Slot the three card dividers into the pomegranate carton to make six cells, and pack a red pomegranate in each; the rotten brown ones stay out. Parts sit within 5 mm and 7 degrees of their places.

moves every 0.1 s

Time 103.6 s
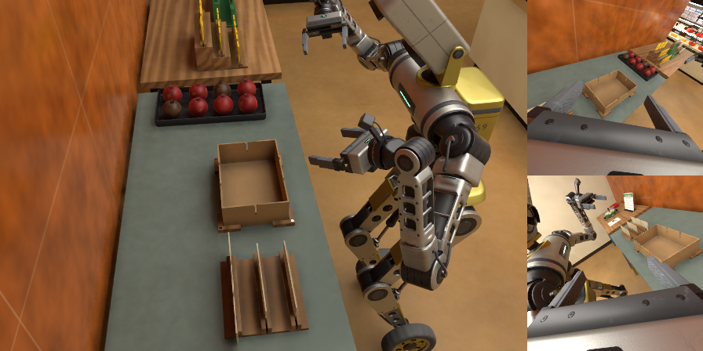C543 R545683588493531405404524515110e596721645 L534674463433539563567497574110e585721413

hold
R500497500 L500497500
R500490500e500490500 L500490500e500490500
R500482500e500482500 L500482500e501482500
R500478500e500478500 L500478500e500478500
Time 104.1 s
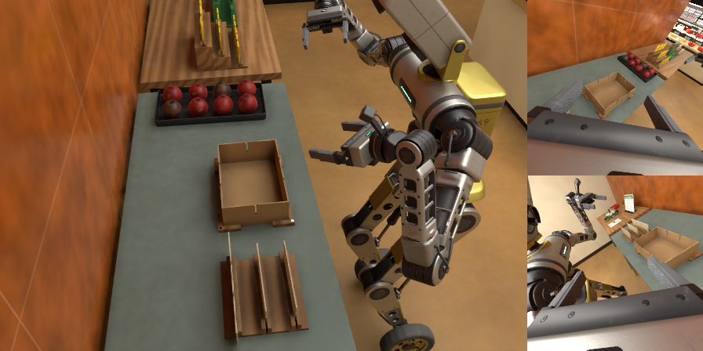C543 R545677588493531405404524515110e595717645 L534668463433539563567497574110e585717413

R500479500e500479500 L500479500e500479500
R500482500e501481499 L500482500e501482501
R500490500e501489499 L500490500e501490501
hold
hold
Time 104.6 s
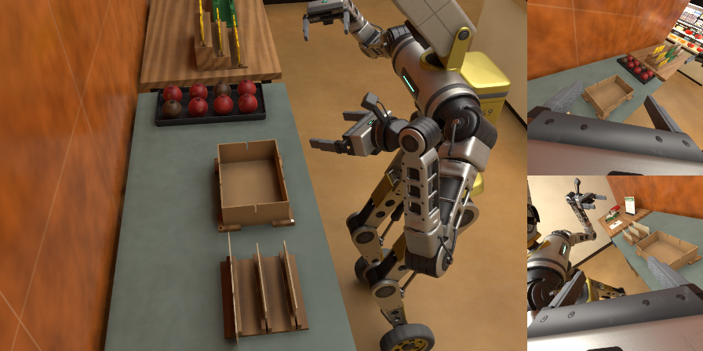C543 R545671588493531405404524515110e596709645 L533662463433539563567497574110e585709413

hold
hold
hold
B500500497
B500500488
B500500475
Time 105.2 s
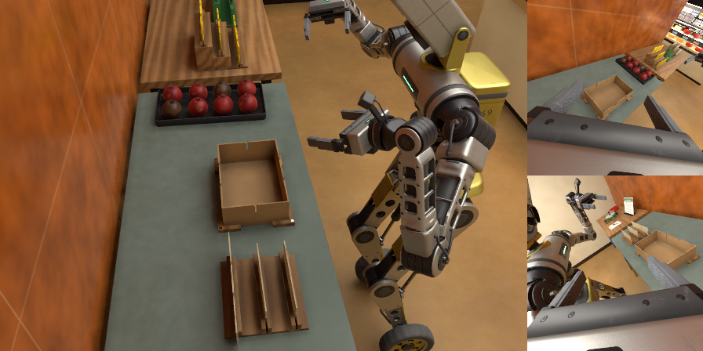C543 R547671590490531405405524518110e597709645 L532662465434539565569496572110e584709413

B500500463
R501500501 L500500501 B500500452
B500500443
L500500501 B500500435
B500500430
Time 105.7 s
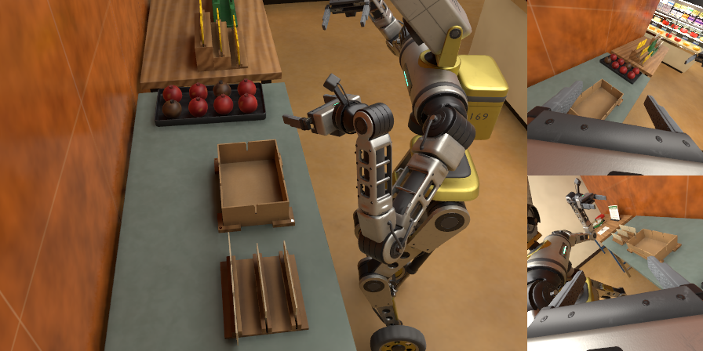C543 R562671604471531409410524537110e620709647 L521662485449539577583496556110e563709422

B500500426
B500500424
B500500425
B500500428
B500500432
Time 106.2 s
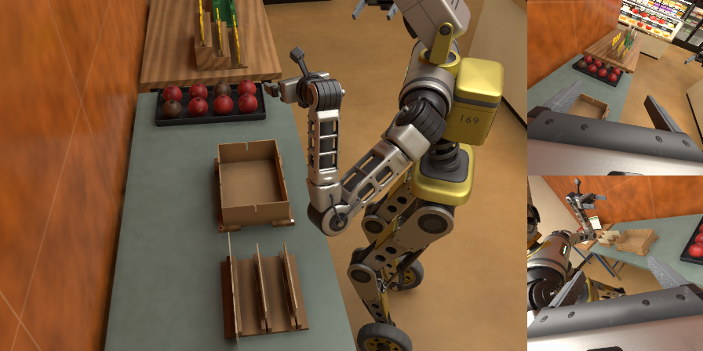C543 R586671618447531421424524561110e654709643 L513662515473539588595496531110e536709443

B500500439
B500500447
B500500457
B500500468
B500500480
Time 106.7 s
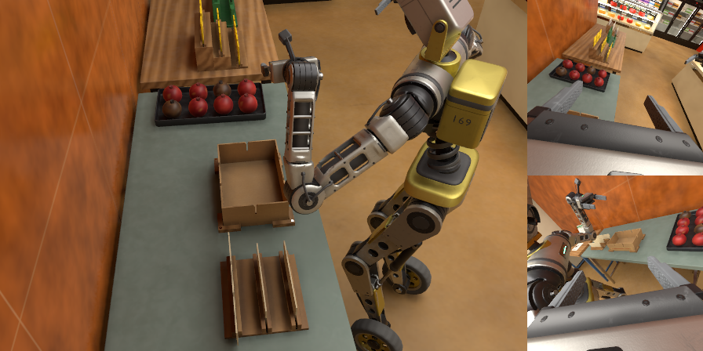C543 R602671622434531431436524573110e675709634 L513662533488539591599497514110e522709460

R499500500 L500500499
B508500499
L499500499 B521500501
L497501501 B536500500
B547500499
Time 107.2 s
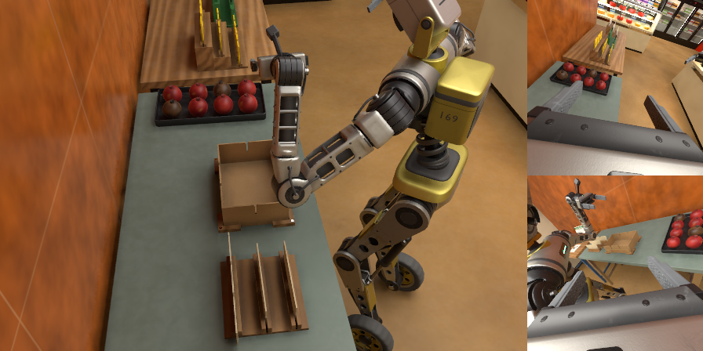C543 R593671628434531432436524573110e670709638 L504662539488539591599497514110e514709466

B555500499
R499500500 B558500499
B557500499
B551500500
B542500500
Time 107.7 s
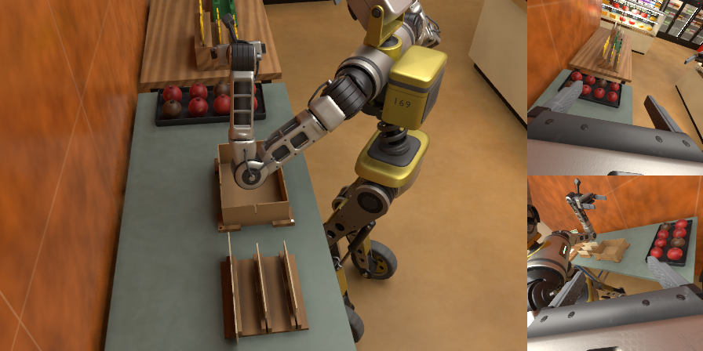C543 R569671643434531432436524573110e645709654 L480662554489539591599496514110e488709482

B529500500
B515500500
B503500502
B498500509
B499500519
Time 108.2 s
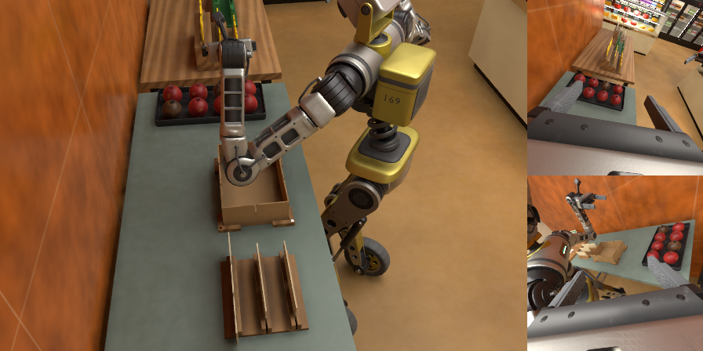C543 R562671647434531431435524572110e637709659 L474662557488539591599497515110e482709486

B500500528
B501500537
L501500499 B501500545
B500500553
R499500500 B500500560
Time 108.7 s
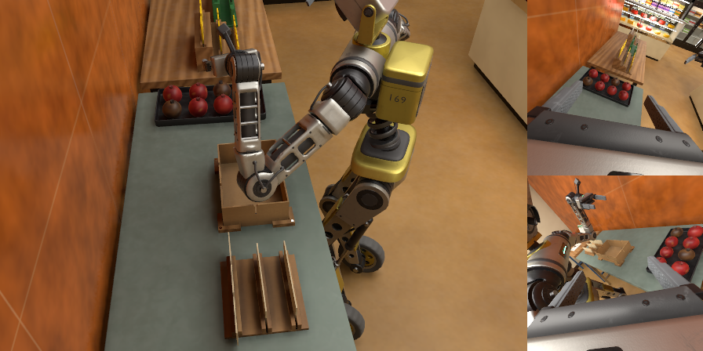C543 R545671642447531421424524560110e620709666 L474662538472539588595496532110e493709471

L500500499 B500500566
B500500570
B500500574
R500500499 B500500577
B500500580
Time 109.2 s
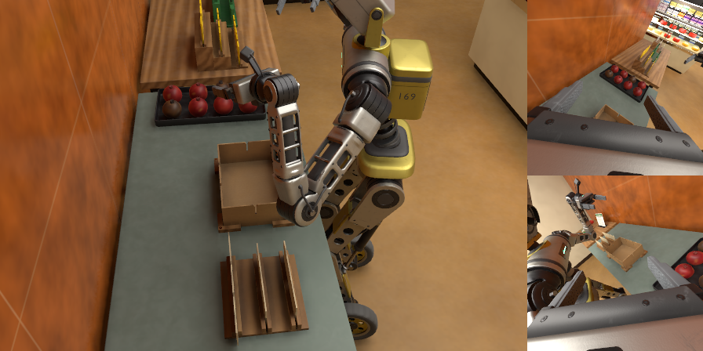C543 R521671628471531409410524537110e587709672 L482662509449539577582497557110e518709450

B500500581
B500500580
B500500578
B500500576
B500500573
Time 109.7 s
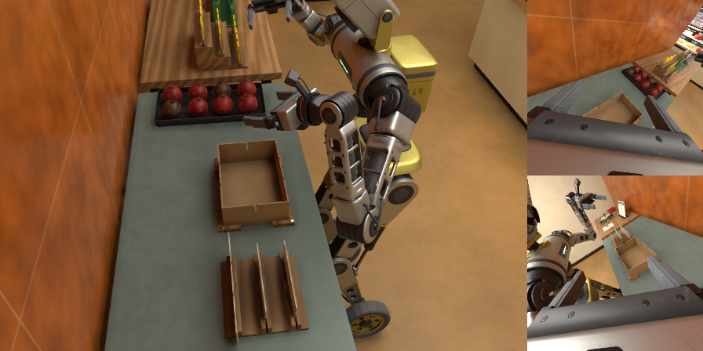C543 R501671607500531405403524508110e551709668 L499662481428539558562497579110e551709436

B500500568
B500500562
B500500556
R500500501 B500500549
B500500541
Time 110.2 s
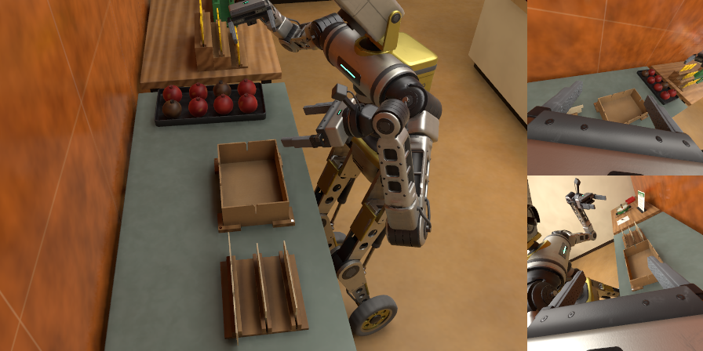C543 R491671588520531407404524487110e525709658 L516662465418539541543497590110e578709432

B500500532
B500500523
L499500501 B500500514
R500500501
hold
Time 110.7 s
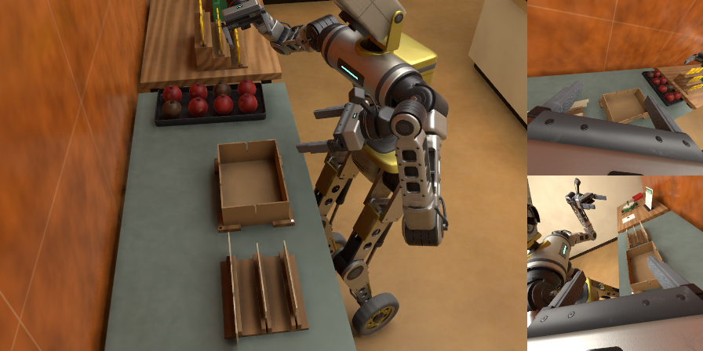C543 R489671583526531408405524481110e517709654 L522662461415539536538497593110e588709432

hold
hold
L500501500500499500460
L498503498502496498460
L495506496504491496460
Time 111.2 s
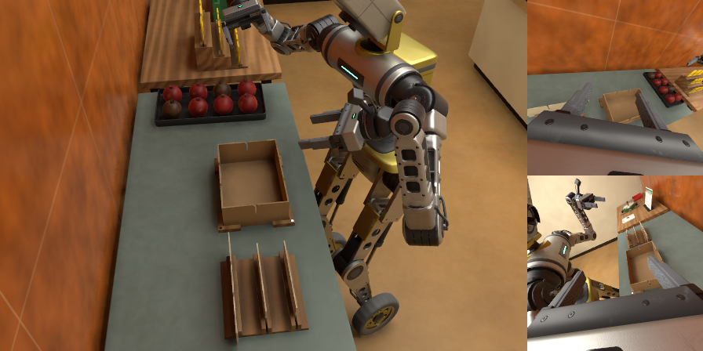C543 R489671583526531408405524481110e517709654 L521663461414540533533494594070e588709432

L493509495505487494473
L492511494505485492500
L492511493506485492500
L492511493506485493500
L492512493506484493500
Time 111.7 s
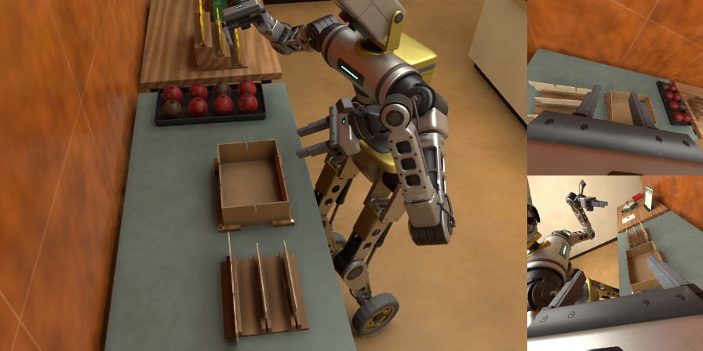C543 R489671583526531408405524481110e517709654 L516669458414549514504481598050e590706430

L492512493505484492500
L492513493505484492500
L491514492505484493500e502486494
L491516492505484493500e502486494
L491516492505484493500e497485495
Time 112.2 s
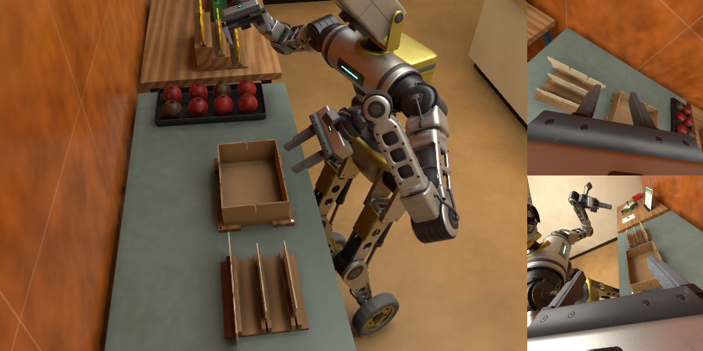C543 R489671583526531408405524481110e517709654 L512677453421561493471473592050e590699427

L490515493505484493500e494486495
L491515493505484493500e492485496
L491516492504484493500e492484496
L489518491504483493500e490483497
L488519490504483493500e489486498
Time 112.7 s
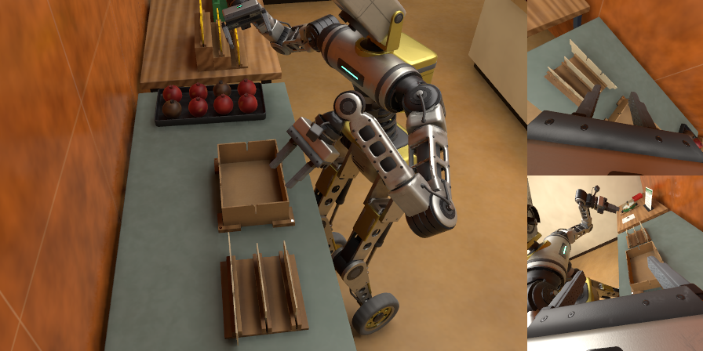C543 R489671583526531408405524481110e517709654 L506686449435572476441472575050e586691425

L488521490504484493500e485491501
L488522490503484493500e483493502
L487521491503483493500e483490501
L487521491503483494500e483487502
L488521491503484494500e483488503
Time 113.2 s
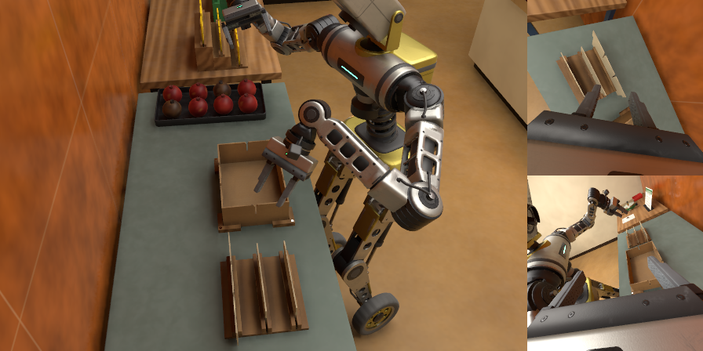C543 R489671583526531408405524481110e517709654 L499698443455581463417477551050e577685425

L486524489503484493500e483489503
L484527488503483493500e479494506
L482529488503483494500e478499508
L482529487503484494500e476499510
L481530486502484493500e475502512
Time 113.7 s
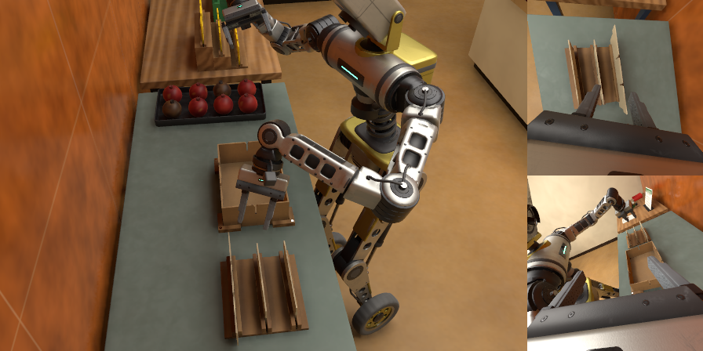C543 R489671583526531408405524481110e517709654 L491712437476587458404486524050e566682429

L480531486502483493500e473505515
L478535485502483493500
L477537484502484494500
L480533487502487495500
L485525490501490496500
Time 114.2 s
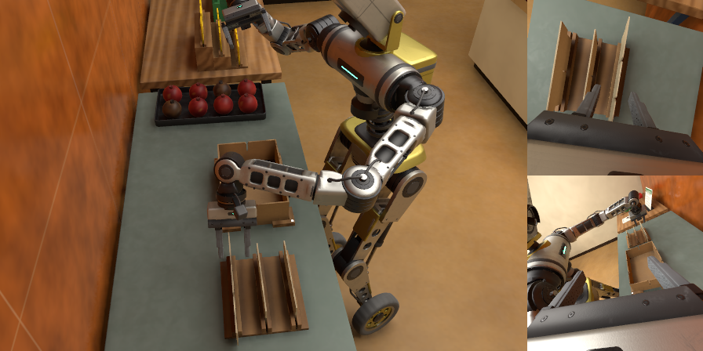C543 R489671583526531408405524481110e517709654 L479731428503591458400499492050e550686440

L492513495
L497504499500499500500
hold
hold
hold
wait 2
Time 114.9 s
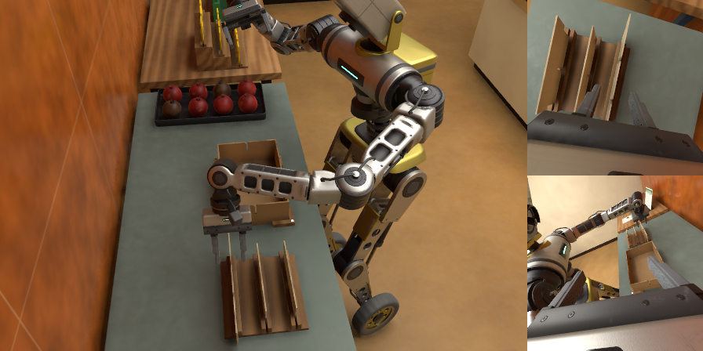C543 R489671583526531408405524481110e517709654 L477733428504591458401500489050e546687443

L500510495500500500480
L501520490
L501526487
L501527486
L501524488
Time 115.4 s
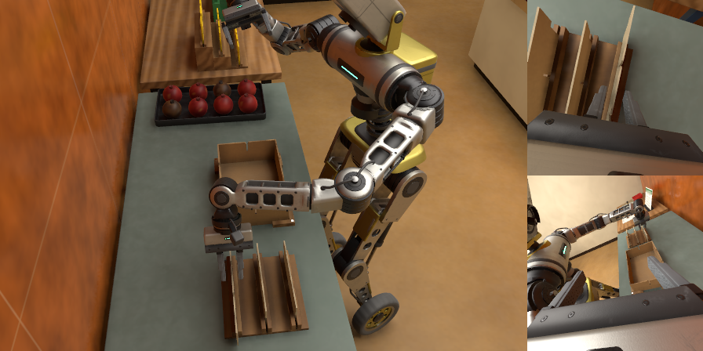C543 R489671583526531408405524481110e517709654 L478745422505591458401500489030e547691443

L501519491
L500510495
L500503499
hold
L500500500500500500470
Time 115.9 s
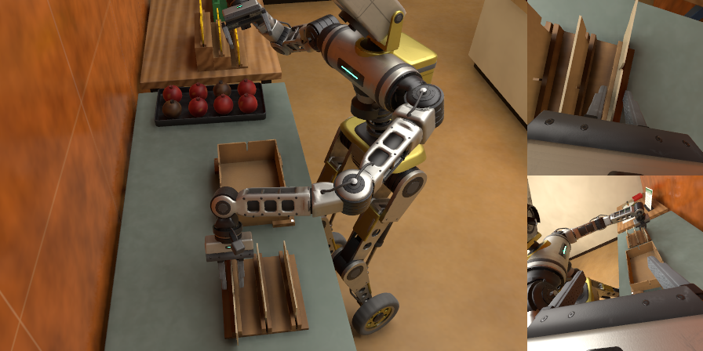C543 R489671583526531408405524481110e517709654 L478749420504591458401500489030e547692444

hold
hold
hold
L500498500
L500487500
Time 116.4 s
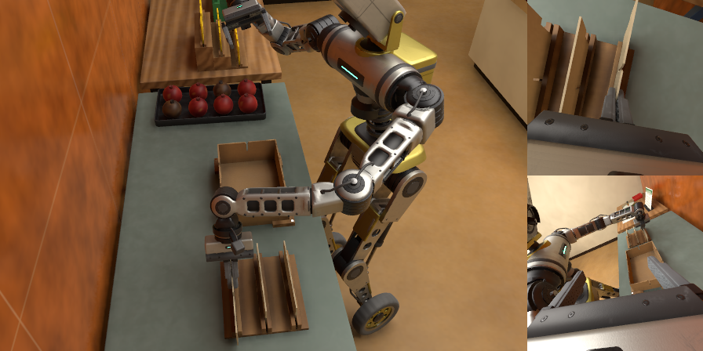C543 R489671583526531408405524481110e517709654 L478748420505591458401500489002e547692444

L500474500
L500462501501500500500
L501455505
L502456516
L503464529501500499500
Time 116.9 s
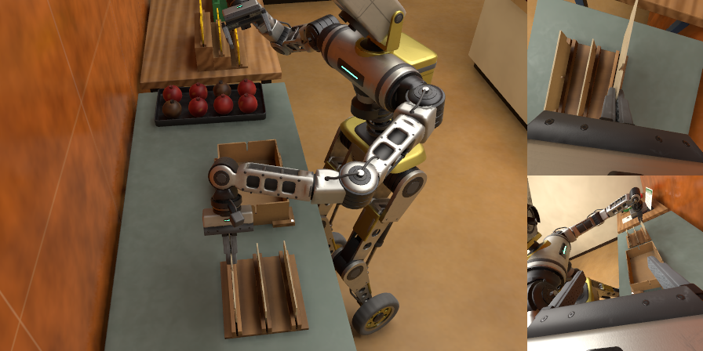C543 R489671583526531408405524481110e517709654 L478727425504591459401499489002e548684441

L504478541e496491502
L505490549501500500500e496490502
L505498551e493485504
L505502552e491483507
L505503553e487481511
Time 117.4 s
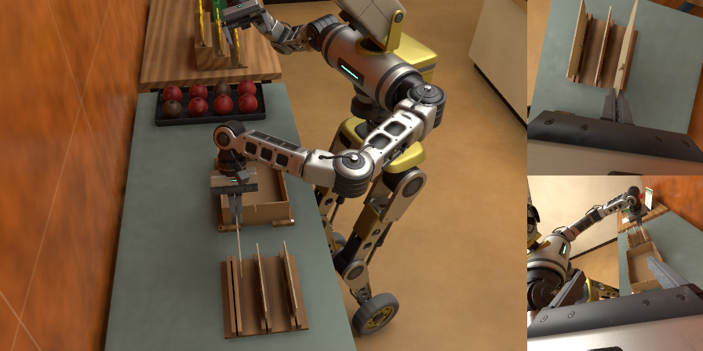C543 R489671583526531408405524481110e517709654 L481723452504591459401500489002e545677443

L506503552502499500500e486479512
Re501500501 L506503551e486478516
L506502552502500500500e484476520
L506502552e483483523
L505502551e483492525
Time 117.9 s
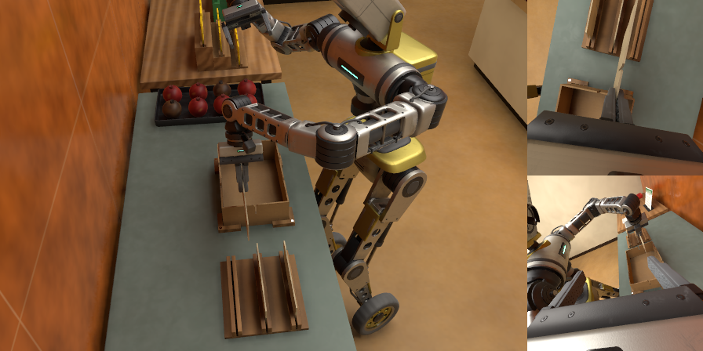C543 R489671583526531408405524481110e517709654 L484724477504592461401500489002e536666452

L505503552e483494528
L505502552501500500500e483493531
L505501551e484496532
L506502549501500500500e486501531
L505502541e489503527
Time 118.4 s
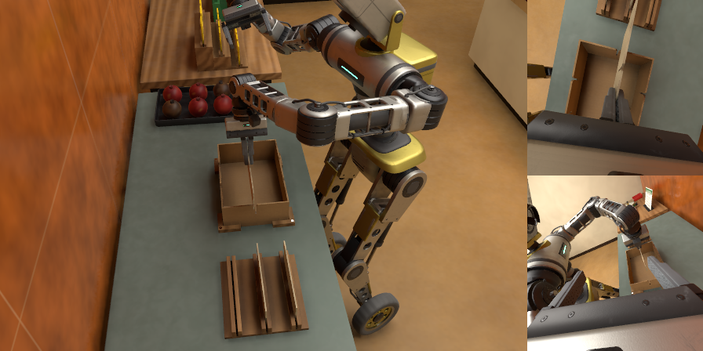C543 R489671583526531408405524481110e517709654 L487725508504592462401500489002e527664469

L503501531501500500500e492502522
L501501517
L500501505501500500500
hold
L500500499
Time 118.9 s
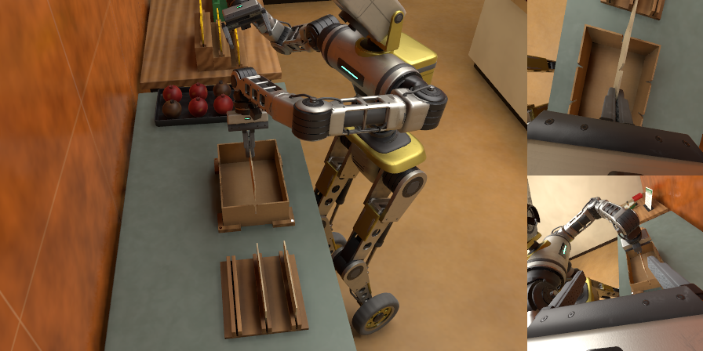C543 R489671583526531408405524481110e517709654 L488726514504593463401500489002e525664475

hold
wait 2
L500509499
L500519499499501500500
L500524499
L501523500
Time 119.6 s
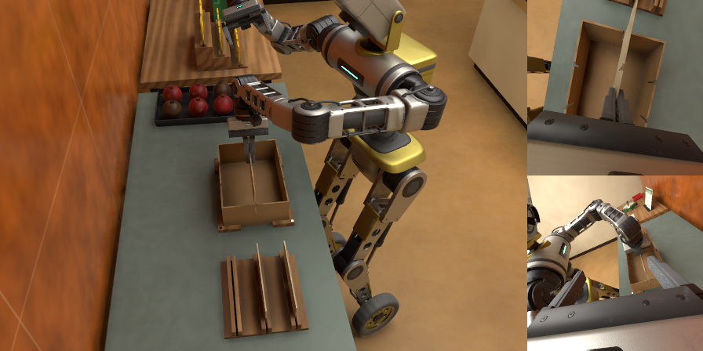C543 R489671583526531408405524481110e517709654 L488732514504592462401500490002e525668475

L500517500
L500511500
L500509499
L500510498
L500510499499500500500
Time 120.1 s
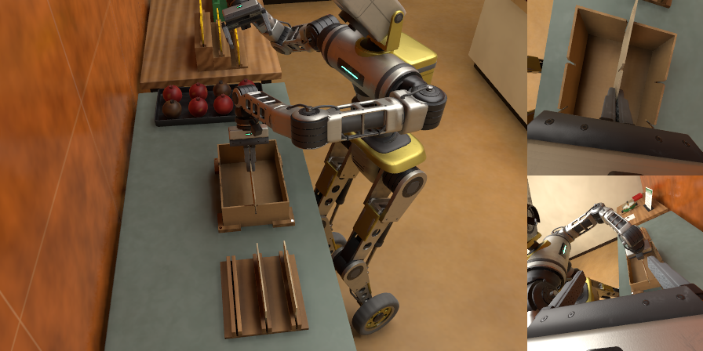C543 R489671583526531408405524481110e517709654 L488739513504592462401500490002e525672476

L500511501498500500500
L500515502497500500500
L500518502497500500500
L500518502498500500500
L500515501499500500522
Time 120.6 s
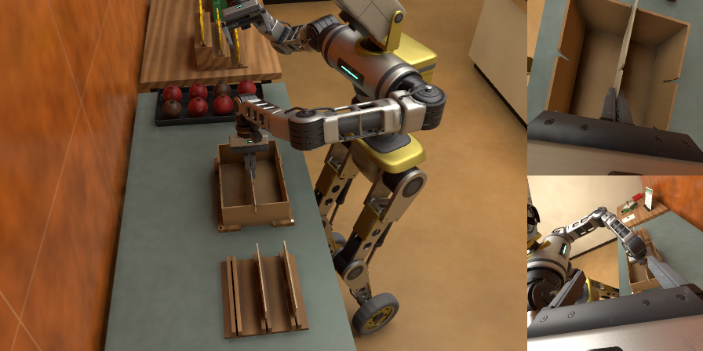C543 R489671583526531408405524481110e517709654 L488748514504591458401500490002e524676480

L500508500
hold
hold
L500498500
L500488500
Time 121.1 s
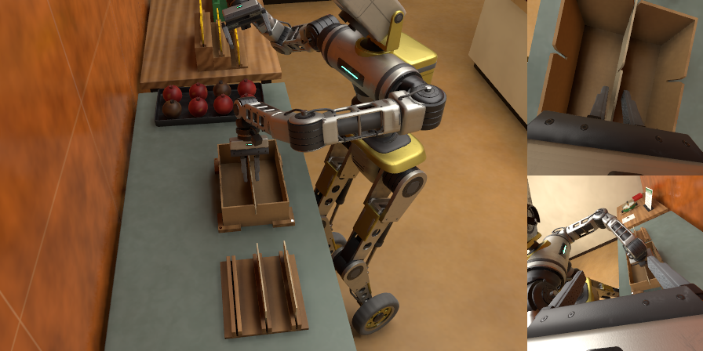C543 R489671583526531408405524481110e517709654 L488749514504590458401500490024e524677480

L500477499
L500466493498500499500
L501461485497500499500
L503471469495500499500
L504485454494500499500
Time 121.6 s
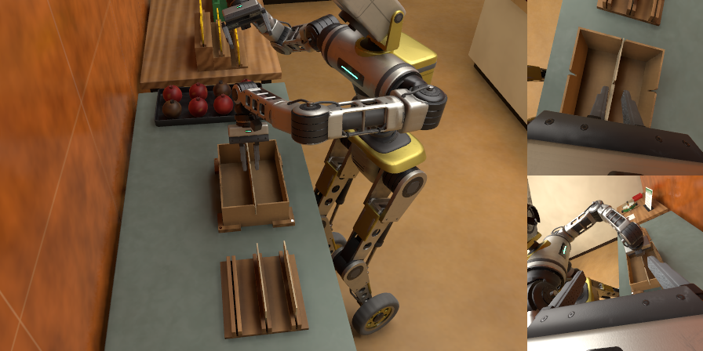C543 R489671583526531408405524481110e517709654 L488734509505589455401500490024e525668474

L504494447494499499500
L504498446495500500506
L504500446495500499500
L504500446494500499500
L504502447494500499500
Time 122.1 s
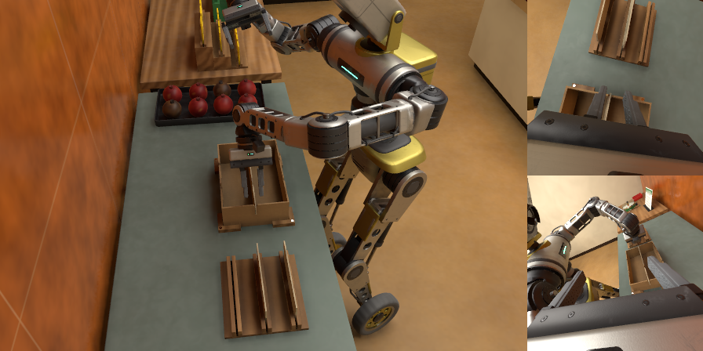C543 R489671583526531408405524481110e517709654 L491732477506583445401500489030e534664457

L505504447494500500500
L505504447494500500500
L504504447495500499500
L504504447495500499500
L504504447494499500500
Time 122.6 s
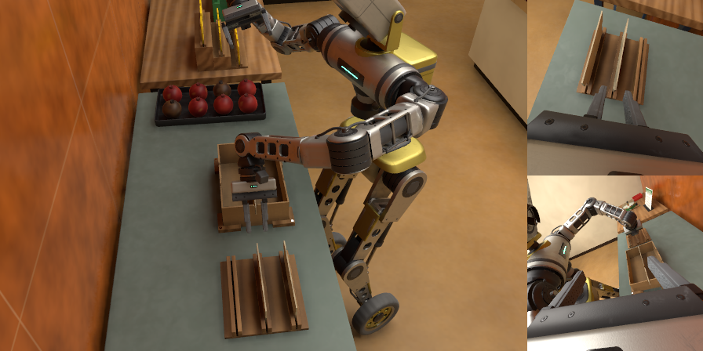C543 R489671583526531408405524481110e517709654 L493734448507577437401501489030e544663444

L504504447494500500500e515498486
L504504449495500499500
L503503458496500499500
L503503469497500500500
L501502483498500500500
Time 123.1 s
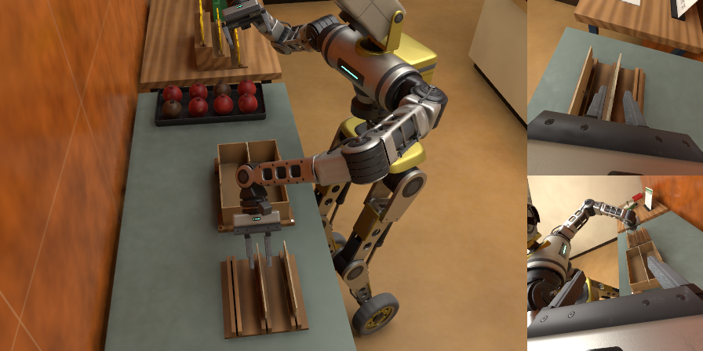C543 R489671583526531408405524481110e517709654 L495736423508571430401500489030e551664438

hold
hold
hold
hold
hold
L501506494
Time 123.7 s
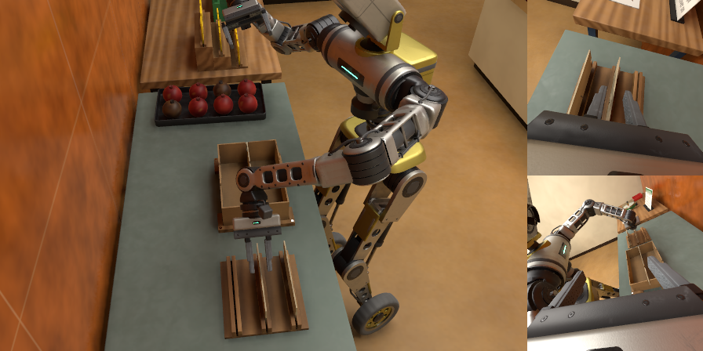C543 R489671583526531408405524481110e517709654 L495736422508571430401501489030e551664438

L502513487
L502518482
L502518481
L502516484
L501512488
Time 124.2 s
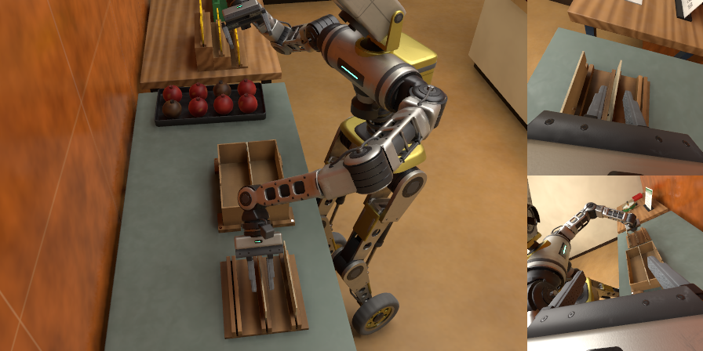C543 R489671583526531408405524481110e517709654 L496745414508571430401501489030e552669437

L501507493
hold
hold
L500500501500500500470
hold
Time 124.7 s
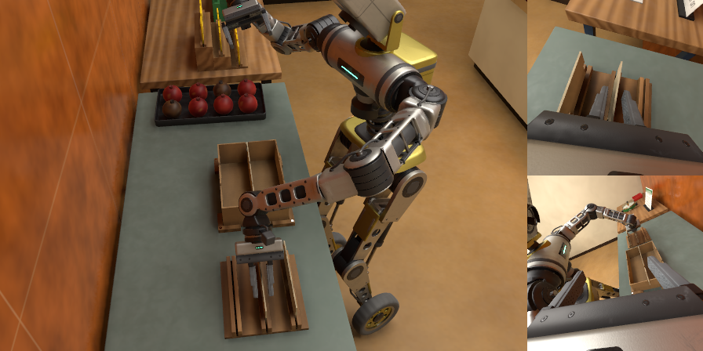C543 R489671583526531408405524481110e517709654 L496747412508571430401501489010e552670436

hold
hold
L500498500
L500487500
L499474500500502500500
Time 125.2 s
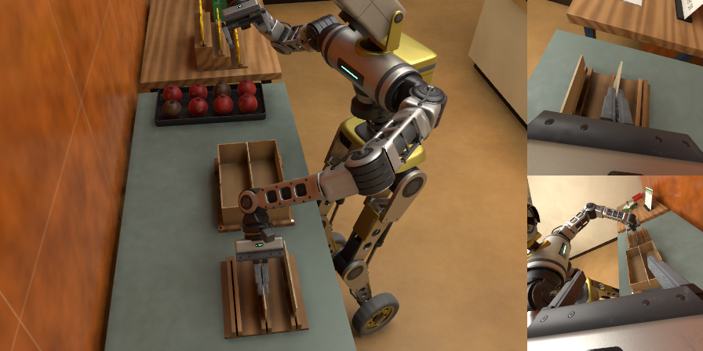C543 R489671583526531408405524481110e517709654 L496743412508571430401501490002e553669436

L498462501500508501500
L497457502499513501500e521470491
L496460509499516501500e519471494
L495467518499518500500
L493477528499518500500
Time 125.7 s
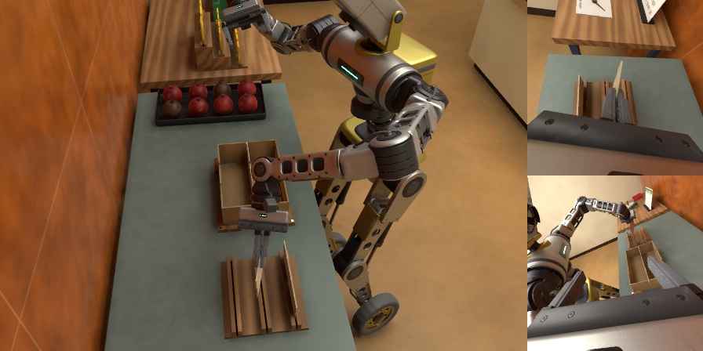C543 R489671583526531408405524481110e517709654 L494723418487570430402499517002e562656432

L492486535499517501500
L491493543499517501500
L490498549499518500500
L490501552499518500500e486494510
L490502552500518501500e484495512
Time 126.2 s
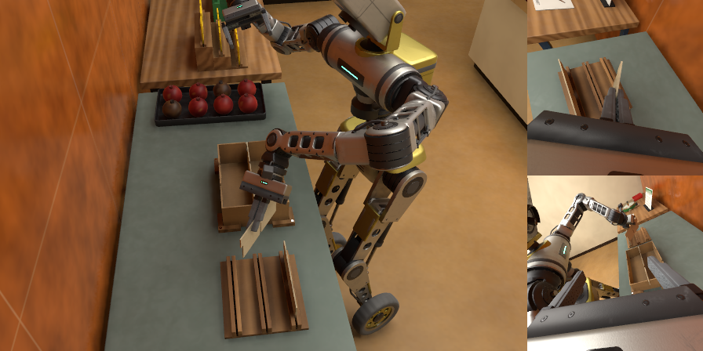C543 R489671583526531408405524481110e517709654 L489720443464568437413499549002e559652435

L490502552500518501500e483498512
L491502553500518500500e482499513
L491502553499518500500e480498516
L491502553499518501500e480499517
L491501554500518501500e480500518
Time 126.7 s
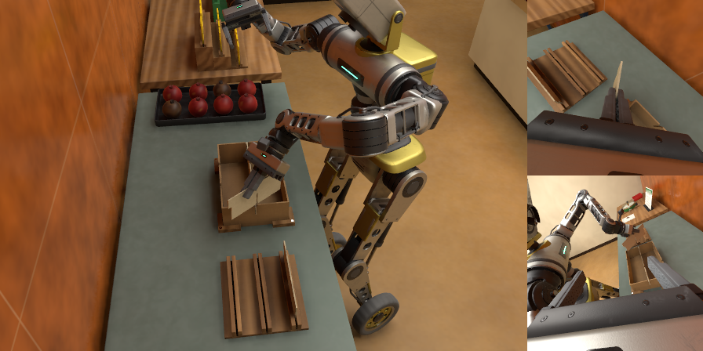C543 R489671583526531408405524481110e517709654 L484721472443567452434499575002e549650443

L491501554500518500500e480501520
L491502553499518500500e480501521
L492502553499518501500e480502523
L492501554500518501500e481503524
L492501554500517501500e483501523
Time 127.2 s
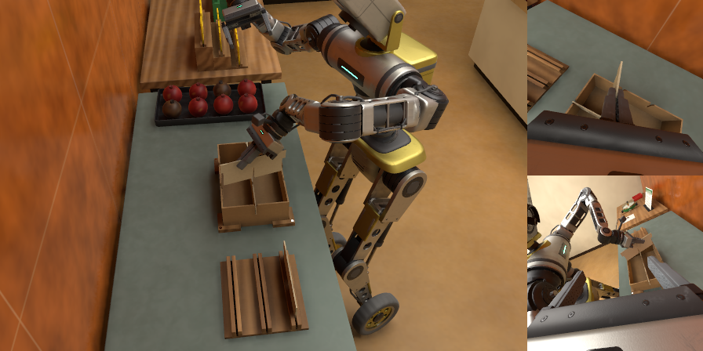C543 R489671583526531408405524481110e517709654 L480722499431566470460500592002e538651455

L492502554500518501500e484502525
L493502552499518500500e485504525
L494501543499514500500e488503520
L496500532500510501500e492502515
L498500517501506501500
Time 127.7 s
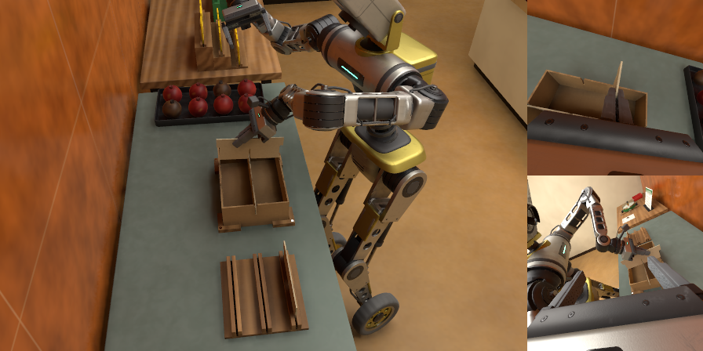C543 R489671583526531408405524481110e517709654 L476722525424565491488500599002e531653467

hold
L500500500
L500500500
hold
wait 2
L499510499
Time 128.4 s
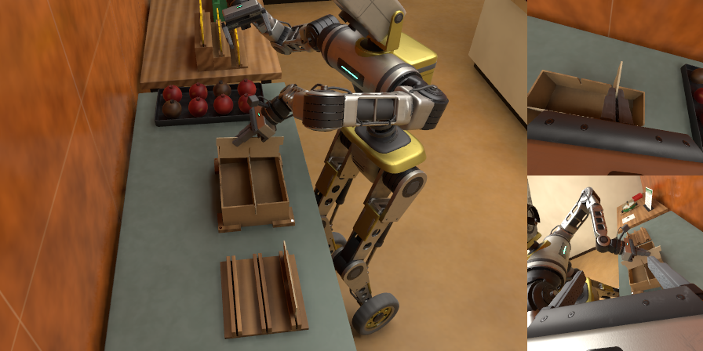C543 R489671583526531408405524481110e517709654 L476722526424565492489500599002e530653468

L499520499500500499500
L500524500
L500522500
L500517501e496509506
L500511500
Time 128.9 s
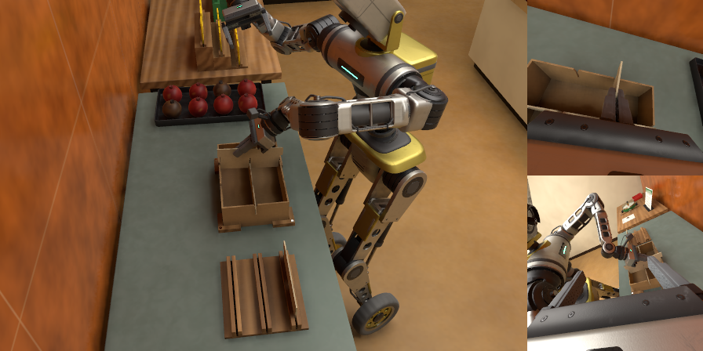C543 R489671583526531408405524481110e517709654 L476733525425565492489500599002e528660469

L501509500
L502510500
L500511500500500498500
L498513500500500496500
L497517499500500495500
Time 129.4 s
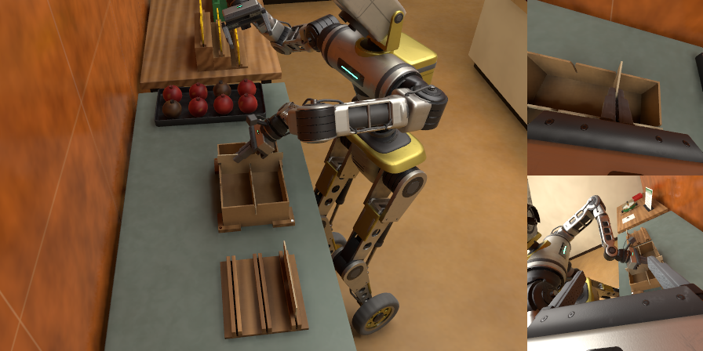C543 R489671583526531408405524481110e517709654 L476738525426567492489500599002e527664470

L497520499501500495500
L498519500
L500515500500500499522e498508504
L501508500
L500502500
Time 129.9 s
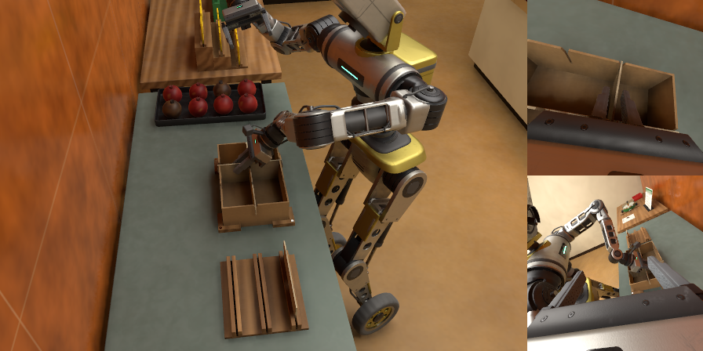C543 R489671583526531408405524481110e517709654 L475748525430571492489500599024e526668471

hold
L500498500
L500488500
L500477499
L501468496500496500500e504477497
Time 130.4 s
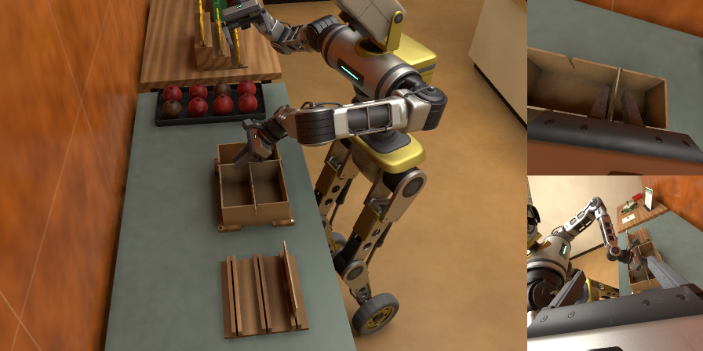C543 R489671583526531408405524481110e517709654 L475741525430571492488500599024e527665470

L502465491500491500500e505474497
L506473481500487500500
L510484470500483500500
L512493462500481500500
L514497458500481500500e509495483
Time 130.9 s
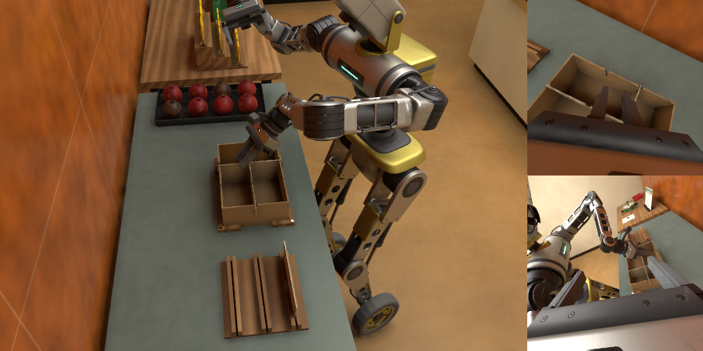C543 R489671583526531408405524481110e517709654 L480730510435571472460500592024e530657465

L515499455500481500500
L515500455499481500500
L516501455499482499500
L516501455500482499506e514498479
L516501455500481500500e514498481
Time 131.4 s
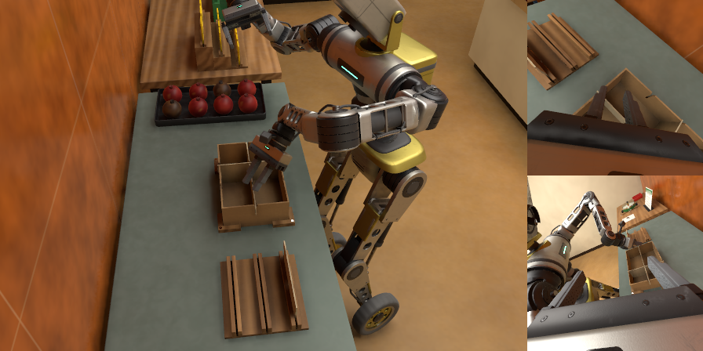C543 R489671583526531408405524481110e517709654 L488730486449571452431500573030e537656454

L516502455499481500500e514500482
L516504456499481500500e514503482
L516504456500481500500e516503481
L517505456500481500500e517504481
L517504457500482500500e518503482
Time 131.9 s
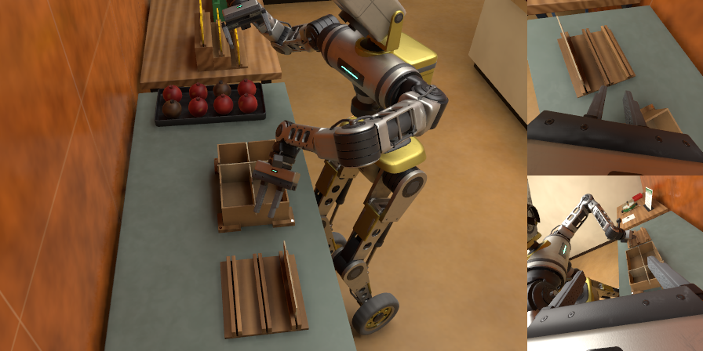C543 R489671583526531408405524481110e517709654 L498732461469571436410500544030e546657444

L517504457500482500500e517503485
L517504457500481500500e517502486
L516504457500481500500
L517504457499482500500
L517505458499482499500
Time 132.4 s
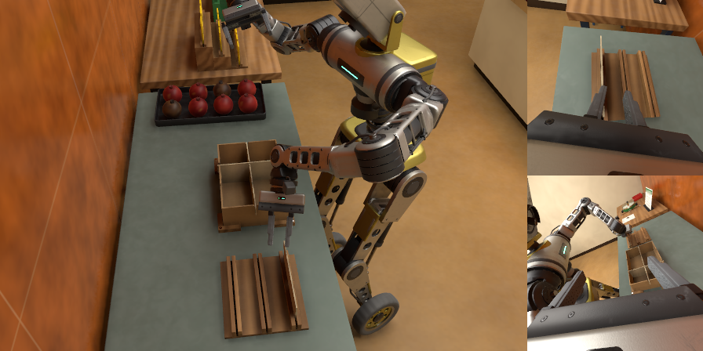C543 R489671583526531408405524481110e517709654 L507735437493571429400500510030e556659435

L517504460500482500500
L514503467500485500500
L510503475500489500500
L505502487500494500500
L502500496
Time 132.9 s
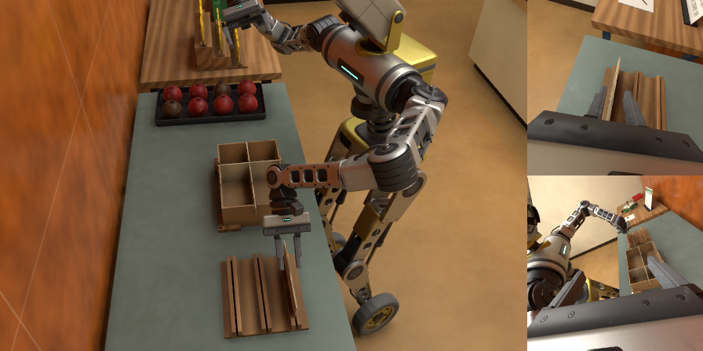C543 R489671583526531408405524481110e517709654 L513736424508571430401500489030e562662431

hold
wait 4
L499500500
hold
hold
hold
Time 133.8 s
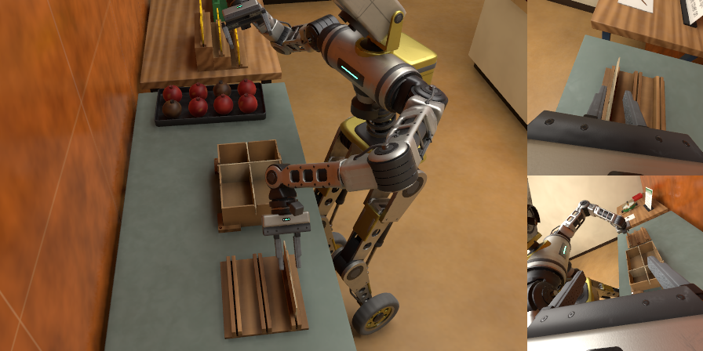C543 R489671583526531408405524481110e517709654 L512736424508571430401500489030e562662431

L501507494
L502513487
L502518483e506516495
L502518482
L502516483
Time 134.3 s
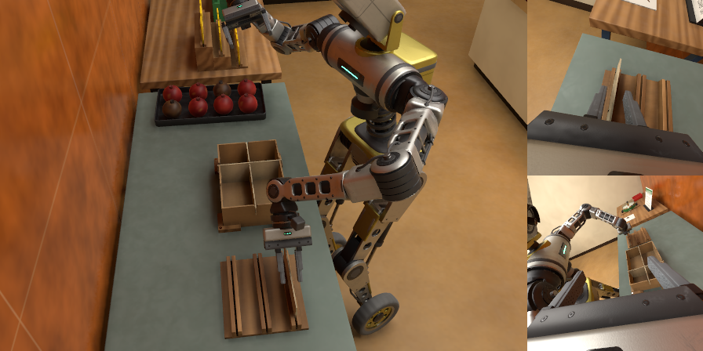C543 R489671583526531408405524481110e517709654 L513743417508571430401501489030e564667429

L501512487e503510498
L501507494e504508498
hold
hold
L500500500500500500470
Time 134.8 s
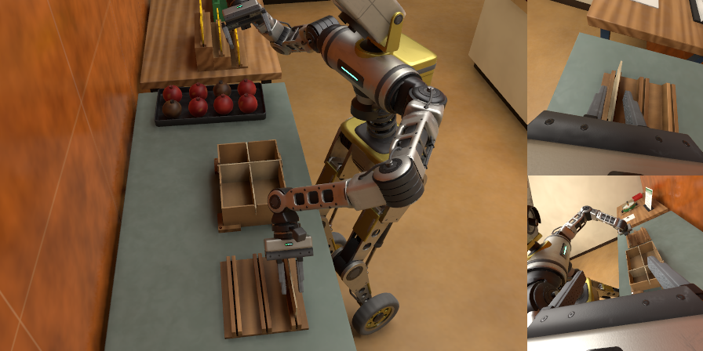C543 R489671583526531408405524481110e517709654 L514747414508571430401500489030e566670428

hold
L500500500
hold
R498502501500500500474 L500498500
R490509506501500500500 L500487500
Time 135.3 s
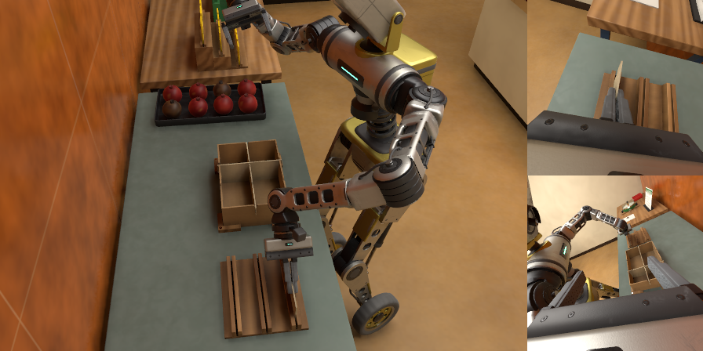C543 R489671583526531408405524481110e517709654 L514746414508571430401501489002e566670428

R480519511502501500500 L499475500500501500500
R472527516504502500500 L498466501500507500500
R466531519504502500500 L497462501499514500500
R464533521504502501500 L495464505499517501500
R464533521505502501500 L493469511499518501500e518483497
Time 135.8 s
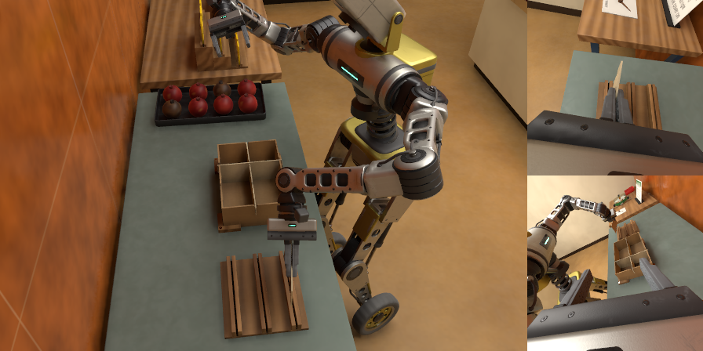C543 R473686592523536410404525485084e517709654 L512729415495570429400500507002e575662426

R464533521506503501500 L490476518499518501500
R463533521508503501500e495477509 L488483524499518500500
R463533522509504501500e492471511 L487490530499517500500
R463532523509504501500 L485494535499517501500
R462532522509504501500 L483498539500518501500
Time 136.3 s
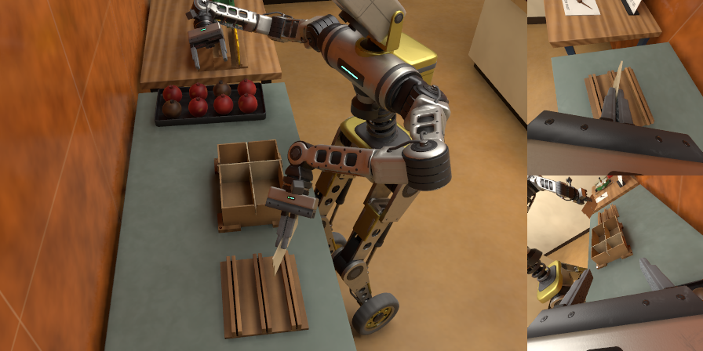C543 R453704604518548414403525494084e512698657 L506720429471569433408499539002e576656426

R462530522510504501500 L483501541500518501500e484497506
R465528522512505501500e480481494 L484502539499517500500e482496507
R468526521514506501500e481490491 L485502537499515500500e482497506
R469525521514506501500e480496487 L486502537500515501500e483499508
R468524522515507501500 L486501537500515501500e484499507
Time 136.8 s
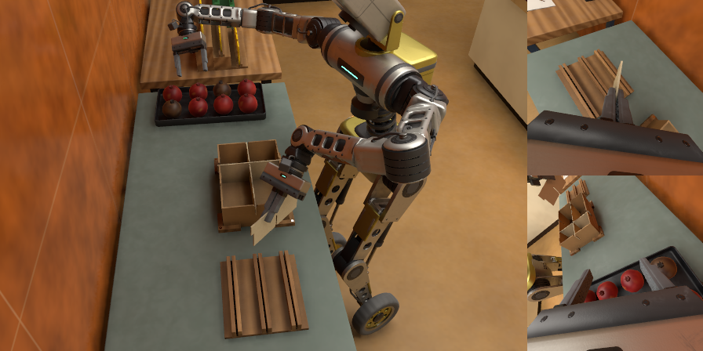C543 R435719616510566426403524508084e501690653 L497721451451567445425499566002e567655430

R470523520515506501500 L485501538500516500500e482498510
R475520517516506501500 L484501540499517501500
R479517515517506500500 L484501542499518501500
R481514514518506500500 L484502544500518501500e480500512
R482513513518506501500 L484502544500518500500e480499514
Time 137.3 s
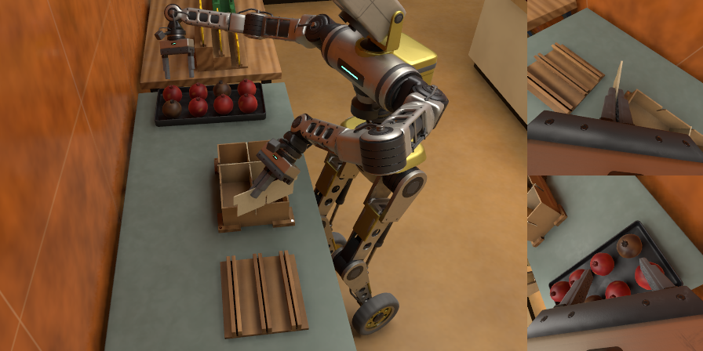C543 R422730626503586449405518525084e491690644 L488721473435566463450499586002e556655436

R483513514517506501500 L484502544499518501500e480500514
R485511514517505500500 L485501544499518501500e481501515
R488509512518505499500 L485501544500518501500e482500516
R490508510518505499500 L486502541500516500500
R491506510517505500500 L489501533500513500500
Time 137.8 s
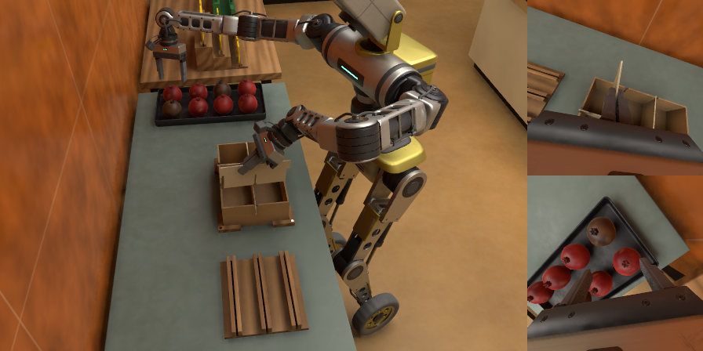C543 R415735633500598480408508539084e486689638 L480722497426565485480500598002e545655445

R492506509516504500500 L493500522500510501500
R494504507513503500500 L497500510
R495503505509503500500 L500500502500501500500
L500500500
hold
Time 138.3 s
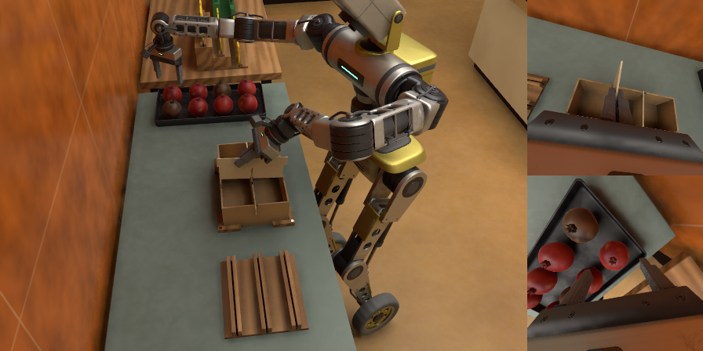C543 R412737636500600500411500545084e484688635 L478722503424565491489500599002e543656447

hold
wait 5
L501500499
hold
hold
hold
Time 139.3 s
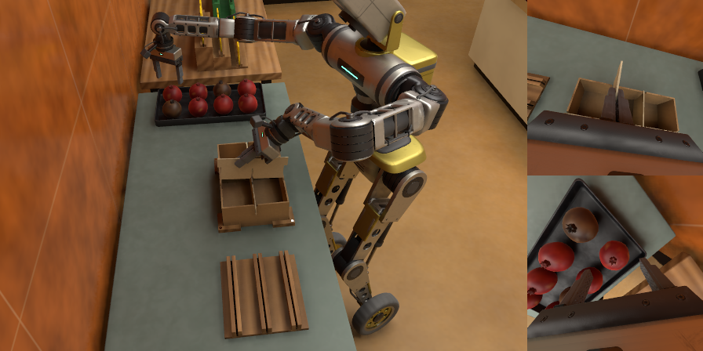C543 R412737637499600500411500545084e484689635 L478723503424565491489500599002e543656447

L500509500
L500519500e495511502
L500524500e494514502
L500522500e495516502
L500517500e497512500
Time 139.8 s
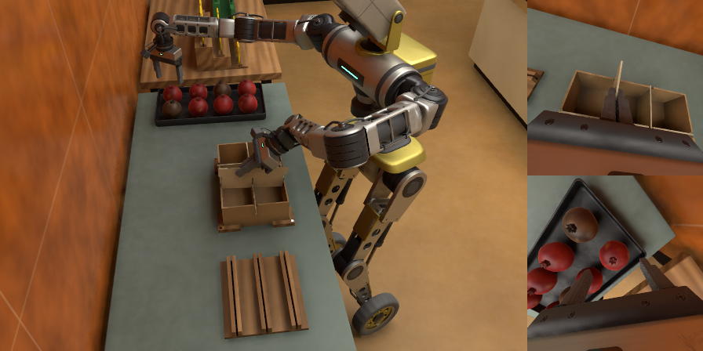C543 R412738637499600500411500545084e484689635 L478733503424565491489500599002e541662447

L500511500
L501509500
L502510500
L500511500501500498500
L498513500501500496500
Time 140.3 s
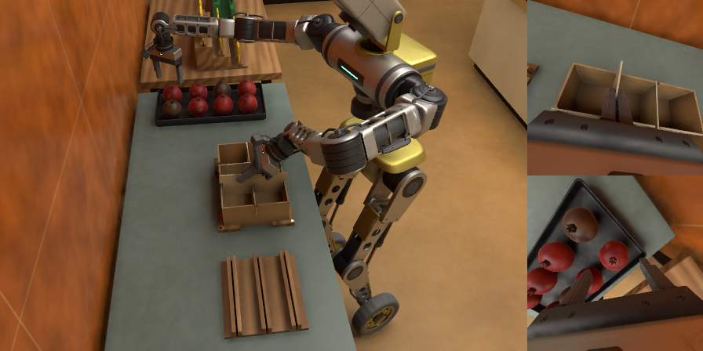C543 R412737637499600500411500545084e484689635 L479738503425566492489500599002e540666448

L497517500501500495500
L497520500501500495500e495507506
L498519500
L499515500500500499522
L500508500
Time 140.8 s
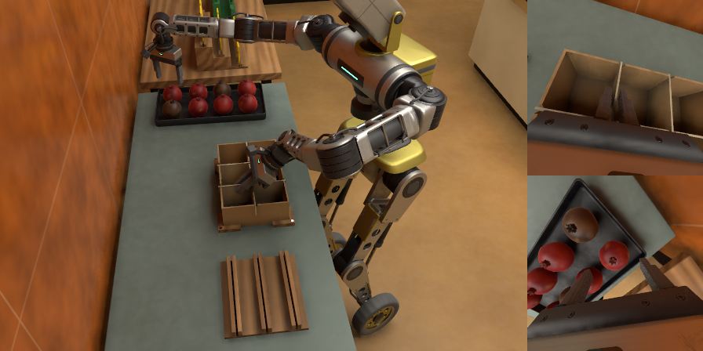C543 R412737637499600500411500545084e484689635 L477748503430571492489500599024e539671449

hold
hold
L501498500
L500489500
L500477499e503482498
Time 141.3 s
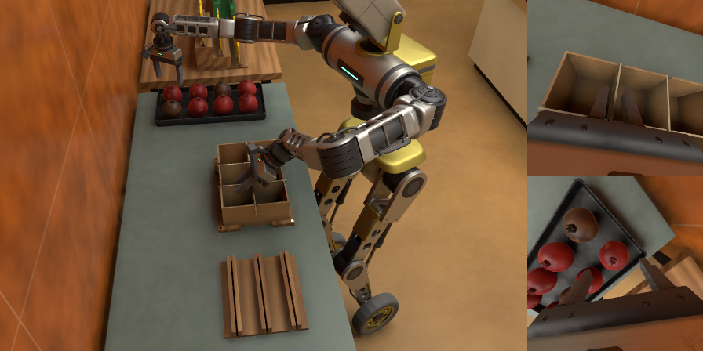C543 R412737637499600500411500545084e484689635 L477744503430571492489500599024e539670449

L502466494e509471493
L505461486e518468485
L509471471e529476475
L513485457500500499540e538485469
L516494451500500499540e544491468
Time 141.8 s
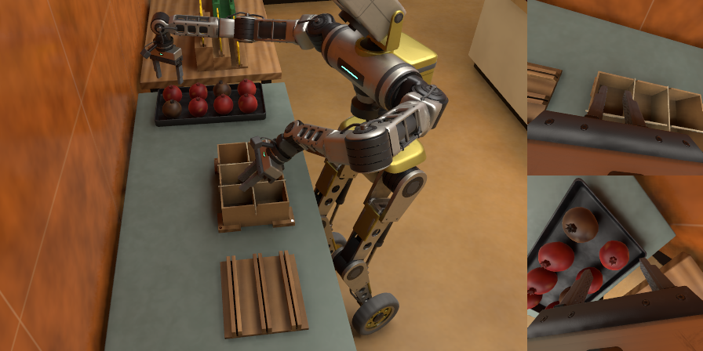C543 R412738637500600500411500545084e484688635 L482730488430571492489500599045e551657439

L517494450500500500540e550500468
L516491451500500500540e555510469
L516488451500500500540e558510474
L516487451500500500512e556508482
L515487453e553506488
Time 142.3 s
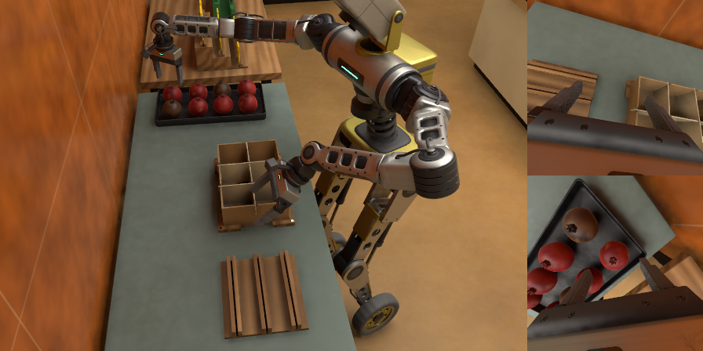C543 R412738636500600500411500545084e484688635 L491724461430571493489499599110e581660425

L512489460
L509493471499500500500
L505496484
hold
hold
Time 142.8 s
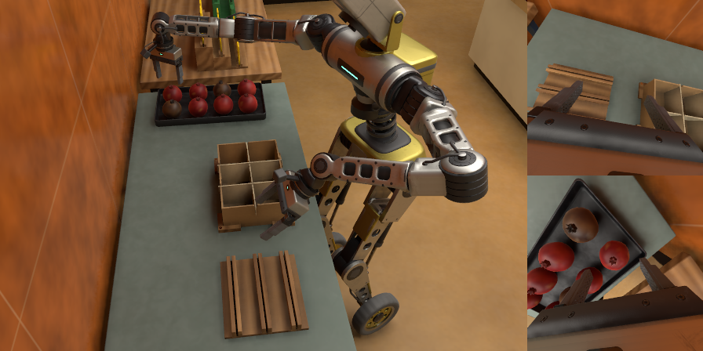C543 R412737637499600500411500545084e484689635 L495721450430571492489500599110e595661423

hold
R500510500
R501520499
R500526499500500499500
R500527499
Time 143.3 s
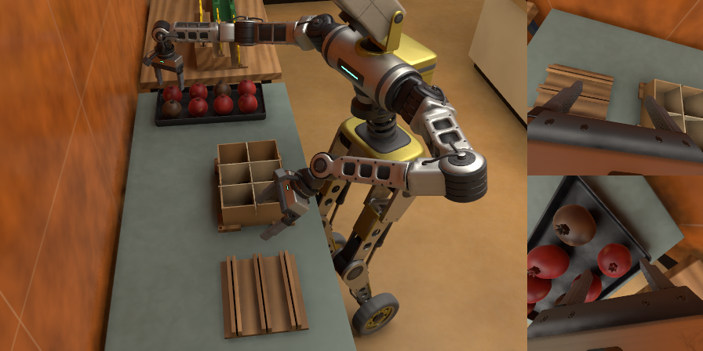C543 R412746636500600500411500545084e484691634 L495721450430571492489500599110e594661423

R500524499
R500519500
R500510500
hold
hold
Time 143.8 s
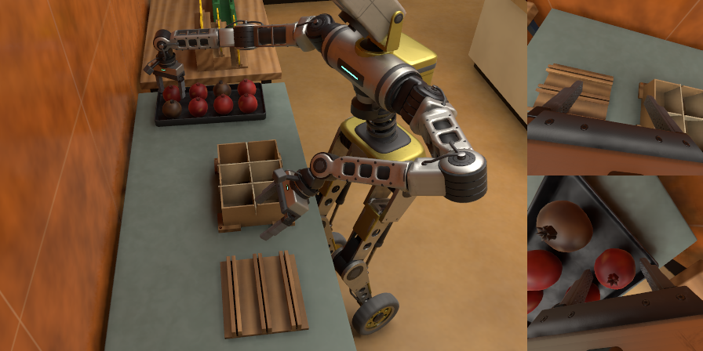C543 R412753636500600500411500545084e484694632 L495721450430571492489500599110e594661423

R500500500500500500479
hold
R500500500
hold
R500498500500500500491
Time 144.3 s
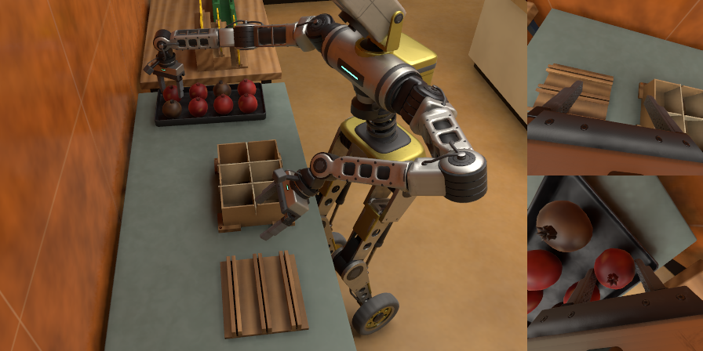C543 R412753636500600500411500545068e484694632 L495721450430571492489500599110e594661423

R500485500
R500469500
R502456495
R506452487
R512460475500501500500
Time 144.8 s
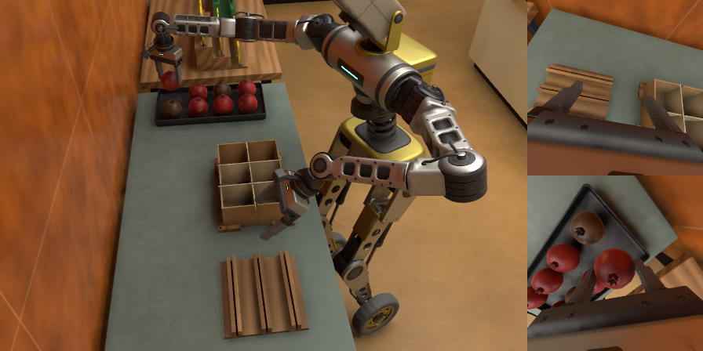C543 R413734632500600500411500545068e485688636 L495721450430571492489500599110e594661423

R517473463500502500500
R521487455500502500500
R522495452
R523499451500502499500
R523500450499503499500
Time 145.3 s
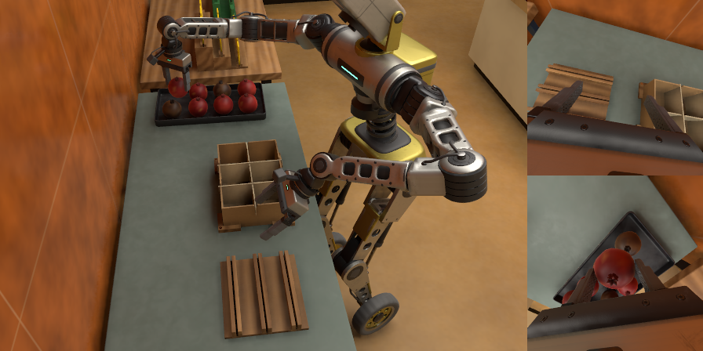C543 R425728608500600501413499549068e487690640 L495721450430571492489500599110e594661423

R523501450
R522500451499502500500e494505490
R522500451500502500500e492499489
R522499451500502500500e490498486
R522499451500502500500e489499483 L500500500
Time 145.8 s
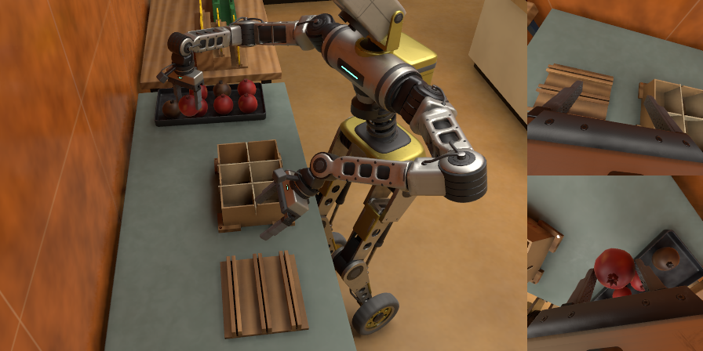C543 R436728583500600501414499552068e484692634 L495721450430571492489500599110e594661423

R523500451499502499500e487497480
R523500451499502499500e487495479
R522499451500502500500e486497473
R522499451500502500500e486496470
R522499452500502500500e487496468
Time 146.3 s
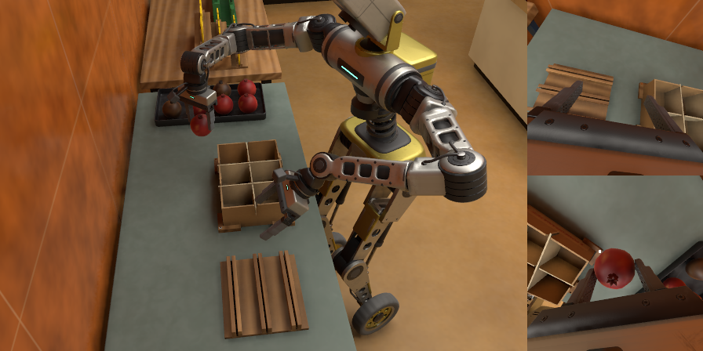C543 R450729554500600501417500555068e477690620 L495721450430571492489500599110e594661423

R522499452499502500500e488494466
R523500452499502500500e490495465
R522500452500502500500e492498460
R522499451500502500500e494498456
R522499451499502500500e496493457
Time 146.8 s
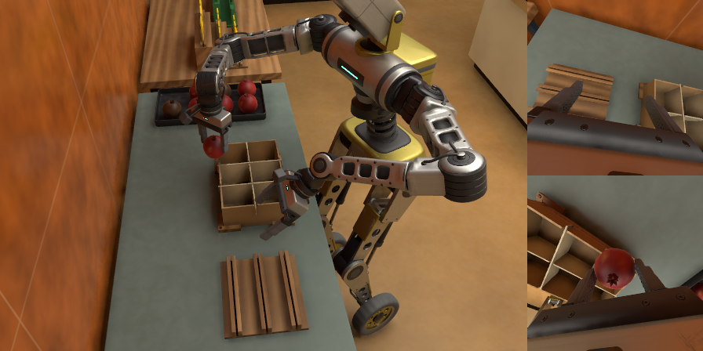C543 R462729527500600501419500558068e472688599 L495722450430571492489500599110e594661423

R523499452499502500500e499493457
R522499452500502500500e503496455
R522500452500502500500e506497453
R522503452500502500500
R521508454499502500500
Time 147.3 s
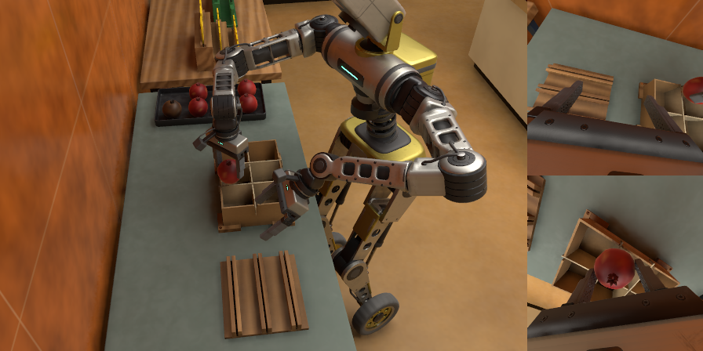C543 R474730501501600501421500562068e474685574 L495722450430571492489500599110e594661423

R517519463
R512530475
R506531487
R502527496
R500518501
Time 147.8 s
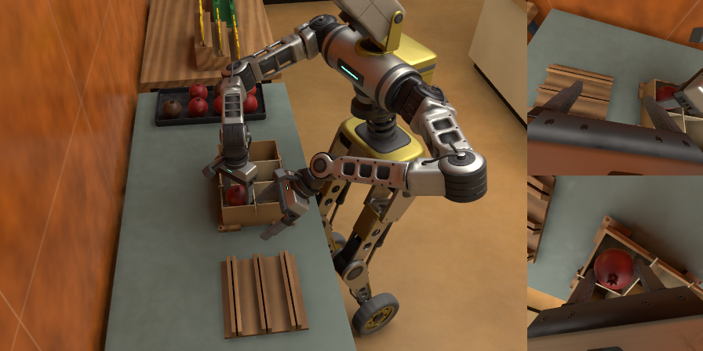C543 R479744491500600500422500562068e479691563 L495721450430571492489500599110e594661423

R500510501
R500503500
R500501500
hold
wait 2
R500502500
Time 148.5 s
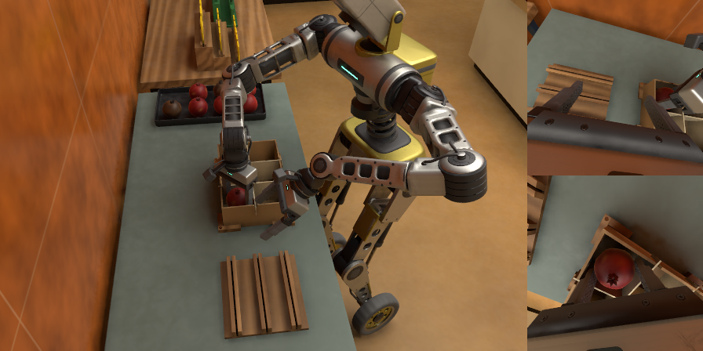C543 R479746491500600500422500562068e480692563 L495721450430571492489500599110e594661423

R499505500
R499510500
R500513500
R501512501
R500509500
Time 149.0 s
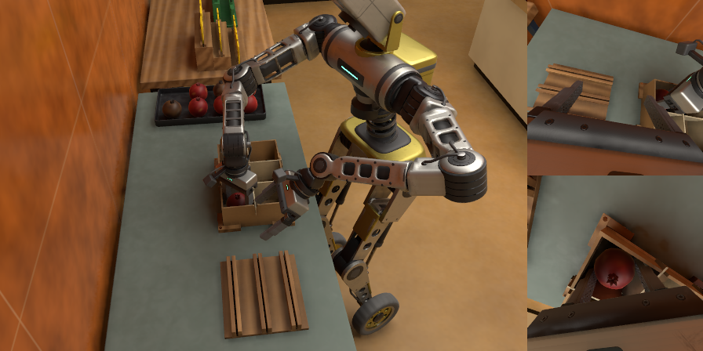C543 R479751491500600500422500562068e480695563 L495721450430571492489500599110e594661423

hold
R500501500
R500499500500500501500
hold
R500499500
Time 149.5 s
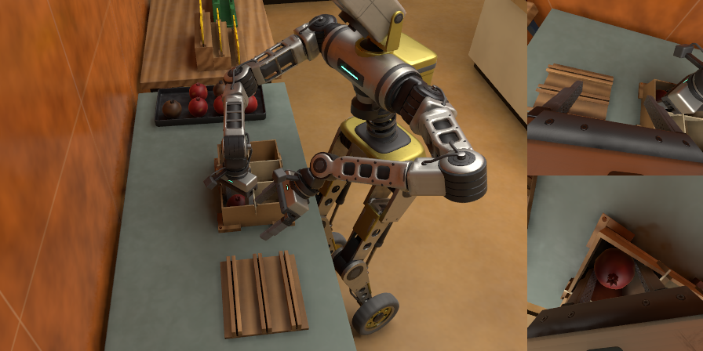C543 R479753491500600500422500562068e481695563 L495721450430571492489500599110e594661423

R500500500500500500510
R500500500500500500503
R500498500
R501489500
R501480500
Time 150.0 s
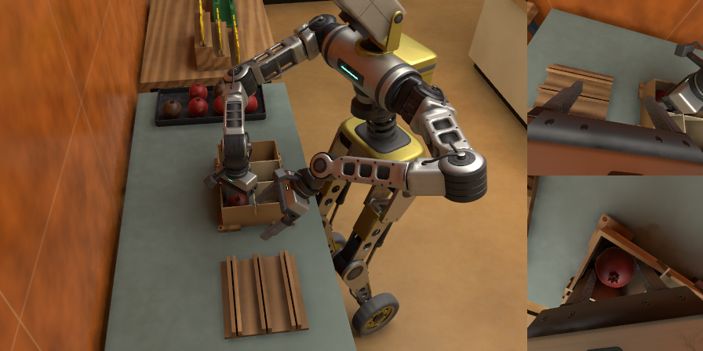C543 R479751491500600500422500562071e480694563 L495721450430571492489500599110e594661423

R500469500
R499461503
R494463516500502500500
R489472531500503499513
R486485543500504499500
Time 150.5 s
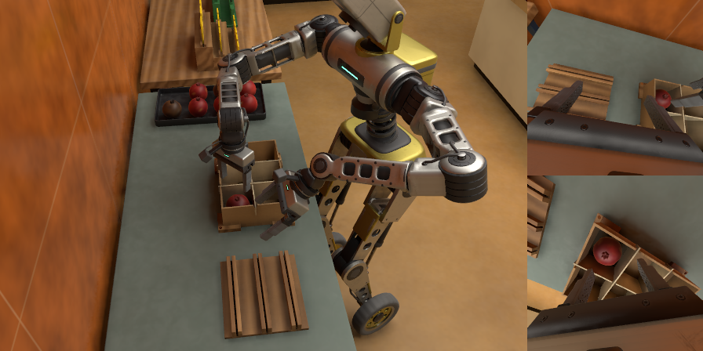C543 R476733498500600500423500564084e476687570 L495721450430571492489500599110e594661423

R485495548501504500500
R484500550501504500500
R484502550500504499500
R484504550500504499500
R483504550501504500500
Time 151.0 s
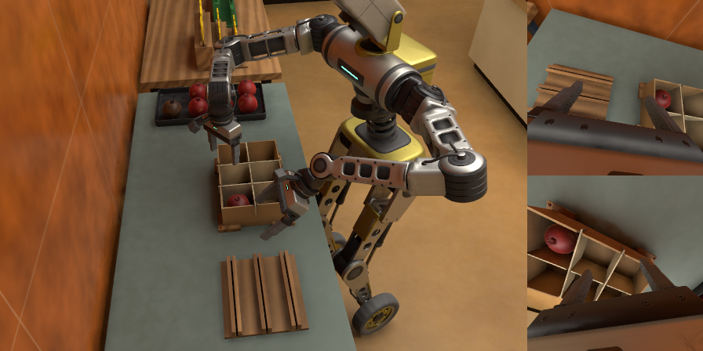C543 R467733525500600499428500570084e471688597 L495721451430571492489500599110e594661423

R483503550501505500500
R484502550500505500500
R484503549500504500500
R484503549500504500500
R484503550501504500500
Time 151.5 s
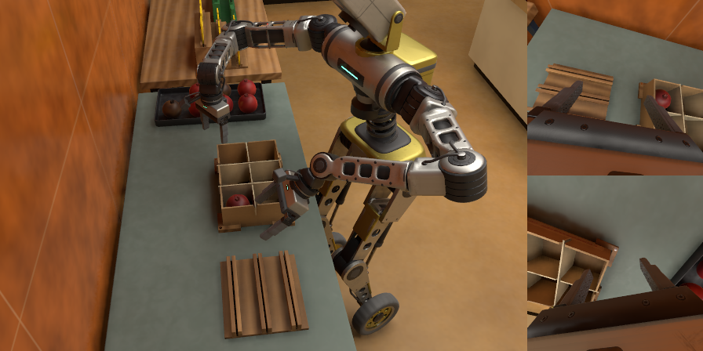C543 R459734550500600500434500575084e477686622 L495721451430571492489500599110e594661423

R484503550501504500500
R483502549500504500500
R483502550500504500500
R484503550500505500500
R484503550500505500500
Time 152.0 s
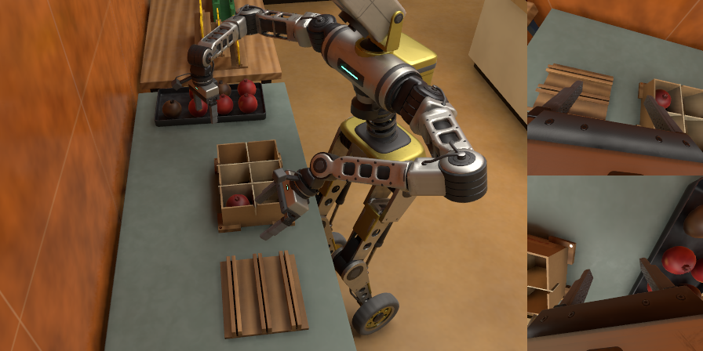C543 R449736580500600500441500581084e487682642 L495721450430571492489500599110e594661423

R484503550501504500500
R483503549501504500500
R483503549500504500500
R484502548500504500500
R487502540500504500500
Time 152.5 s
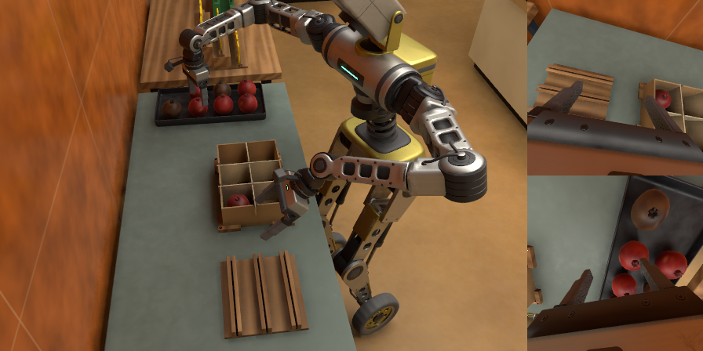C543 R440737607500600500447500585084e497678652 L495721451430571492489500599110e594661423

R491502530500503500500
R495501516
hold
hold
hold
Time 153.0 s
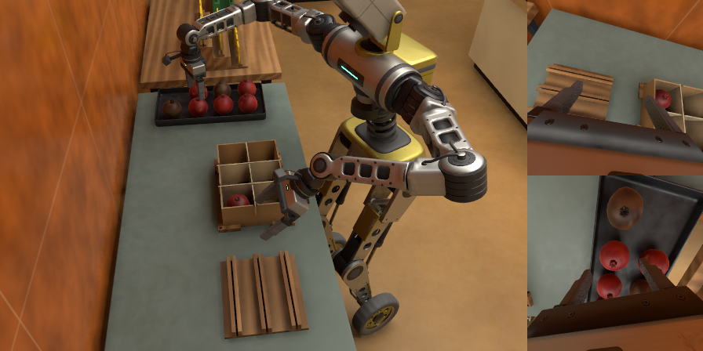C543 R438738615500600500450500586084e499677654 L495721450430571492489500599110e594661423

R500510500503500501500
R500520500505500502500
R500526499505500503500
R500526500506500503500
R500524500506501503500
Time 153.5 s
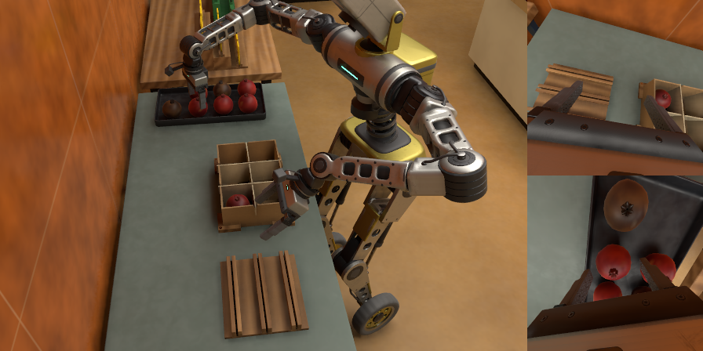C543 R438748615496600508450491586084e497679652 L495721450430571492489500599110e594661423

R500519500504501502500
R500510500502500501500
hold
hold
R500500500500500500479
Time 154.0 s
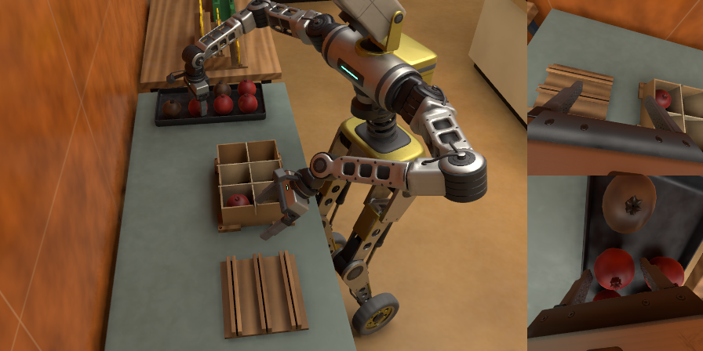C543 R438753615495599512450487586084e496681651 L495721450430571492489500599110e594661423

hold
hold
hold
R500498500
R500486500
R500470499500500500490
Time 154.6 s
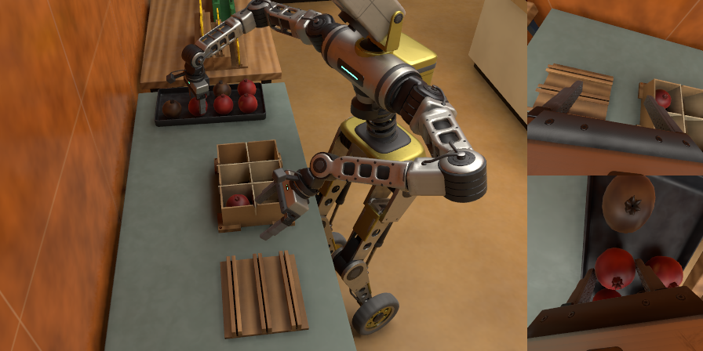C543 R438751615495599512451487586069e497681651 L495721451430571492489500599110e594661423

R502458496
R504454490
R508460476499498500500
R513471463499496499500
R517484455499494499500e485500487
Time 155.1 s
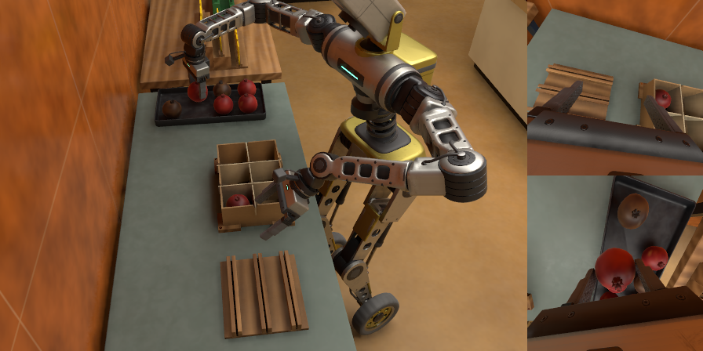C543 R441730606495599511448488585068e495678651 L495721451430571492489500599110e594661423

R518494453498494499500e484503484
R518498452498495499500e483507482
R518500451498495498500e480507477
R518500451498495498500e479507473
R518500451499495499500e480508472
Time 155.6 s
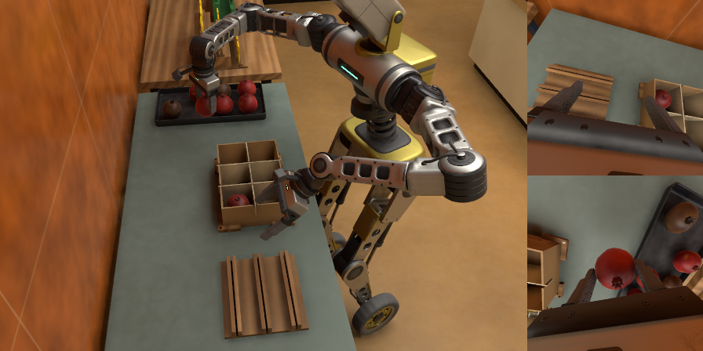C543 R451728579496600507439492579068e485681639 L495722450430571492489500599110e594661423

R518500451499495499500e480510467
R518499451498495499500e482509467
R519499452498495499500
R519499452498494499500
R518499451498494499500
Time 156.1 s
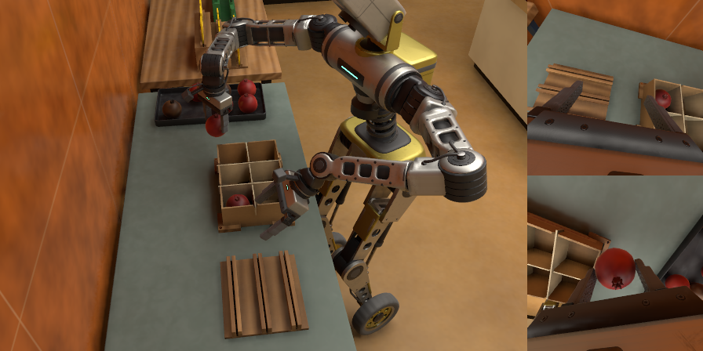C543 R462728552497600505431495573068e475686620 L495721451430571492489500599110e594661423

R517500451498495499500
R518500452498495499500e490494457
R518500452498495499500e492491458
R518502452498495499500
R518509454498494499500
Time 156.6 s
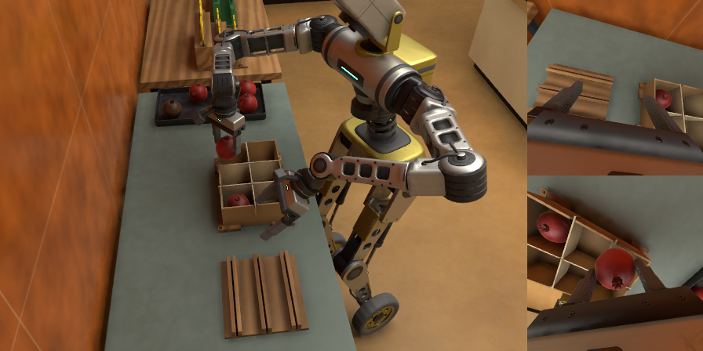C543 R471729526499600501425498566068e471685596 L495722450430571492489500599110e594661423

R514520464499496499500
R509529476499498499500
R504533488
R501531496
R500528500
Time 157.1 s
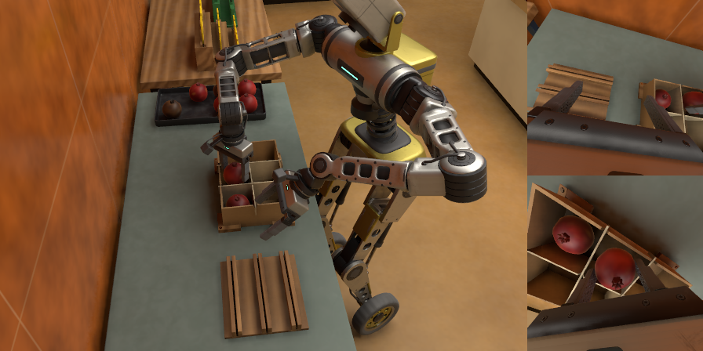C543 R476742514500600500422500562068e473692586 L495721450430571492489500599110e594661423

R501524501
R500517501
R500511500
R500505500
hold
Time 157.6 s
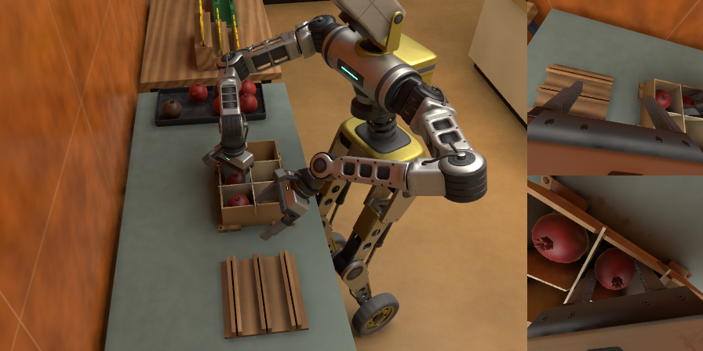C543 R476753514500600500422500562068e474696586 L495721450430571492489500599110e594661423

hold
hold
R500500500500500500510
R500500500500500500503
R500495500
R500485500
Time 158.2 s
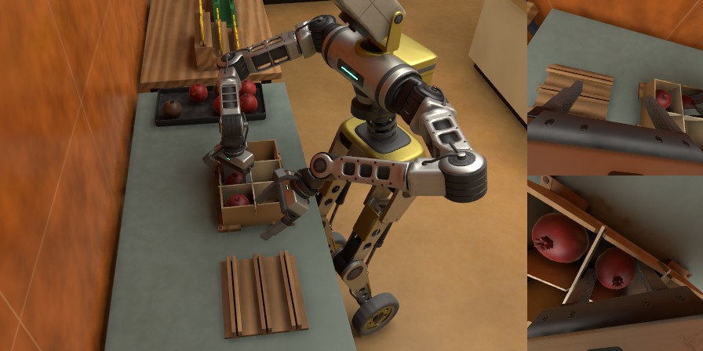C543 R476752514500600500422500562071e474696586 L495721450430571492489500599110e594661423

R500473500
R500463500
R497461509
R492467524500501500500
R488479538500502500513
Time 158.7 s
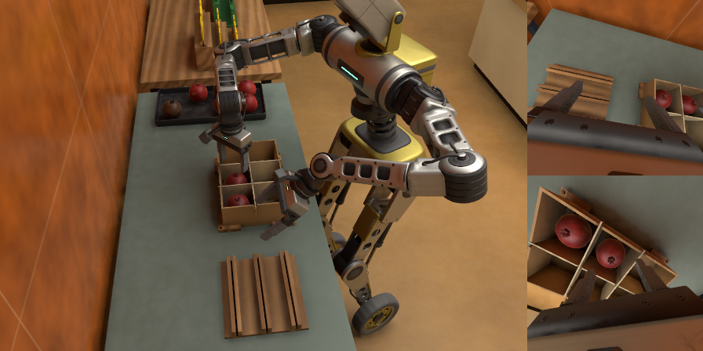C543 R475736517500600500422500563071e472688590 L495721450430571492489500599110e594661423

R485491546500502500500
R484498549500502500500
R484501550501503500500
R484503550501503499500
R484503550500502499500
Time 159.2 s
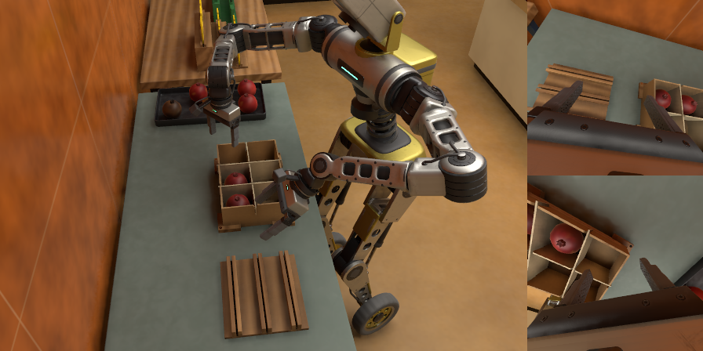C543 R466732545500600500425500567084e474686616 L495721450430571492489500599110e595661423

R484503551500502500500
R484503551501503500500
R484503550501503500500
R484503550500502500500
R484503550500502500500
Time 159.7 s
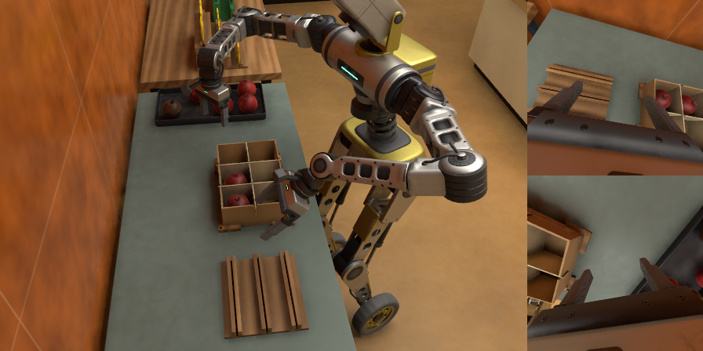C543 R457734573500600500428500570084e485682639 L495721450430571492489500599110e595661423

R484502550500503500500
R484502550500503500500
R484503550501502500500
R484503550501502500500
R483503550500503500500
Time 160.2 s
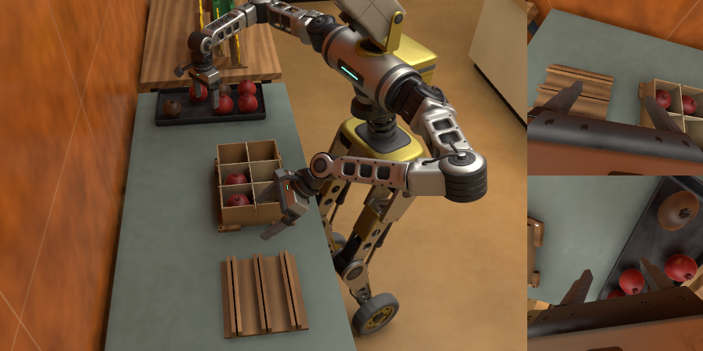C543 R449735598500600500431500573084e498677653 L495721450430571492489500599110e595661423

R484503550500503500500
R484503550500502501500
R484502550501502501500
R484502550501503500500
R485502545
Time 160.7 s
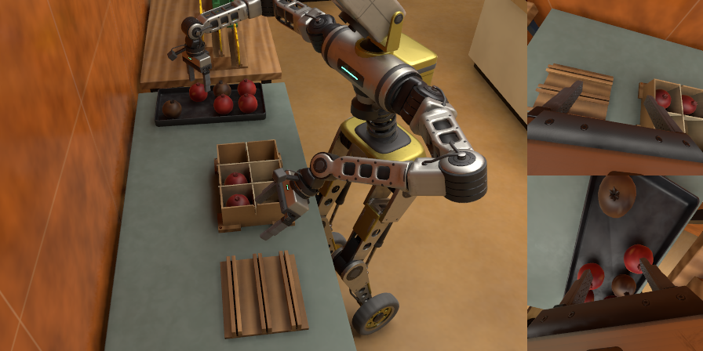C543 R439737628500600500435500576084e504674658 L495721450430571492489500599110e595661423

R489502536500502500500
R493501523
hold
R499500501
hold
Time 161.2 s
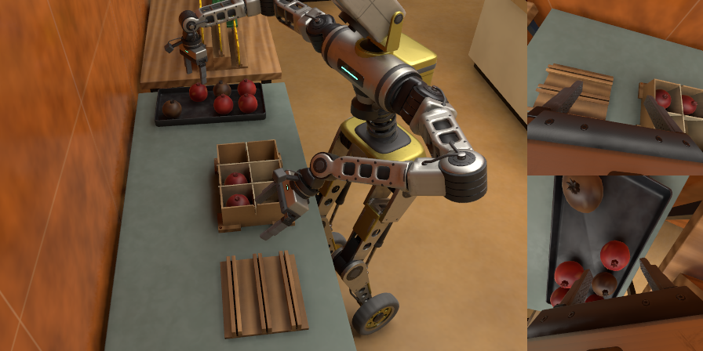C543 R436737639500600500437500577084e505674658 L495721450430571492489500599110e594661423

hold
R500510500
R500520500
R500526500
R500528500
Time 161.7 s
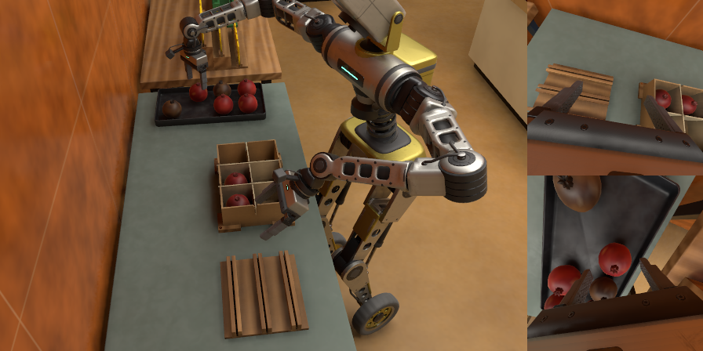C543 R436745639500600500437500577084e504675657 L495721450430571492489500599110e594661423

R500524500
R500518500
R501510500
hold
R500500500
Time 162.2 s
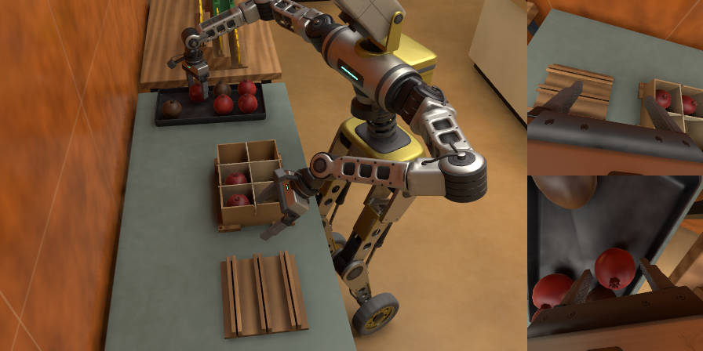C543 R436753639500600500437500577084e503677656 L495721451430571492489500599110e594661423

R500500500500500500479
hold
hold
hold
R500498500
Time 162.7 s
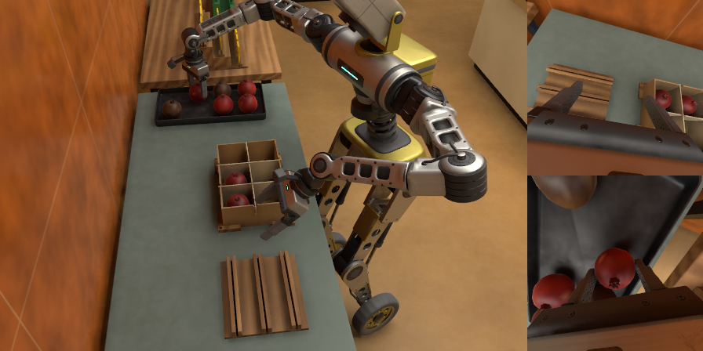C543 R436753639500600500437500577068e503677656 L495721450430571492489500599110e594661423

R500485500500500500491
R500470499
R501458495
R504453489
R508460477500499500500
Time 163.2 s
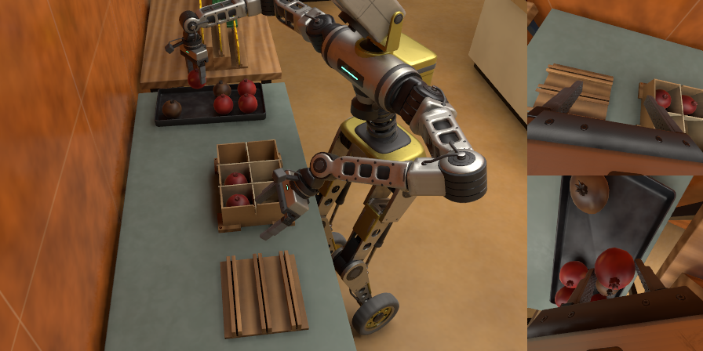C543 R437734635500600500437500577068e505674658 L495721451430571492489500599110e594661423

R513472464500498500500
R516485455500497500500
R518494452500496500500
R518498451
R518500451499497499500e487504492
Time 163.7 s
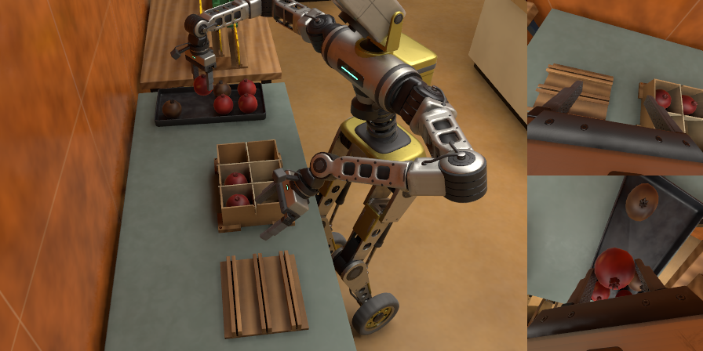C543 R446728610500600501433499574068e503674657 L495721451430571492489500599110e594661423

R518500450499497499500e483503489
R518500451500497500500
R518499451500497500500
R518499451500497500500
R517499451500497500500
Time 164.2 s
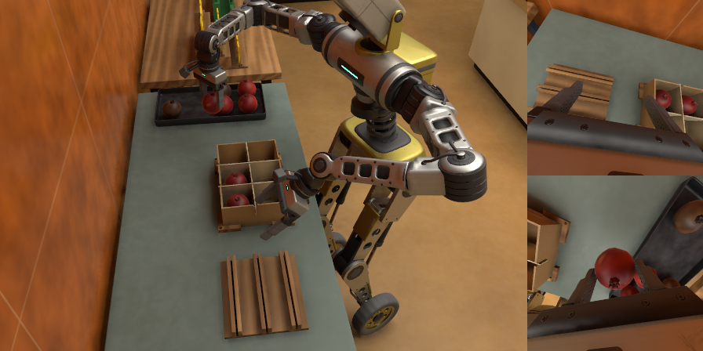C543 R456729583500600501428499570068e492678648 L495721451430571492489500599110e594661423

R518500451499497500500e476508472
R518500451499497500500e476506469
R518499451500497500500
R518499451500497500500
R518500451500497500500
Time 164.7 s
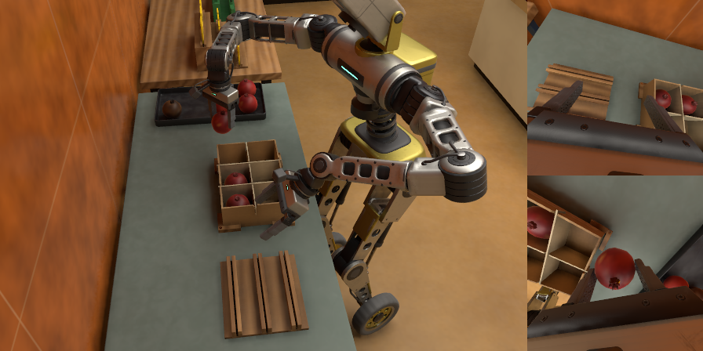C543 R465729559500600501425499566068e479683629 L495721450430571492489500599110e594661423

R518504452499497500500
R517509454499497500500
R513519463500497499500
R509529475
R505533488
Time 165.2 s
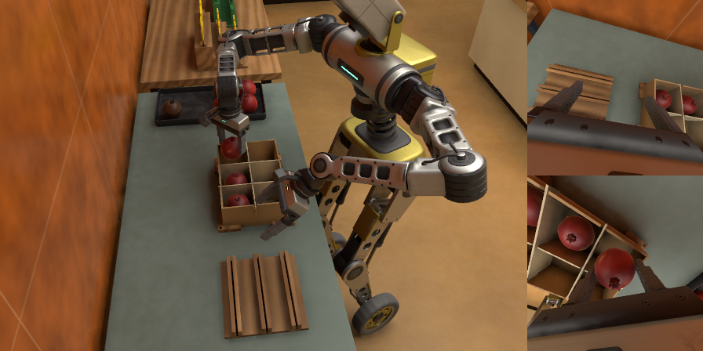C543 R473737537500600501422500562068e473689609 L495721450430571492489500599110e594661423

R501531497
R500528500
R500524500
R500517500
R500511501
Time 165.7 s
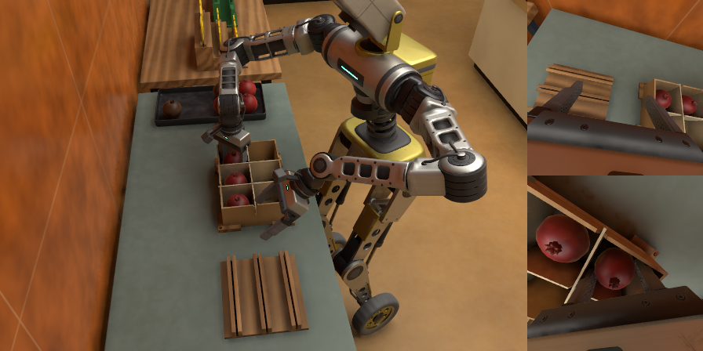C543 R473751536500600500422500562068e475696608 L495721450430571492489500599110e594661423

hold
R500501500
hold
hold
R500500500500500500510
R500500500500500500503
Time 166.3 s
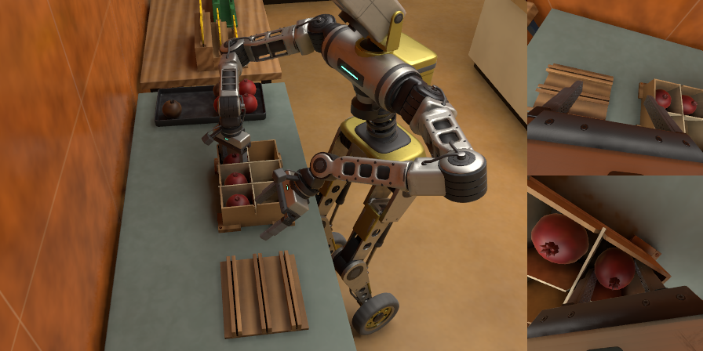C543 R473753537500600500422500562075e475696608 L495721450430571492489500599110e594661423

R500498500
R500490500
R500480500
R500468500
R499460503
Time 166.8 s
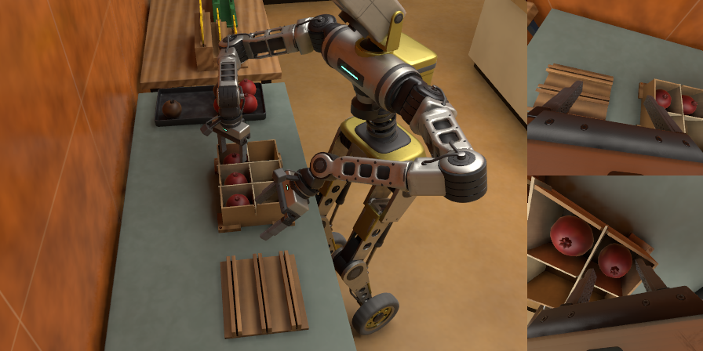C543 R473742537500600500422500562071e474693608 L495721450430571492489500599110e594661423

R498464517500499500500
R495473532500499500513
R493485544500499500500e510484541
R492495549500498500500
R492501551500498500500
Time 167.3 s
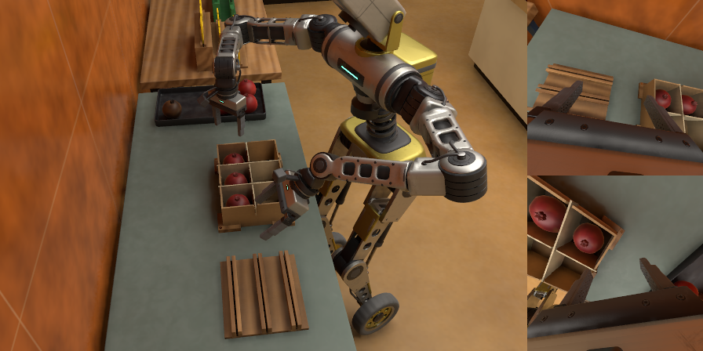C543 R470732557500600500420500560084e478685626 L495721450430571492489500599110e594661423

R493504551500498500500
R492505551500498500500
R492505551
R492505551501498500500
R492504551
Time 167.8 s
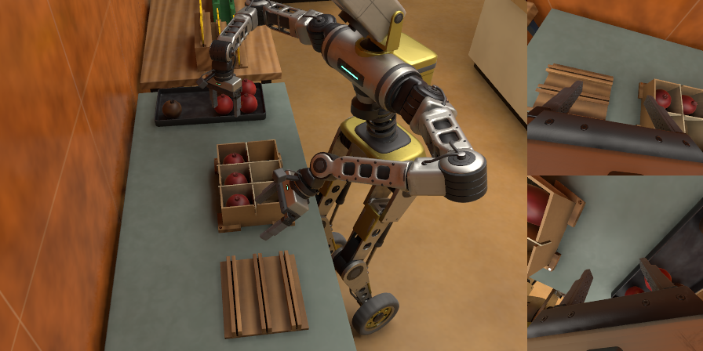C543 R466735585500600500418500557084e494679649 L495721450430571492489500599110e594661423

R492504551500498500500
R492505551
R492505551501498500500
R493504549
R493503541500499500500
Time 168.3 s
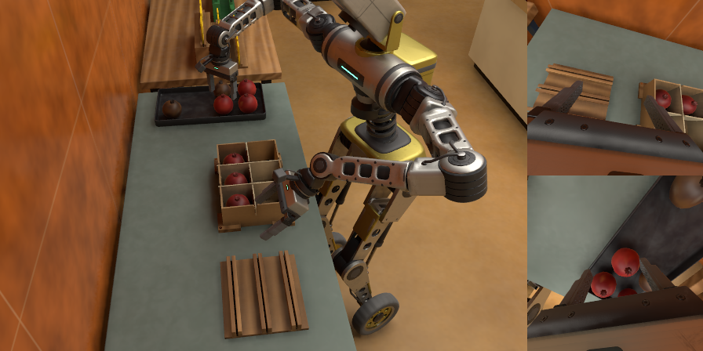C543 R461737613500600500416500555084e511670662 L495721450430571492489500599110e594661423

R495503530500499500500
R498502516
hold
hold
hold
R499510500499500502500
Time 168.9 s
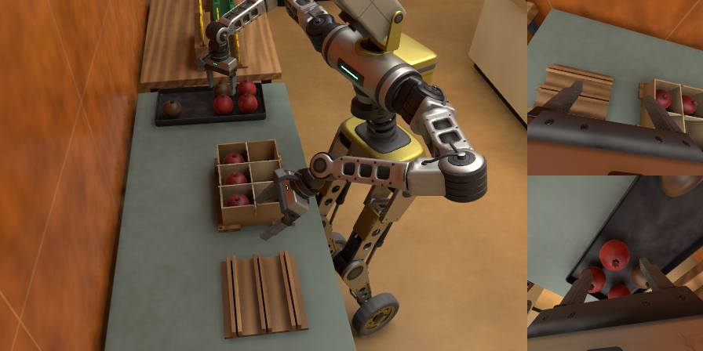C543 R461738619500600500416500554084e515668663 L495721450430571492489500599110e594661423

R499520500497500504500
R500526500497500505500
R500526500497500506500
R500523499497500505500
R500518500497500504500
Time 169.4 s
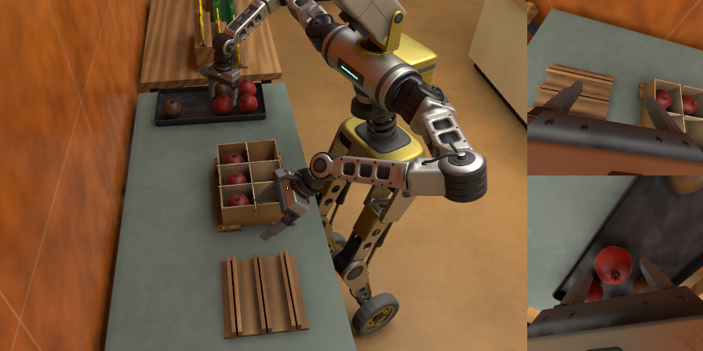C543 R460750619491599495416495554084e516667664 L495721450430571492489500599110e594661423

R500510500
R501503500
hold
R500500500500500500479
hold
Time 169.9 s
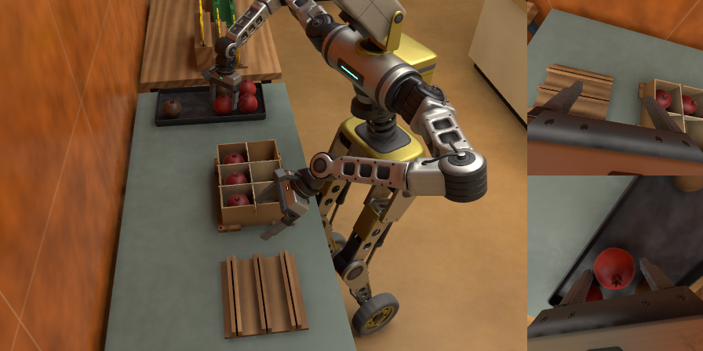C543 R461753618489599493416494554084e517667664 L495721450430571492489500599110e594661423

hold
hold
R500497500
R500485500500501500491
R500470499500501499500e510498504
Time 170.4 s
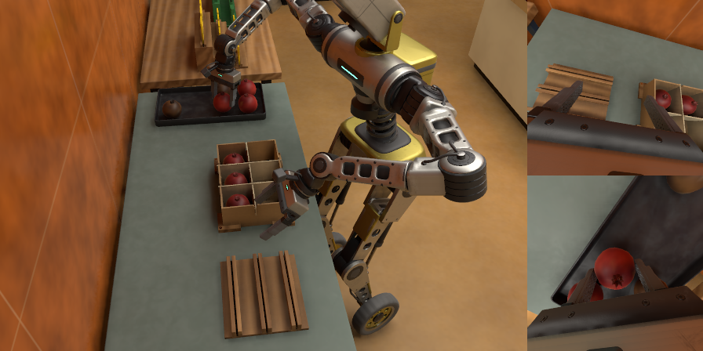C543 R460750619489599493417495555068e517666664 L495721451430571492489500599110e594661423

R502458495501501499500e511498504
R504454489501501499500e506499502
R509461477501501498500
R513472463501501498500
R517485455501501498500
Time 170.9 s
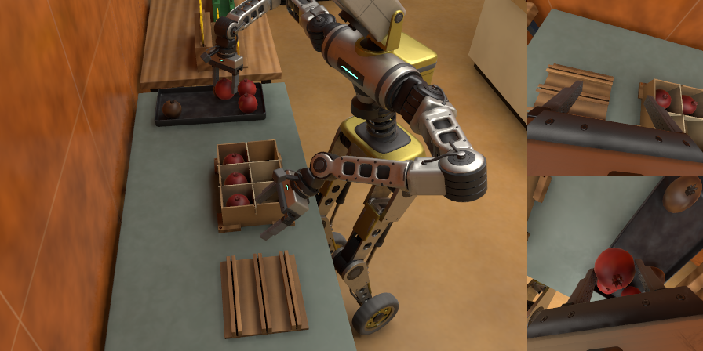C543 R465729606492600496418496557068e517667664 L495721450430571492489500599110e594661423

R517494452500502499500
R518499451500501499500
R518500451501501498500
R518500451
R518500451500501499500
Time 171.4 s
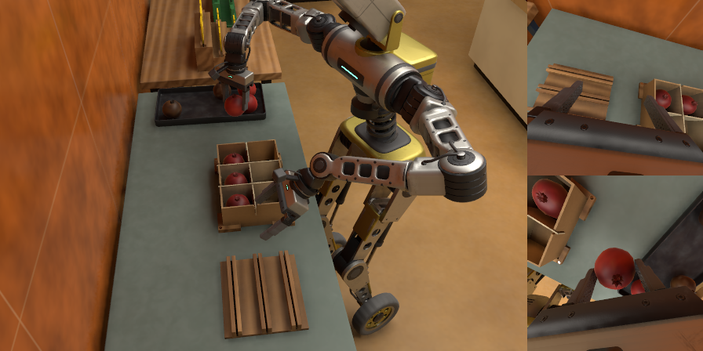C543 R475729579494600497419497558068e498676653 L495721450430571492489500599110e594661423

R518499451500501499500e461517461
R518499451500501498500e463515455
R518500451501501498500e466515451
R518500451e470513446
R518499451500501499500
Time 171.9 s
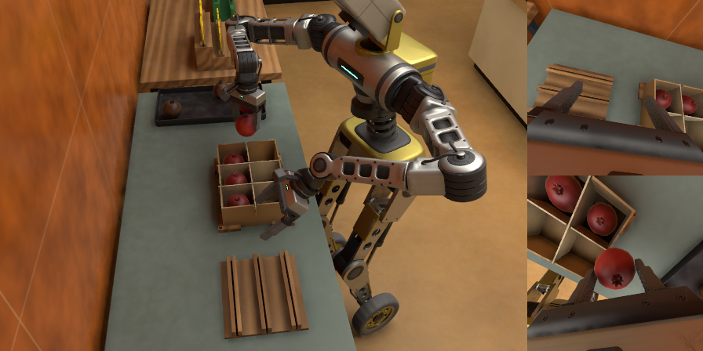C543 R485729552497600499420498560068e478685627 L495722450430571492489500599110e594661423

R518499451500502499500
R519500451500502499500
R519500451500501498500e489493445
R518503452e494491446
R517508454500501499500
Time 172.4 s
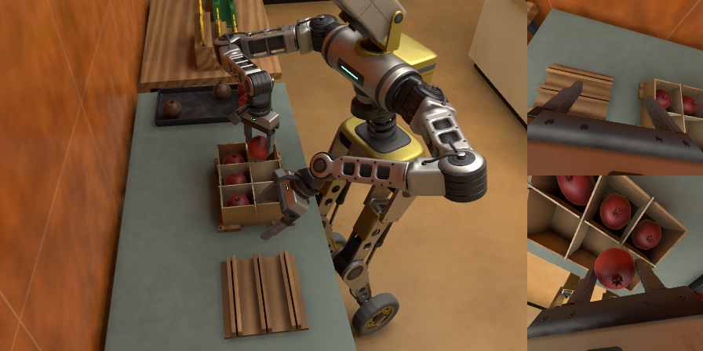C543 R494729528499600500421499562068e471686596 L495721450430571492489500599110e594661423

R514520463
R509529475500500499500
R505533488
R502532496
R500528500
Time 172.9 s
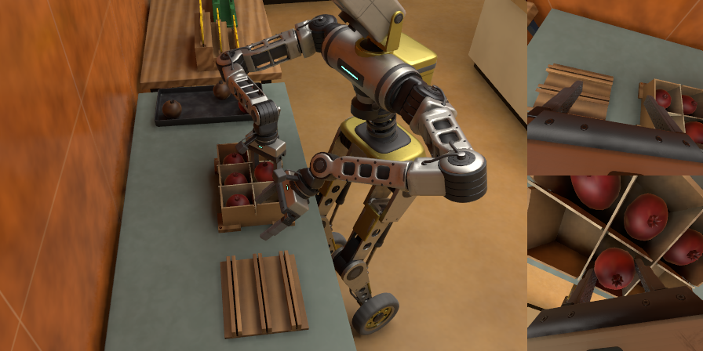C543 R499746516500600500421500562068e474693584 L495721451430571492489500599110e594661423

R499523501
R499518501
R500511500
R500505501
R500501500
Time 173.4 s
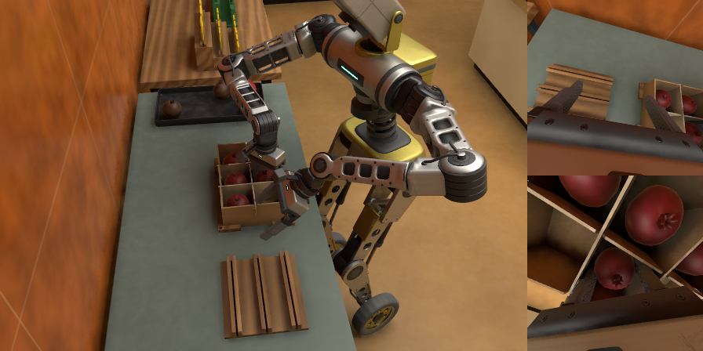C543 R498753516500600500422500562068e475697585 L495721450430571492489500599110e594661423

hold
hold
R500500500500500500510
R500500500500500500503
R500498500
R500490500
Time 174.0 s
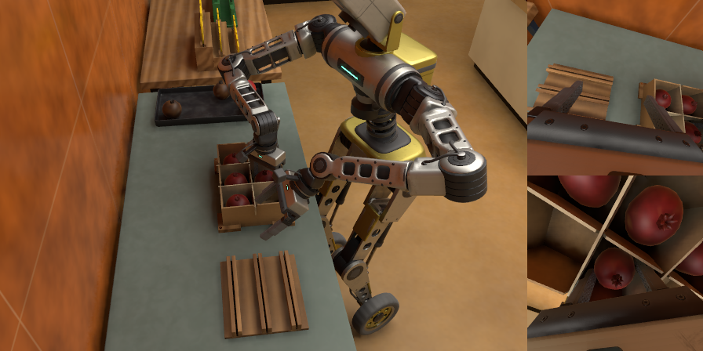C543 R498753516500600500422500562071e475697585 L495721450430571492489500599110e594661423

R500480500
R500468501
R500460503
R496463516
R492473531
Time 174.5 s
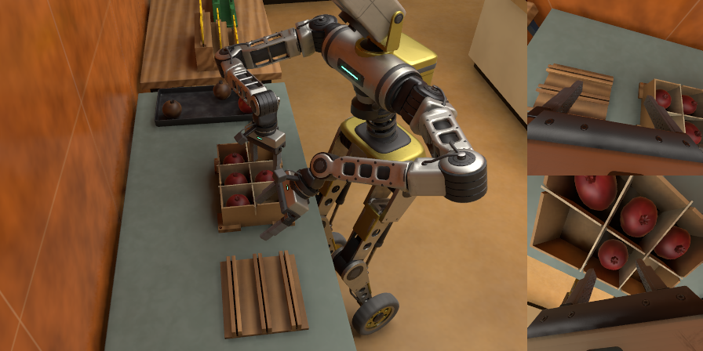C543 R498736519500600500422500562071e472690586 L495721450430571492489500599110e594661423

R489485543
R488495549
R488501550
R487503550
R487503550
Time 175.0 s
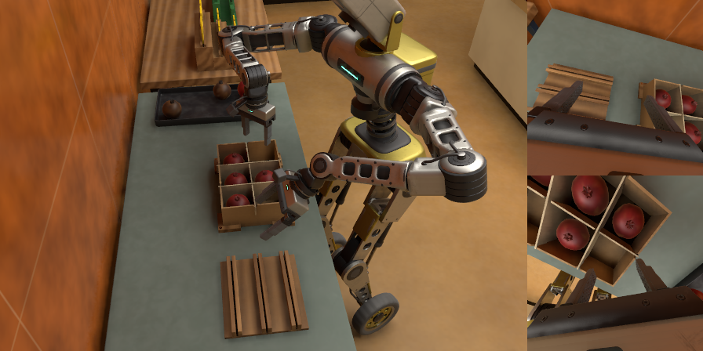C543 R491732545500600500422500562071e474687615 L495721450430571492489500599110e594661423

R488503550
R488503551
R488503551
R489503551
R490503551501501500513
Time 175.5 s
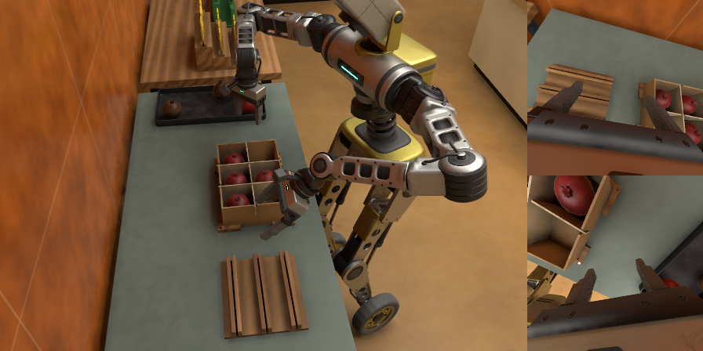C543 R485734570500600500421500562071e490681645 L495721451430571492489500599110e594661423

R491503551
R493503551
R495503552
R497503552
R499502552e549480519
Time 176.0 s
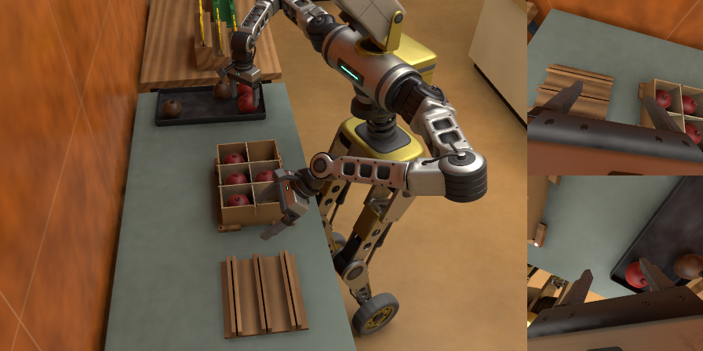C543 R481736601500600500422500563084e515668663 L495721450430571492489500599110e594661423

R500502552e547483514
R500502552e543484509
R500502552e538485505
R501502552e535489503
R501502550
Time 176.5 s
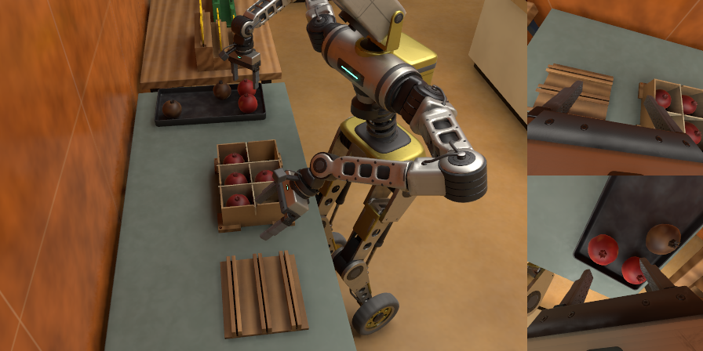C543 R481737630500600500422500563084e538660668 L495721450430571492489500599110e594661423

R500502542
R500502531
R500501516
R500500505
hold
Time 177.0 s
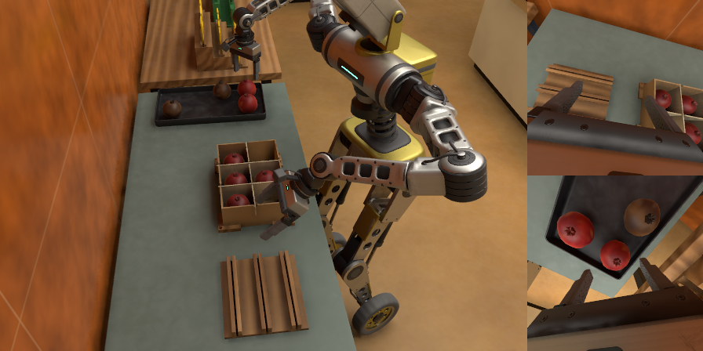C543 R482737644500600500422500563084e545658668 L495721450430571492489500599110e594661423

hold
R500510500498500501500
R500520500495500501500
R500526500494500501500
R500527500493501502500
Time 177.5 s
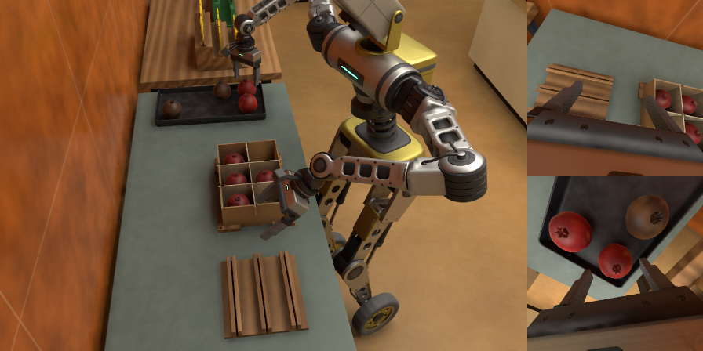C543 R482745644499600494422503563084e544659668 L495721451430571492489500599110e594661423

R500523499494501502500e497508501
R500518500496500501500e497508501
R500510500498500501500
R500503500499500501500
hold
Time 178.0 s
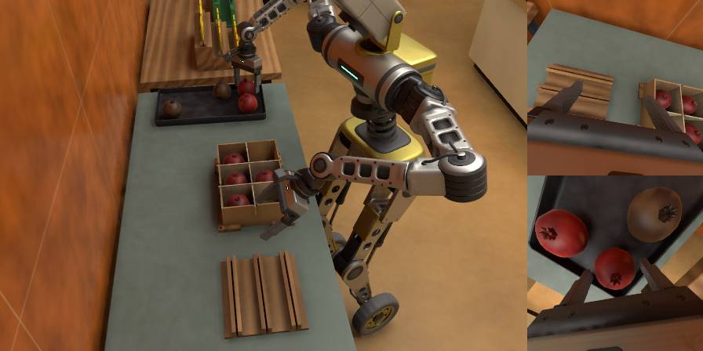C543 R482753644497599487422505563084e543662668 L495721450430571492489500599110e594661423

R500500500500500500479
hold
hold
hold
R500497500500500500492
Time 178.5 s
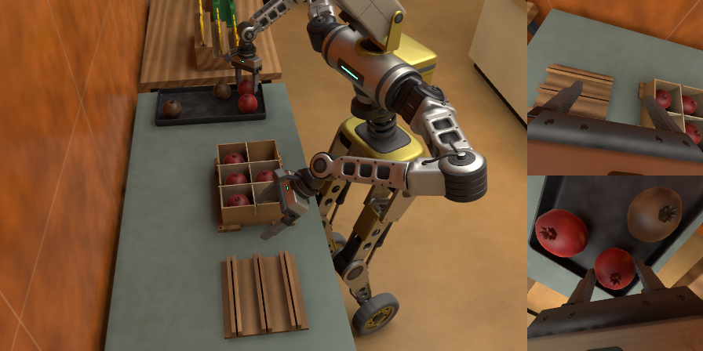C543 R482753644497599487422505563068e543662668 L495721450430571492489500599110e594661423

R500485500
R500471499501500500500
R500459495
R500454490502500499500e512495499
R500461476
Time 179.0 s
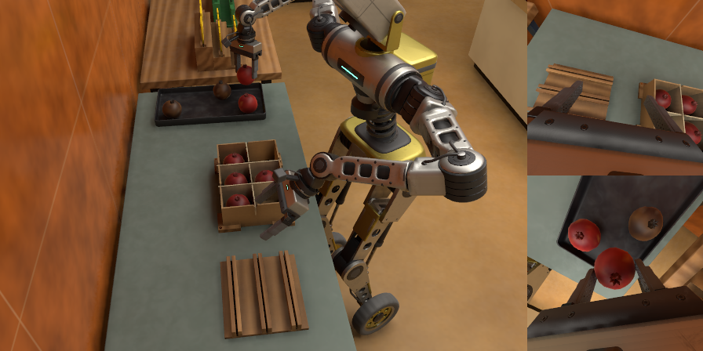C543 R481734640497599490422504563068e548659668 L495721450430571492489500599110e594661423

R499472462502500499500
R499485454
R499494450501500500500
R499498449501500500500
R499499449
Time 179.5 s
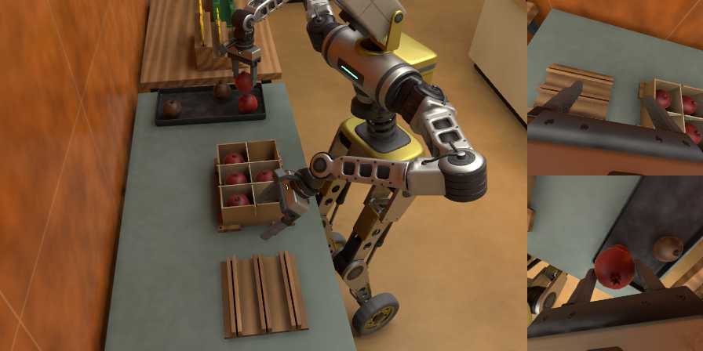C543 R481728614498600493422503563068e535660668 L495721451430571492489500599110e594661423

R499500449501500499500
R500500449
R503500448501500500500
R505500449501500500500
R507499449501500500500
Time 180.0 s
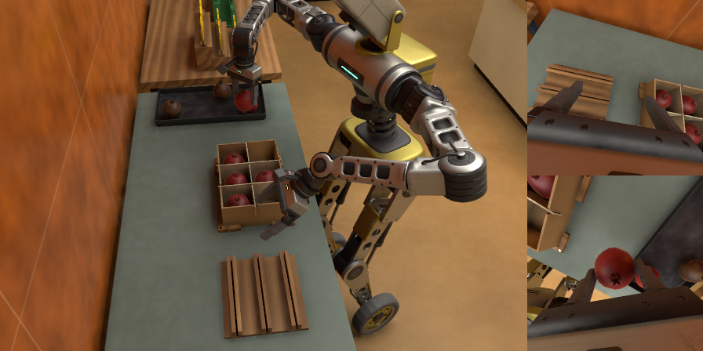C543 R482729589499600495422502563068e507672659 L495721451430571492489500599110e594661423

R508499449501500500500e448524462
R511499450501500499500e452522456
R513499451501500499500e457520451
R515500451501500500500e462519445
R516500451501500500500e467514441
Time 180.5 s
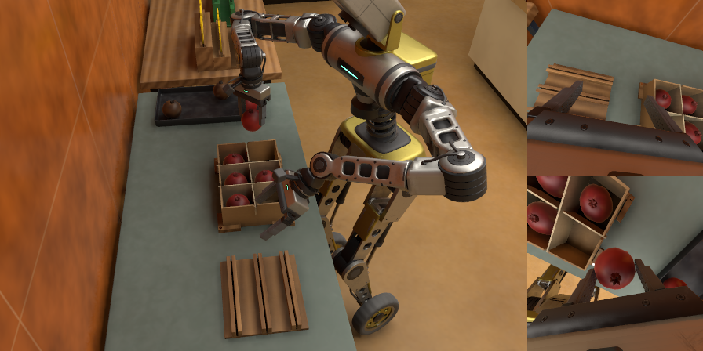C543 R489729559499600498422500563068e482684634 L495721451430571492489500599110e594661423

R516504451501500499500
R516509454501499499500
R513519463
R509529475500500500500
R504533488
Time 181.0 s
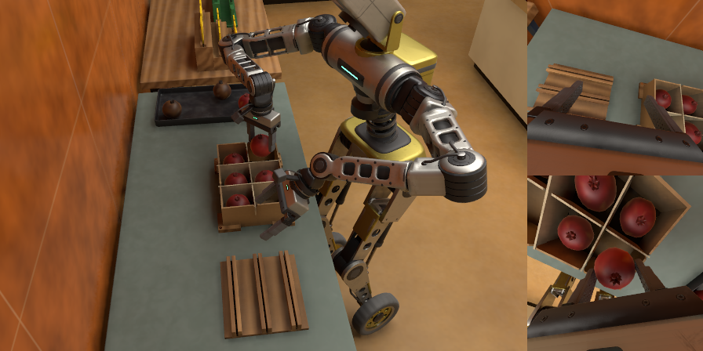C543 R496739539500600500422500562068e474692608 L495721450430571492489500599110e594661423

R501532496
R500528500
R500523501
R500517501
R500511500
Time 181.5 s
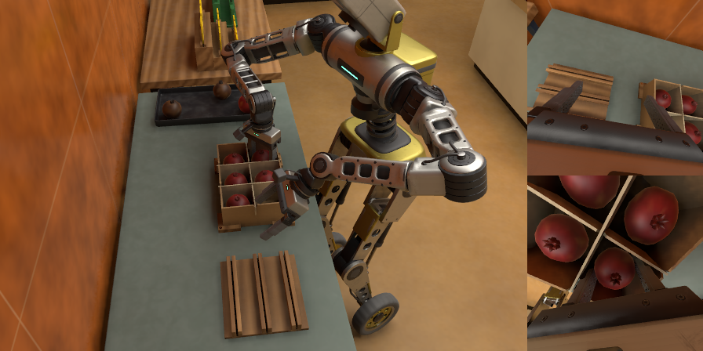C543 R496752539500600500422500562068e476699609 L495721450430571492489500599110e594661423

R500505500
hold
hold
hold
R500500500500500500510
R500500500500500500503
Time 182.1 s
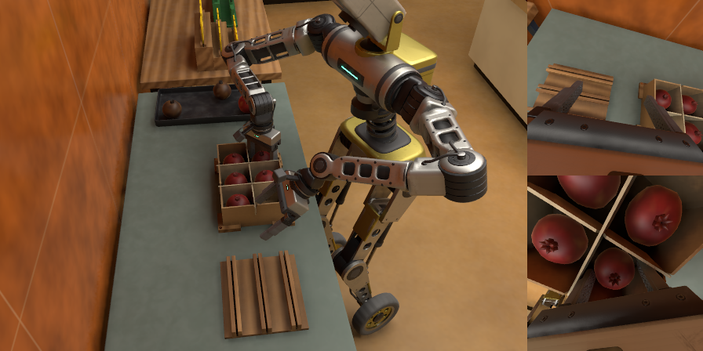C543 R496753539500600500422500562074e476699609 L495721450430571492489500599110e594661423

R500495500
R500485500
R500473500
R500463500
R497461509501501500500
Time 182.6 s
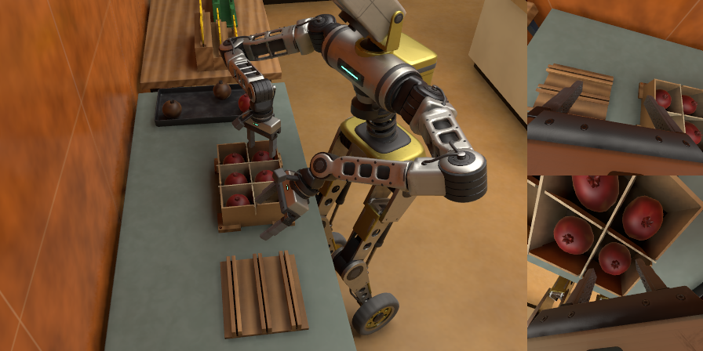C543 R496740539500600500422500563071e474695608 L495721450430571492489500599110e594661423

R493467523501502500500
R488479537500503500500
R486491545500504500500
R485499548500505500500
R484504549500505500500
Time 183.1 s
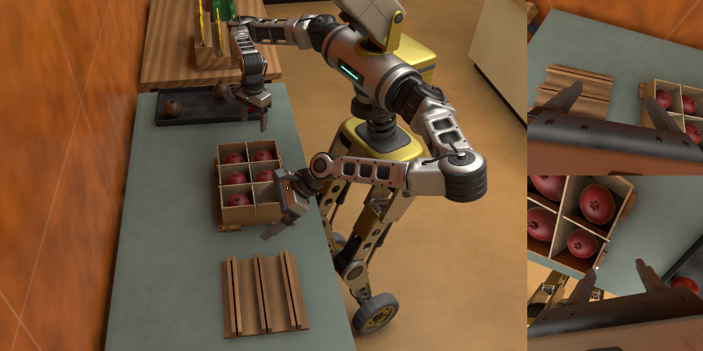C543 R489732561500600499427500568071e480687630 L495721450430571492489500599110e594661423

R486506549501505500500
R488506550501505500500
R490505550500505500513
R492505551500505500500
R494505551500505500500
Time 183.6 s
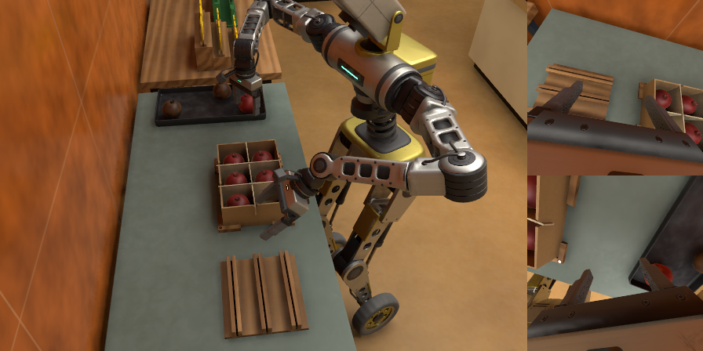C543 R483735589500600500433500575084e502676656 L495721451430571492489500599110e594661423

R496504551500505500500
R499504551501505500500e548474522
R501504551501504500500
R501503546500504500500
R501502537500504500500
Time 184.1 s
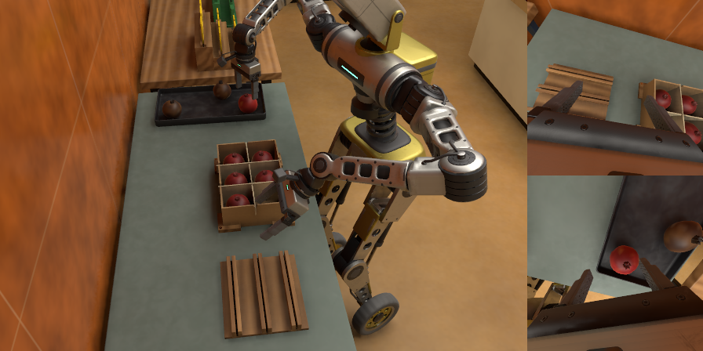C543 R483737615500600500440500580084e527662666 L495721451430571492489500599110e594661423

R501501523
R501501510
hold
R500500500
hold
R500505500499500499500
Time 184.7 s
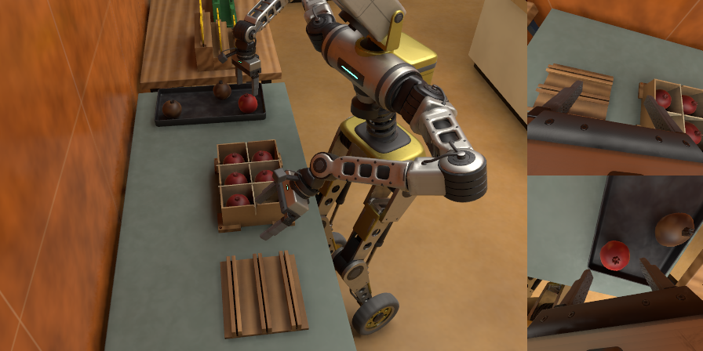C543 R483738620500600500441500581084e532659667 L495721450430571492489500599110e594661423

R500515500497500498500
R500523500496501497500
R499526500495501496500
R499525500495500496500
R500521500496500497500
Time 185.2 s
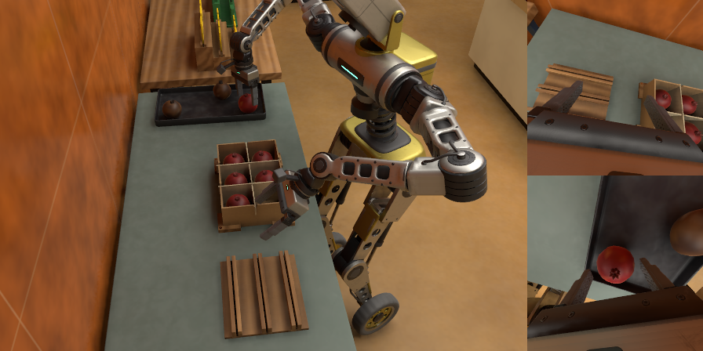C543 R483749620506600492442510581084e527661666 L495721451430571492489500599110e594661423

R500514500497500498500
R500506500
hold
hold
R501500500500500500479
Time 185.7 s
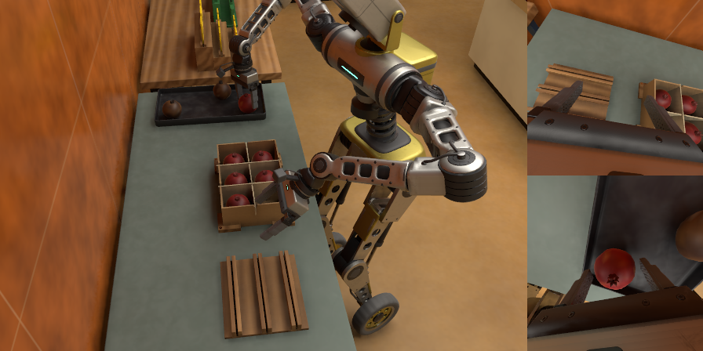C543 R483753620508599489442513580084e525662666 L495721450430571492489500599110e594661423

hold
R500500500
hold
R500492500
R500476500500500500490e512497502
R500461496e517497503
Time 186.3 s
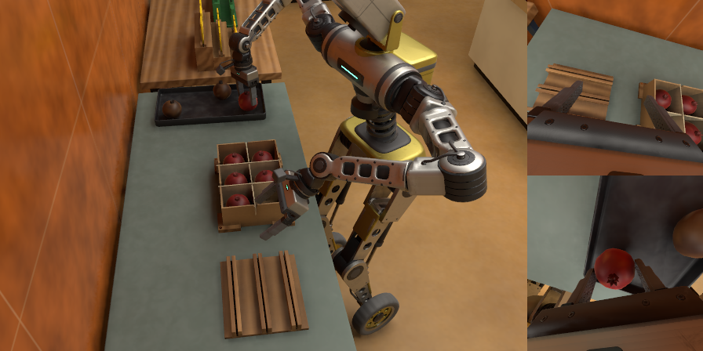C543 R483748620508599489442513580068e528661667 L495721451430571492489500599110e594661423

R499452491
R498455479500499501500
R498467463501498501500
R498482452501497501500
R498493447501496501500
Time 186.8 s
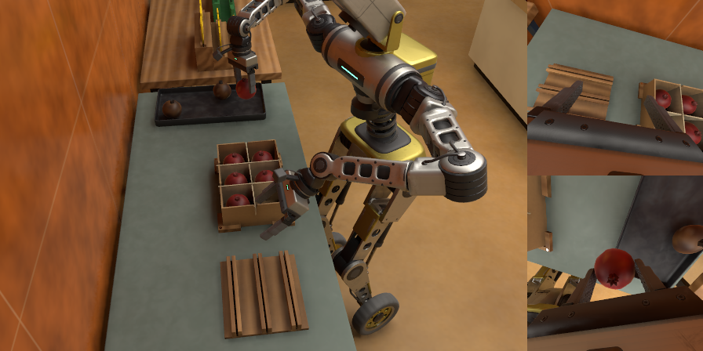C543 R482729605506599491439511579068e523664666 L495721450430571492489500599110e594661423

R500499446501496501500
R502500445501497501500
R504500445501497501500
R506499445500497501500e450525460
R508499446500497501500
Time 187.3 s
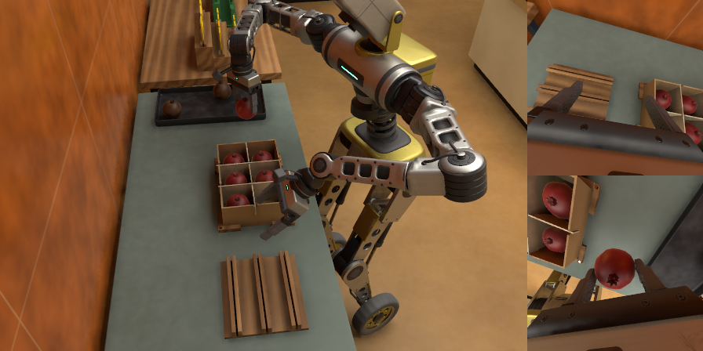C543 R484729575505600494434508575068e494679649 L495721451430571492489500599110e594661423

R510499446501496501500
R511500446501496501500
R512500446501497501500
R512500446501497501500
R512500446501496501500
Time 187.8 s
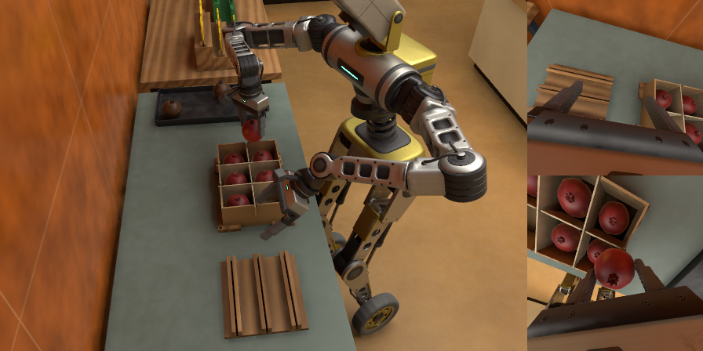C543 R490729545503600497430505571068e475688617 L495721450430571492489500599110e594661423

R512499446500496501500
R512499447500497501500e492491443
R512499447500497501500e496484444
R512499447501496501500
R512501446501496501500
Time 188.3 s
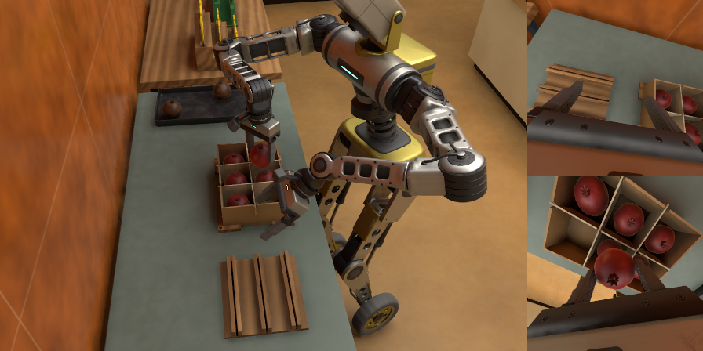C543 R496729516502600499425502566068e472685584 L495721450430571492489500599110e594661423

R511504447500496501500
R510513454500497501500
R508525465500498501500
R505533478
R501534491
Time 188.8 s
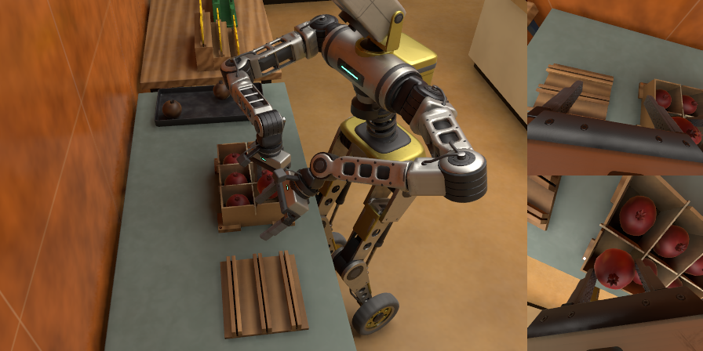C543 R501739494500600501422499563068e479688562 L495721450430571492489500599110e594661423

R500531499
R499527501
R500521500
R500514500
R500508500
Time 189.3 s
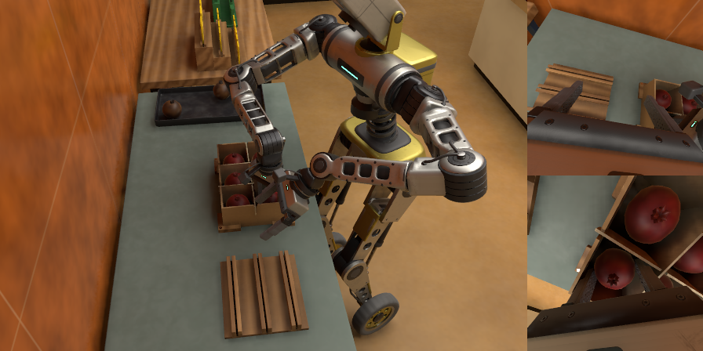C543 R501752494500600500422500563068e481695563 L495721450430571492489500599110e594661423

hold
hold
hold
R500500500500500500510
R500500500500500500503
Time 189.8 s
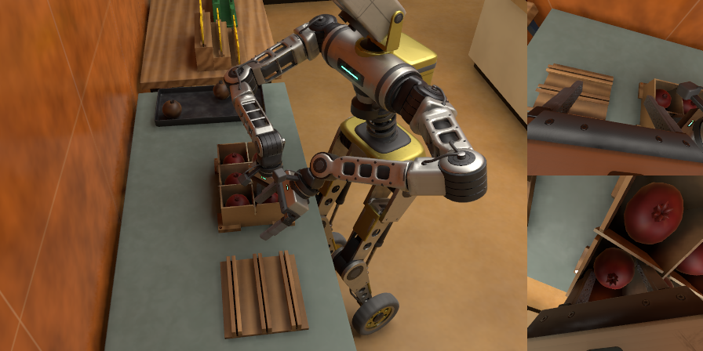C543 R501753494500600500422500563074e481695563 L495721450430571492489500599110e594661423

R500495500
R501485500
R500473500
R500463500
R502458504
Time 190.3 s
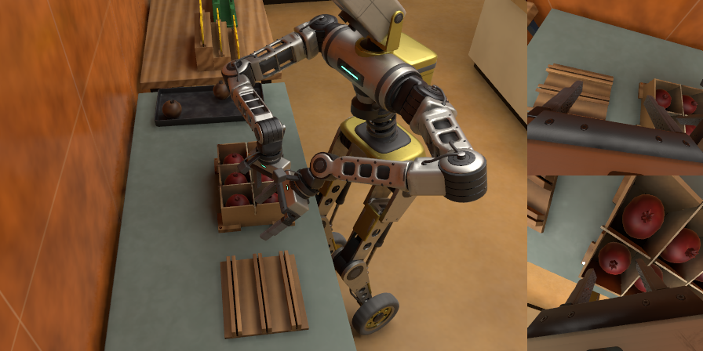C543 R501740494500600500422500563071e479690563 L495721450430571492489500599110e594661423

R504459511
R509468522
R515482534
R518491541501500500539e489493526
R519492543e489491528
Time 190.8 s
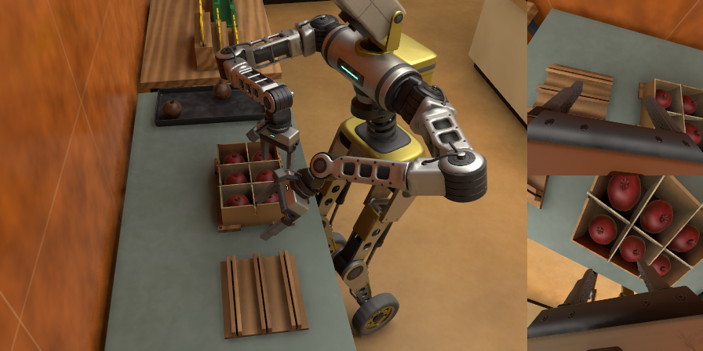C543 R508727510499600500422500563091e475683571 L495721451430571492489500599110e594661423

R517492539e491486525
R513493530e494487518
R508495519e496490512
R504497508e499498504
Re500500500
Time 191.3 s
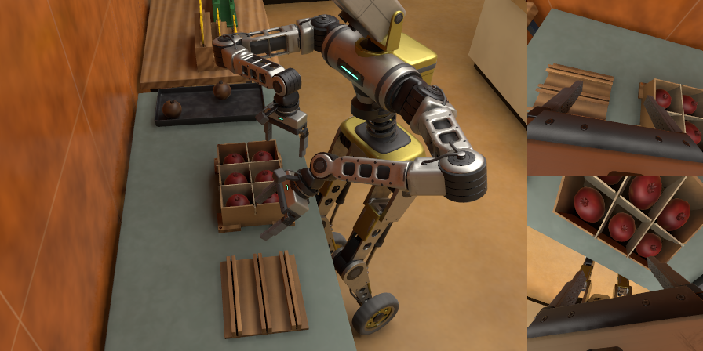C543 R513724522500600500422499563110e472678580 L495721450430571492489500599110e594661423

hold
hold
hold
hold
hold
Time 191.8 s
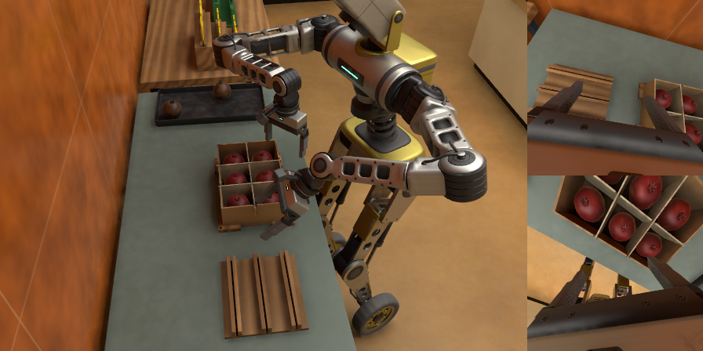C543 R513724521500600501422499563110e472678580 L495721450430571492489500599110e594661423

hold
hold
hold
hold
hold
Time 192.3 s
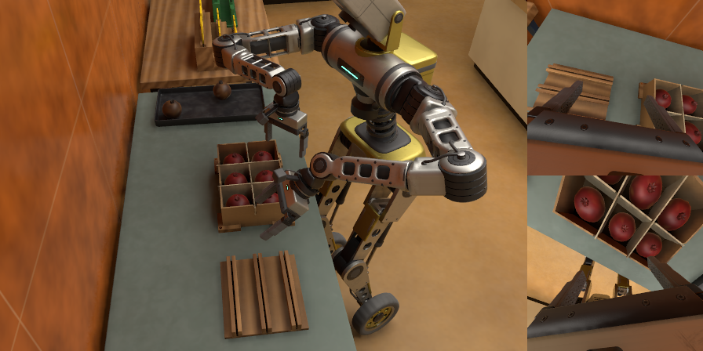C543 R513724521500600501422499563110e472678580 L495721450430571492489500599110e594661423

done
